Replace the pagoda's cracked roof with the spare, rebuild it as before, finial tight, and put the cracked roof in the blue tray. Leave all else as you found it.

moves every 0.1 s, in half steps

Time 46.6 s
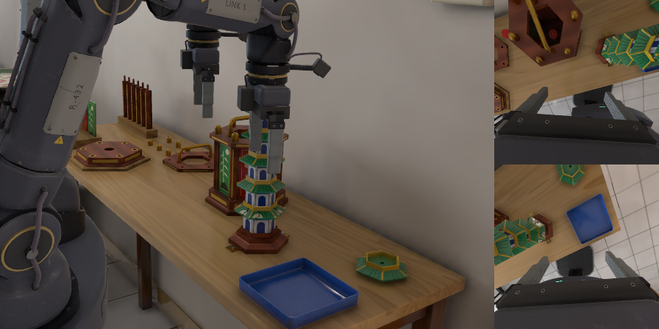C519 R509577477500600500521500402110e456504421 L480572544500600500521500402110e402503550

R498498500 L498498498
R498494500 L498494498
R498484498e500486500 L498484500e502486500
R498470498e500468500 L498470500e500468500
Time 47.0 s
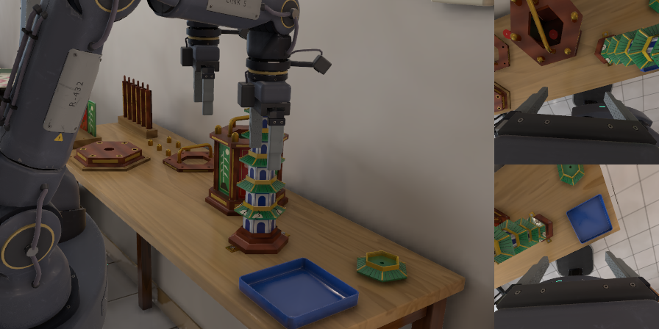C519 R509574477500600500521500402110e456504421 L480570545500600500521500402110e402502550

R498456498e500458500 L498456500e500456500
R498448500e500458500 L498448498e500456500
R498448500e500458500 L498448498e500458500
R498452500e500458500 L498452498e500458500
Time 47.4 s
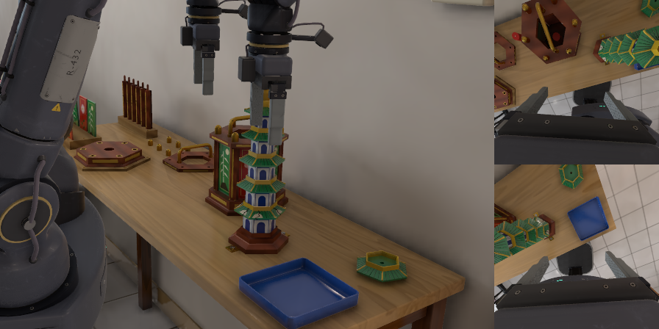C519 R509564477500600500521500402110e455494421 L480559544500600500521500402110e402493550

R498456498e500458500 L498456500e500458500
R498456498e500458500 L498456500e500458500
R498458500e500458500 L498458498e502458500
R498458500e502460500 L498458498e502458500
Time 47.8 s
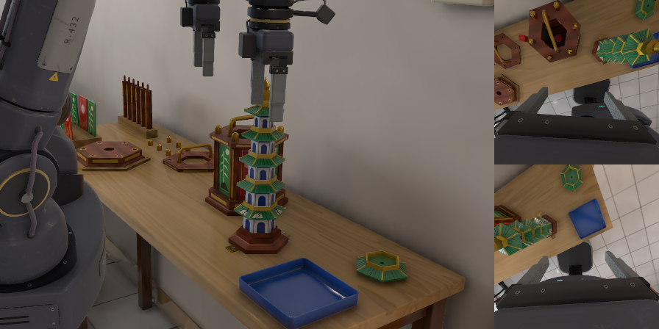C519 R509555477500600500521500402110e455485421 L480550544500600500521500402110e402484550

R498458500e502458500 L498458500e502458500
R498458498e500458500 L498458500e502458500
R498460498e500456502 L498458498e502456500
R498468498e502458502 L498468498e502458500
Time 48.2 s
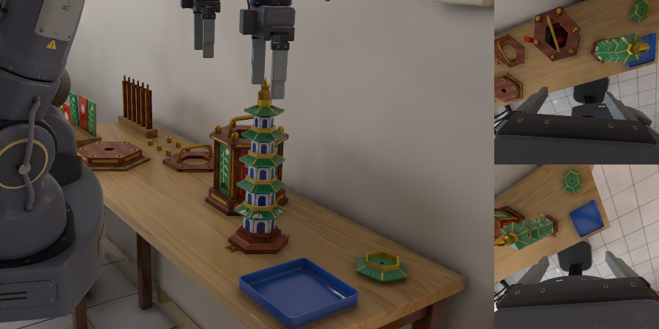C519 R509546477500600500521500402110e455476421 L480541544500600500521500402110e402475550

R498480500e504470501 L498482500e502470500
hold
hold
hold
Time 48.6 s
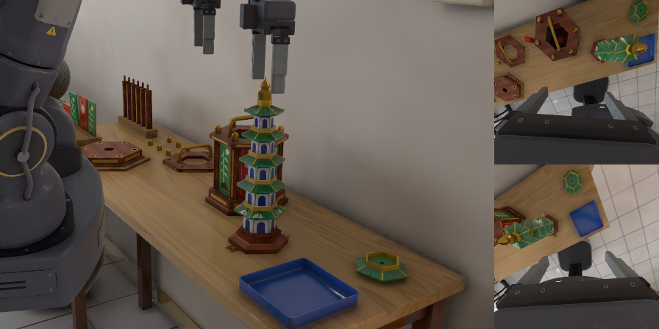C519 R509545477500600500521500402110e456473421 L480540545500600500521500402110e402471550

hold
hold
B499498504
B496494514
B492487530
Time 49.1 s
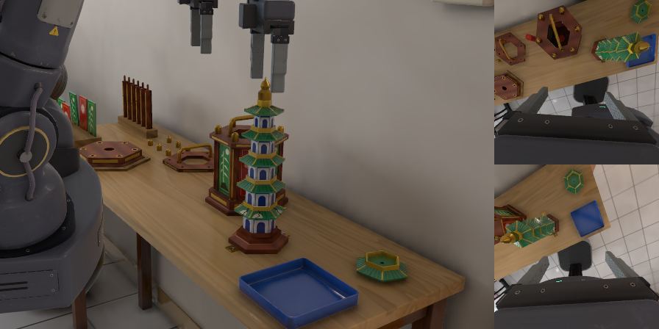C519 R508545478500600500524500403110e456473421 L477541545500600500524500403110e401471549

B489481544
L497496495 B486475557
B484471565
B482468572
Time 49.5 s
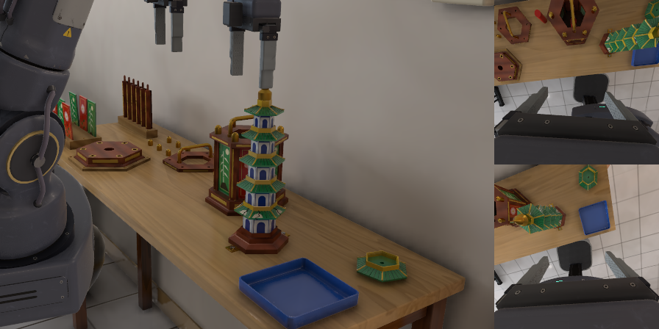C519 R501545485500600500540500408110e460473419 L459540545500600500540500408110e385471537

B482469572
B483470570
B485472565
B487476554
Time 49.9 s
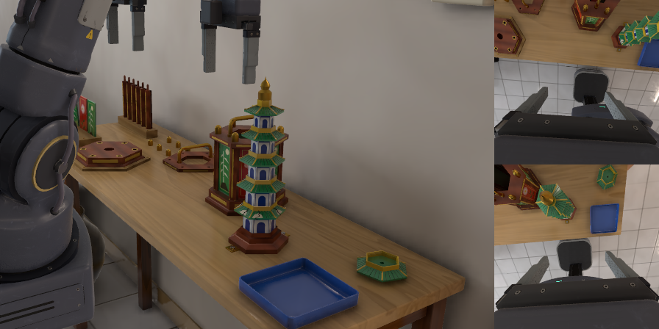C519 R492545491500600500558500418110e465473419 L439540542500600500558500418110e367471519

B489482541
B493488528
B497495512
hold
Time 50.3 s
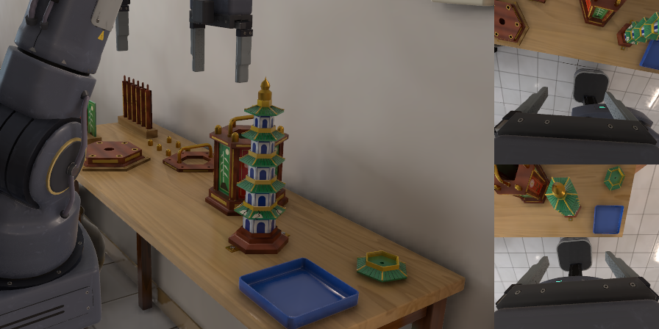C519 R489545493500600500563500422110e467473419 L433540540500600500563500422110e361471510

hold
hold
hold
R505498505500502500460 L507508495505506495465
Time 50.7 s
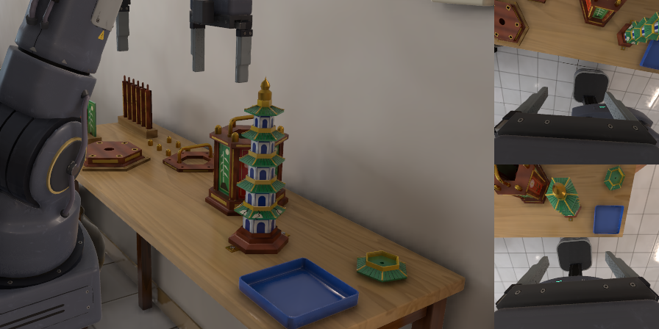C519 R489545493500600500563500422110e467473419 L433540540500600500563500422110e361471510

R515498519500504500460 L518520493508512489500
R530496538500508500460 L528530491511520482500
R543494555500510500460 L535538488514524478500
R552494569502512500460 L537540486515524474500
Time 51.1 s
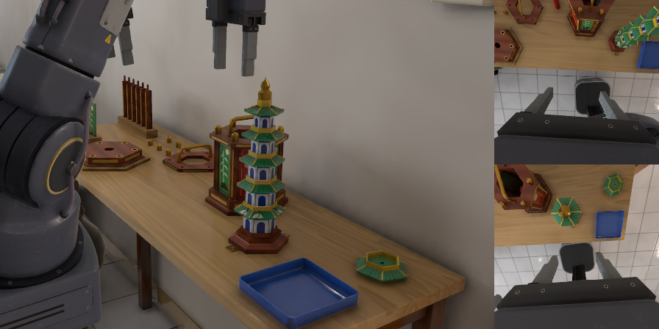C519 R497544503499600499558500419070e470476427 L439548538514599508550500414082e359471509

R557494576502514498472 L539540485515524472500
R556494571500514498500 L542540483515524472500
R549494564500514500500 L542542481514524470500
R536496545500510500500 L542544481512524470500
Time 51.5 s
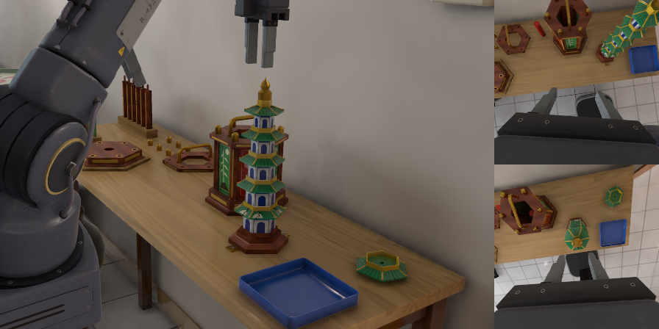C519 R508543517499600499549500413045e475486445 L449557535536592513534500406075e358471508

R522496526502506498500 L542544483510522469500
R508496510 L544544482508520467500
L546544480508518465500
L546544480508516465500
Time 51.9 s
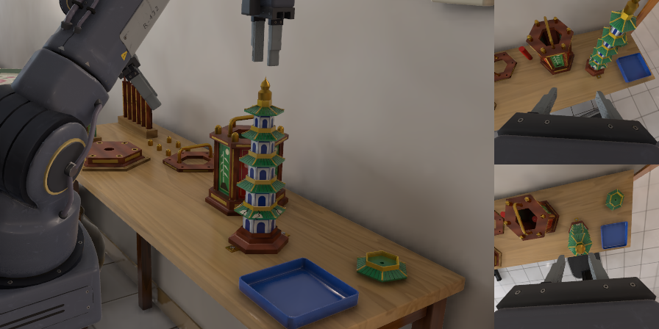C519 R510543520500600500548500412045e476489449 L458567532558580512520500402075e362471511

L547546478507516465500
L549548476505516462500
L549546478505512462500
L547546476505510462500
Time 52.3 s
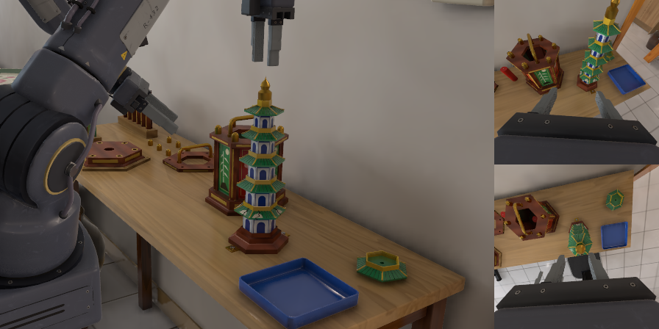C519 R510543520500600500548500412045e476489449 L468577528578562508510500401075e378474519

L547546476505508462500
L547548478503508460500
L548546480504506458500
L546544480501502460500
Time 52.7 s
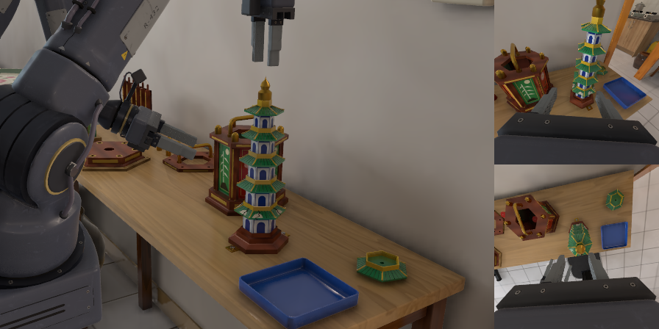C519 R510543520500600500548500412045e476489449 L479588523593537505505500400075e404488533

L547544478501500460500
L545544478503500460500
L542544479503498462500
L532536483501496470500
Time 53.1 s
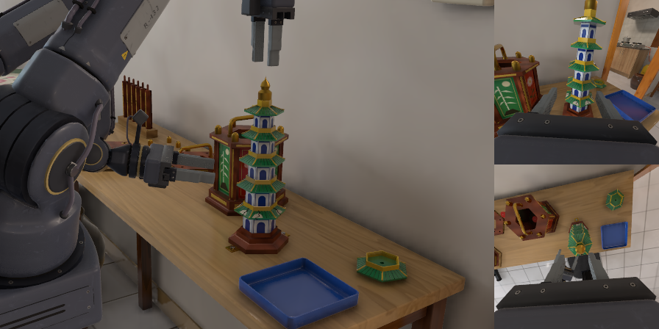C519 R510543520500600500548500412045e476489449 L488598519599511506506500400075e424515542

L521522488500498478500
L509510494
hold
hold
hold
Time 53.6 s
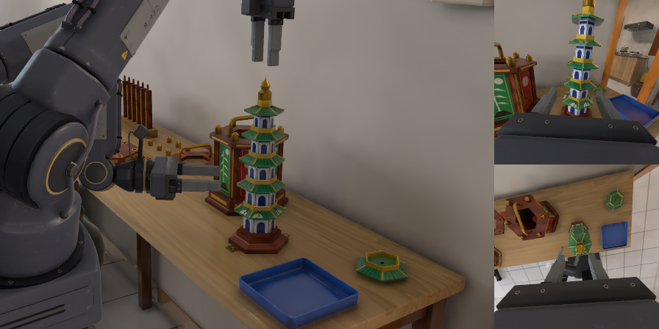C519 R510543520500600500548500412045e476489449 L490600519600504507507500400075e428525544

hold
L498498498
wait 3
R497506495 L498498498
R498518491
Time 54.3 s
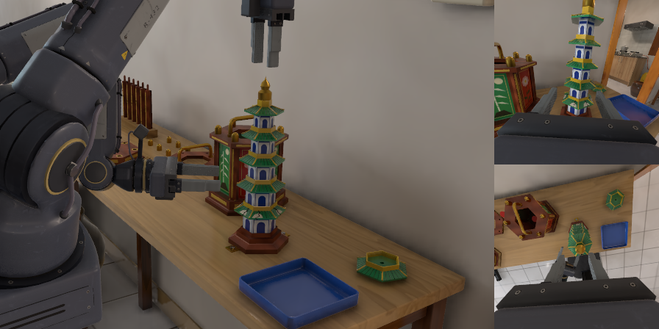C519 R510544519500600500548500412045e476488448 L490600518600504507507500400075e428525544

R500534488
R503548486
R500552488
R499546492
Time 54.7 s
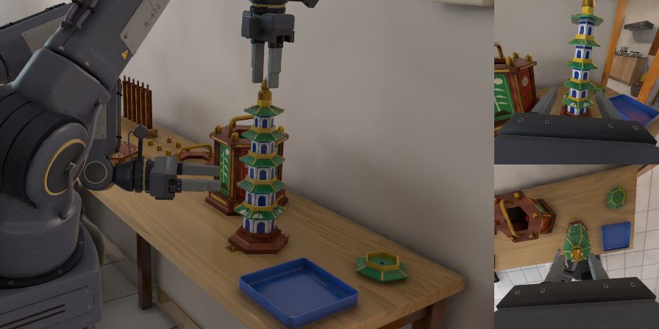C519 R510554517500600500548500412045e477488446 L490600518600504507507500400075e428525544

R499534496
R498522498
R498512498
R498504498
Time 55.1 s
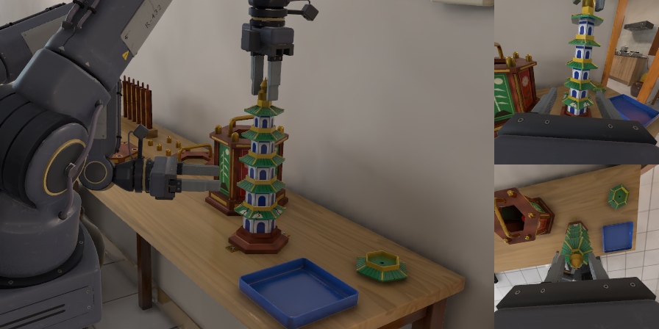C519 R510558517500600500548500412045e477488446 L490600518600504507507500400075e428525544

hold
hold
hold
R498498498500500500475
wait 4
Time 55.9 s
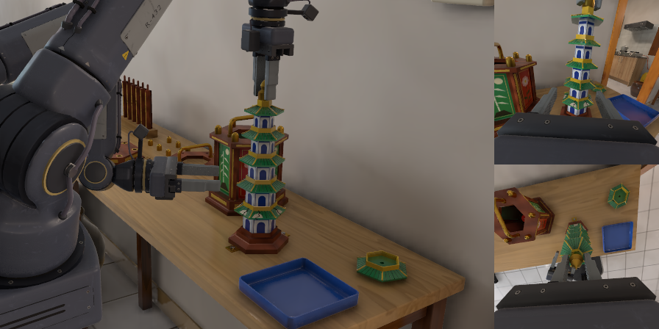C519 R510558517500600500548500412025e477488446 L490600518600504507507500400075e428525544

hold
R498498498500492500500
R498498498500454500500
R498498498500412500490
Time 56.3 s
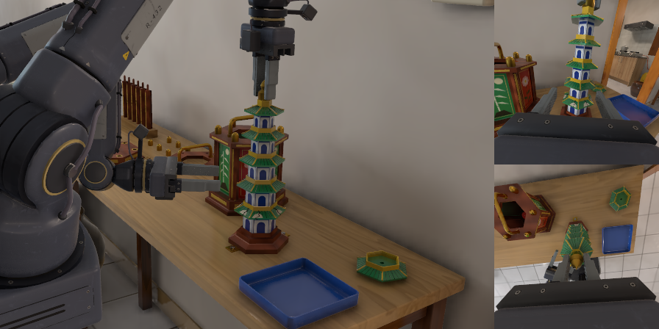C519 R510558517500600500559500419026e478488446 L490600518600504507507500400075e428525544

R500498498500390500500
R498498500500386500500
R498498500500384498500
R498498500500384500500
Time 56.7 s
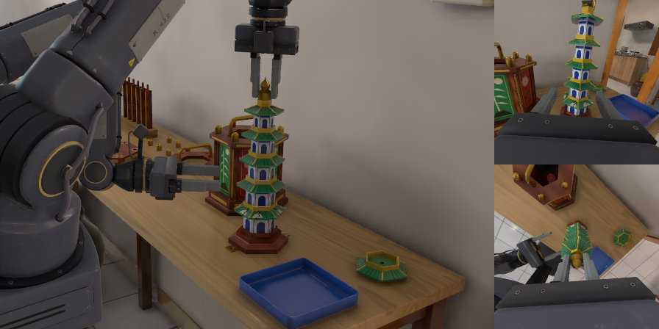C519 R510558517500600500599500488024e482490444 L490600518600504507507500400075e428525544

R496498499500386500500
R496498499500386500500
R496498499500384500500
R496498499502384500500
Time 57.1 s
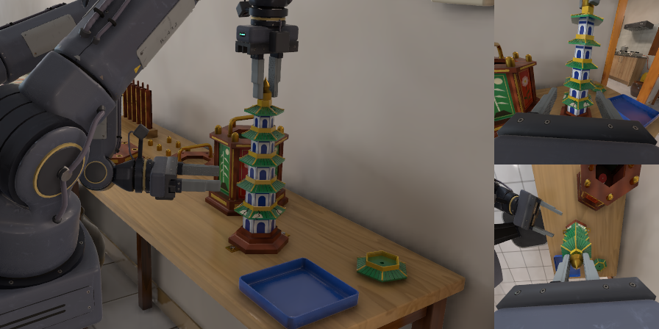C519 R511558517500600500575500566024e486492443 L490600518600504507507500400075e428525544

R496498499500386500500
R494498499500386500500
R494498497500386500500
R494498497500386500500
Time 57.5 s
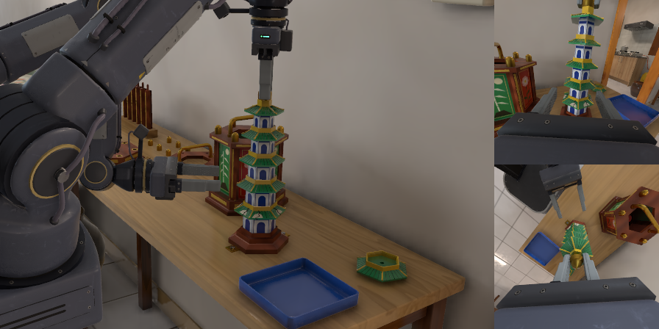C519 R511558517501600500502500600024e489494441 L490600518600504507507500400075e428525544

R494498497500386500500
R494498497500386500500
R494498497500386500500
R495498495498392500500e520522500
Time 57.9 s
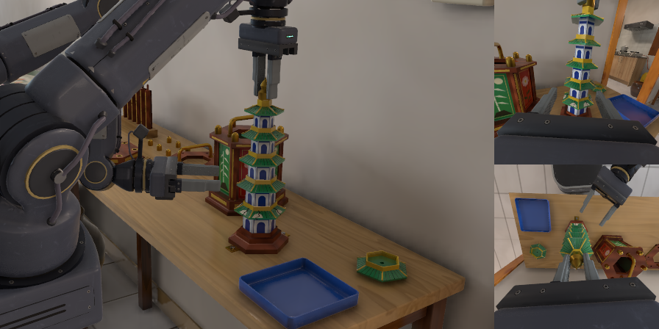C519 R511558518501600501427500569024e493497440 L490600518600504507507500400075e428525544

R495498495498432500500
R495498495498474502500
hold
hold
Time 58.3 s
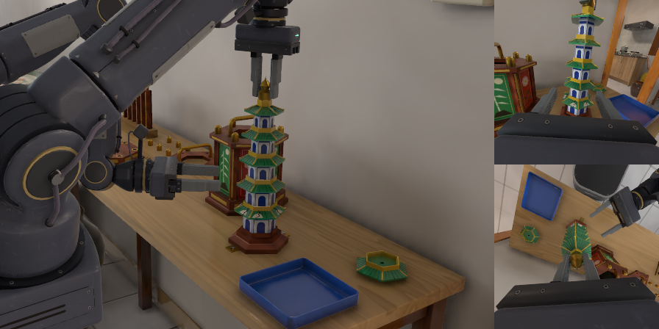C519 R511558518500600501410500544024e495499440 L490600518600504507507500400075e428525544

R498498498500500500500
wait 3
R498498498500500500510
R498498498500500500508
hold
hold
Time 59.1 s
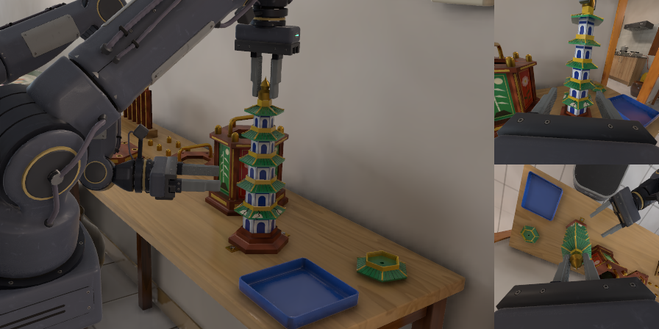C519 R511558518500600501410500543024e495499440 L490600518600504507507500400075e428525544

hold
hold
R498500498500504500500
R496500497500538500500
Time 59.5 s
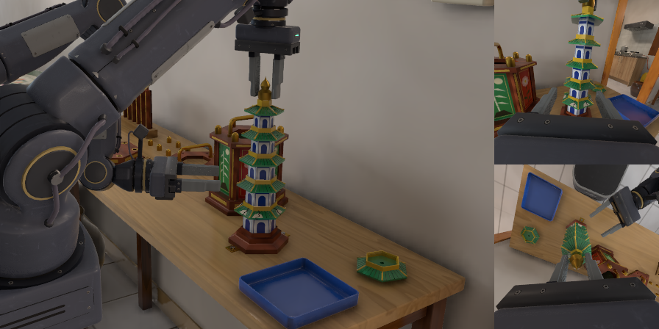C519 R511558517500600500412500547032e495499440 L490600518600504507507500400075e428525544

R497498495500582500500
R496498497500608500500
R498498498500614500500
R498498500500614500500
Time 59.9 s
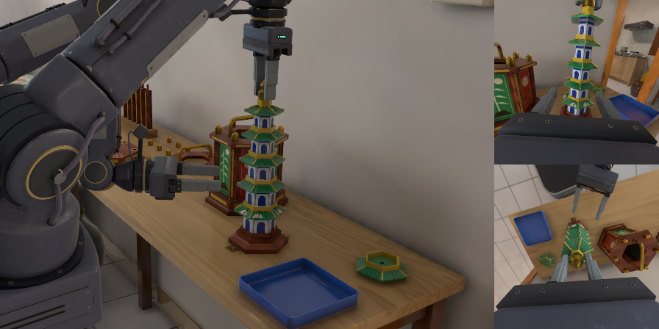C519 R510558517500600500469500595032e492496441 L490600518600504507507500400075e428525544

R498498498500616500500
R496498497502614500500
R498498498502614500500
R498498498500614500500
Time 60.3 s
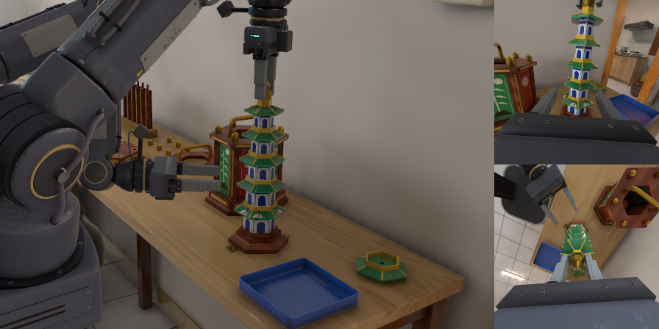C519 R510558517500600500549500587032e488493442 L490600518600504507507500400075e428525544

R498498500500616500500
R498498500500616500500
R498498498500614500500
R500498498500616500500
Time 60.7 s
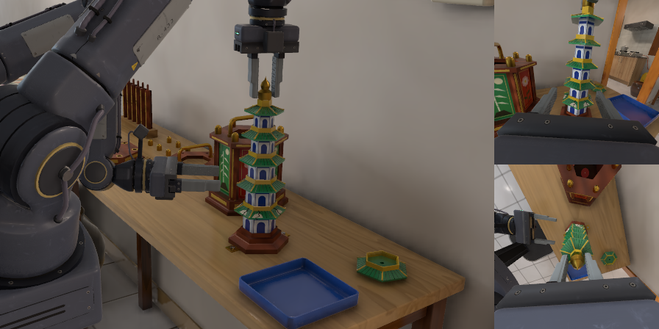C519 R510558517500600500598500521032e484491443 L490600518600504507507500400075e428525544

R498500498500614500500
R498500498502614500500e488496508
R498498498502612500500
R498498498500614500500
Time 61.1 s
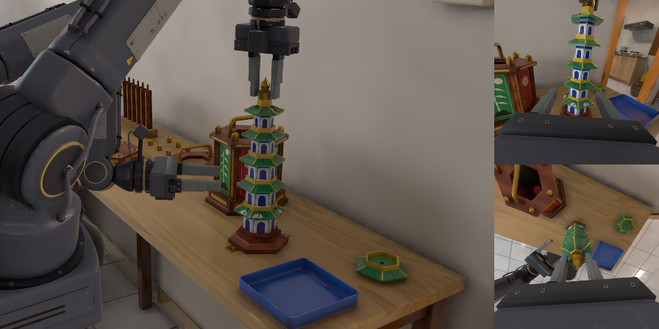C519 R510558517500600500581500442032e480489445 L490600518600504507507500400075e428525544

R498498498500614502500
R498500498500612500500
R498500498500614500500
R496498499500614500500
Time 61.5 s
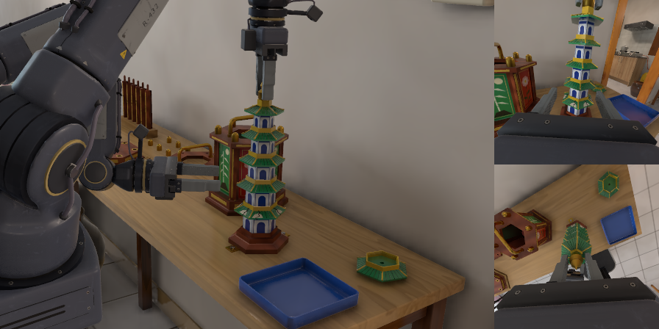C519 R510558517500600500512500401032e476488447 L490600518600504507507500400075e428525544

R498498500502616500500
R498498498502614500500
R498498498500616500500
R498498498500614500500
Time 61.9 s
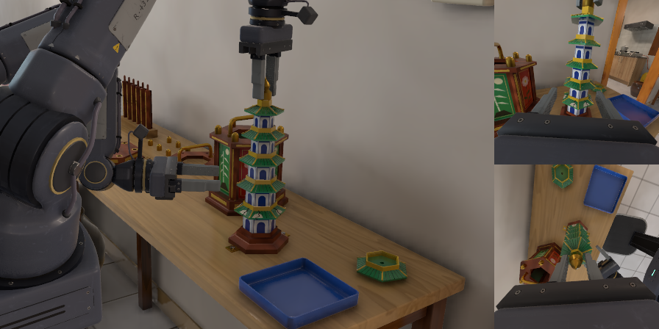C519 R510558517500600500434500425032e471487450 L490600518600504507507500400075e428525544

R498500498500614500500
R498500498500614500500
R498498498500612500500
R498498498500578500500
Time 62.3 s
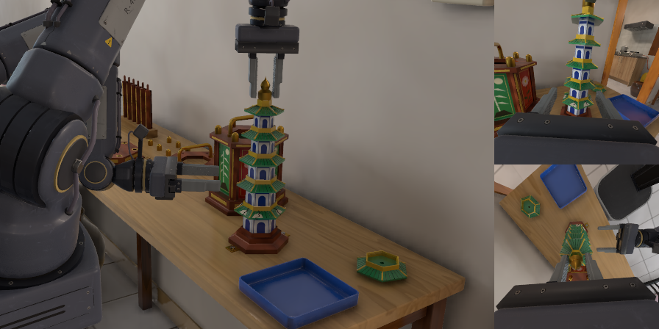C519 R510558517500600500400500495032e467487453 L490600518600504507507500400075e428525544

R498498498500530500500
hold
hold
R498498498500500500487
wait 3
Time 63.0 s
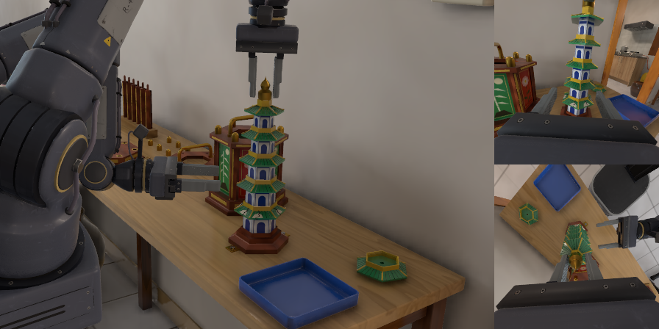C519 R510558517500600500400500502027e466487453 L490600518600504507507500400075e428525544

hold
hold
R496500497502496500500
R496500497502462500500
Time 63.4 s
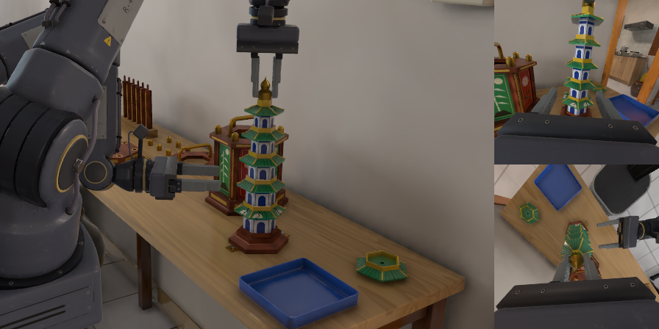C519 R510558517500600501400500498025e466487453 L490600518600504507507500400075e428525544

R496500497500418500490
R496500497498392500500
R496500497500386500500
R496500497500384500500
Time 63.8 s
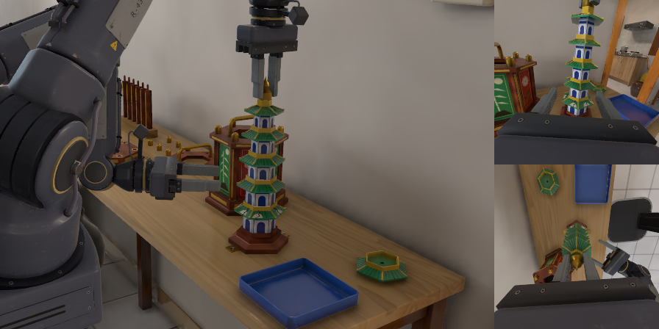C519 R511558517500600500429500429025e470487451 L490600518600504507507500400075e428525544

R496500497500382500500
R496500497500386500500
R496500497500384500500
R496500497500384500500
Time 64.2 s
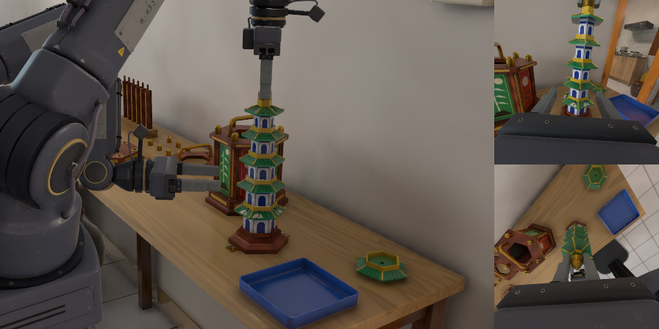C519 R511558517500600500505500400025e474488448 L490600518600504507507500400075e428525544

R496500497500384500500
R496500497500384500500
R496500497500384500500
R496500497500384500500
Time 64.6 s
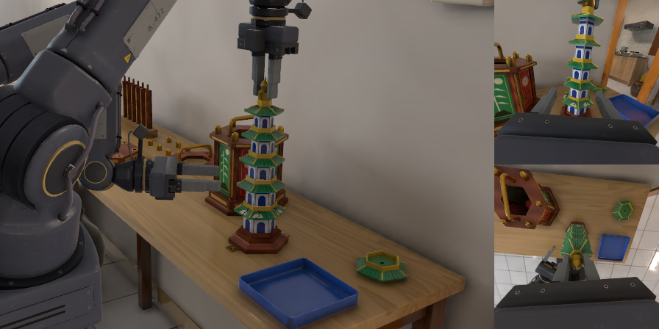C519 R510558517500600500577500436025e478489446 L490600518600504507507500400075e428525544

R496500497500384500500
R497500495500382500500
R497500495500386498500
R497500495500386498500e526514491
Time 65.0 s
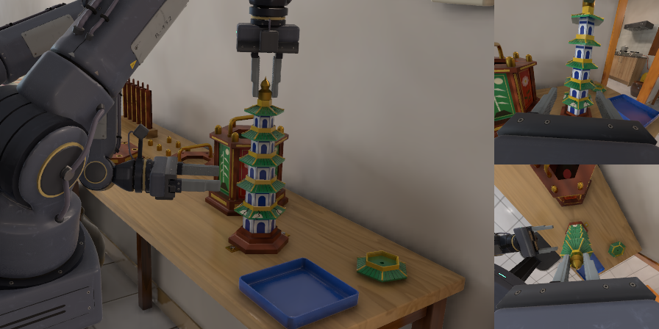C519 R510558518500600501599500513025e482490444 L490600518600504507507500400075e428525544

R497500495500382500500
R497500495498382500500
R497500495498384498500
R497500495500384498500
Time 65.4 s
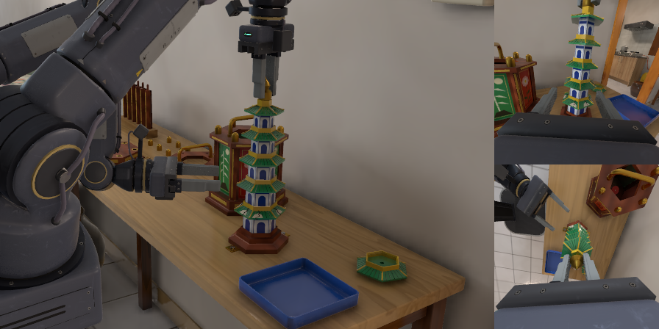C519 R510558517500600500555500583025e487493442 L490600518600504507507500400075e428525544

R497500495500386500500
R498500498500386500500
R498500498500384500500
R498500498500382500500
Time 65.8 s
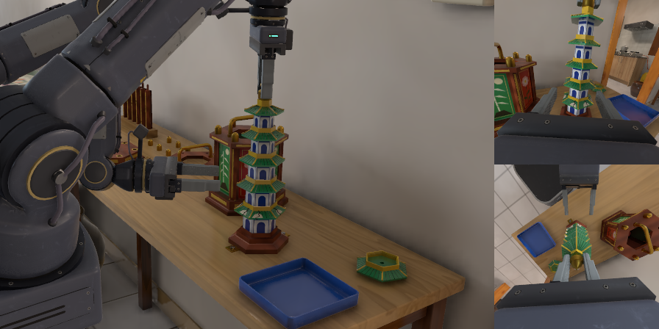C519 R510558517500600500475500597025e491496441 L490600518600504507507500400075e428525544

R498500498500386500500
R498500498500386500500
R498500498500388500500
R498500498500422500500
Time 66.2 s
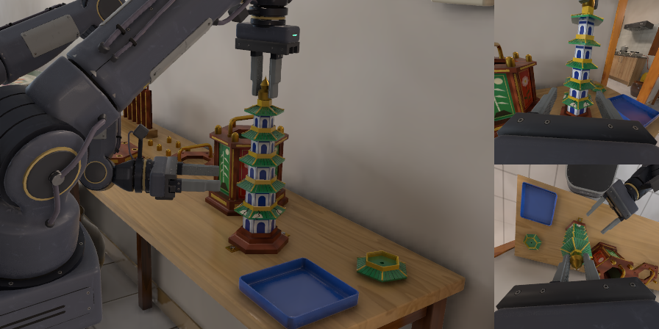C519 R510558517500600500413500550025e494498440 L490600518600504507507500400075e428525544

R498500498500466500500
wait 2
R496500497500500500510
R496500497500500500507
hold
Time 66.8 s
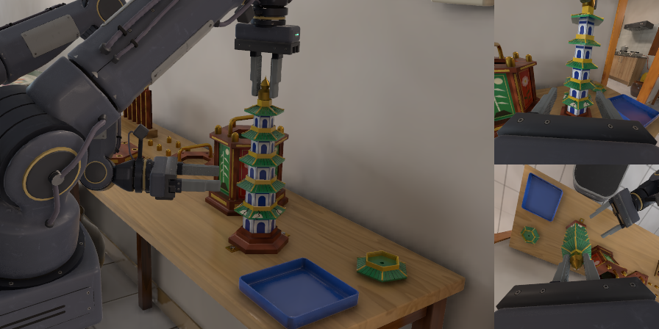C519 R510558517500600500410500543025e494499440 L490600518600504507507500400075e428525544

hold
R498498500500504498500
R500498500500538498500
R498498498500582500500
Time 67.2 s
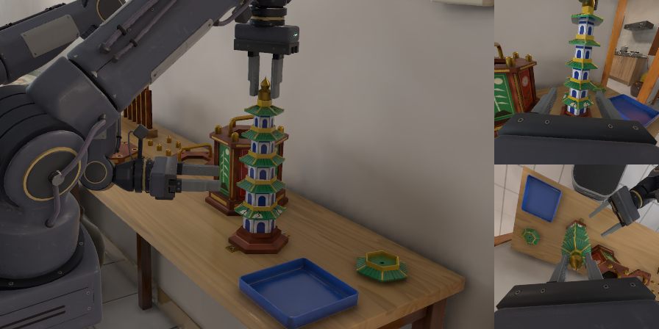C519 R510558517500600500415500552032e494498440 L490600518600504507507500400075e428525544

R498498498502608500500
R498498500502612500500
R498498498500616500500e491492506
R498498498500616500500
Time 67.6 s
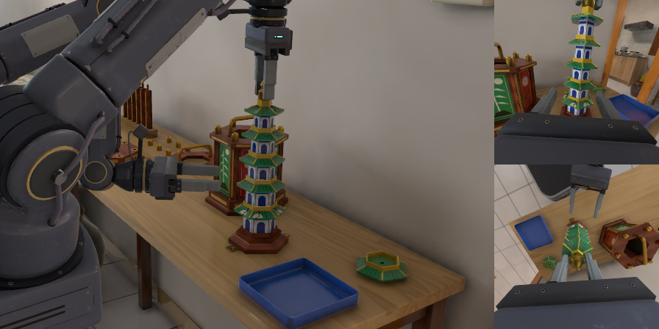C519 R510558517500600500479500598032e491496441 L490600518600504507507500400075e428525544

R498498498500616500500
R500498498500616500500
R498498500500616500500
R498498500500612500500
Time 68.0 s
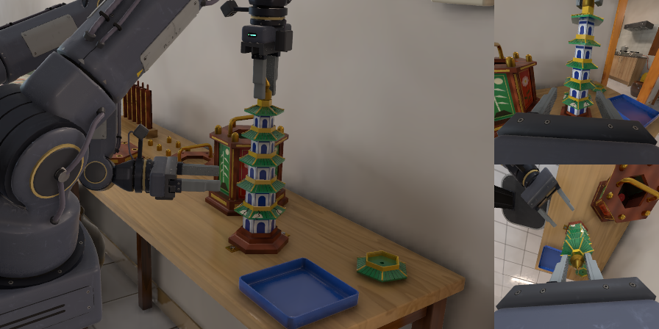C519 R510558517500600500559500581032e487493442 L490600518600504507507500400075e428525544

R498498498500612500500
R498498498500612500500
R498500498500616500500
R498498498502616500500
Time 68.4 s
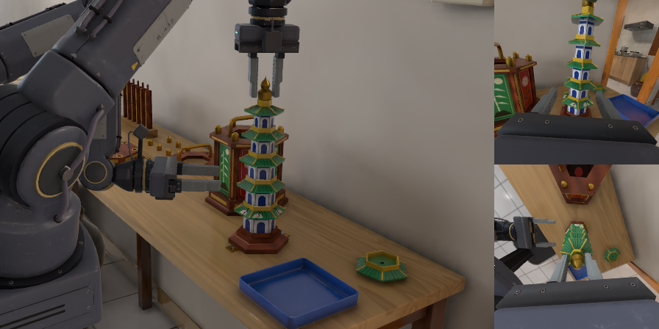C519 R510558517500600500599500510032e483491444 L490600518600504507507500400075e428525544

R498498498502612500500
R498498498500614500500
R498500500500614500500
R498500500500614500500
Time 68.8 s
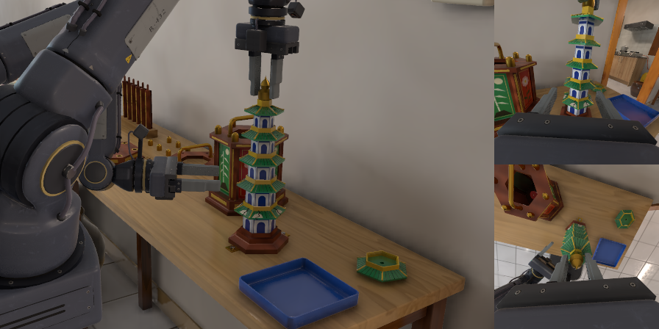C519 R510558517500600500575500433032e479489445 L490600518600504507507500400075e428525544

R498498498500614500500
R498498498500616500500
R498498498500614500500
R498498498502612500500
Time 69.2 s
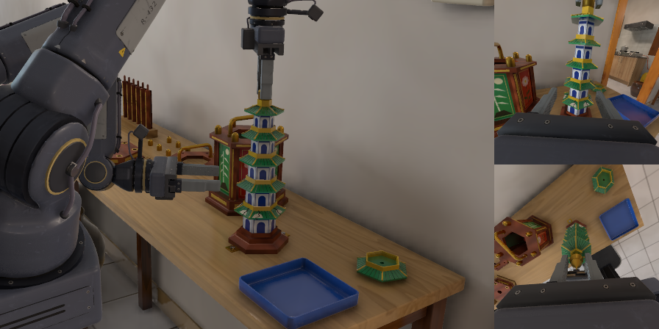C519 R510558517500600500500500400032e474487448 L490600518600504507507500400075e428525544

R500498498502612500500
R498498498500616500500
R498500498500614500500
R498500498500614500500
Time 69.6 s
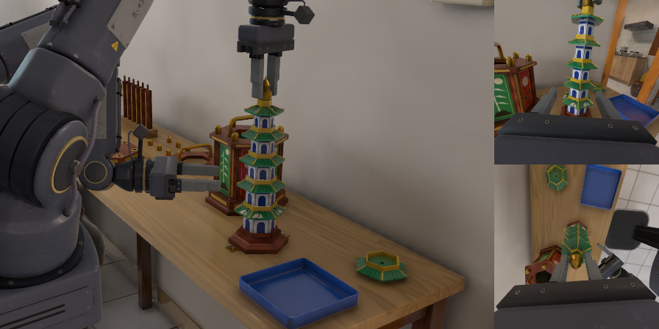C519 R510558517500600500427500432032e470487450 L490600518600504507507500400075e428525544

R498498498500614500500e488502512
R498498500500612500500
R498498498500578500500
R498500498500532500500
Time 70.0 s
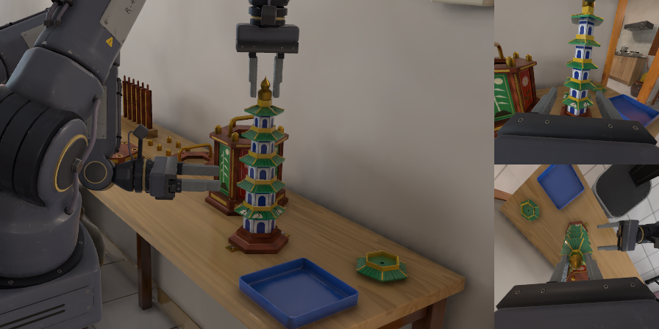C519 R510558517500600500400500498032e467487453 L490600518600504507507500400075e428525544

hold
hold
R498498498500500500487
hold
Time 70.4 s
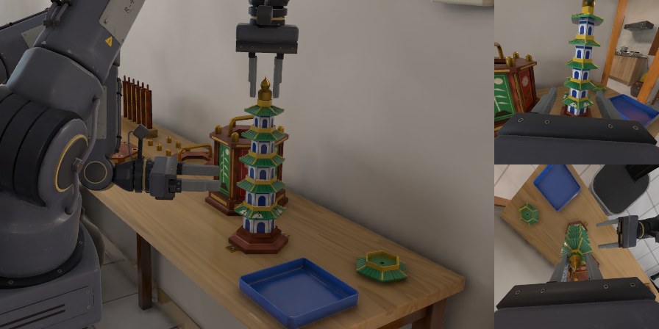C519 R510558517500600500400500502031e467487453 L490600518600504507507500400075e428525544

hold
R496498497
R496498497502496500500
R496498497500462500492
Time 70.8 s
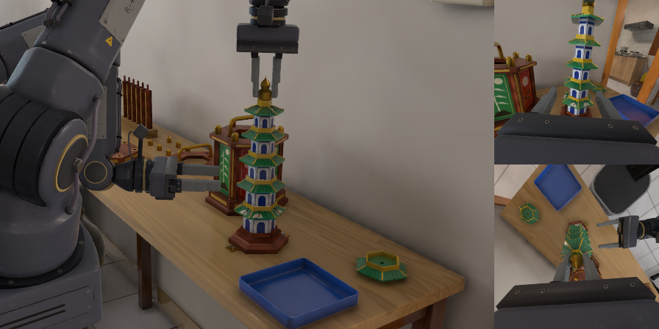C519 R510558517500600500400500499024e467487453 L490600518600504507507500400075e428525544

R496498497500418500500
R496498497500390500500
R496498497500382500500
R496498497500384500500
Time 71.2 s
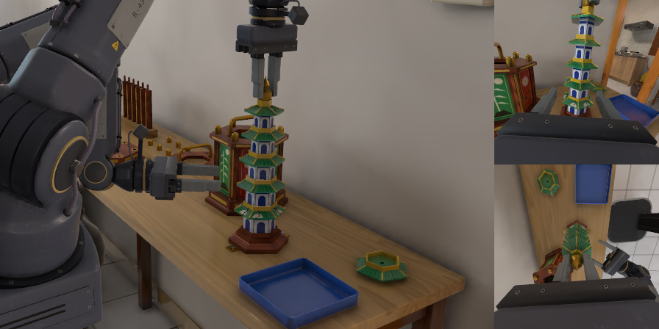C519 R510558517500600500429500430024e470487450 L490600518600504507507500400075e428525544

R496498497500384500500
R496498497500384500500
R496498497500384500500
R496498497500384500500
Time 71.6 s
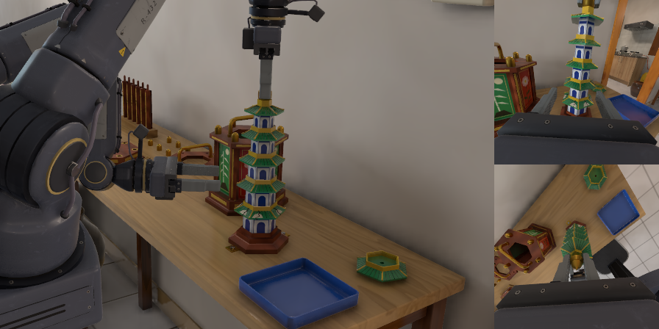C519 R511558517500600500504500400024e475487448 L490600518600504507507500400075e428525544

R496498497500386500500
R496498497500384500500
R496498497500382500500
R496498497500382500500
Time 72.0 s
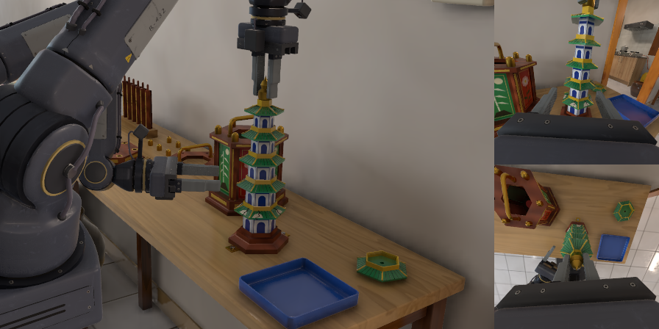C519 R510558517500600501577500436024e479489445 L490600518600504507507500400075e428525544

R496498497500386500500
R496498497498384500500
R496498497498384500500
R496498497500382500500
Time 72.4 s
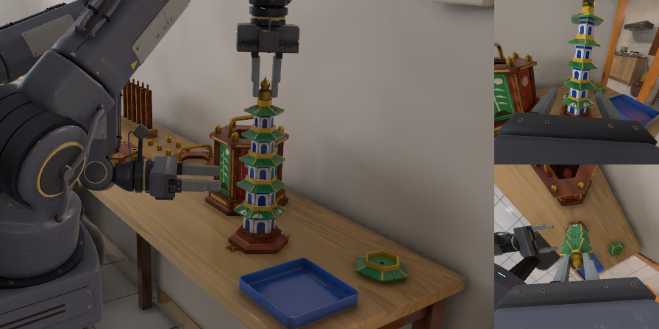C519 R510558517500600500599500514024e483491444 L490600518600504507507500400075e428525544

R497498495500384500500
R497498495500384500500
R496498497500384500500
R496498497500386500500
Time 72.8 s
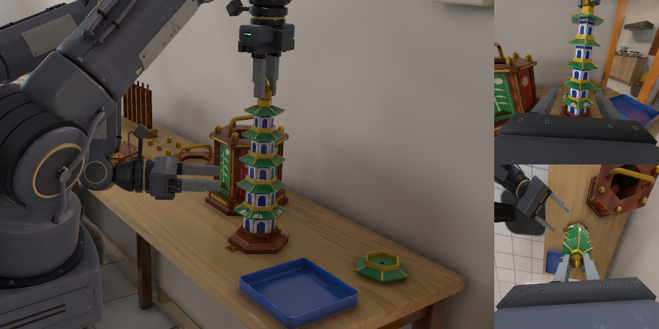C519 R510558517500600500555500583024e487493442 L490600518600504507507500400075e428525544

R496498497500384500500
R496498497500386500500
R496498497500382500500
R496498497500384500500
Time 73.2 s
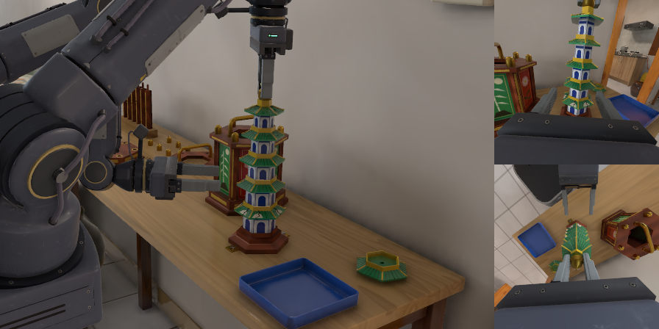C519 R510558517500600500476500597024e490495441 L490600518600504507507500400075e428525544

R496498497500382500500e523522496
R496498497500382500500
R496498497500390500500
R496498497500422500500
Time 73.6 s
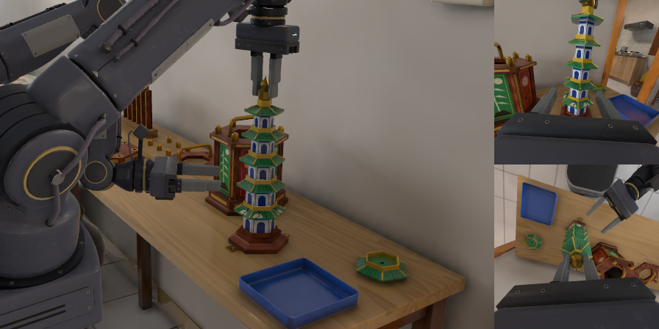C519 R510558517500600500414500550024e494498440 L490600518600504507507500400075e428525544

hold
R496498497500492500500
hold
R496498497500500500510
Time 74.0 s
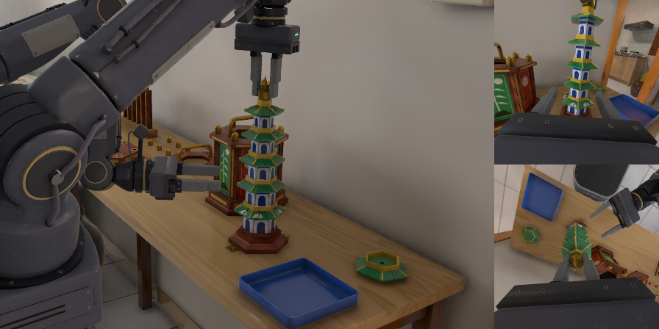C519 R510558517500600500410500543024e495499440 L490600518600504507507500400075e428525544

R496498497500500500508
hold
hold
R500498500500504500500
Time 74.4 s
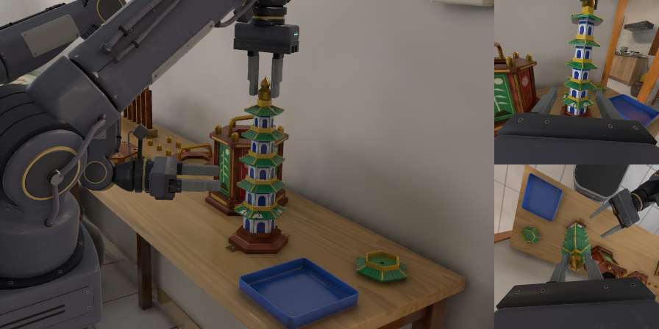C519 R510558517500600500410500544032e495499440 L490600518600504507507500400075e428525544

R500500500500538500500
R498500498500582500500
R498498498500608500500
R498498498500614500500
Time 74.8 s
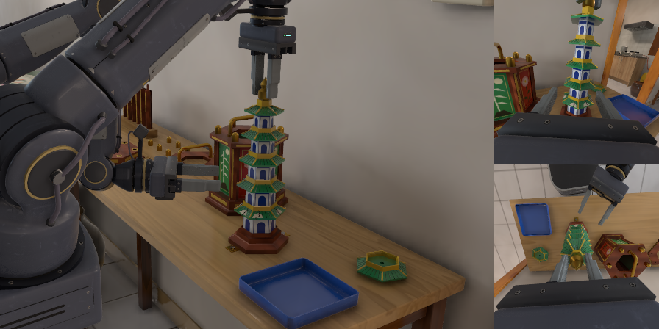C519 R510558517500600500449500586032e493497441 L490600518600504507507500400075e428525544

R498498498500616500500
R498498498500616500500
R498498498500616500500
R498498498500614500500
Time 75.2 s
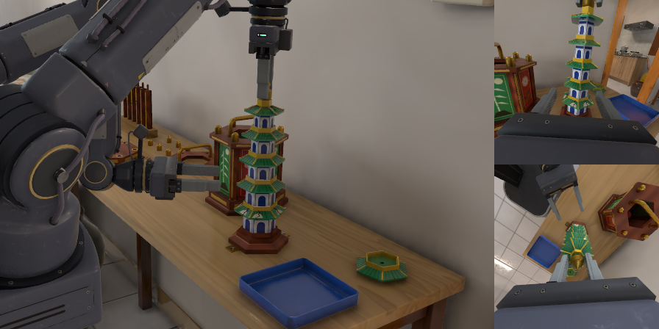C519 R510558517500600500531500595032e489494442 L490600518600504507507500400075e428525544

R498498500500614500500
R498498500500612500500
R498498498500616498500
R498498498500612498500
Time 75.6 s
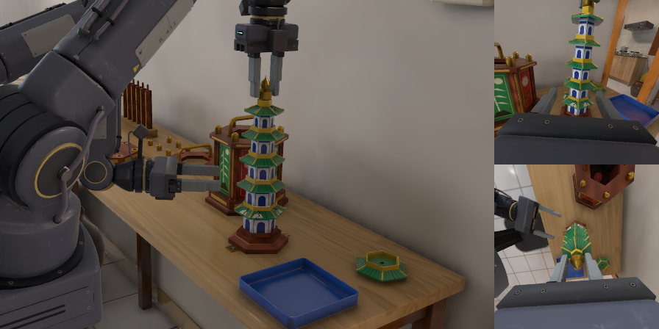C519 R510558517500600500591500541032e485492443 L490600518600504507507500400075e428525544

R498500498500614500500
R498500498502614500500
R498498498502616500500e488496508
R498498498500616500500
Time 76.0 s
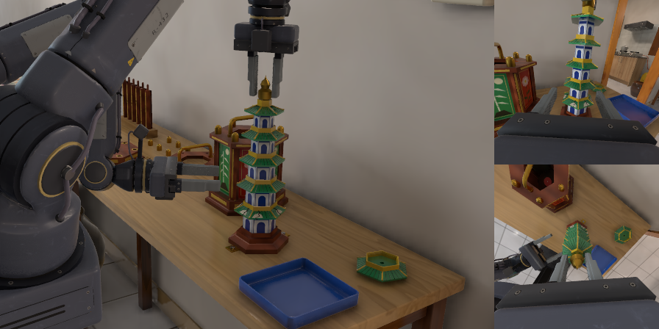C519 R510558517500600500592500460032e481490444 L490600518600504507507500400075e428525544

R498498498500614502500
R498498500500614500500
R498498498500614500500
R498500498500612500500
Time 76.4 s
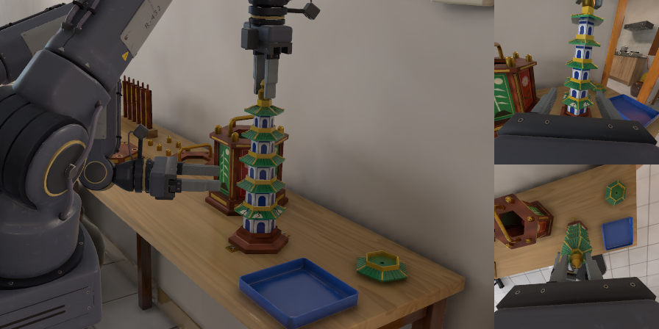C519 R510558517500600500532500405032e477488446 L490600518600504507507500400075e428525544

R498500498502612500500
R498498500502616500500
R498498498500614500500
R498498498500612500500
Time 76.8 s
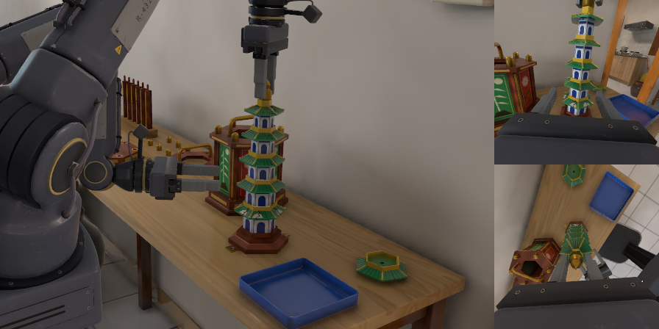C519 R510558517500600500451500413032e473487449 L490600518600504507507500400075e428525544

R498498498500612500500
R498498498500616500500
R498498500500616500500
R498500498500610500500
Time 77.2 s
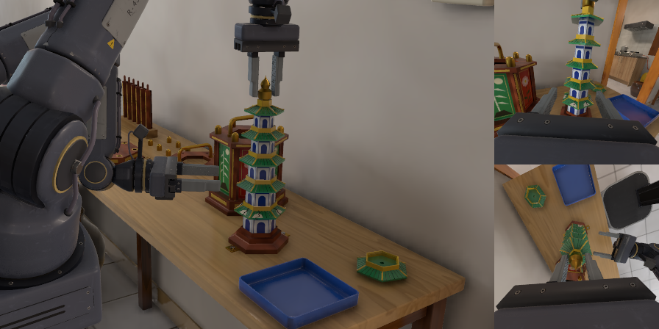C519 R510558517500600500403500477032e468487452 L490600518600504507507500400075e428525544

R498500498502578500500
hold
R500498498500506500500
hold
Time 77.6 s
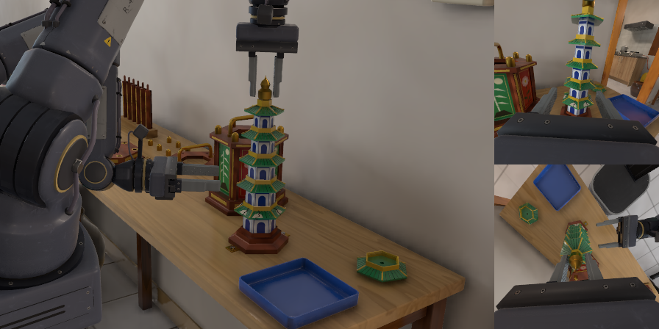C519 R510558517500600500400500502032e466487453 L490600518600504507507500400075e428525544

hold
R498498498500500498487
hold
hold
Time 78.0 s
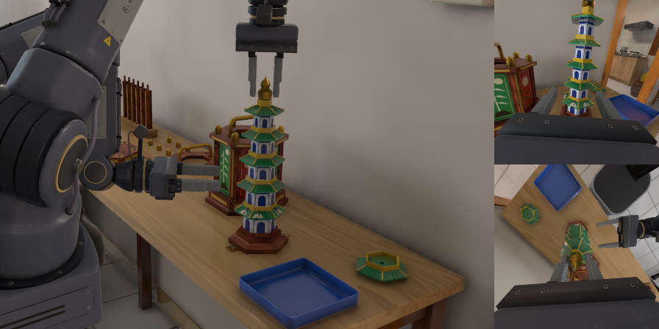C519 R510558517501600500400501502032e466487453 L490600518600504507507500400075e428525544

hold
hold
hold
R496498497500496502500
R496498497500462502500
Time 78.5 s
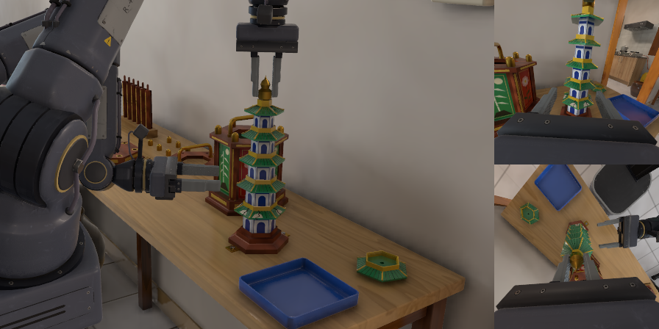C519 R510558517500600500400500501025e466487453 L490600518600504507507500400075e428525544

R496498497500418500490
R496498497500392500500
R496498497500386500500
R496498497500384500500
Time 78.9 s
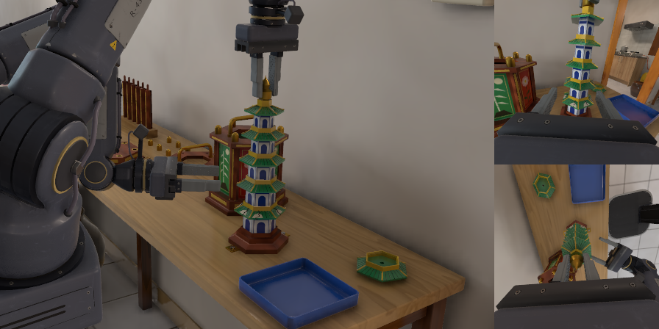C519 R510558517500600500422501437025e470487450 L490600518600504507507500400075e428525544

R496498497500384500500
R496498497500382500500
R496498497500382500500
R496498497500384500500
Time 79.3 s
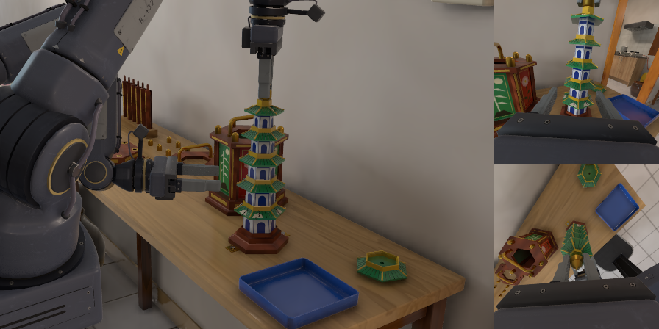C519 R510558517500600501494501400025e474487448 L490600518600504507507500400075e428525544

R496498497500384500500
R496498497500384500500
R496498497500384500500
R496498497500384500500
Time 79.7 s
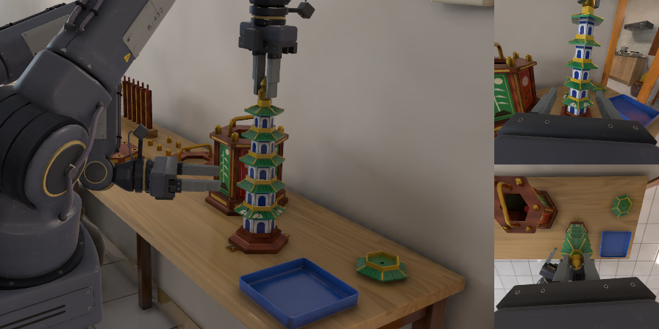C519 R510558517500600501571500429025e479489446 L490600518600504507507500400075e428525544

R496498497500386500500
R496498497500384498500
R496498497500382498500e526514493
R496498497498382498500
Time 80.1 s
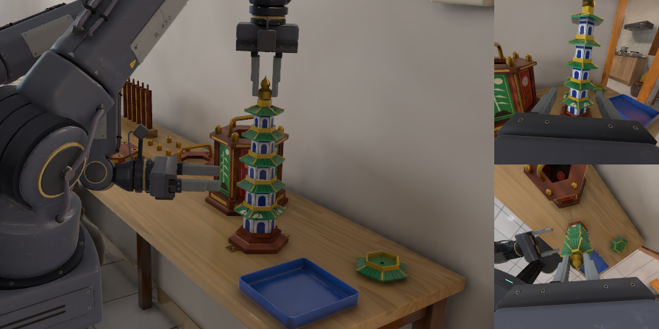C519 R510558517500600501600500503025e483491443 L490600518600504507507500400075e428525544

R496498497498382500500
R496498497500384500500
R496498497500384500500
R496498497500384500500
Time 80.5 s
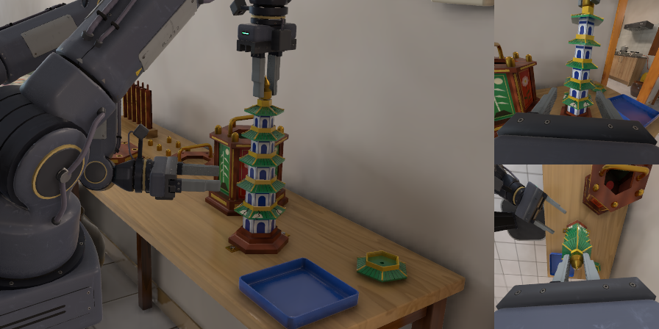C519 R510558517500600500565500576025e487493442 L490600518600504507507500400075e428525544

R496498497500382500500
R496498497500382500500
R496498497500386500500
R496498497500384500500
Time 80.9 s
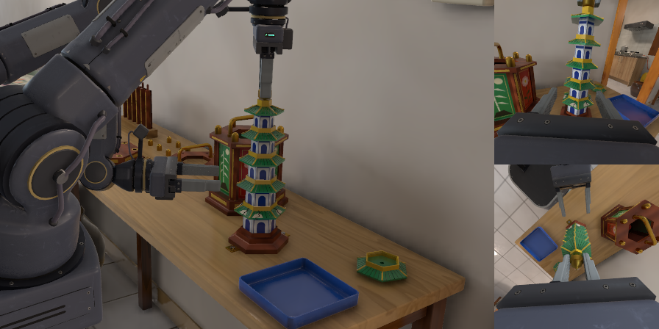C519 R510558517500600500487500599025e490496441 L490600518600504507507500400075e428525544

R496498497500382500500
R496498497500384500500
R496498497500386500500
R496498497500422500500
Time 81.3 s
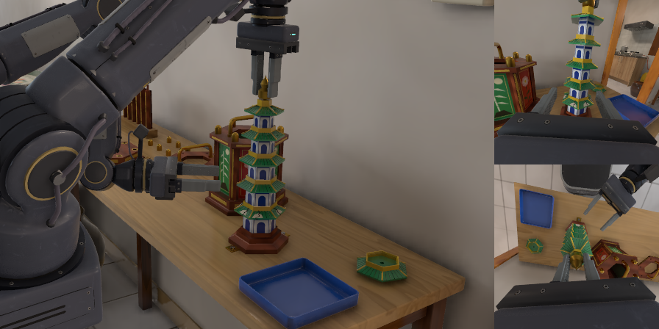C519 R510557517500600500418500557025e493498440 L490600518600504507507500400075e428525544

R496498497500464500500
hold
hold
R496498497500500500510
R496498497500500500507
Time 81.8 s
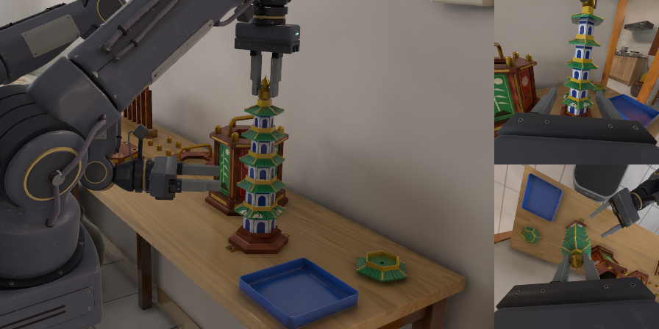C519 R510557517500600500410500544025e494499440 L490600518600504507507500400075e428525544

hold
hold
hold
hold
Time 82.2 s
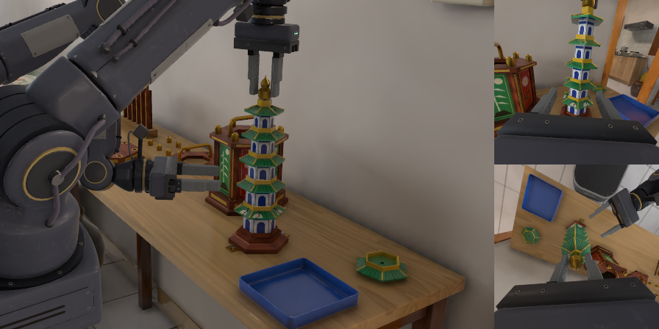C519 R510557517500600500410500544032e494499440 L490600518600504507507500400075e428525544

R500500498500516500500
R500500498500560500500
R498498500500598500500e493494503
R498498500500612500500
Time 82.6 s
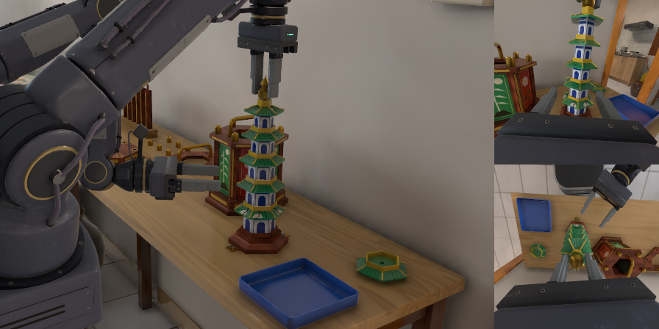C519 R510557517500600500441500581032e493498441 L490600518600504507507500400075e428525544

R498500498500614500500
R498498498500614498500
R498498498500614500500
R498498498500614500500
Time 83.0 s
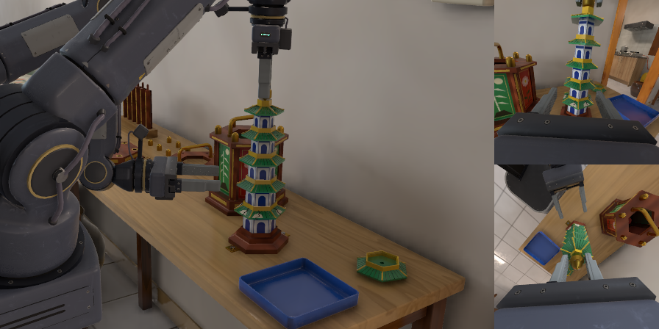C519 R510558517500600500520500598032e490495441 L490600518600504507507500400075e428525544

R498498498500616500500
R498498500500614500500
R498498498500612500500
R498498498500612500500
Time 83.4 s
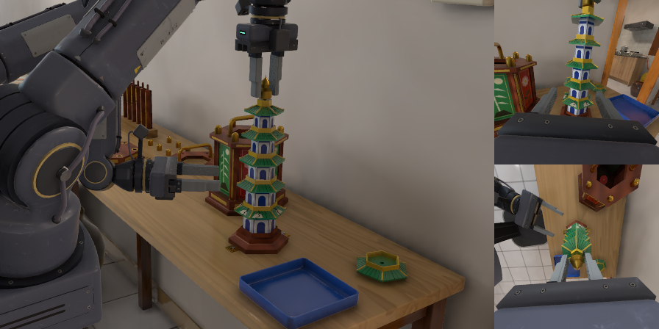C519 R510557517500600500586500551032e486492443 L490600518600504507507500400075e428525544

R498498498500614500500
R498498498500614500500
R498498498500612500500
R498498498500614500500
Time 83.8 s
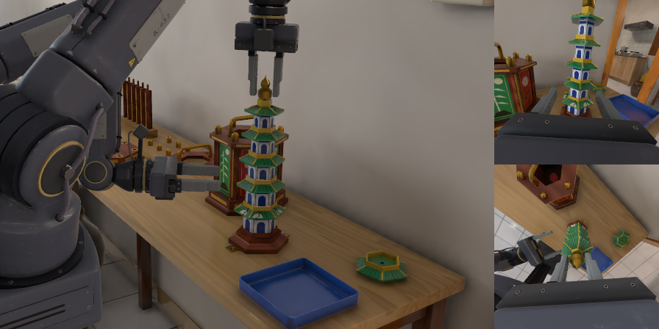C519 R510557517500600500596500471032e482490444 L490600518600504507507500400075e428525544

R498500498500616500500
R498500500500616500500
R498500500500614500500
R498498498500614500500
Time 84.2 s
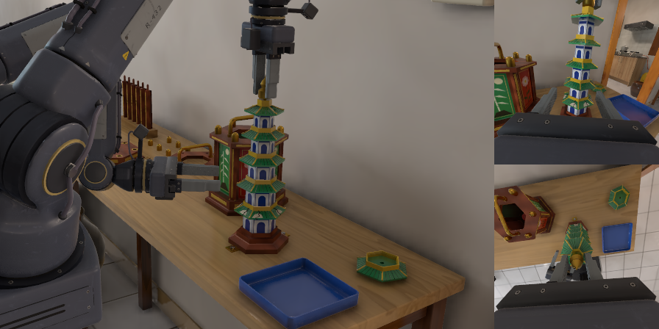C519 R510558517500600500541500409032e477488447 L490600518600504507507500400075e428525544

R498498498500612500500e486498508
R498498498500614500500
R498498498500616500500
R498498498500614500500
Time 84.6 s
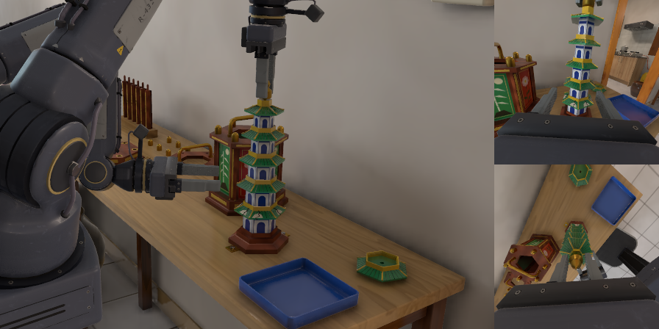C519 R510557517500600500460500408032e474487448 L490600518600504507507500400075e428525544

R498498498500614498500
R498498500500614498500
R498500500502614500500
R498500498502614500500
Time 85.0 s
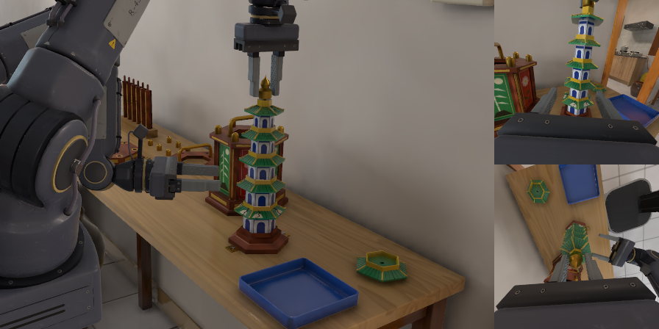C519 R510558517500600500405500467032e469487451 L490600518600504507507500400075e428525544

R498498498500596500500
R498498498500556500500
hold
hold
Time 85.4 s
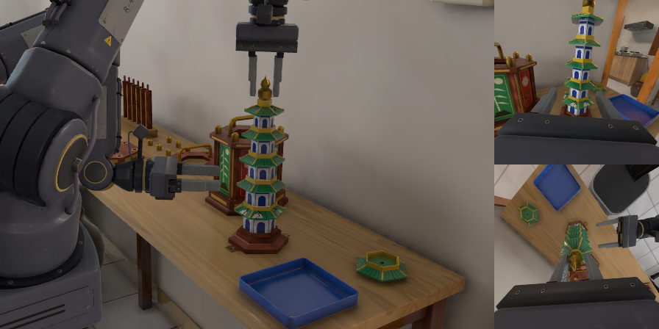C519 R510557517500600500400500502032e466486453 L490600518600504507507500400075e428525544

hold
R498498498500500500487
hold
hold
hold
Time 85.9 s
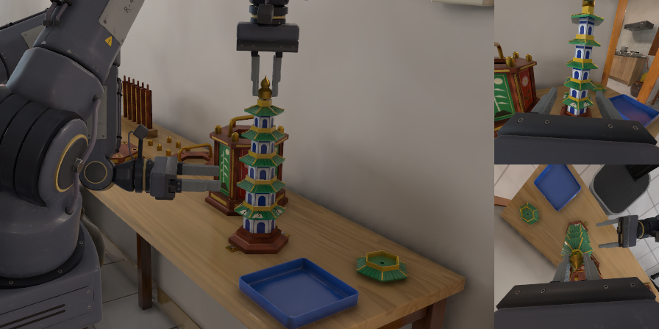C519 R510557517500600500400500502025e467487453 L490600518600504507507500400075e428525544

hold
hold
R496500497500482500500
R496498497500444500490
R496498497500408500500
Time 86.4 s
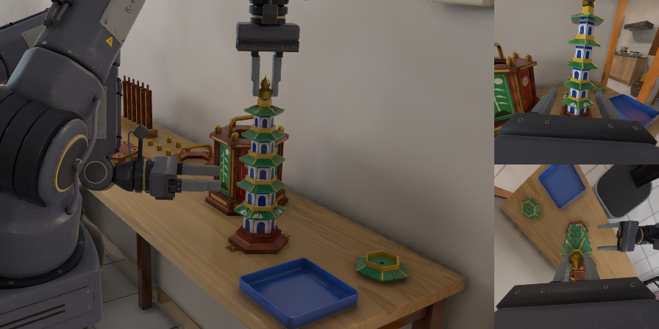C519 R510557517500600500401500485025e467486452 L490600518600504507507500400075e428525544

R496498497500396500500
R496500497500392500500
R496498497500392500500
R496498497500390500500
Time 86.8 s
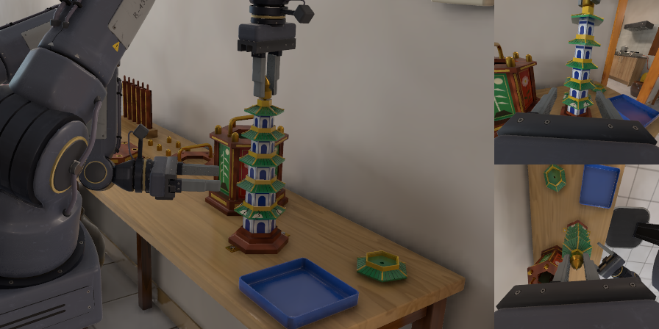C519 R510557517500600500439500421025e472487449 L490600518600504507507500400075e428525544

R496498497500390500500
R496498497500390500500
R496498497500392500500
R496498497500392500500
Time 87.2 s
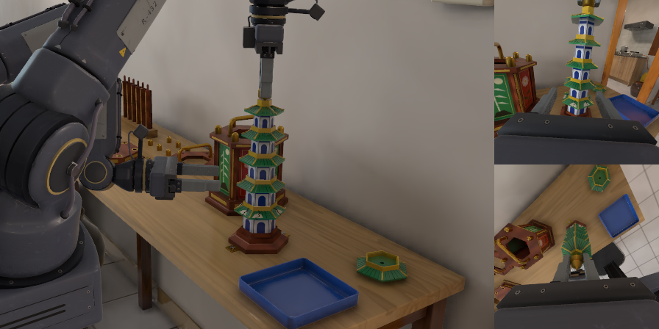C519 R511557517500600500512500401025e476488447 L490600518600504507507500400075e428525544

R496498497500392500500
R496498497500392500500
R496498497500392500500
R496500497500390500500
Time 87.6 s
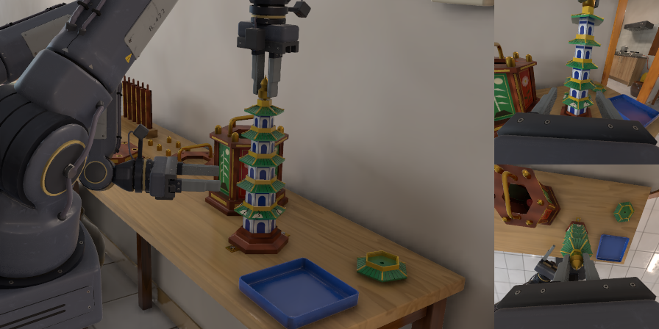C519 R510557517500600500578500438025e479489445 L490600518600504507507500400075e428525544

R496498497500392500500
R496498497500394500500
R497498495500392498500
R497498495500394498500
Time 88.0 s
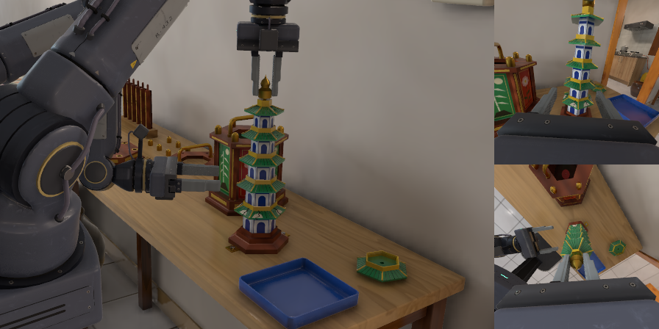C519 R510557517500600500599500511025e483490444 L490600518600504507507500400075e428525544

R497498495500392500500e523516494
R497500495500392500500
R497500495500392498500
R496498497500402498500
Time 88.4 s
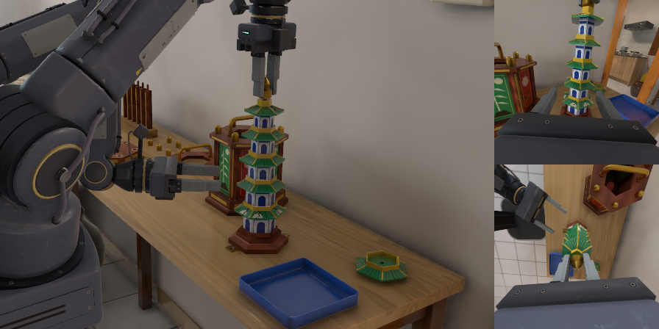C519 R510557517500600500564500577025e487493442 L490600518600504507507500400075e428525544

R496496497500430500500
R496494497500460500500
R498494498500480500500
R498496498
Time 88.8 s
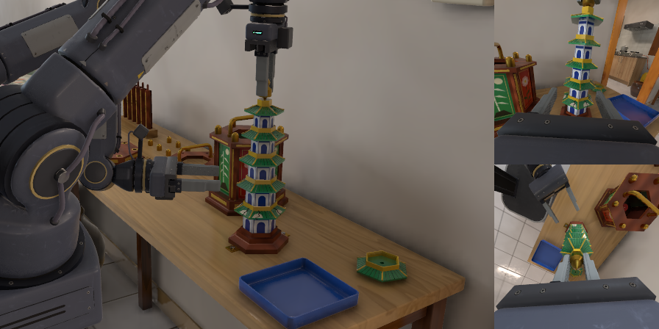C519 R510557517500600500533500594025e488494442 L490600518600504507507500400075e428525544

hold
hold
R498484498 L507504495
R501470496 L518512493
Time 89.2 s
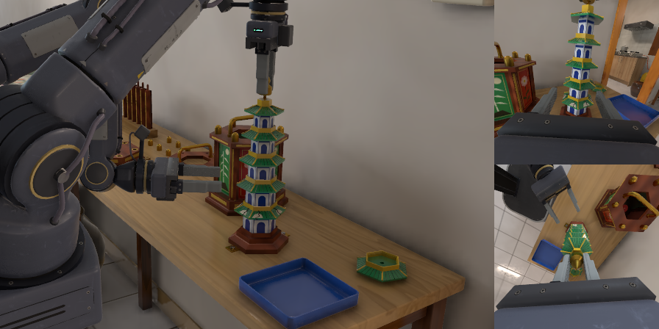C519 R510555517500600500533500594025e488494442 L491600518600504507507500400075e429525543

R510458492500502500500 L530524489500498500500
R525456486 L539530487
R551470475500506500500 L545524490
R576492465500508500500 L547512497
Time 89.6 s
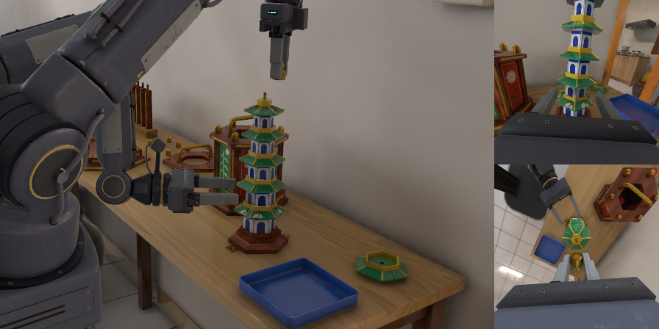C519 R518548514500600500536500593025e489494441 L500606516600504508508500400075e433531541

R578524461500510500500 L547504500
R569552466500510498500 L546500502
R554578473500510498500 L546500502
R536594482500510500500 L544500502
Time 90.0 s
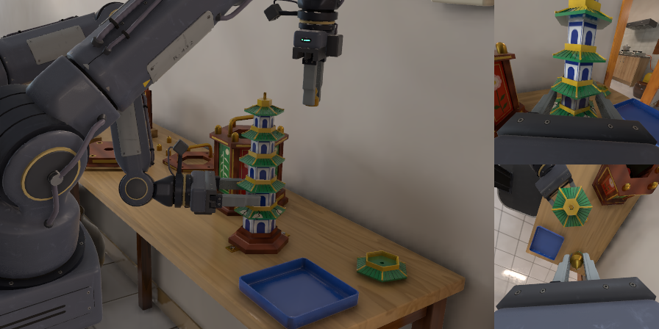C519 R532561507500600500543500591025e495498438 L510606517600504507508500400075e436532539

R527604487500510500500 L536500503
R525606486500510498500 L526498501
R525604486500510498500 L512498500
R525606486500512500500
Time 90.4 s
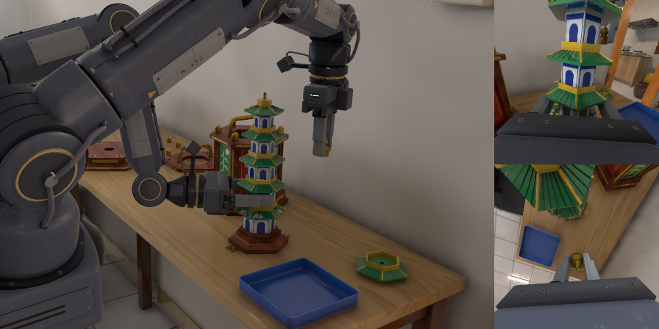C519 R538584505500600500549500587025e500505438 L515606517600504507507500400075e437532537

R527604487500510500500e533554508
R527608487500510500500 L498498500
R525608488500510500500
R525604488500510498500
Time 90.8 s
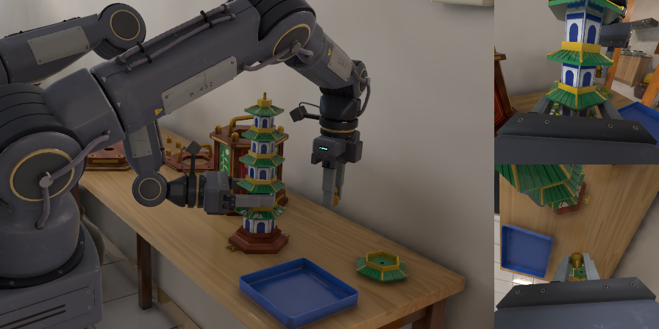C519 R544607502499600500556501583025e506516440 L515606517600504508508500400075e437532537

R523602488500510498500
R518600491
R509588494502504500500
R502568498
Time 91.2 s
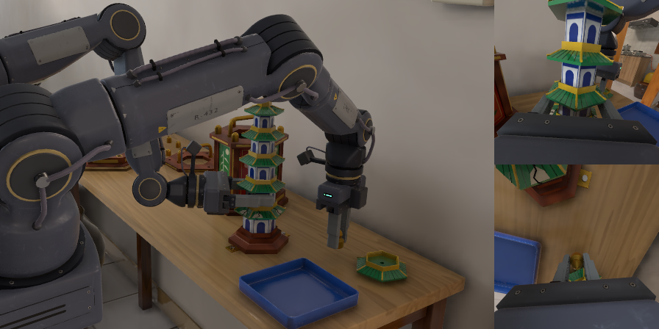C519 R547628501499600500559500580025e510529443 L515606517600504508508500400075e437532537

R500544498
R498526500
R498510500
hold
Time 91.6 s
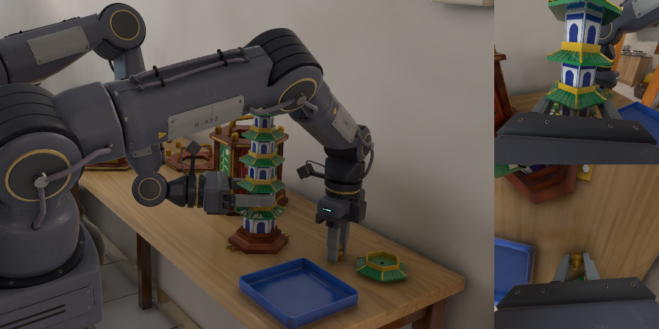C519 R548633501500600501560500580025e511534444 L515606517600504508508500400075e437532537

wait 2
R496500499500500500540 L498498500500500498473
R496500499500500500540
R496500499500500500540
R498498500500500498540
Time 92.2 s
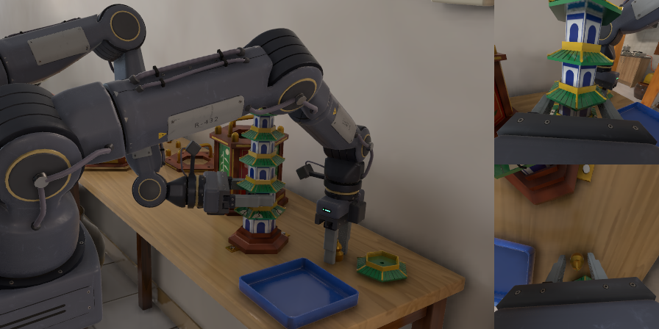C519 R547633501500600500560500580049e511534444 L515606517600503508508500400071e437533537

R500496498500500498533
hold
R498498500
hold
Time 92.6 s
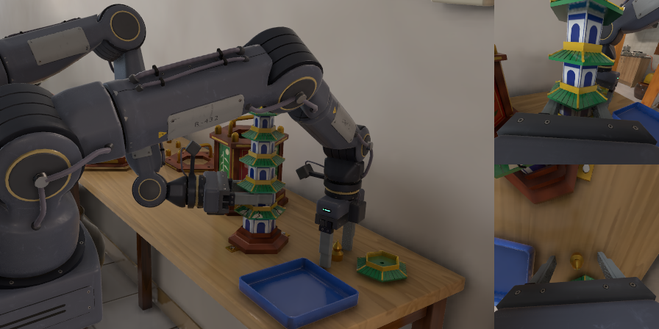C519 R548633501500600501560499580082e511533444 L515606518600503508508500400051e437533537

R498496500 L498498498500500500495
R498486498 L498492498
R498470498 L498480498
R496442499 L498462498
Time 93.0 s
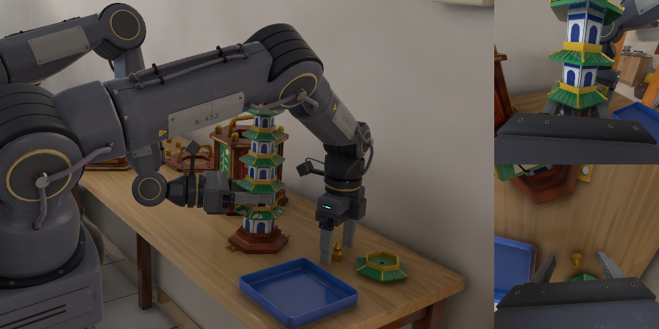C519 R548630501500600501560499580082e510531443 L515606517600504508508500400051e437532537

R494420501502500502500 L500444498
R481422503506504509500 L498428498
R467436504513510519500 L498412498
R458458507520512526500 L498408498
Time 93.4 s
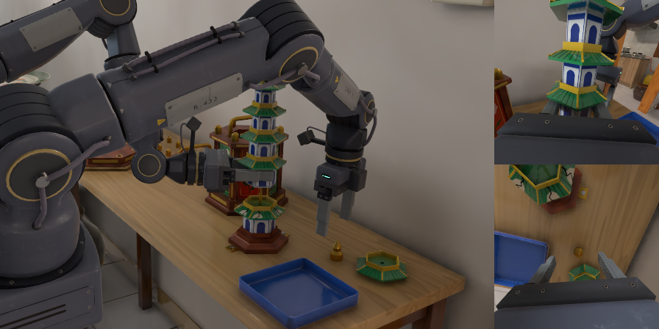C519 R544615502494600505562500578082e510522438 L515592517600504508508500400051e432519537

R453472510523514529500 L500402498
R451480511524514527500 L500402498
R451480511524514525500 L498402498
R451478511526514525500 L498402498
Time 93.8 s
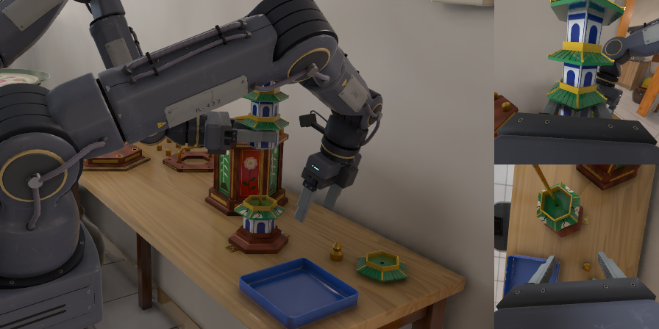C519 R534610504476594524570500572082e513521429 L515573517600504508508500400051e423503534

R451478511528514525500 L498402498
R453478510526512525500 L498404498
R455478510526512525500 L498406500
R455476512528514523500 L495416503
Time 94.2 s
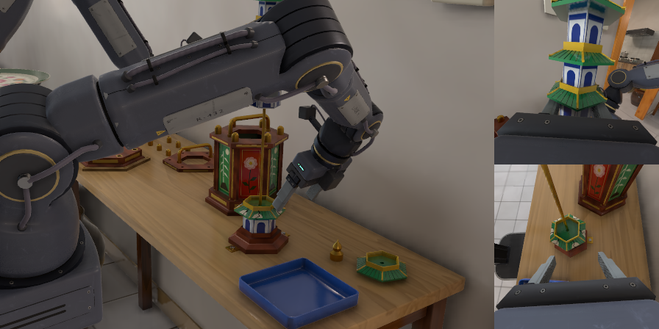C519 R525606507463582544576500565082e516522418 L515553517600504507507500400051e411489529

R453478514529514522500 L494430511500498500500
R451492524527512519500 L487454528500494500500
R449508535523510516500 L481472547500490498500
R456524541514506511500 L471488568500484498500
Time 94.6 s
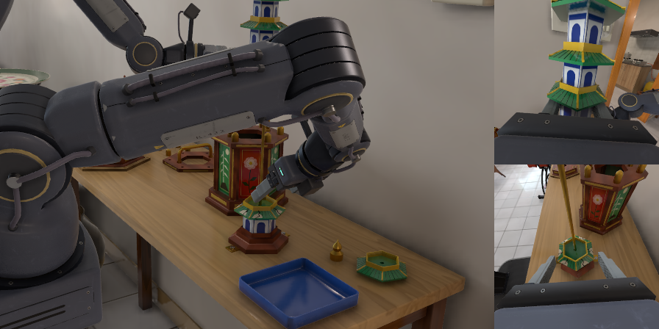C519 R515604512458566562582500557082e518528410 L513543522599504511511500401051e402483527

R464532540 L466492583500482498500
R476528530 L462496587500480498500
R482520519 L461498588500480498500
R490510508 L468496573500484500500
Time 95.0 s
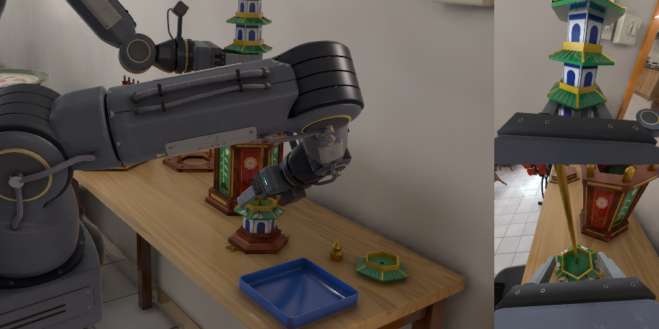C519 R509610518457564564583500556082e519534415 L506543540597503525525500403051e397482529

L474496562500486500500
L480494541500490500500
L487496526500494500500
L494496511
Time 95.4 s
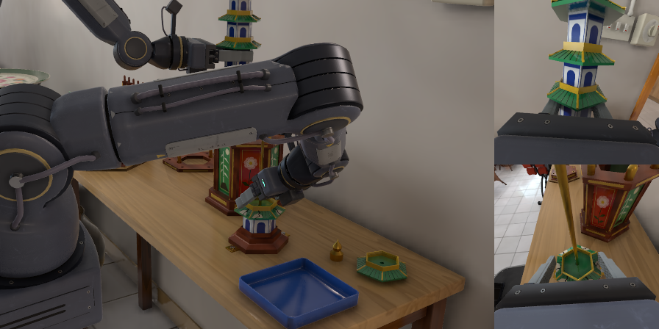C519 R509611519457564564583500556082e519534415 L502543551595504532532500405051e394482530

hold
hold
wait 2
L496496497
hold
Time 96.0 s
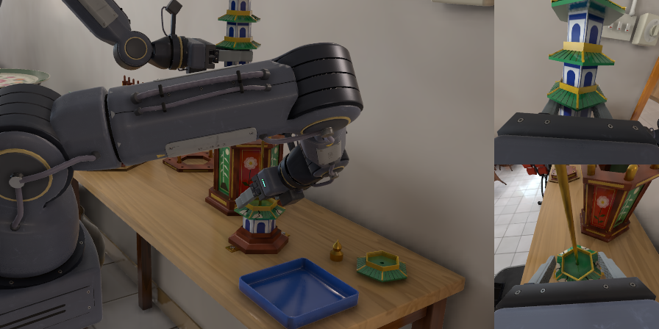C519 R509611519457564563583500556082e519534415 L502543551595504532532500405051e394482530

hold
hold
R498498498500500500474
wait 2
R498498500
hold
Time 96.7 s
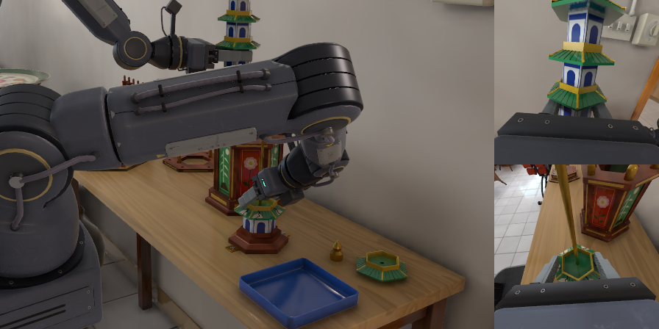C519 R509611519457564563583500556062e519534415 L502543551595504532532500405051e394482530

hold
R498498500500500498495
hold
R498492500
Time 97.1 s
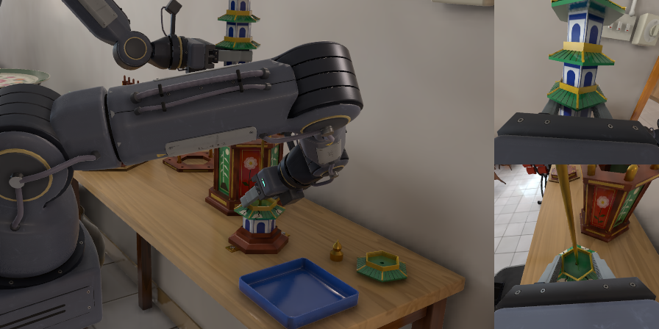C519 R509611519457564563583500556059e519534415 L502543551595504532532500405051e394482530

R498482500500500500500
R498462500
R498438498
R498416498
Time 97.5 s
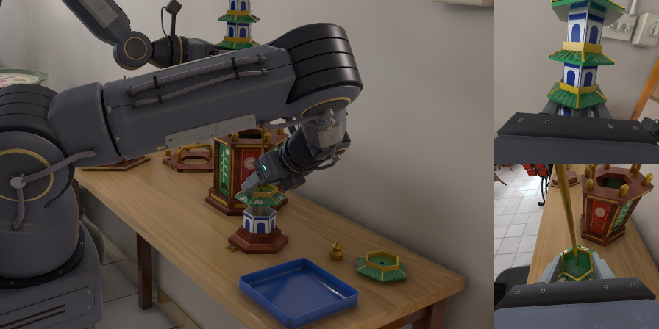C519 R509601519457564563583500556059e518528414 L502543551595504532532500405051e394482530

R498406498
R498400500
R498398500
R498396498
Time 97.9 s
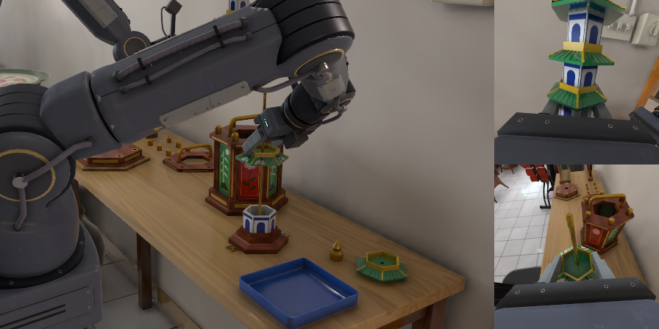C519 R509581519457565563583500556059e514516412 L502543551595504532532500405051e394482530

R498398498
R498398498
R498398500
R498398500
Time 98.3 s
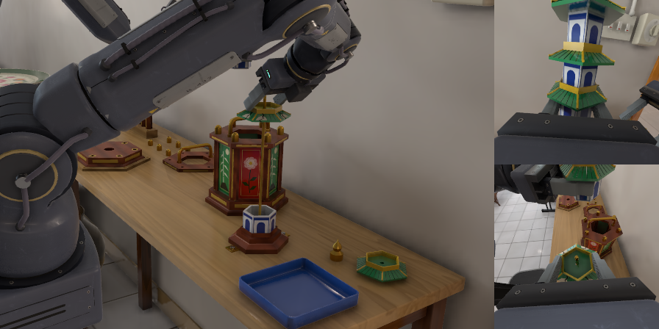C519 R509559519457564563583500556059e508505410 L502543551595504532532500405051e394482530

R498400498
R500412490
R504436476
R511468453502502500500
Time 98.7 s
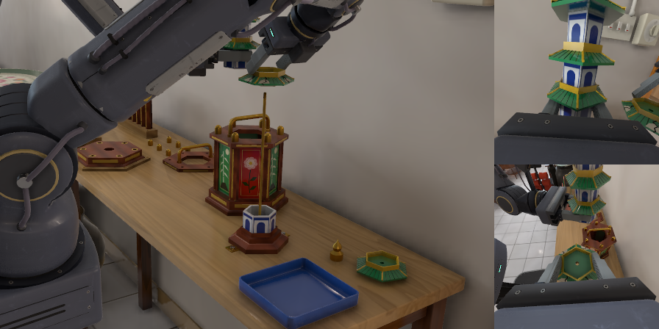C519 R510544516457564563583500556059e503498408 L502543551595504532532500405051e394482530

R520490426500504500500e491492439
R523516411500506500500e491496429
R525542407500506500500e490500431
R521564420500506500500
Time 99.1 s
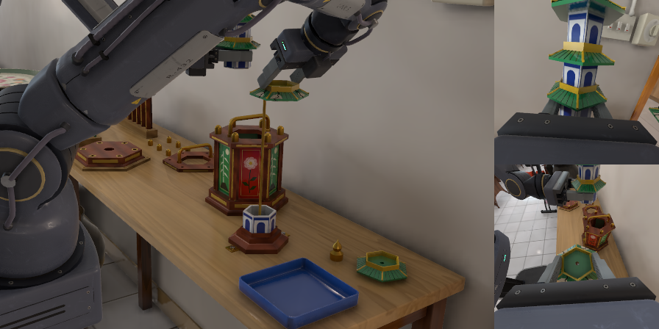C519 R515549498460564565585499552059e501496393 L502543551595504532532500405051e394482530

R515582440500506500500
R511596449500506500500
R511600453500504500500
R511600453500504500500
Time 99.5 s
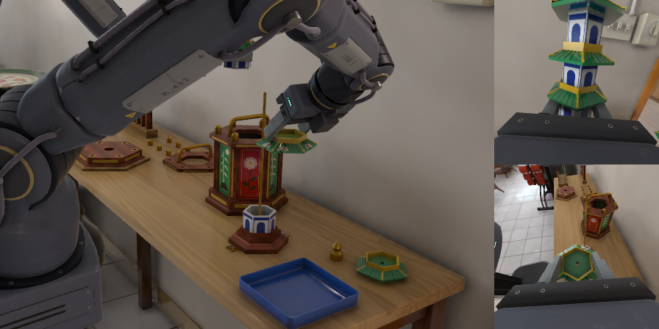C519 R518570487462564567587500549059e503502385 L502543551595504532532500405051e394482530

R511600453500506500500
R510596455500506500500
R510598455498506500500
R513600454498506500500
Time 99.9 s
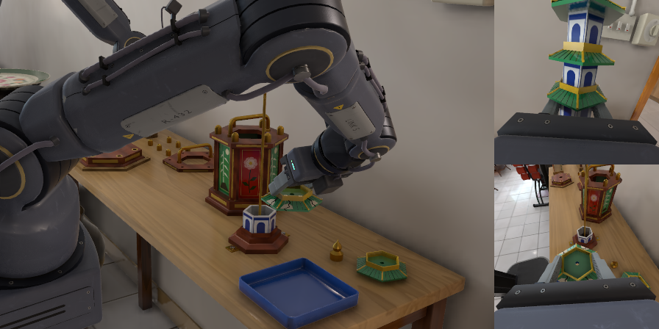C519 R521591477465564568589500545059e507512379 L502543551595504532532500405051e394482530

R512598455500506500500
R510592457500506500500
R510584459500506500500
R508570467
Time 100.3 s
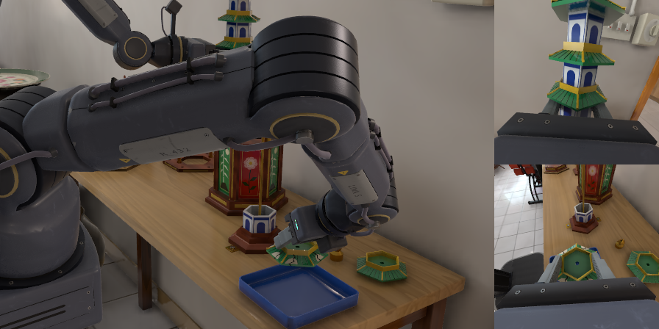C519 R524611469468564570591500542059e511524374 L502543551595504532532500405051e394482530

R504548476
R502524488500502498500
hold
hold
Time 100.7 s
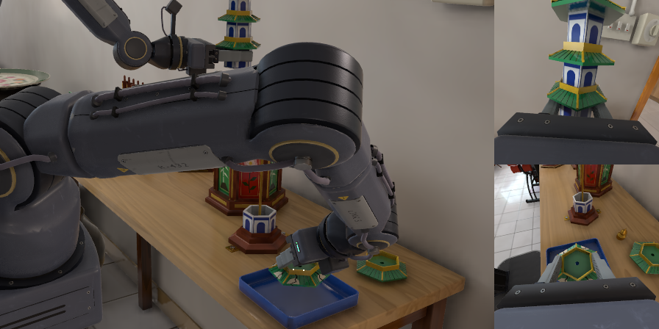C519 R525616466469564570591499541059e511530372 L502543551595504532532500405051e394482530

R496496499
hold
R498504500
R500516500
R500530502
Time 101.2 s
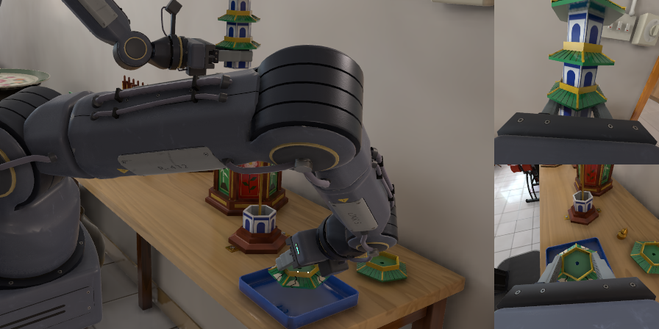C519 R525618466469564570591499541059e512531372 L502543551595504532532500405051e394482530

R498538502
R498534502500500500500
R498524500
R498514500
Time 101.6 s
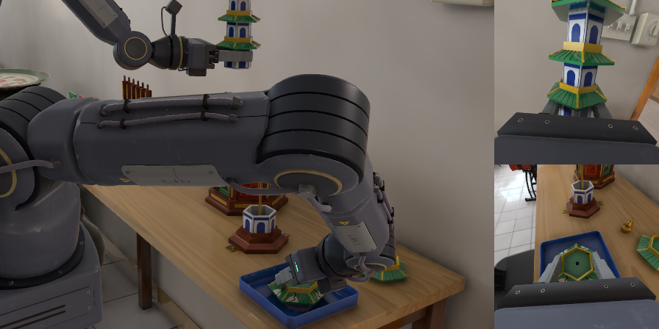C519 R525625467469564570591500541059e514537373 L502543551595504532532500405051e394482530

hold
hold
hold
R498498500
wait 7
R498498500500500500523
hold
hold
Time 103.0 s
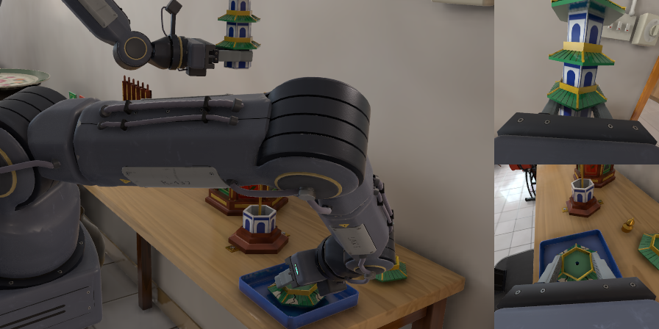C519 R525626467469564570591500541059e514537373 L502543551595504532532500405051e394482530

hold
hold
hold
R498496498
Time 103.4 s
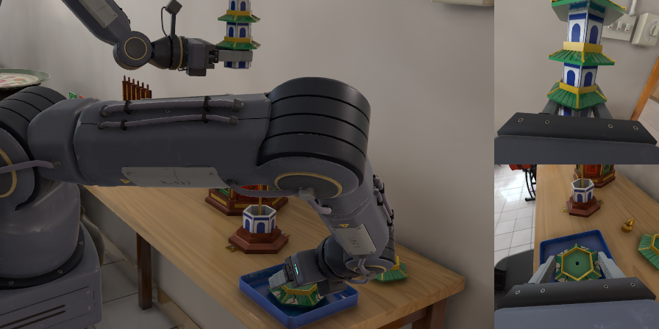C519 R525626467469564570591500541082e514537373 L502543551595504532532500405051e394482530

R502490488
R508482477
R521466465500502500500
R533456463500506500500
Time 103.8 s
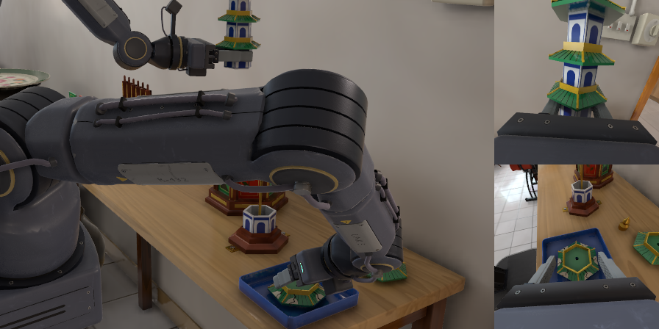C519 R527622462469564570592500540082e512534371 L502543551595504532532500405051e394482530

R551464487500516500500
R564480518500526500500
R574494542500534500500
R579502555500538500500
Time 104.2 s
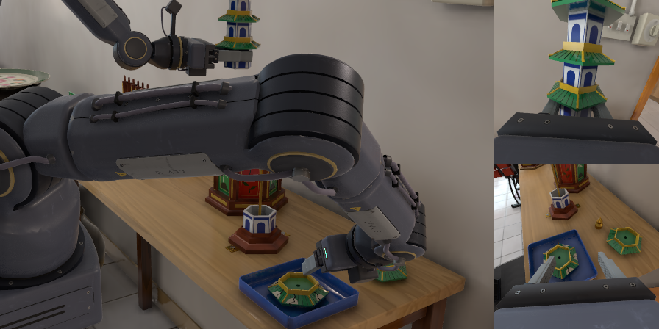C519 R540617464481564574597500524082e512532372 L502543551595504532532500405051e394482530

R579504559500540498500
R581504560500540498500
R577502555500538498500
R570502551500536500500
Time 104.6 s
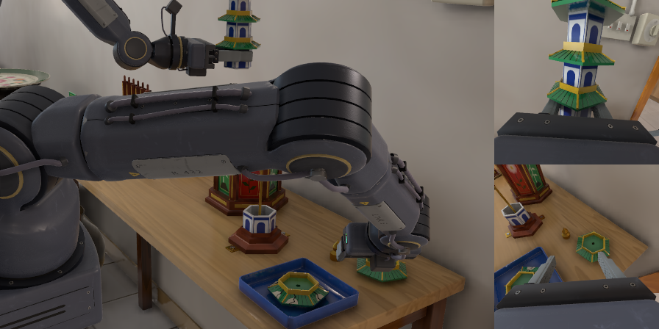C519 R557619477503564577600500496082e516535381 L502543551595504532532500405051e394482530

R554502538500528500500
R532502524500518500500
R514500511
hold
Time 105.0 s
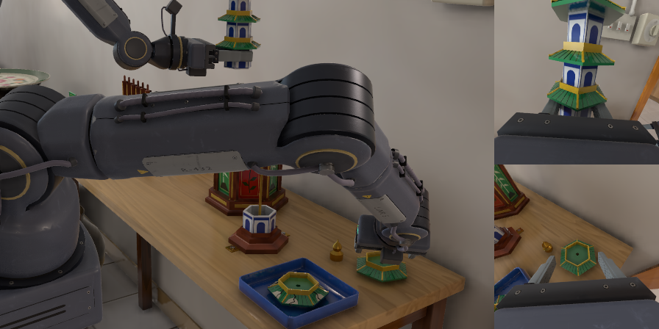C519 R566619483513564576598501482082e518536388 L502543551595504532532500405051e394482530

hold
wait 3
R496496499
hold
hold
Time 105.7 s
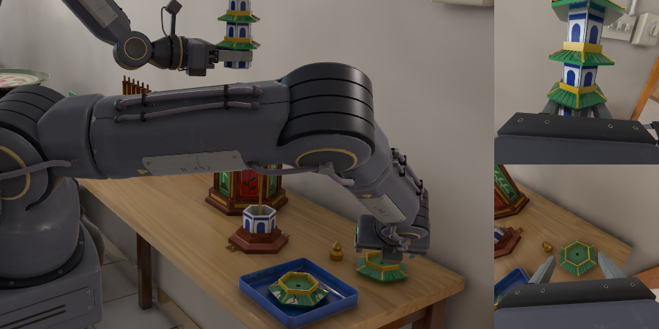C519 R566619483513564576598500482082e518536388 L502543551595504532532500405051e394482530

R500498502
R500506510500502498500
R501514518
R503524529500502500500
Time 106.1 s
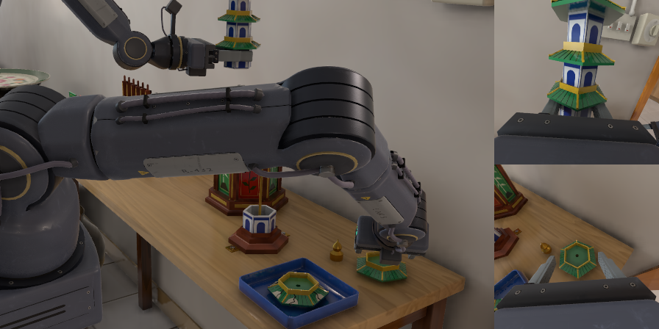C519 R566621485515564576598500481082e519537389 L502543551595504532532500405051e394482530

R504528533
R503524529500502500500
R502516521
R500508510
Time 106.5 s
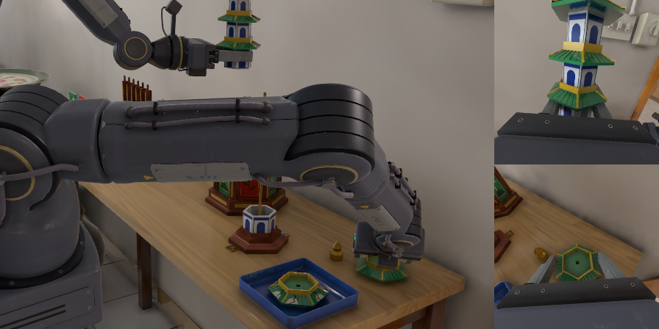C519 R567626491515564575598500480082e520543395 L502543551595504532532500405051e394482530

R499500504
hold
hold
R498498500500500500474
hold
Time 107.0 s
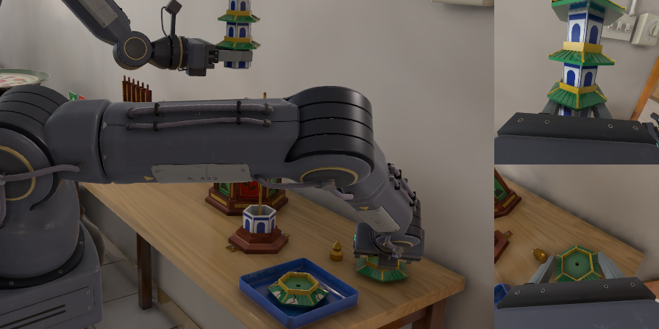C519 R567627491515564575598500480081e521543396 L502543551595504532532500405051e394482530

hold
hold
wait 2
R496494499
R498484500500500500495
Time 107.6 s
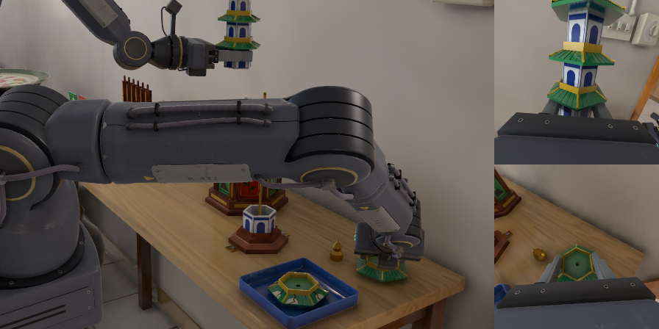C519 R567627491515564575598500480059e520543396 L502543551595504532532500405051e394482530

R498466500
R494438501500498498500
R485414505500494498500
R471398513500488500500
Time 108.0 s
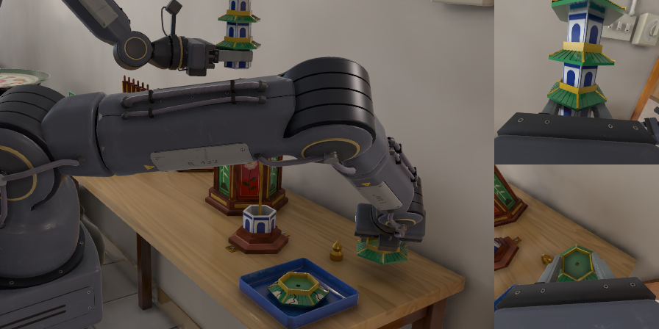C519 R566615492514564576598500482059e519534395 L502543551595504532532500405051e394482530

R456392520500480500500
R449396523500476500500
R447398525500474500500
R442394526500474500500
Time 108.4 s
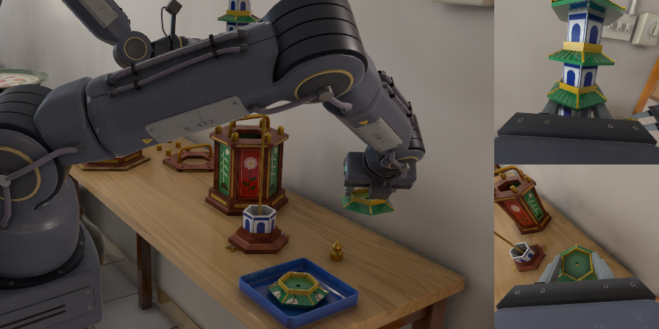C519 R556593496502564577600500498059e514518396 L502543551595504532532500405051e394482530

R442396526500474500500
R444394526502474500500
R445398524502474500500
R445398524500474500500
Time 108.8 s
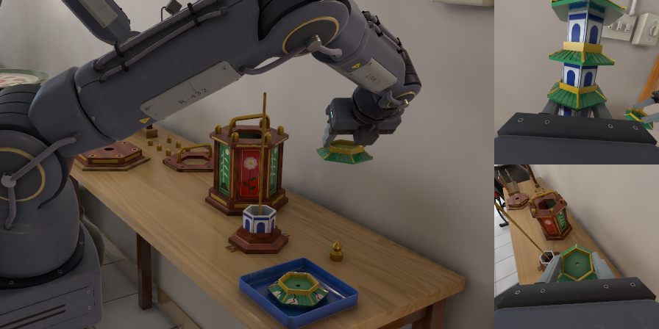C519 R545572502487564576599500517059e509507398 L502543551595504532532500405051e394482530

R445396524500474500500
R443396524500474500500
R438402525500472500500
R425424533502472500500
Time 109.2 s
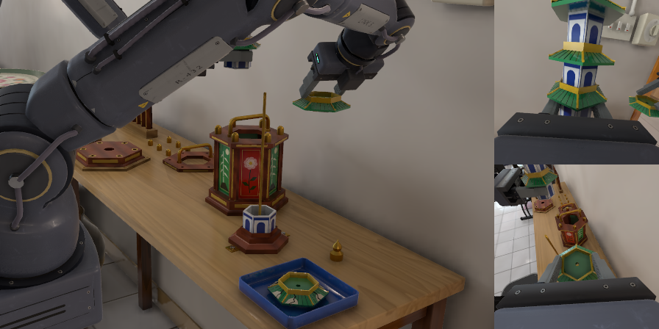C519 R533551507473565571593500536059e504500402 L502543551595504532532500405051e394482530

R413448541502472500500
R404472545502474500500
R411490541500478500500
R436498529500484500500
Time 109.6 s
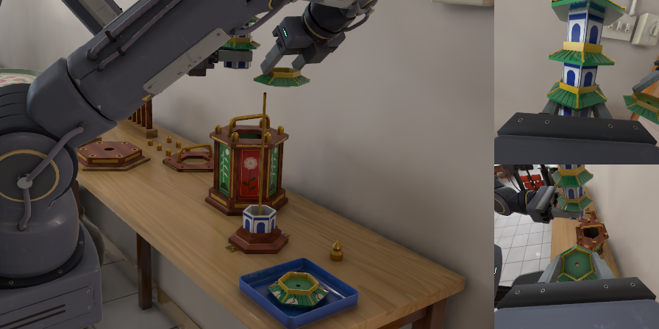C519 R514544516460564565585500553059e503498408 L502543551595504532532500405051e394482530

R460498517500490500500
R480498507
R492498501
hold
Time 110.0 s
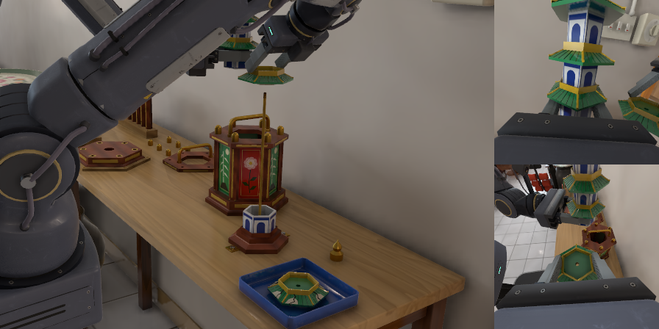C519 R509544519457564563583500556059e503498410 L502543551595504532532500405051e394482530

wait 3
R498498498
hold
R498498498
hold
R498498498
hold
R498504498
R498512500
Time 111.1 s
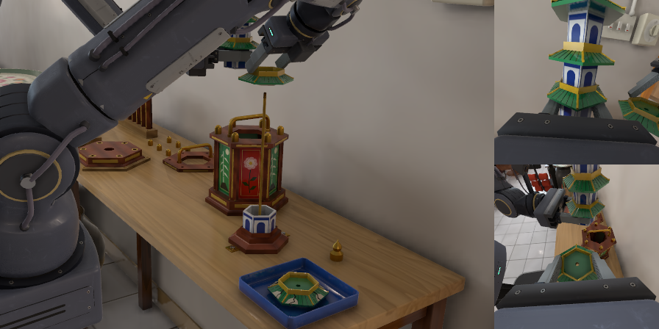C519 R509545519457564563583500556059e503498410 L502543551595504532532500405051e394482530

R498520500
R496526499
R496530497
R498532498
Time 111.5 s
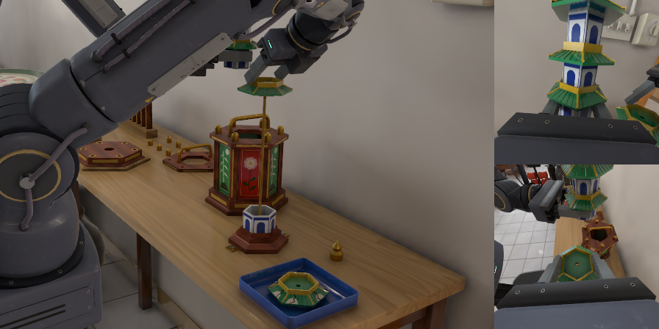C519 R509550519457564563583500556059e504500410 L502543551595504532532500405051e394482530

R498542498
R498560500
R498574500
R498580498
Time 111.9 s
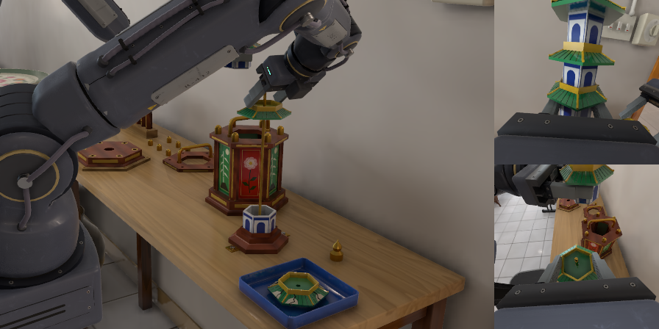C519 R509563519457564563583500556059e508505411 L502543551595504532532500405051e394482530

R498582498
R498586498
R498586498
R498584498
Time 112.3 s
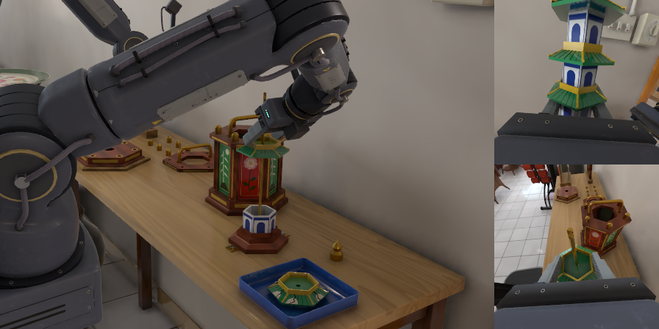C519 R509582519457564563583500556059e513514413 L502543551595504532532500405051e394482530

R498580498
R498584498
R498580498
R498572500
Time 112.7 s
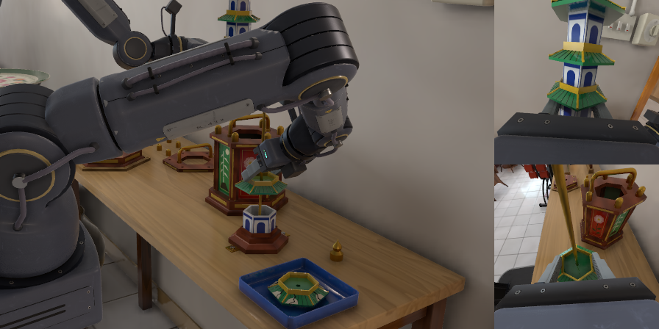C519 R509599519457564563583500556059e517525415 L502543551595504532532500405051e394482530

R498558500
R498540498
R500522498
R498516498
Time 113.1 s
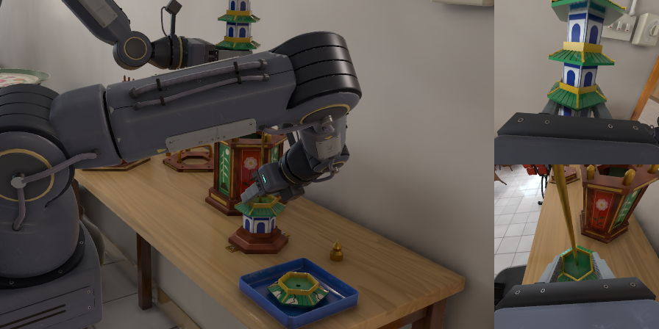C519 R509609519457564563583500556059e519531416 L502543551595504532532500405051e394482530

R498508500
hold
R498500500
hold
hold
R498498500
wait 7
R498498500500500500523
hold
hold
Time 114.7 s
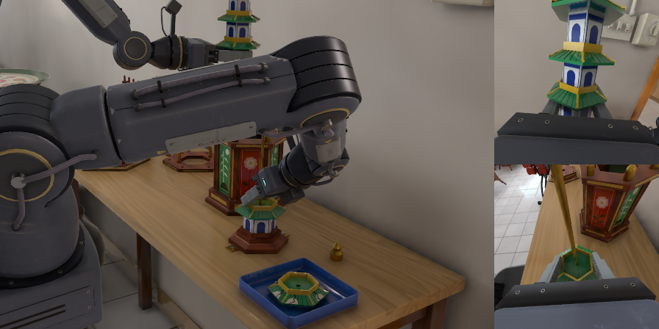C519 R509611519457564563583500556059e519532416 L502543551595504532532500405051e394482530

hold
hold
R498498498
R499496496
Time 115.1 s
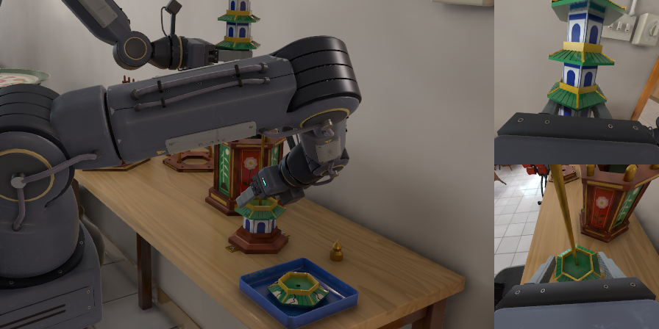C519 R509611519457564563583500556082e519532416 L502543551595504532532500405051e394482530

R504490489
R512482480
R525468464498498498500
R537462454495496495500
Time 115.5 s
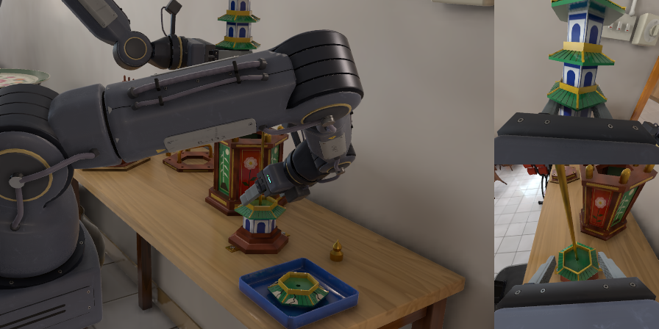C519 R512607515457565563582500557082e519529413 L502543551595504532532500405051e394482530

R545476455486492489500
R547498466477490484500 L498496498
R545514478471488478500 L501496492
R543522486472486477500 L504496480500504498500
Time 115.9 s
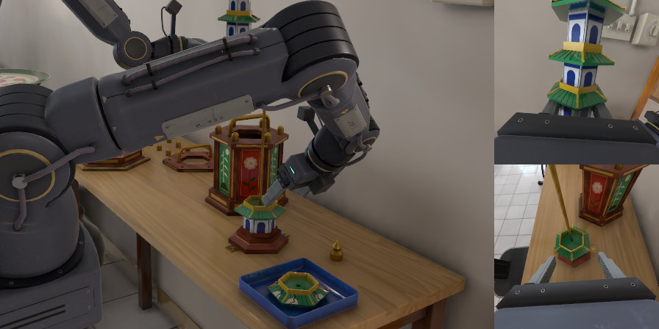C519 R522606508461577550578500562082e516522416 L502543550595504532532500405051e394482530

R543524488474486477500 L511498461502508498500
R541524487474486477500 L518500446502512500500
R543524486474486475500 L525500429500514500500
R543524486474486473500 L529500420500518498500
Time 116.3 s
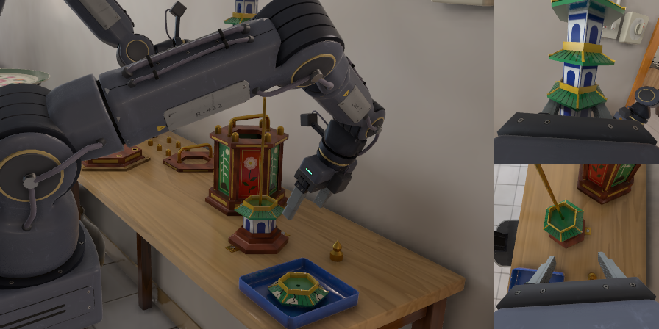C519 R532611505471591530571500570082e513521427 L506544540597504525525500403051e397483529

R543524486474488473500 L532502414500518498500
R543524488474488473500 L532500416500518500500
R545522488477486471500 L526500427500516500500
R543518488479486472500 L519498440500514498500
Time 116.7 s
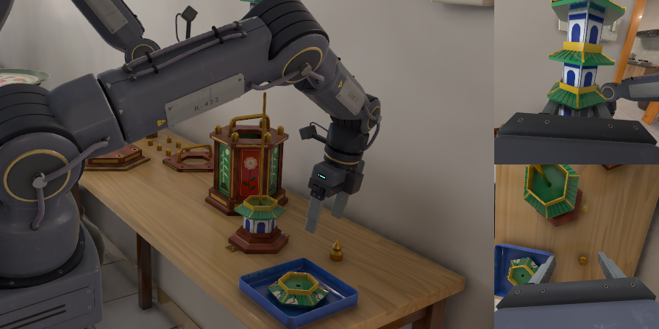C519 R542616502488599510564500577082e510523438 L513545523599504512512500401051e403484527

R534514490482490478500 L511498461500508498500
R526510493487494483500 L507498475500506500500
R513506496494496491500
hold
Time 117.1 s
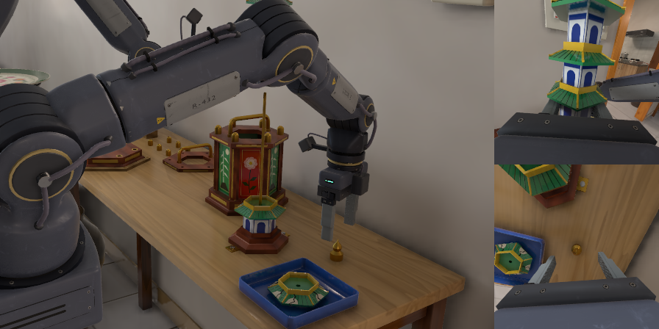C519 R548619501500600500560500580082e508524443 L515545517600504507507500400051e406485527

hold
hold
hold
R498506498500500500463 L498508498
R498516498 L498522498
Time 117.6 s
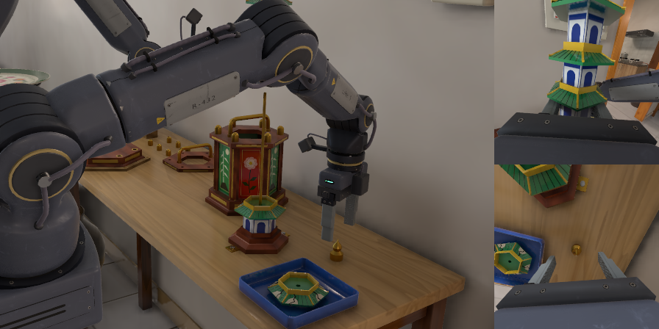C519 R548620501500600500559500580082e508524443 L515546517600504507507500400051e406485527

R498532498 L498542500
R498542498 L498552500
R498542498 L498548500
R496536499 L498536498
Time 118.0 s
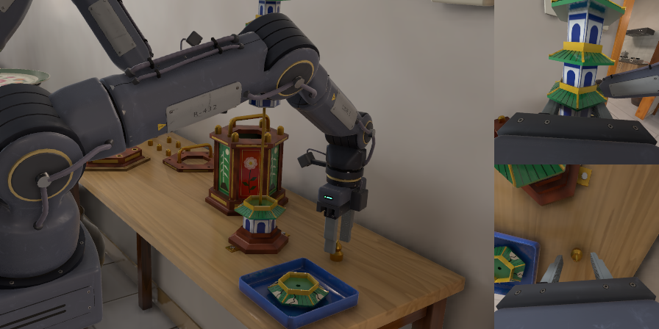C519 R548628501499600500559500580046e509529445 L515556517600504507507500400051e413491530

R498526500 L496530497
R498518500 L496530499
R498510498 L498544500
L498558498
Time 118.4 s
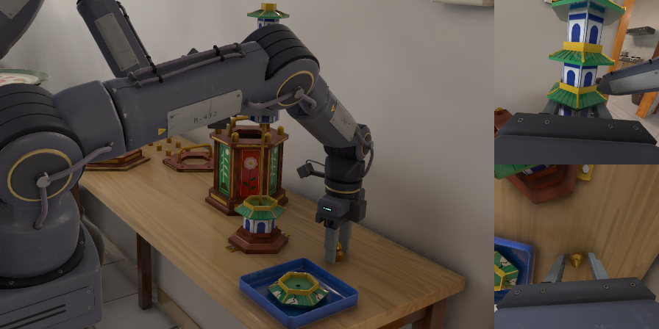C519 R548633501500600500559500580045e510532445 L515564517600504507507500400051e418496532

R498498500 L498570498
L498570498
L498574498
L498576498
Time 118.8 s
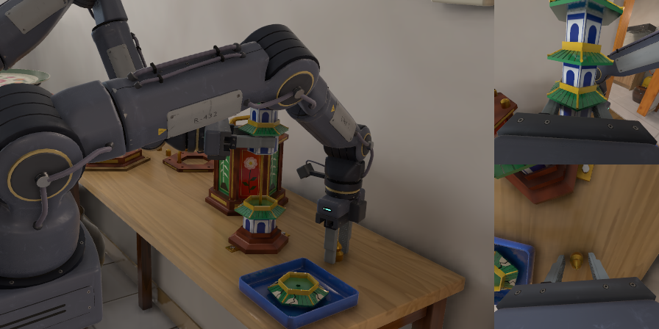C519 R548633501500600500559500580045e510532445 L515580517600503507507500400051e427509535

L496576497
L496574497
L498572498
L498568498500500500500
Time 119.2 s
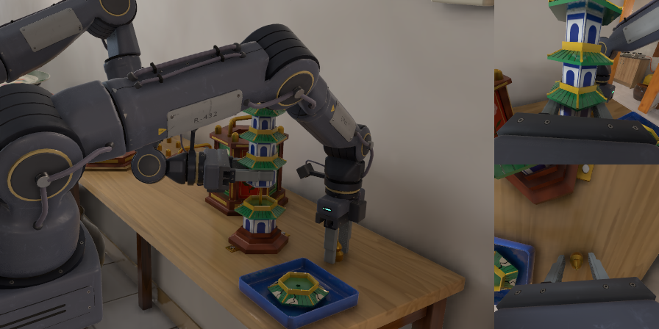C519 R548633501500600500559500580045e510532445 L515597517600504507507500400051e434523537

L498552498
L498534498
L498518498
L498512498
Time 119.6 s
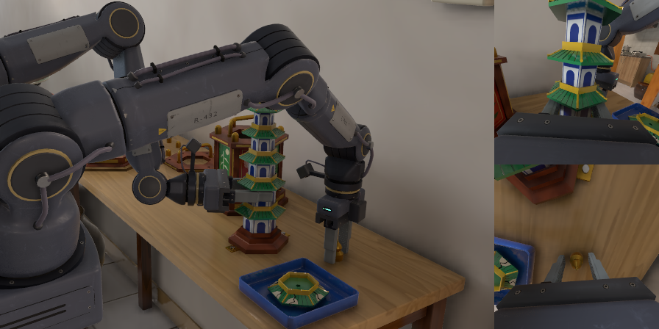C519 R548633501500600500559500580045e510532445 L515606517600503508508500400051e437532537

L498506498
hold
hold
L498496500500500500500
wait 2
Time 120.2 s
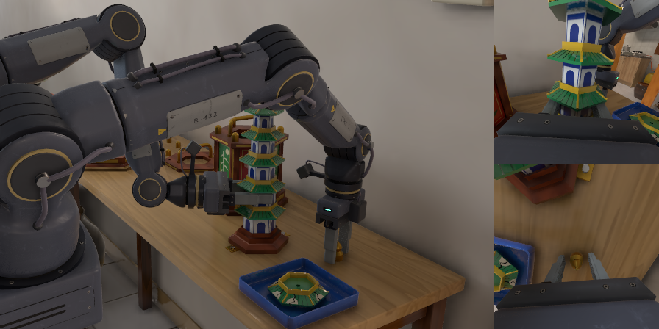C519 R548633501500600500559500580045e510533445 L515606517600503508508500400051e437533538

hold
R498498498500500498474 L498498500500500500523
hold
R498498500500500500500
hold
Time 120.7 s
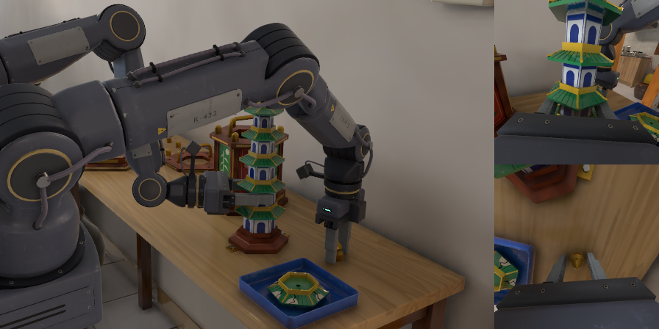C519 R548633501500600500559500580033e510532445 L515606517600503508508500400069e437533538

hold
hold
R498494500 L494500499
R498484500 L482500497
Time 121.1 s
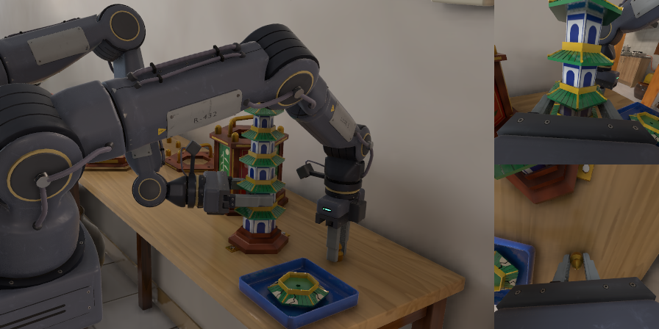C519 R548632501500600500559500580025e510532445 L515606517600503508508500400074e437533538

R496464499500500500490 L462500495
R496438499 L434498494
R491416502500498500500 L414492494
R485404505500494500500 L401482494
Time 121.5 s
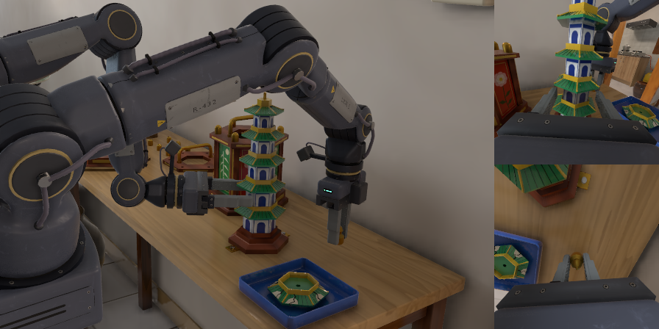C519 R547621501500600500559500581025e508525444 L503606516600504508508500400074e434532541

R476396508500492500500 L402470492
R472396509500492500500 L416456493
R472398509500490500500 L434452496
R472398511500490500500 L456462498
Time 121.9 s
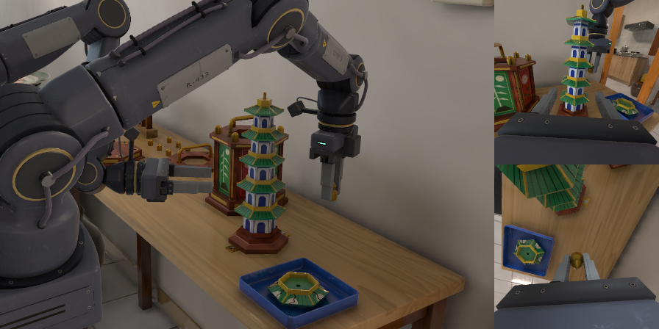C519 R542599503500600500554499584025e504511440 L485598515600504508508500400074e428526544

R472398511500490500500 L474476497
R472398511500490500500 L488488498
R472398511500490502500
R470396511500490502500
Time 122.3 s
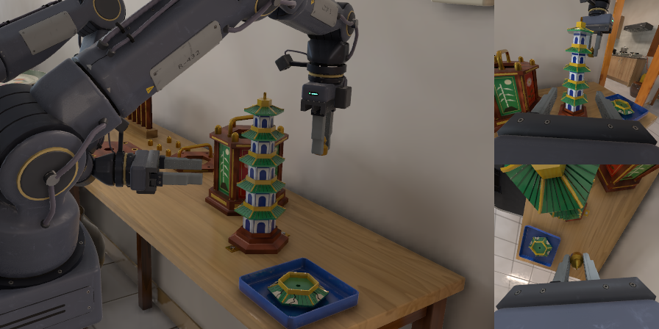C519 R536578506500600500547500588025e498502439 L481595515600503508508500400074e426523545

R470398511500490500500
R467400512500490500500
R458408517500490500500
R441430524500490500500
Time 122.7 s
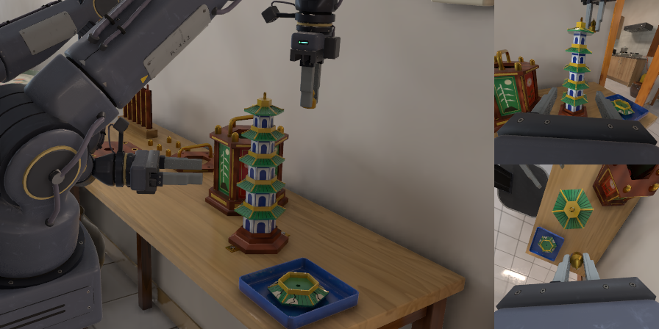C519 R529557509500600500540500591025e492496439 L482595515600503508508500400074e426523545

R425454531500490500500
R421480532500490500500
R430492528500492500500
R449498521
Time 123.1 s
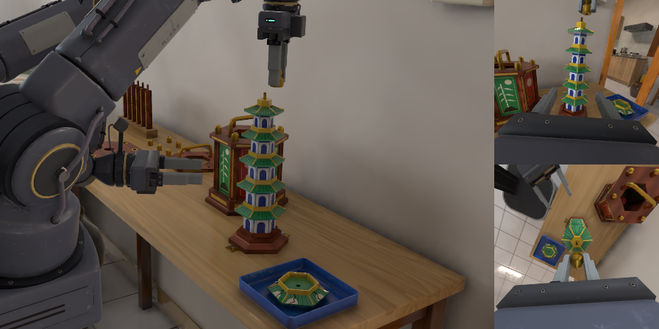C519 R514551515500600500534500594025e487492441 L481595515600503508508500400074e426523545

R472498511500498500500
R487500504
hold
hold
hold
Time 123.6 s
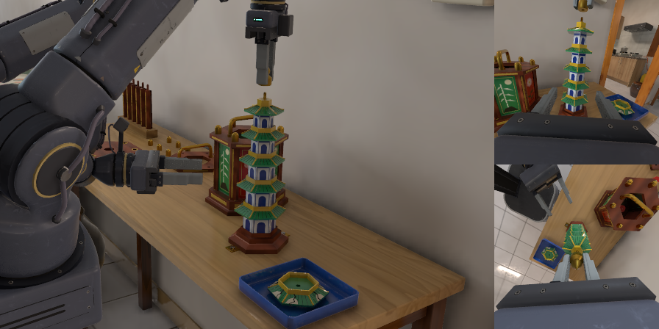C519 R510551517500600500533500594025e485492442 L482595515600503508508500400074e426523545

R498502498
R500506498
R501510496
R501510496
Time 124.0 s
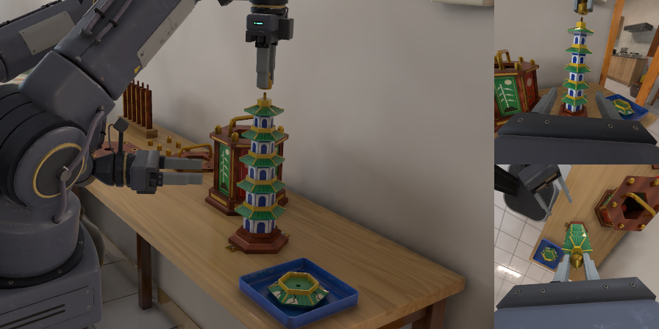C519 R510553517500600500533500594025e486492442 L482595515600503508508500400074e426523545

R500508498
R498508498
R498510498
R498510500
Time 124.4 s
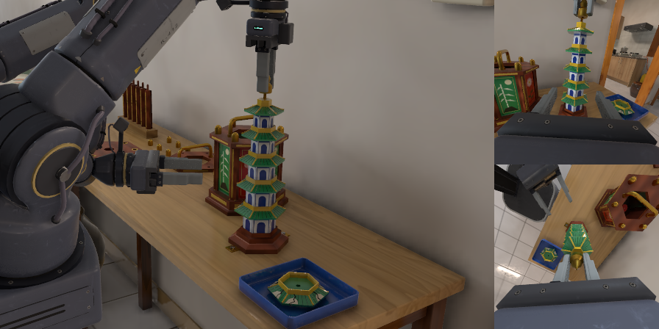C519 R510555517500600500533500594025e486492442 L481595515600503508508500400074e426523545

R498512500
R498498498
hold
hold
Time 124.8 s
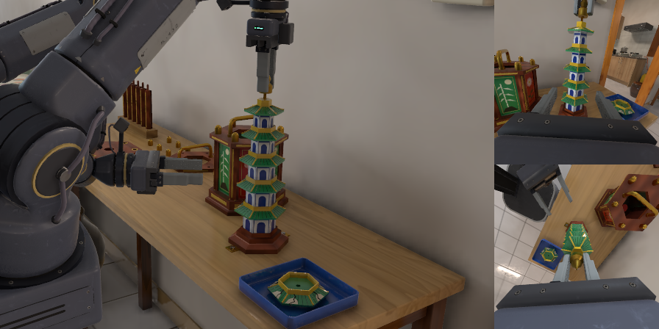C519 R511555517500600500533500594025e486492442 L482595515600503508508500400074e426524545

hold
R498498500
hold
R498500500
R498502498
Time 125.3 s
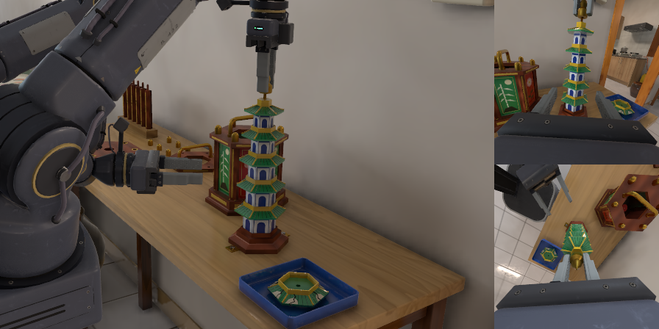C519 R510555517500600500533500594025e486492442 L482595515600503508508500400074e426523545

R498504498
R498506498
R498506498
R498506498
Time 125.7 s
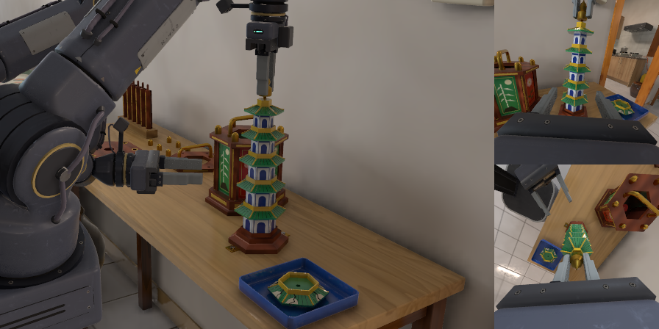C519 R510556517500600500533500594025e486492442 L482595515600503508508500400074e426523545

R498506498
R498506498
R499506496
hold
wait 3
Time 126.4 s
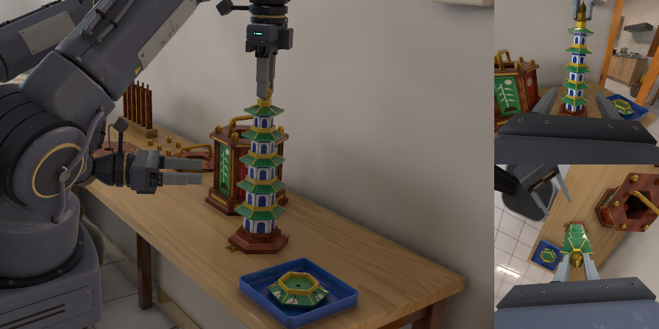C519 R510557517500600500533500594025e486492442 L481595515600503508508500400074e426523545

hold
hold
R497506495
R496506497
R498506498
R500506498
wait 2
R503506496
hold
R501506494
hold
R501506492
hold
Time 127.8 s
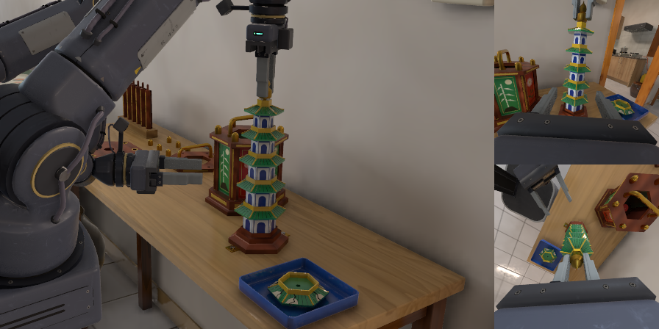C519 R510557517500600500533500594025e487492442 L481595515600503508508500400074e426523545

R498504491
R498506491
hold
R495506493
hold
R493506495
R494506497
hold
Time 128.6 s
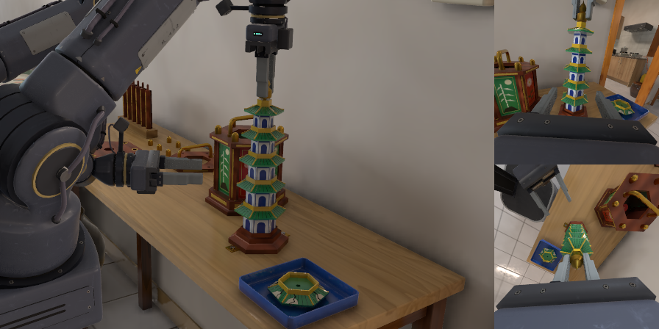C519 R510557517500600501533499594025e486492442 L482595515600503508508500400074e426523545

R494504499
R494506499
R496506501
R498506502
hold
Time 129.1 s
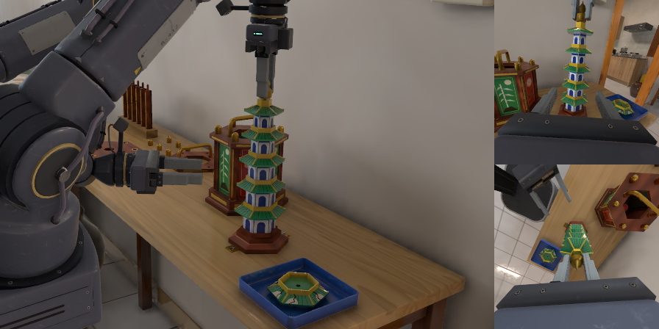C519 R510557517500600500533499594025e486493443 L481595515600503508508500400074e426523545

R500506502
R502506502
R504506503
R504506501
R506506501
R506506499
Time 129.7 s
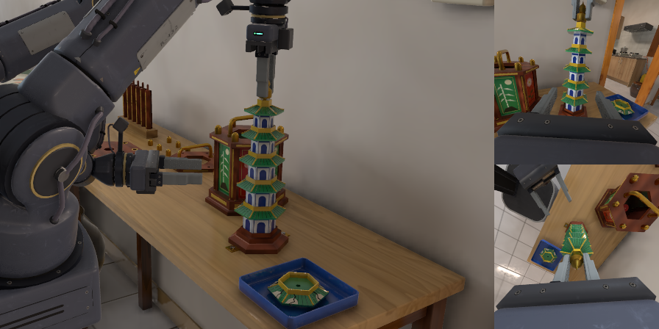C519 R510557517500600500533500594025e487493443 L481595515600503508508500400074e426523545

R509506498
R507506495
R505506495
R501506494
R499506494
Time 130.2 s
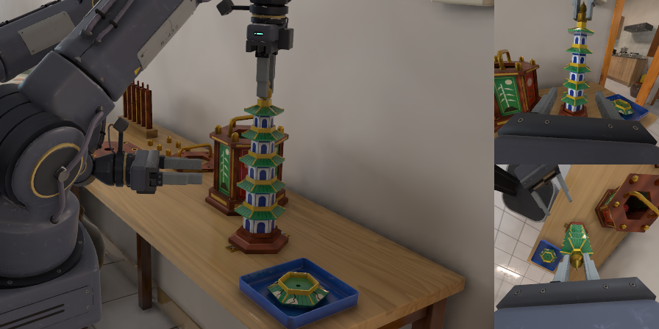C519 R510557517500600500533500594025e487493443 L481595515600503508508500400074e426523545

R497504493
hold
R497506495
hold
R495506493
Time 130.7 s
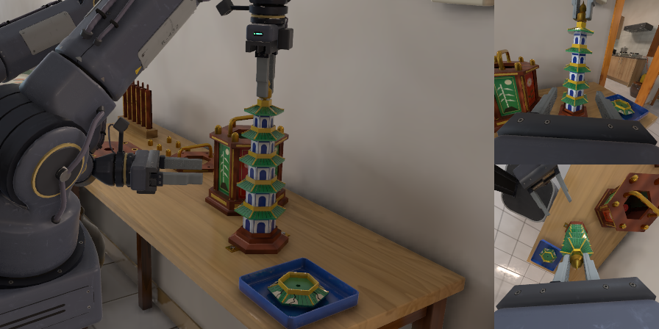C519 R510557517500600500533500594025e486492442 L482595515600503508508500400074e426523545

hold
R493504493
R492506490
R490506490
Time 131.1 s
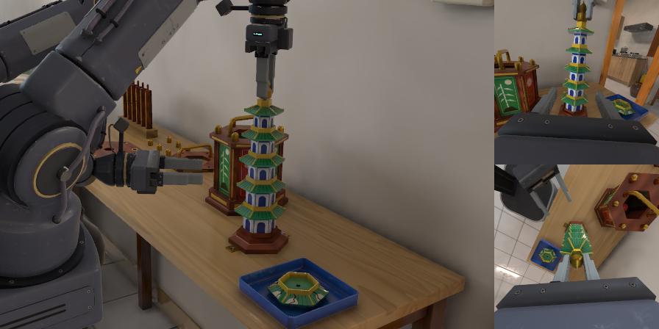C519 R510557517501600501533499594025e486492442 L482595515600503508508500400074e426523545

R498498498500500500500
hold
hold
hold
hold
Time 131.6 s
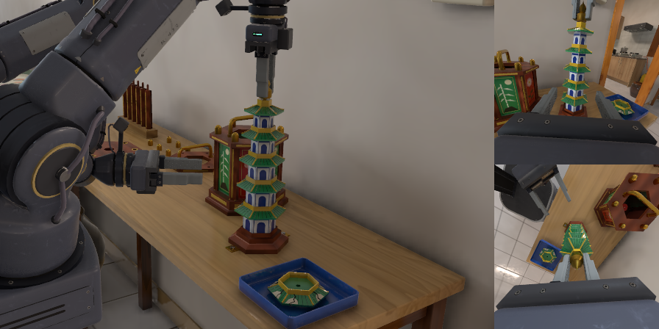C519 R510557517501600501533499594025e486492442 L481595515600503508508500400074e426523545

R497498495498500502500
R497500495498508502500
R497500495498546502500
R497500495498584502500
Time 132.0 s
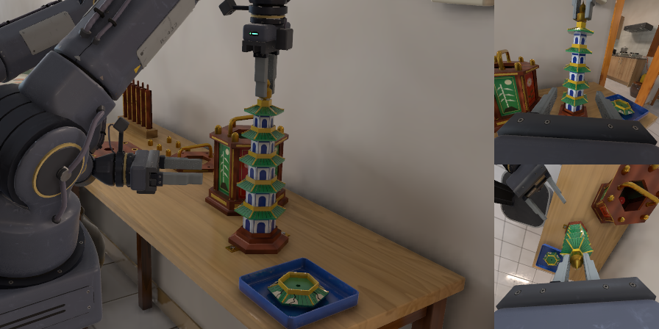C519 R510557517500600501553499585025e486492442 L482595515600503508508500400074e426523545

R497500495498578502500
R498498498500480500500
hold
hold
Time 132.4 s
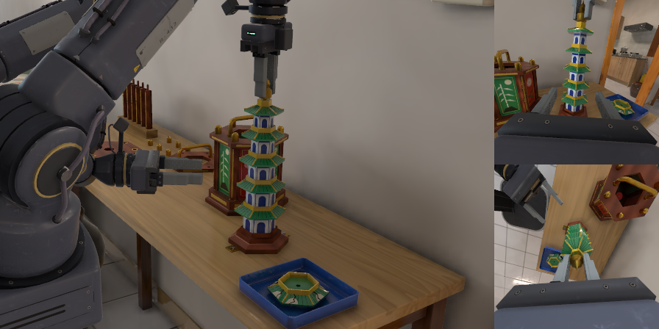C519 R510557517500600501553499585025e485492443 L482595515600503508508500400074e426523545

hold
R498498498500500500500
R498498498500504500500
R498498498500516500500
R498500498498534502500
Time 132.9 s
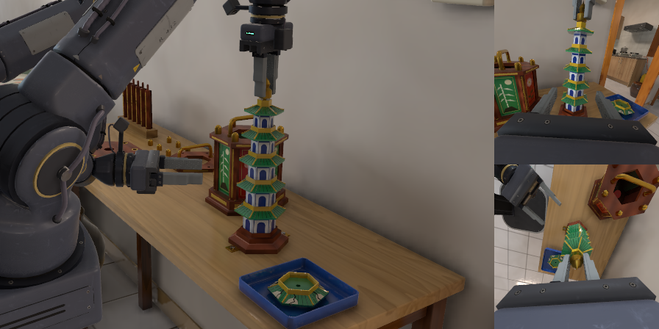C519 R510557517500600501560499580025e485491443 L482595515600503508508500400074e426523545

R498500498498554502500
R498500498500572500500
R498500498500592500500
R498500498500606500500
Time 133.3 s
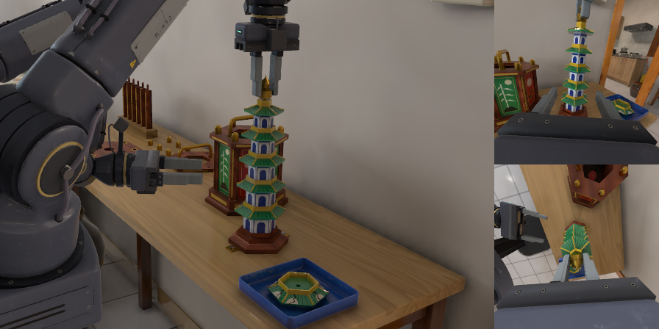C519 R510557517500600500594500534025e483490444 L482595515600503508508500400074e426523545

R498500498500612500500
R498500498500614502500
R498500498500614500500
R498500498500614500500
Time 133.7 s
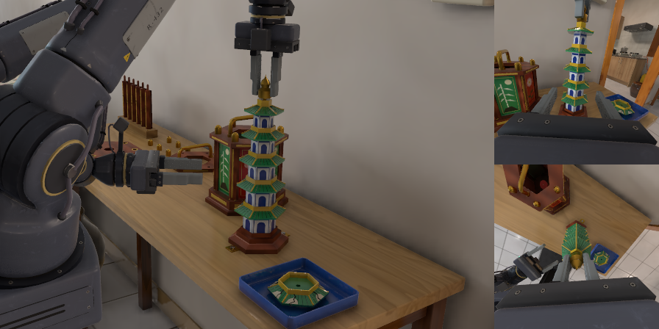C519 R510557517500600500588500453025e478489446 L481595515600503508508500400074e426523545

R498500498500614502500
R498500498500614500500
R498500498500614500500
R498500498500614500500
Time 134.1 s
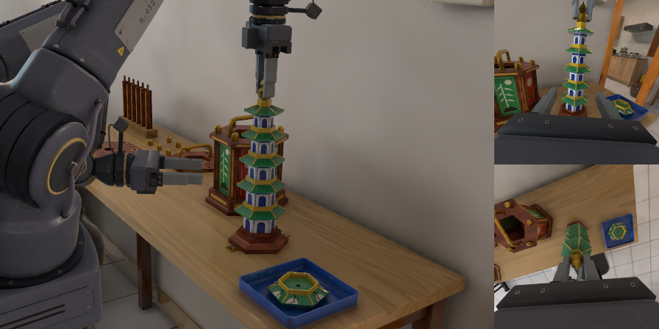C519 R510557517500600500524500403025e474488448 L482595515600503508508500400074e426523545

R498500498500616500500
R498500498500614500500
R498500498500616500500
R498500498500614500500
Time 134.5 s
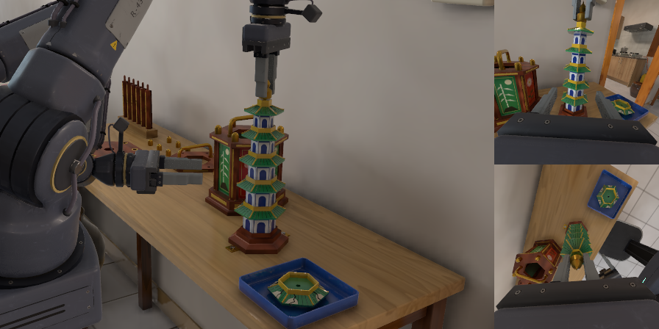C519 R510557517500600500445500416025e470487451 L481595515600503508508500400074e426523545

R498500498500616500500
R498500498500614500500
R498500498500612500500
R498500498500614500500
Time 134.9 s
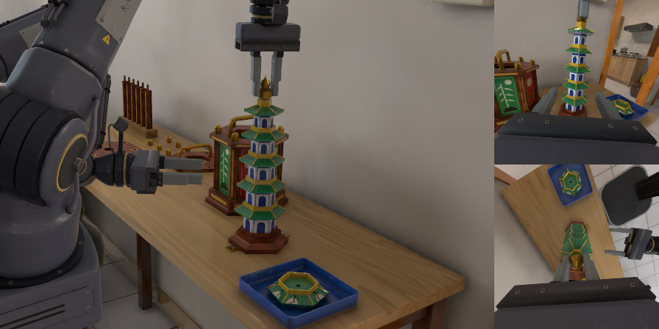C519 R510557517500600500401500485025e465487454 L481595515600503508508500400074e426523545

R498500498500614500500
R498500498500604500500
R498500498500564500500
R498500498498522500500
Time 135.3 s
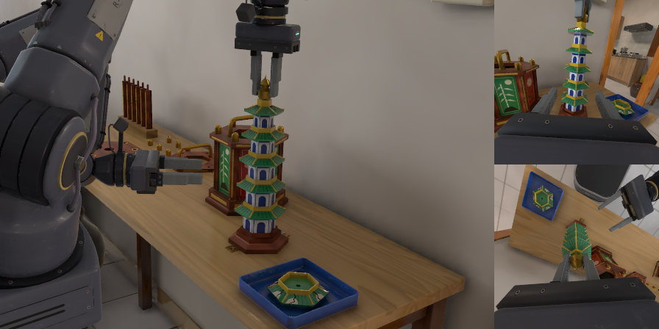C519 R510557517500600500410500543025e462487456 L481595515600503508508500400074e426523545

hold
hold
R498500498500500498510
R498500498500500498508
hold
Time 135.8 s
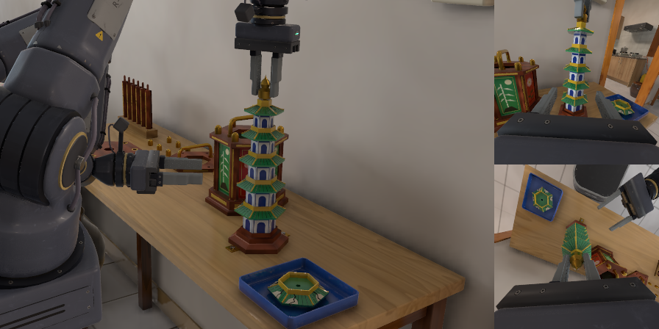C519 R510558517500600500410500543033e461487457 L481595515600503508508500400074e426523545

hold
R498498498500488500500
R498498498500448500500
R500498498500408500500
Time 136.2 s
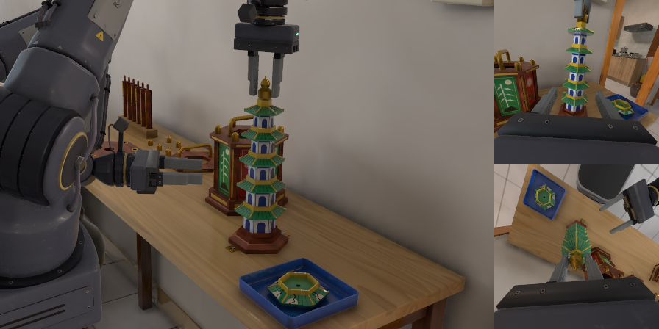C519 R510558517500600500404500529033e462487456 L481595515600503508508500400074e426523545

R500498498500390500500
R500498498500388500500
R498498498500384500500
R498498498500386500500
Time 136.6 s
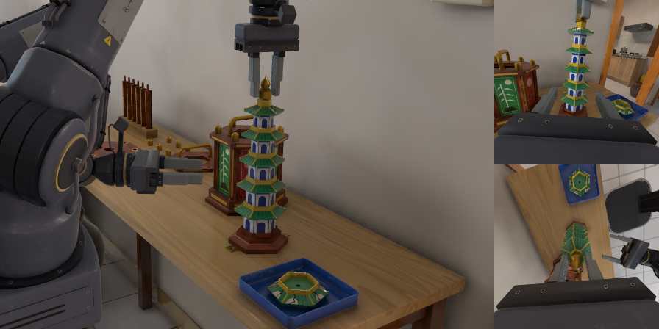C519 R510558517500600500414500449033e467487453 L481595515600503508508500400074e426523545

R498498498500388500500
R498498498500386500500
R498500498500384502500
R498500498500386502500
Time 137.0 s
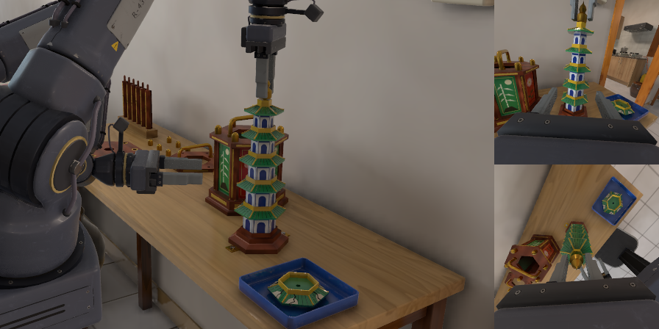C519 R510558517500600500479500402033e471487450 L481595515600503508508500400074e426523545

R498498498500386500500
R498498498500386500500
R498498498500386500500
R500498498500388500500
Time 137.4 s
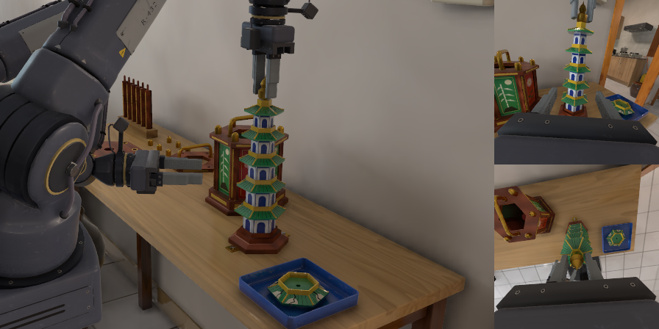C519 R510558517500600500559500419033e476488448 L481595515600503508508500400074e426523545

R500498498500386500500
R498500498500386500500
R498500498500386500500
R498498498500386500500
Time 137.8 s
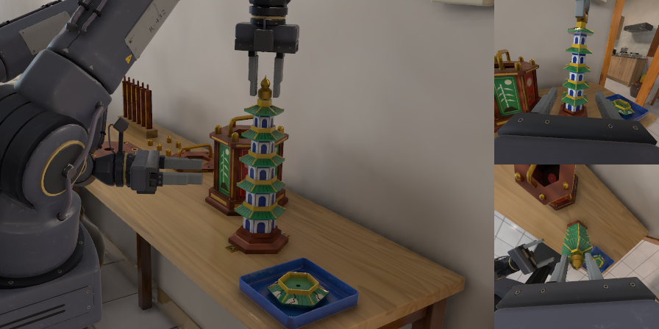C519 R510558517500600500599500489033e480489445 L481595515600503508508500400074e426523545

R498498498500386500500
R498500498500386500500
R498500498500386500500
R498498498500384500500
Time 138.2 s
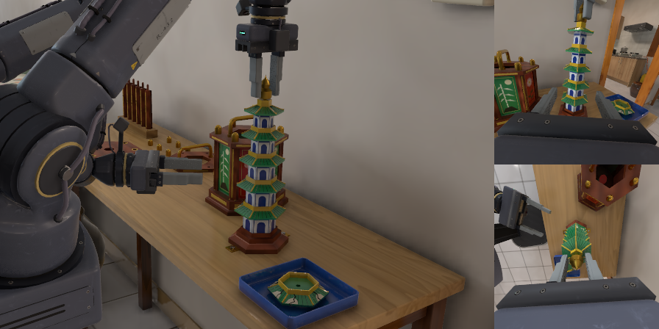C519 R510558517500600500575500566033e484491444 L482595515600503508508500400074e426523545

R498498498500386500500
R498498500500386500500
R498500498500384500500
R498500498500384500500
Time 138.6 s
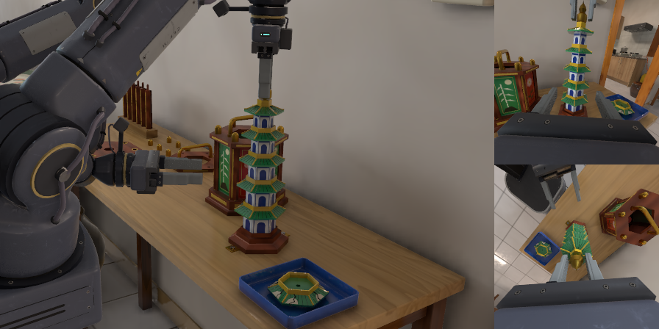C519 R510558517500600500501500600033e488493442 L482595515600503508508500400074e426523545

R498498498500386500500
R498498500500396500500
R498498498500436500500
hold
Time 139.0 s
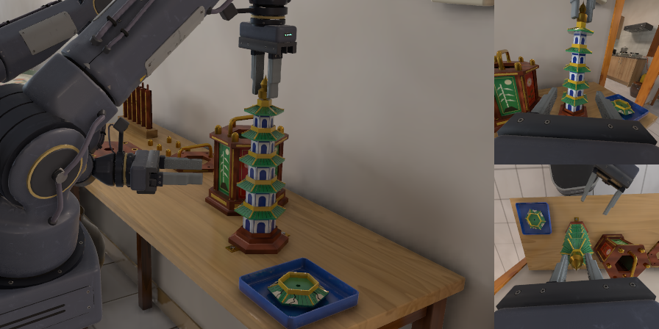C519 R510558517500600500437500578033e490495442 L482595515600503508508500400074e426523545

R498498498
hold
R498500498502500500487
hold
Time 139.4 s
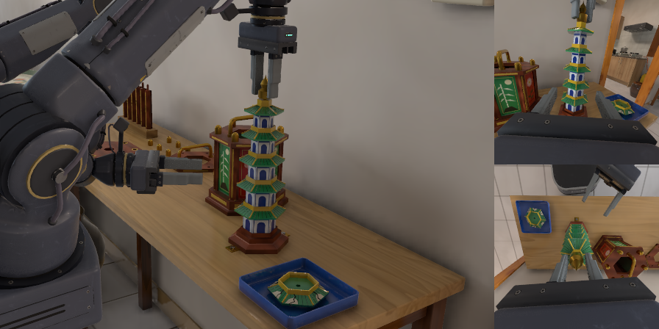C519 R510558517500600500436500577033e490495441 L482595515600503508508500400074e426523545

R498498498500500500500
hold
hold
hold
R500498500500510500500
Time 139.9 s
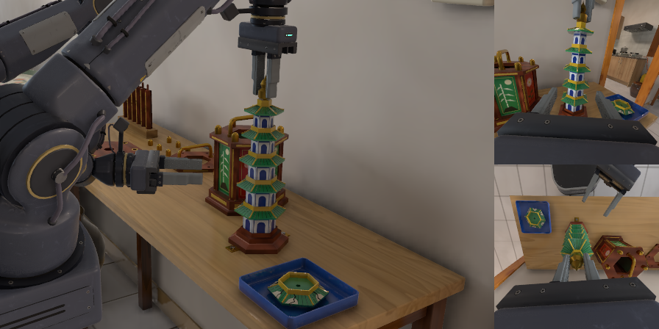C519 R510558517500600500436500577025e491495441 L482595515600503508508500400074e426523545

R500498500500552500490
R500498500500592500500
R500498498500610498500
R500498498500616498500
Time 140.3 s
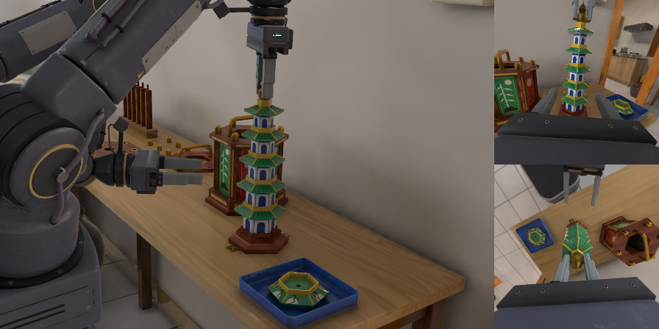C519 R510558517500600500485500599025e488494442 L481595515600503508508500400074e426523545

R500498498500618500500
R500498498500616500500
R500498498500616500500
R500498498500616500500
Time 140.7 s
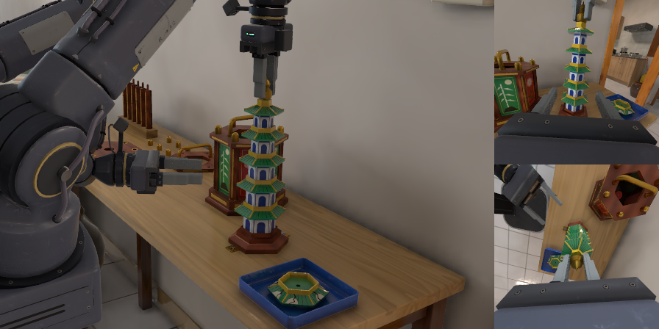C519 R510558518500600500564500576025e484491443 L481595515600503508508500400074e426523545

R499498496498614500500
R499498496498614500500
R499498496500616500500
R499498496500614500500
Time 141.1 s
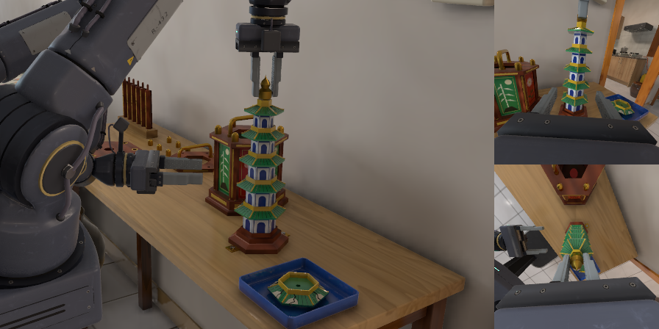C519 R510558518500600500600500503025e480489445 L482595515600503508508500400074e426523545

R499498496500614500500
R497498495500612500500
R497498495500612500500
R497498495500614500500
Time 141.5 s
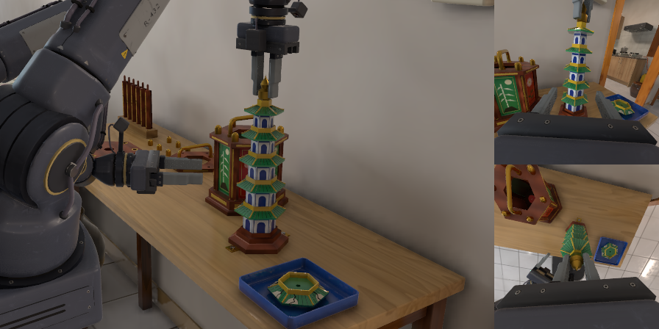C519 R511558518500600500570500429025e476488447 L482595515600503508508500400074e426523545

R496498497500616502500
R496498497500616502500
R496498497500614500500
R496498497500612500500
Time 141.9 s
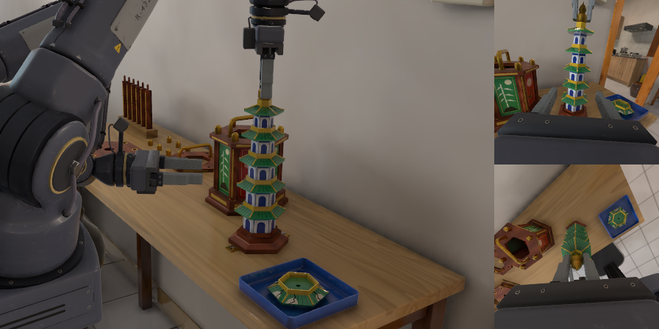C519 R511558517500600500494500400025e471487450 L482595515600503508508500400074e426523545

R496498497500614500500
R496498497500612500500
R496498499500614500500
R496498499500616500500
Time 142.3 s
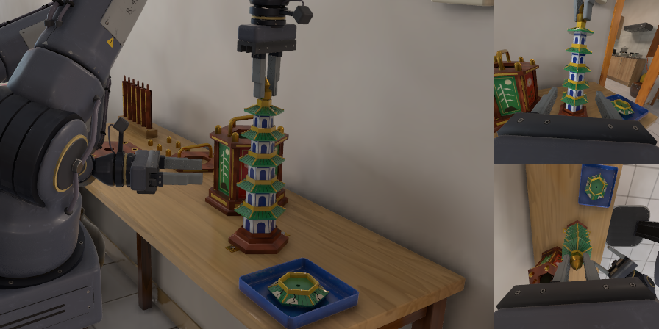C519 R511558517500600500422500438025e467487453 L482595515600503508508500400074e426523545

R496498499500614500500
R498498500500616500500
R498498500500612500500
R498498500500604500500
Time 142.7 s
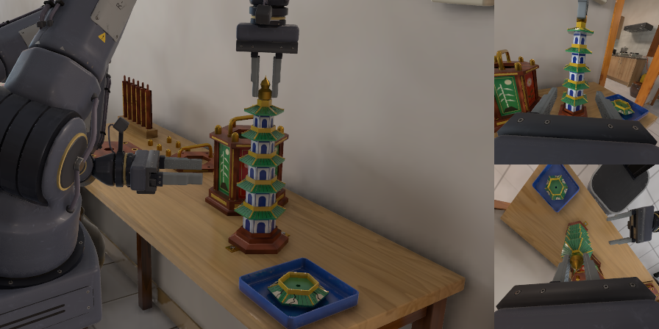C519 R510558517500600500401500516025e462487456 L481595515600503508508500400074e426523545

R498498500500564500500
hold
hold
R498498500500500500510
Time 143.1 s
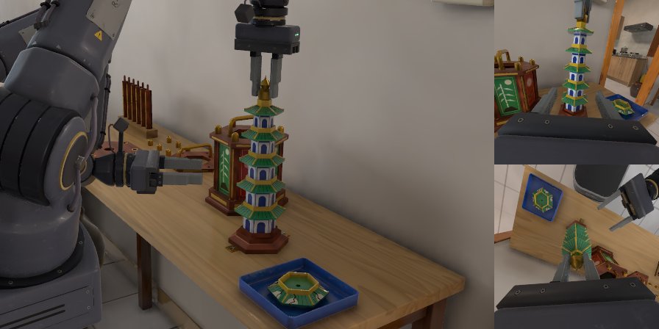C519 R510558517500600500410500543025e461488457 L482595515600503508508500400074e426523545

R498498500500500500507
hold
hold
R501500496500498500500
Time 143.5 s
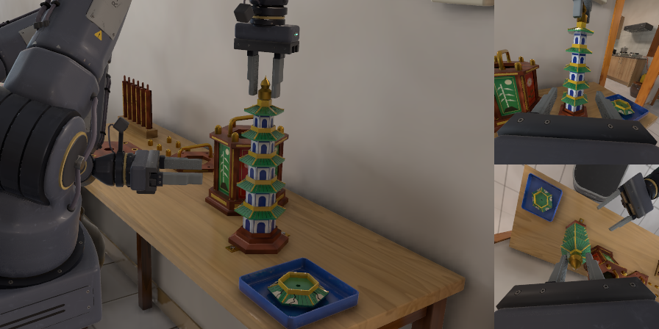C519 R510558518500600500410500544034e461488457 L481595515600503508508500400074e426523545

R501498496500470500500
R498498498500426500500
R498498498500394500500
R500498498500386500500
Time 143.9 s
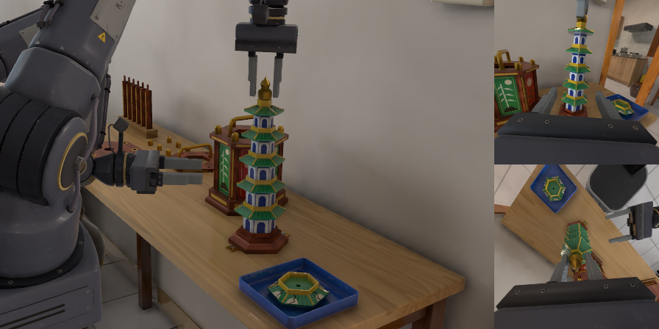C519 R510558517500600499400500500032e463487455 L481595515600503508508500400074e426523545

R500498498502384500500
R498500498502388500500
R498500498500386500500
R498498498500386500500
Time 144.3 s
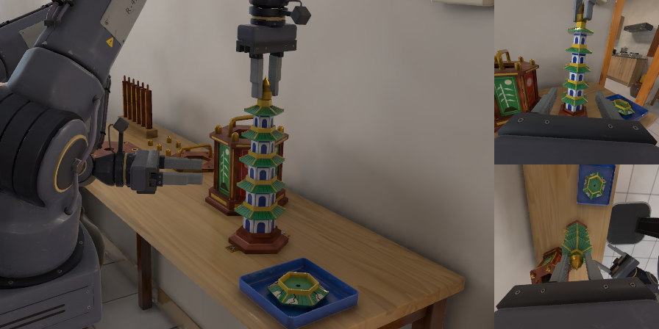C519 R510558517500600500433500426032e468487452 L481595515600503508508500400074e426523545

R498498498500386500500
R498498498500388500500
R498498498500386500500
R498498498500386500500
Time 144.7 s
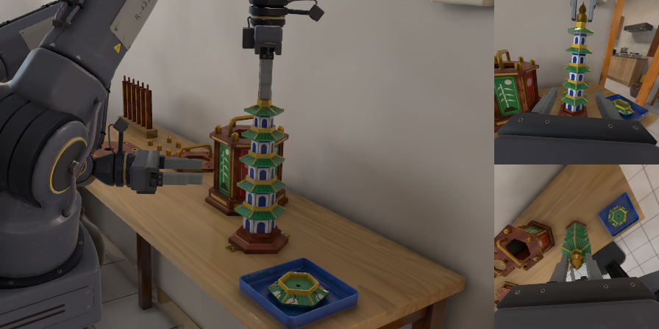C519 R510558517500600500511500401032e473487449 L481595515600503508508500400074e426523545

R498500498500386500500
R498500498500384500500
R498498498500386500500
R500498498500386500500
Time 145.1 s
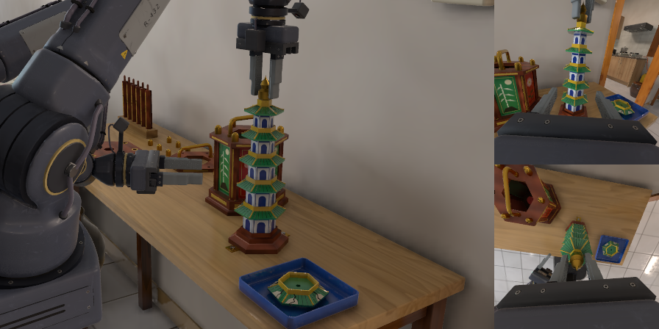C519 R510558517500600500581500441032e477488447 L481595515600503508508500400074e426523545

R498498498500388500500
R498498498500386500500
R498498498500384500500
R498500498500384500500
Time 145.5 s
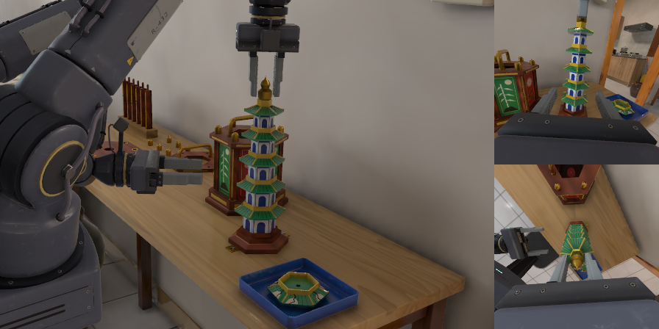C519 R510558517500600500598500520032e481490445 L481595515600503508508500400074e426523545

R498500498500386500500
R498498498500386500500
R498498498500386500500
R498498498500386500500
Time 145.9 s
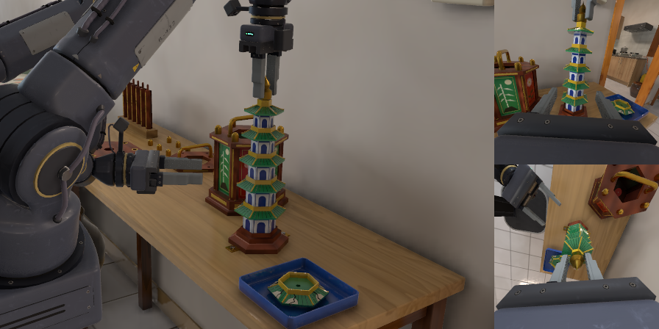C519 R510558517500600499550501587032e485492443 L481595515600503508508500400074e426523545

R498500500502388500500
R500500498502386500500
R498500498500384500500
R498498498500386500500
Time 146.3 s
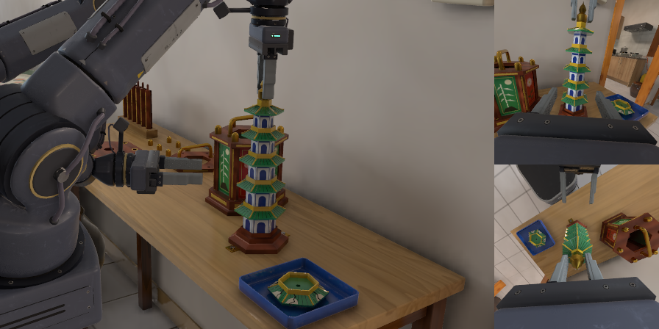C519 R510558517500600500470500595032e489494442 L482595515600503508508500400074e426523545

R498498500500416500500
R498498498500460500500
hold
R498498498
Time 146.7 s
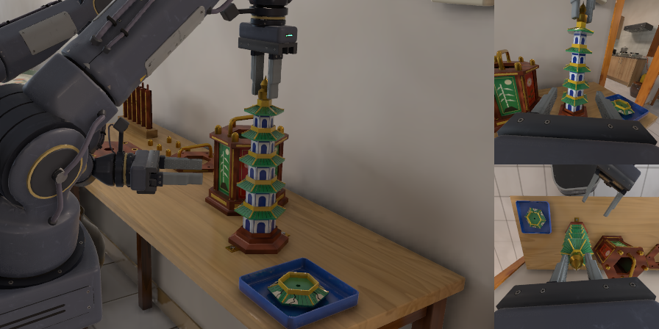C519 R510558517500600500436500577032e490495441 L482595515600503508508500400074e426523545

R498498498500500498487
hold
hold
hold
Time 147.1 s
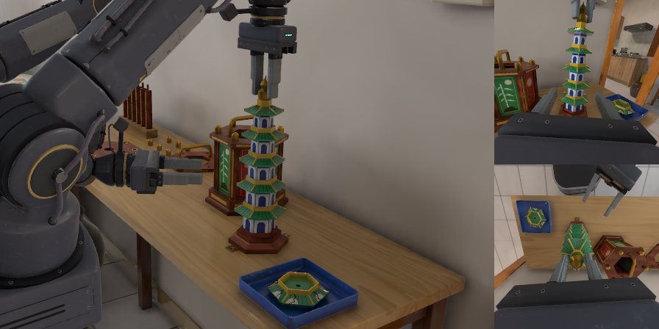C519 R510558517500600500436501577028e490495441 L481595515600503508508500400074e426523545

hold
hold
hold
R500500500500530500492e504506503
R500500500502574500500
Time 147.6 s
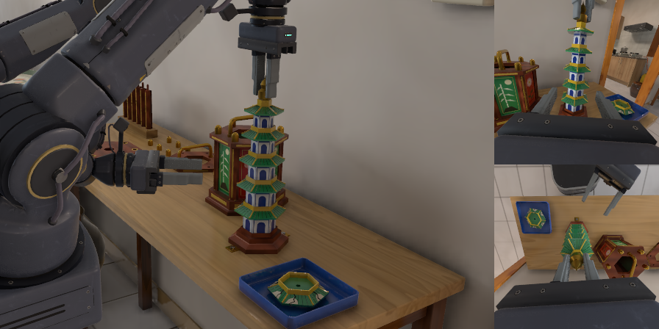C519 R510558517500600500442500581024e490495441 L481595515600503508508500400074e426523545

R500500498502606500500
R500500498500616500500
R500500498500618500500
R500500498500614500500
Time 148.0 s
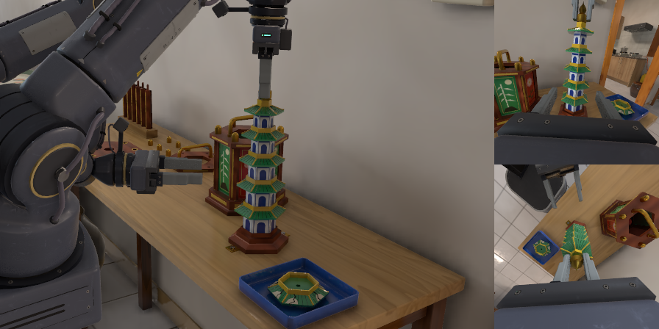C519 R510558517500600500518500598024e487493442 L481595515600503508508500400074e426523545

R500500498500614500500
R500500498500614500500
R498500498500614500500
R499500496500614500500
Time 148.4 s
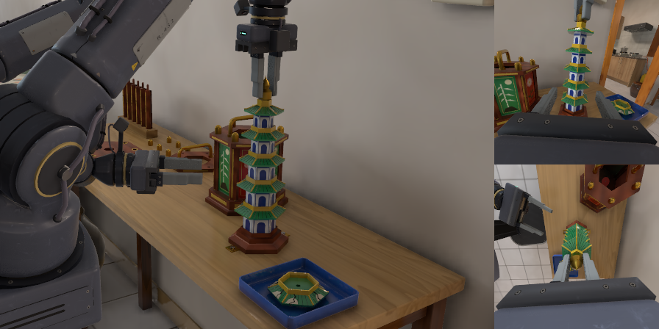C519 R510558518500600500584500553024e483491444 L481595515600503508508500400074e426523545

R499500496500616500500
R499500496500616500500
R499500496500612500500
R499500496500614500500
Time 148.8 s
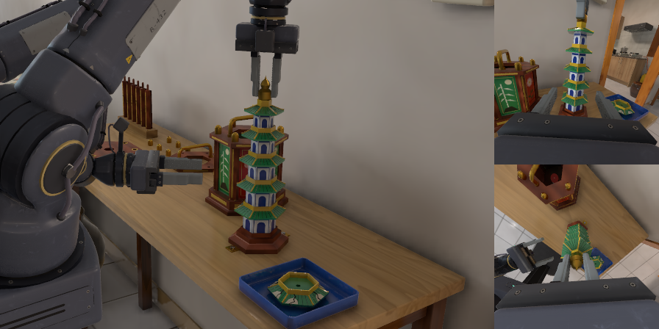C519 R510558518500600500596500472024e479489446 L481595515600503508508500400074e426523545

R497500495500612500500
R497500495500614500500
R496500497500614500500
R496500497500614500500
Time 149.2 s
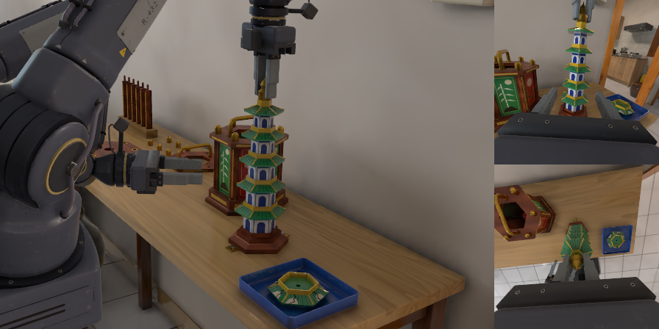C519 R511558517500600500544500410024e475487448 L482595515600503508508500400074e426523545

R496500497500612500500
R496500497500612500500
R496500497500614500500
R496500497500614500500
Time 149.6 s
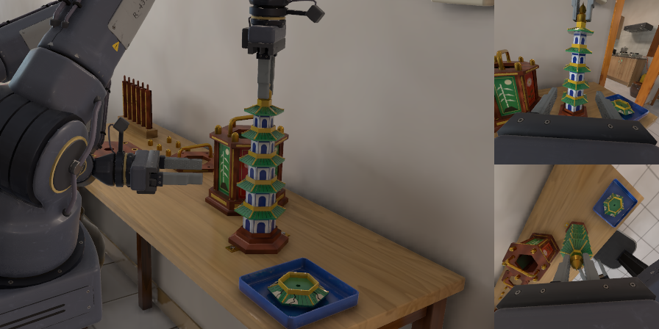C519 R511558517500600500464500407024e470487450 L482595515600503508508500400074e426523545

R496500497500616500500
R496500499500614500500
R496500499500616500500
R496500499502614500500
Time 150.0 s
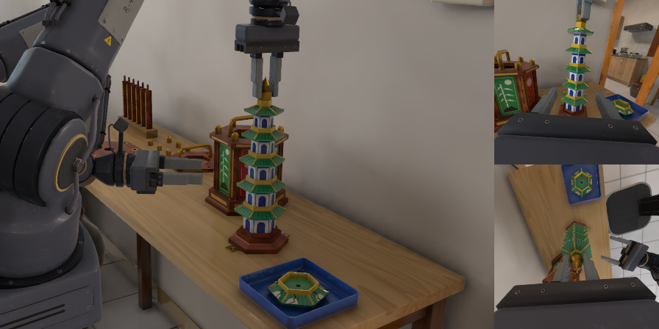C519 R510558517500600500407500464024e466487454 L482595515600503508508500400074e426523545

R498500500502616500500
R498500500500614500500
R498498500500586500500
R498498500500540500500
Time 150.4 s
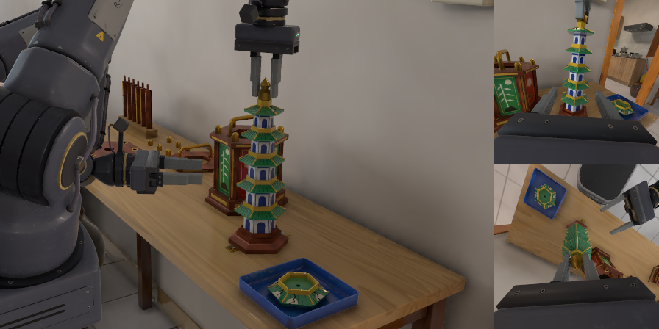C519 R510558517500600500408500539024e462487457 L481595515600503508508500400074e426523545

hold
hold
R498498500500500500510
R498498500500500500508
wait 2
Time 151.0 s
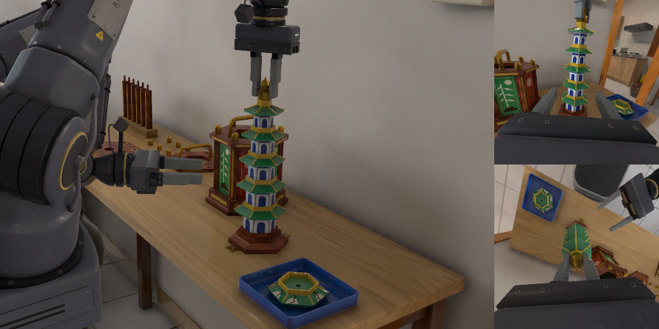C519 R510558517500600500410500544028e461487457 L482595515600503508508500400074e426523545

hold
hold
R501500496500488500500
R501500496500448500500
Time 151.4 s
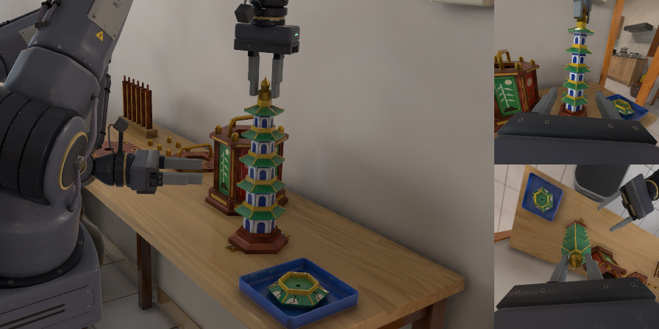C519 R510558517500600500409500540032e462488457 L481595515600503508508500400074e426523545

R500498498500410500500
R498498498502392500500
R498498498502384500500
R498498498500384500500
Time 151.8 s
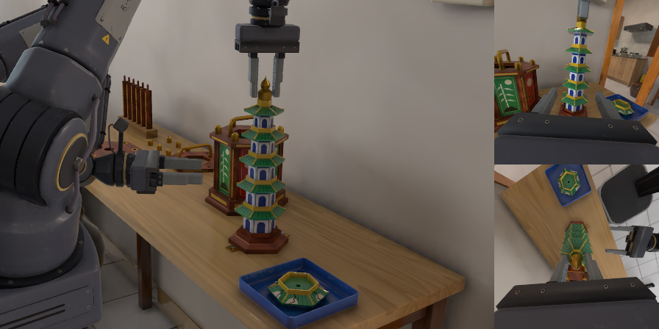C519 R510558517500600500405500468032e466487454 L481595515600503508508500400074e426523545

R498498498500388500500
R498498498500388500500
R498498498500388500500
R498500498500386500500
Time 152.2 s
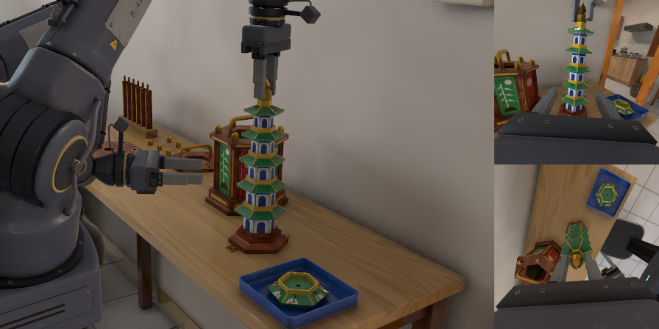C519 R510558517500600500460500408032e470487451 L481595515600503508508500400074e426523545

R500500498500388500500
R498498498500388500500
R498498498500386500500
R498498498500386500500
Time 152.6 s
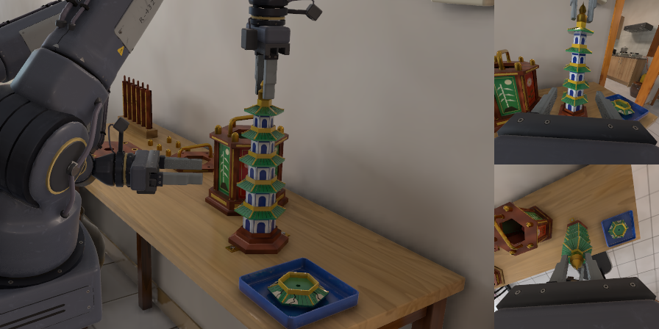C519 R510558517500600500540500408032e475488448 L481595515600503508508500400074e426523545

R498498498500386500500
R500498498500384500500
R498500498500386500500
R498500498500386500500
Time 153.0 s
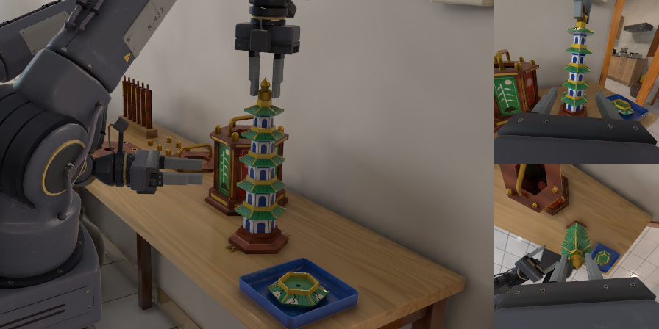C519 R510558517500600500595500469032e479489446 L481595515600503508508500400074e426523545

R498498498500388500500
R498498498500386500500
R498500498500386500500
R498500498500388500500
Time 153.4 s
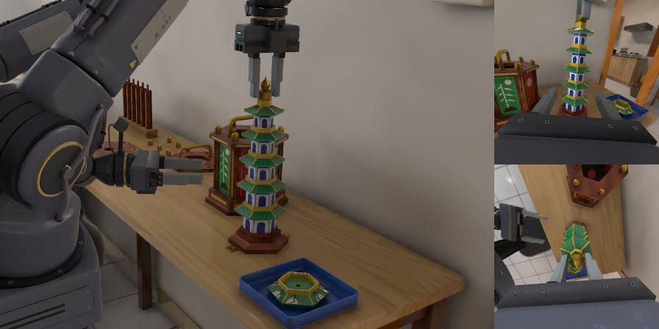C519 R510558517500600500587500550032e483491444 L481595515600503508508500400074e426523545

R498498498500388500500
R498498498500388500500
R498498500500384500500
R498500498500386500500
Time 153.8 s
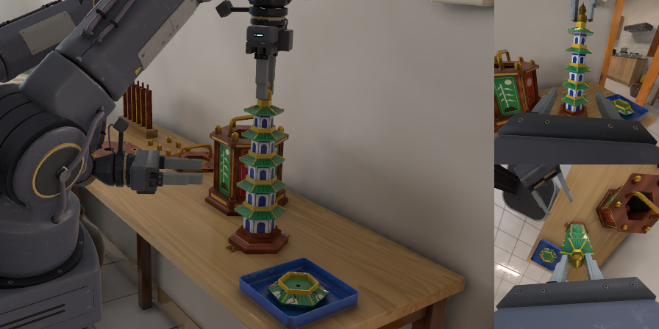C519 R510558517500600500521500598032e487493443 L481595515600503508508500400074e426523545

R498500498500388500500
R498500498500384500500
R498498500502398500500
R498498498502436500500
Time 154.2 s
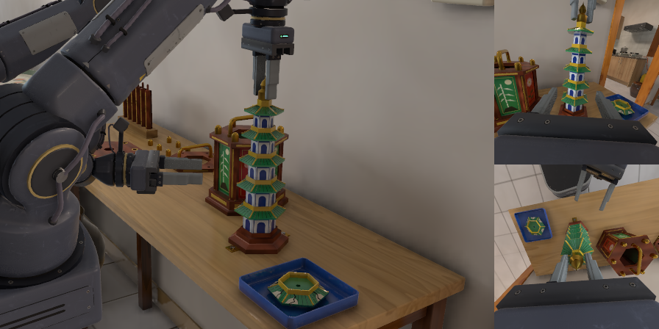C519 R510558517500600500445500583032e490495441 L482595515600503508508500400074e426523545

R498498498
hold
hold
R498498498500500500487
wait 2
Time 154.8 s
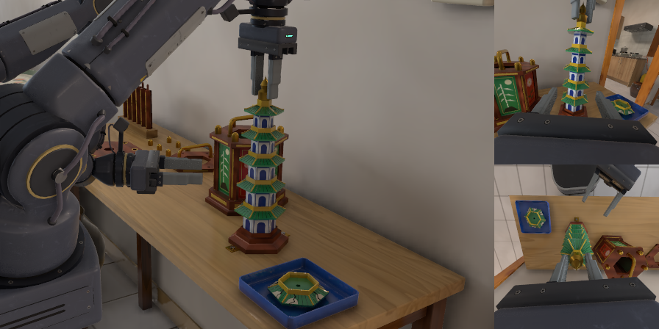C519 R510558517500600500436500577032e491495441 L482595515600503508508500400074e426523545

hold
hold
hold
R498500498500510500500
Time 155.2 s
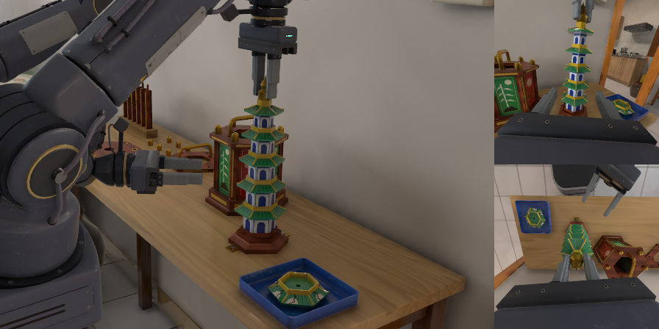C519 R510558517500600500436500577025e491495441 L482595515600503508508500400074e426523545

R498500498500552500500
R498500498500592500490
R498500498500612500500
R498500498500614500500
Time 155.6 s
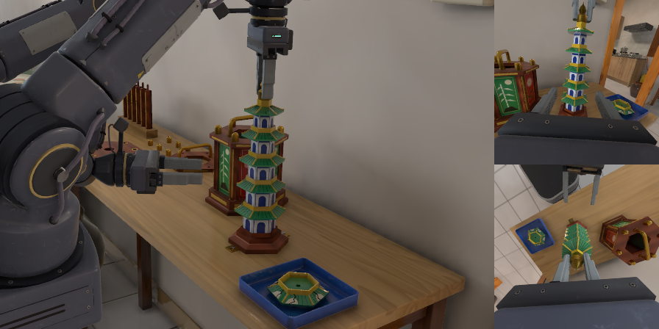C519 R510558517500600500486500599025e488494442 L481595515600503508508500400074e426523545

R498500498500614500500
R498500498500614500500
R498500498500612500500
R498500498500614500500
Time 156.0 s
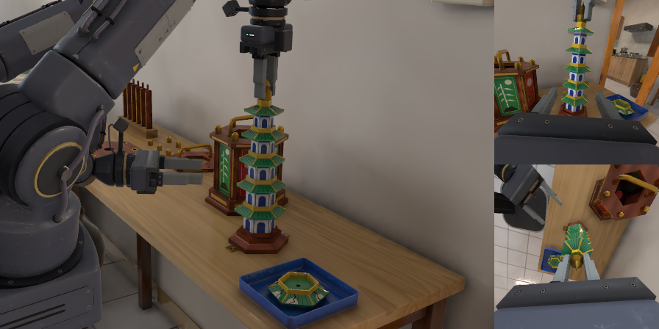C519 R510558517500600500564500577025e484491443 L481595515600503508508500400074e426523545

R498500498500616500500e488496508
R498500498500614500500
R499500496500614500500
R499500496500616500500
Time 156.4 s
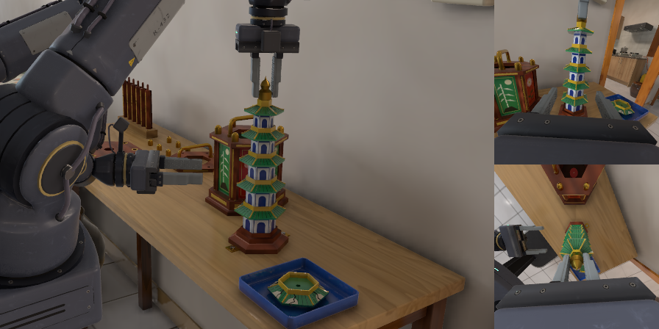C519 R510558518500600500600500504025e481490445 L482595515600503508508500400074e426523545

R499500496500614500500
R499500496500614500500
R496500497500616500500
R496500497500614500500
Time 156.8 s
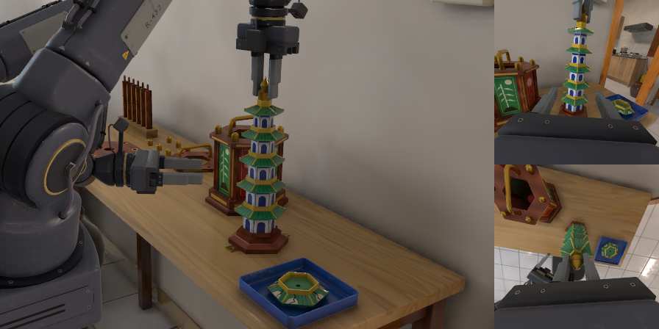C519 R511558517500600500569500428025e477488447 L481595515600503508508500400074e426523545

R496500497500612500500
R496500497500614500500
R496500497500616500500
R496500497500614500500
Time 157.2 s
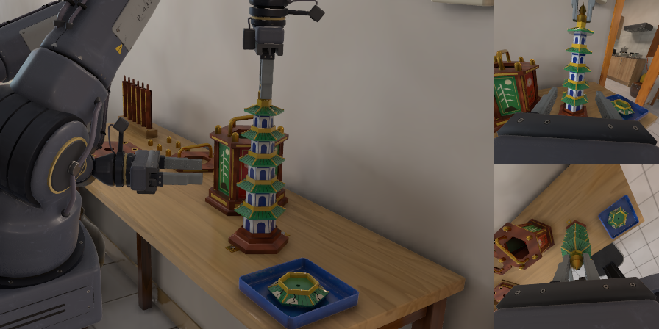C519 R511558517500600500493500400025e472487450 L482595515600503508508500400074e426523545

R496500497500614500500
R496500497500614500500
R496500497500616500500
R496500499500614500500
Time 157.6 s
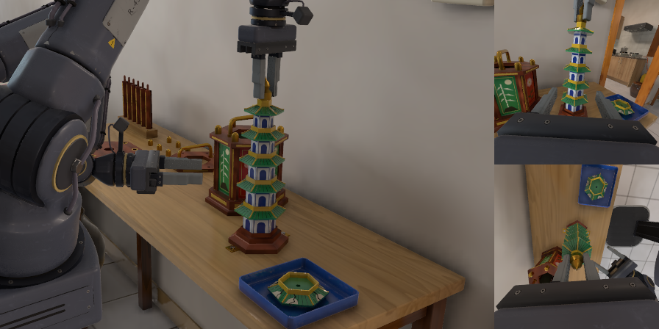C519 R511558517500600500422500438025e468487452 L481595515600503508508500400074e426523545

R498500500500614500500
R498500500500612500500
R498500500500614500500
R498500500500604500500
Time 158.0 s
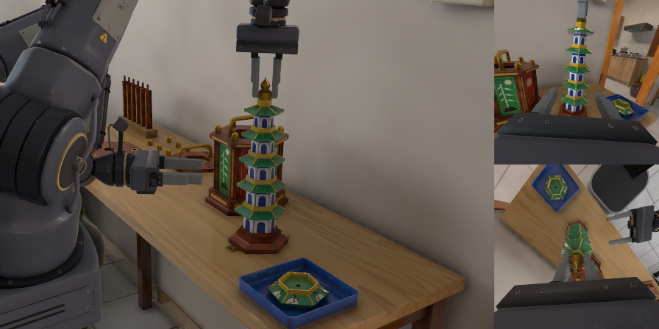C519 R510558517500600500401500517025e463487456 L481595515600503508508500400074e426523545

R498500500500562498500
R498500500500524498500
hold
hold
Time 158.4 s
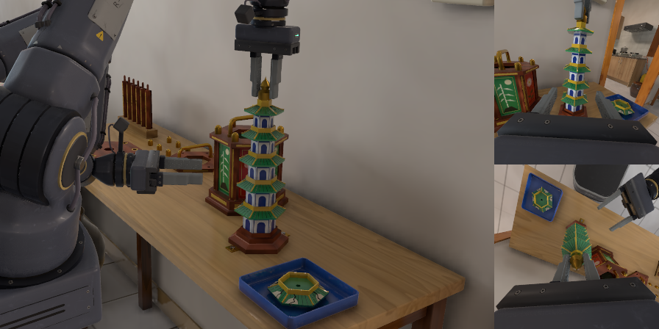C519 R510558517500600500410500543025e462487457 L482595515600503508508500400074e426523545

R498500500500498500510
R498500500500498500507
hold
hold
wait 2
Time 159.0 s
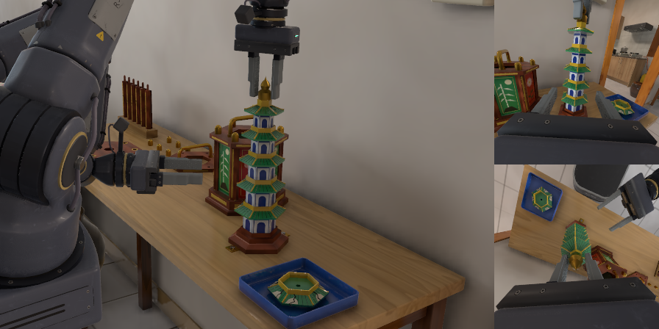C519 R510558518500600500410500543032e462488457 L481595515600503508508500400074e426523545

R501498496500490498500
R501498496500450500500
R498498498500408500500
R498498498500390500500
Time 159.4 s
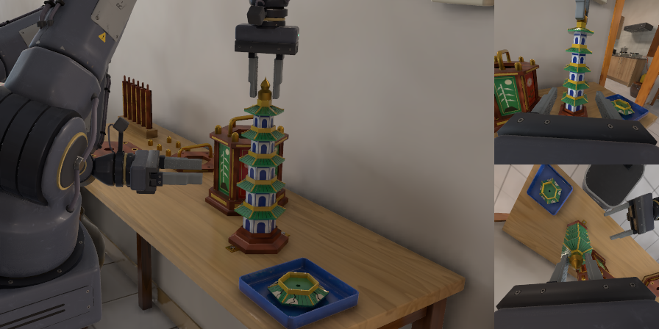C519 R510558517500600500401500510032e464487455 L481595515600503508508500400074e426523545

R498498498500386500500
R499498496500386500500
R498498498500384500500
R498498498500386500500
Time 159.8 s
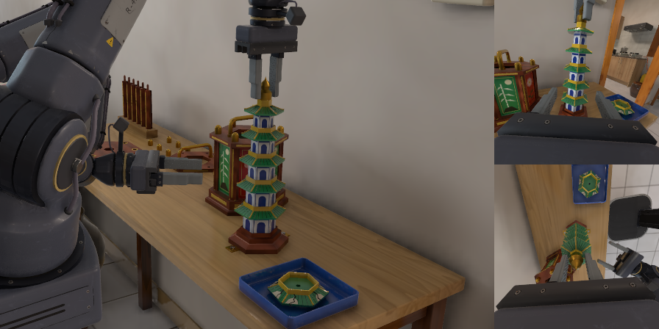C519 R510558517500600500425500434032e468487452 L481595515600503508508500400074e426523545

R500498498500384500500
R500498498500384500500
R498500498500386500500
R498498498500386500500
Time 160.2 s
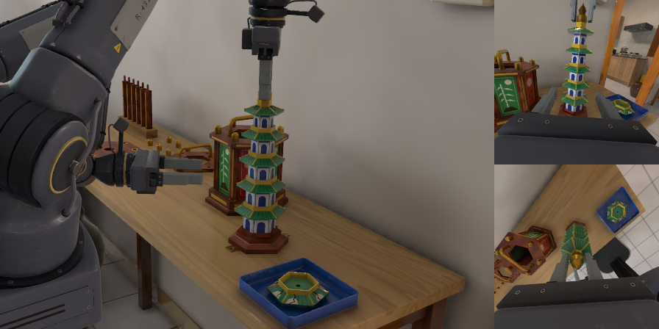C519 R510558517500600500500500400032e473487449 L481595515600503508508500400074e426523545

R498498498500386500500
R498498498500386500500
R498500498500384500500
R500500498500386500500
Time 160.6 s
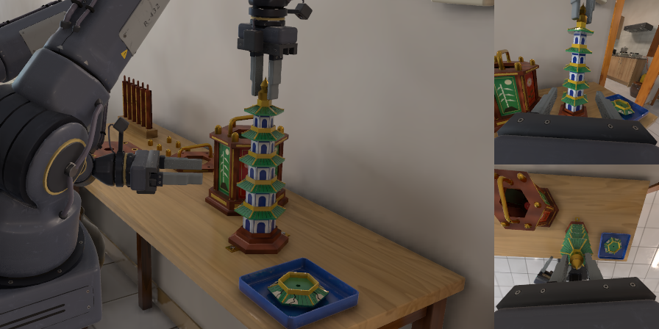C519 R510558517500600500575500433032e477488447 L481595515600503508508500400074e426523545

R498498498500388500500
R498498498500384500500
R498498498500386500500
R498500498500386500500
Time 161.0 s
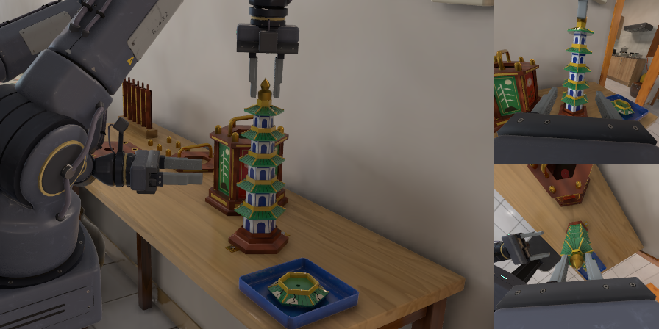C519 R510558517500600500599500510032e481490445 L481595515600503508508500400074e426523545

R498500498500386500500
R498500498500386500500
R498498500500386498500
R498498498500386498500
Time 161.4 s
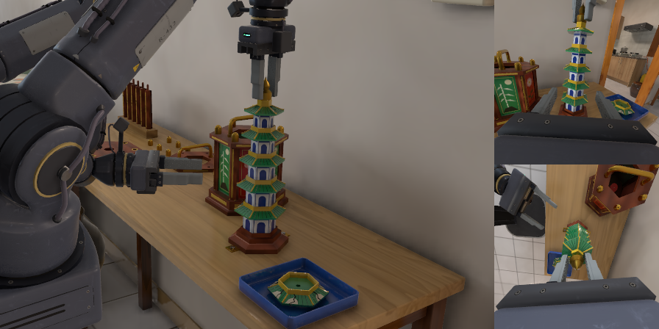C519 R510558517500600500559500581032e485492443 L482595515600503508508500400074e426523545

R498498498500396500500
R500498498500436500500
R498498500500478500500
hold
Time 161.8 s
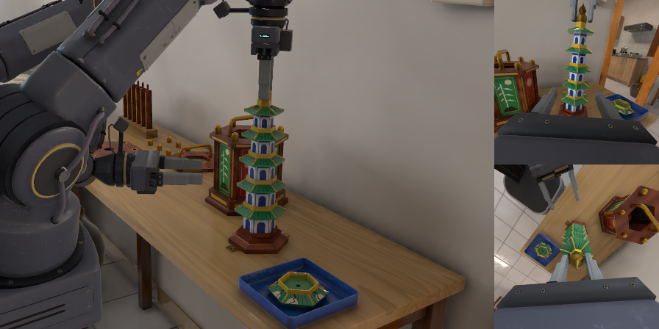C519 R510558517500600500514500599032e487493442 L482595515600503508508500400074e426523545

R498500498
hold
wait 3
R498500498500500500487
hold
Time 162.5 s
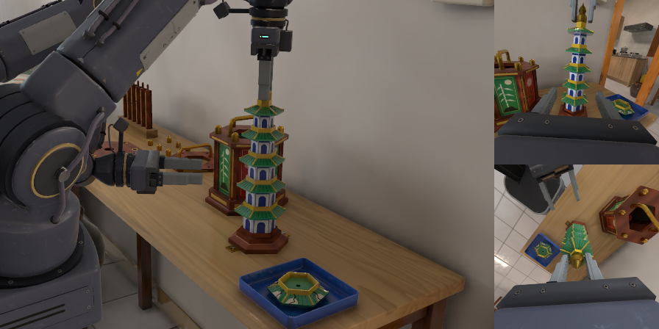C519 R510558517500600500515500599032e487493442 L482595515600503508508500400074e426523545

hold
R498498498
hold
hold
R499498496500510500491
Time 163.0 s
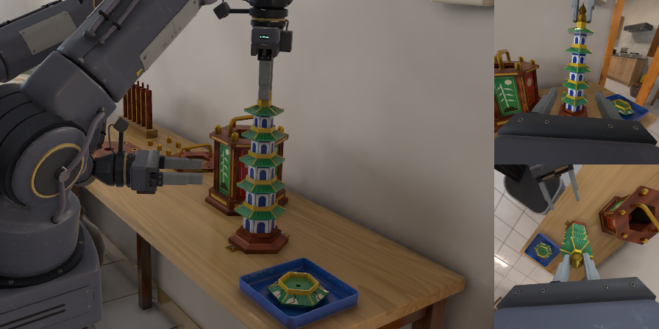C519 R510558517500600500515500599025e487493442 L482595515600503508508500400074e426523545

R499498496500550500500
R499498496500592500500
R498498498500612500500
R498498498500616500500
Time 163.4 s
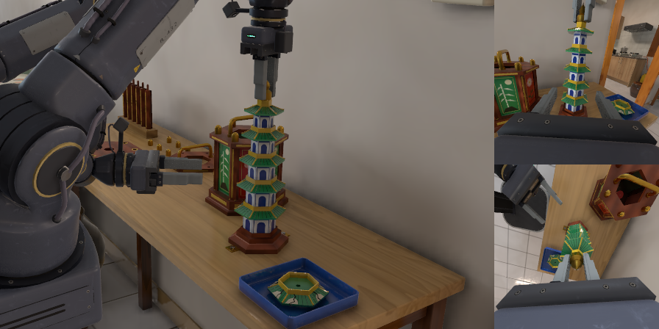C519 R510559517500600500564500577024e485492443 L481595515600503508508500400074e426523545

R498498498500616500500
R499498496500614500500
R499498496500614500500
R499498496500614500500
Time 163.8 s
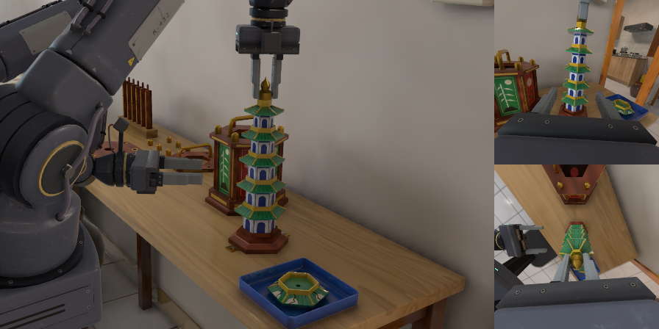C519 R510559517500600500600500505024e481489445 L481595515600503508508500400074e426523545

R499498496500616500500
R498498498500614500500
R498498498500614500500
R499498496500616500500
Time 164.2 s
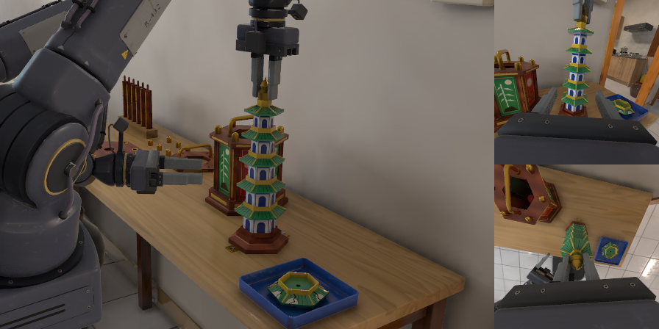C519 R510559517500600500570500428024e476488447 L481595515600503508508500400074e426523545

R499498496500614500500
R501498496500608500500
R501498496500584500500
R501498496500554500500
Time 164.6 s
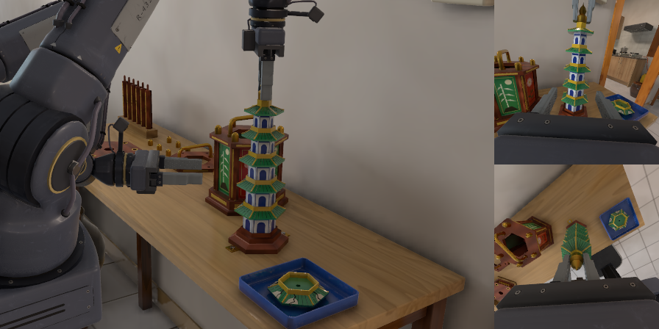C519 R510559517500600500504500400024e473487449 L481595515600503508508500400074e426523545

R501498496500542500500
R501498496500540500500
R501498496500538500500
R501498496500538500500
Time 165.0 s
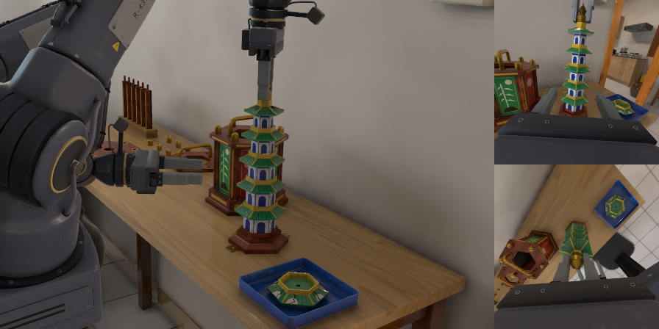C519 R510559517500600500476500403024e471487450 L481595515600503508508500400074e426523545

R501498496500540500500
R501498496500540500500
R501498496500538500500
R501498496500540500500
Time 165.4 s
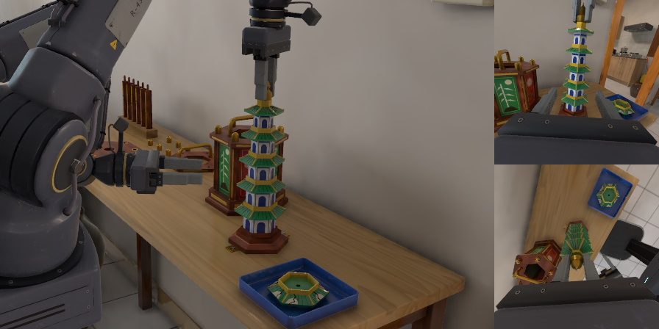C519 R510559517500600500450500413024e470487451 L481595515600503508508500400074e426523545

R498498498500486500500
hold
hold
hold
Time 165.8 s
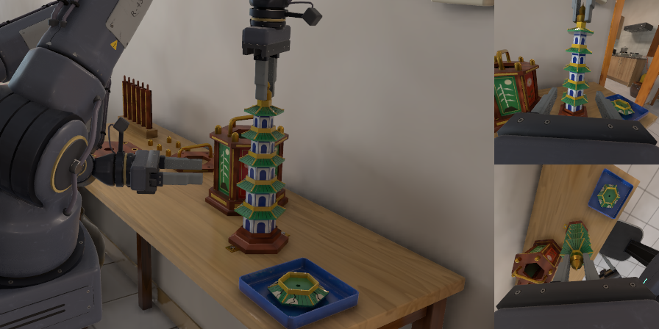C519 R510559517500600500455500411024e470487451 L482595515600503508508500400074e426523545

hold
R498498498500498500526
hold
R498488498
R498474498
R498448498
R497436495
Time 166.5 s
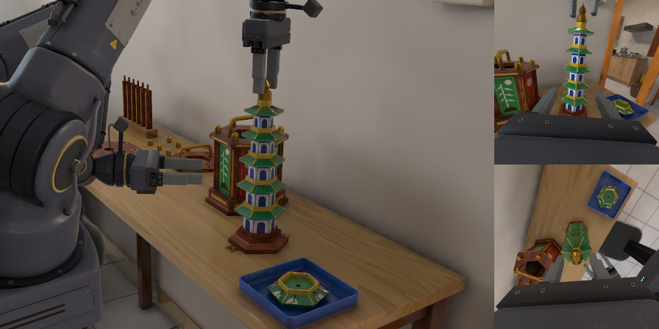C519 R510553517500600500456500410050e470486450 L481595515600503508508500400074e426523545

R491434492500498498500
R481440484500492498500
R461464470500484500500
R443484457500478500500
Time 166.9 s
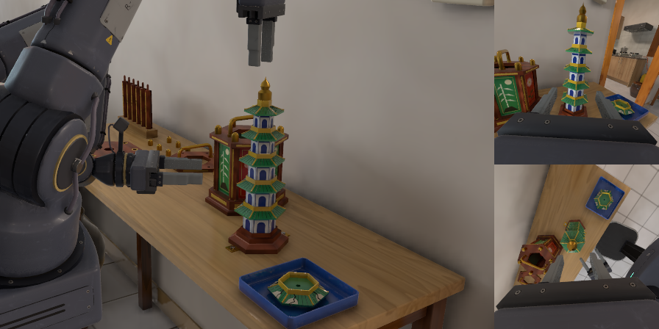C519 R506542514500600501461501408050e467482446 L481595515600503508508500400074e426523545

R426496448500474500500
R419500444498472500500
R425504445498472500500
R435502454500476500500
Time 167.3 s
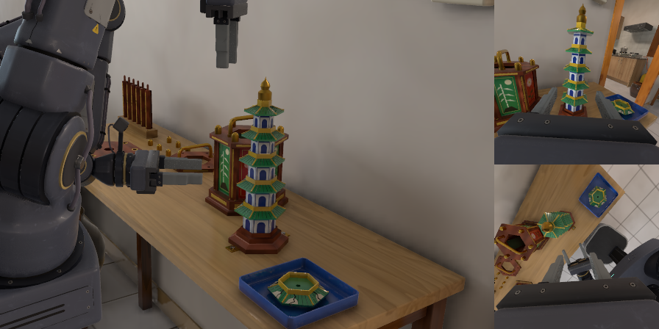C519 R491542504501600500480500402050e460473431 L481595515600503508508500400074e426523545

R454502465500482502500
R471500478500490502500
R486500489
hold
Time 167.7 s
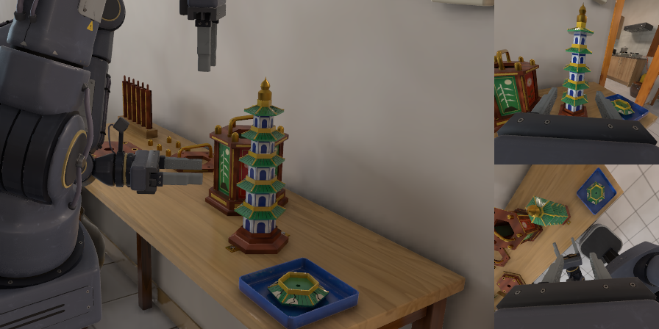C519 R484542498500600500489500401050e458471425 L482595515600503508508500400074e426523545

hold
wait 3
R498498500
hold
R498498500
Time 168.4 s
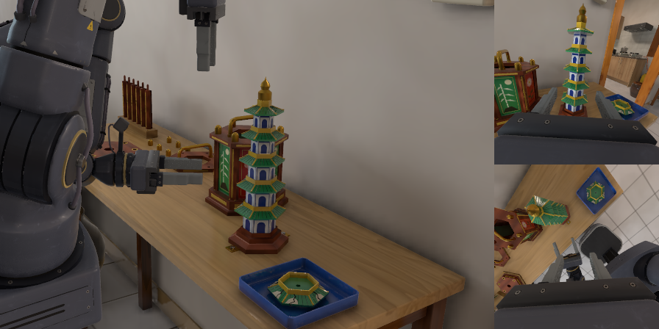C519 R484542499500600500488500401050e458471425 L481595515600503508508500400074e426523545

hold
hold
hold
hold
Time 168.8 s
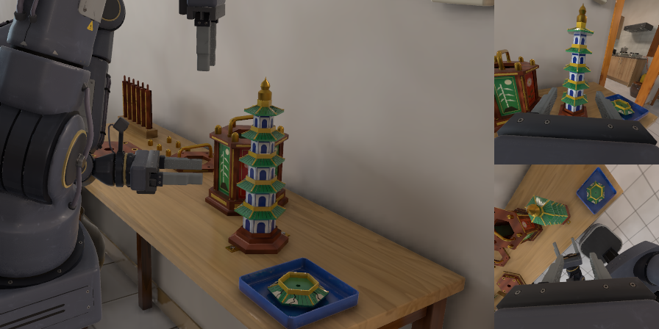C519 R484542499500600500488500401050e458471425 L481595515600503508508500400074e426523545

hold
hold
hold
hold
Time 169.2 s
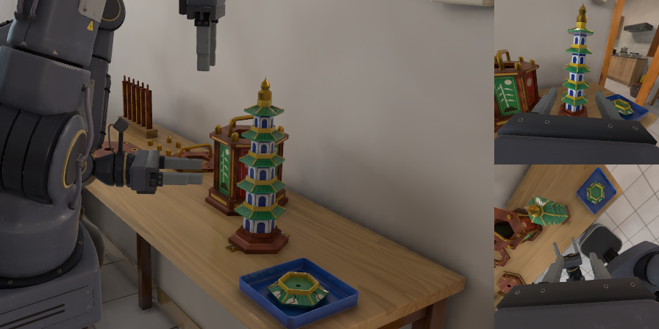C519 R484542499500600500488500401050e458471425 L481595515600503508508500400074e426523545

done
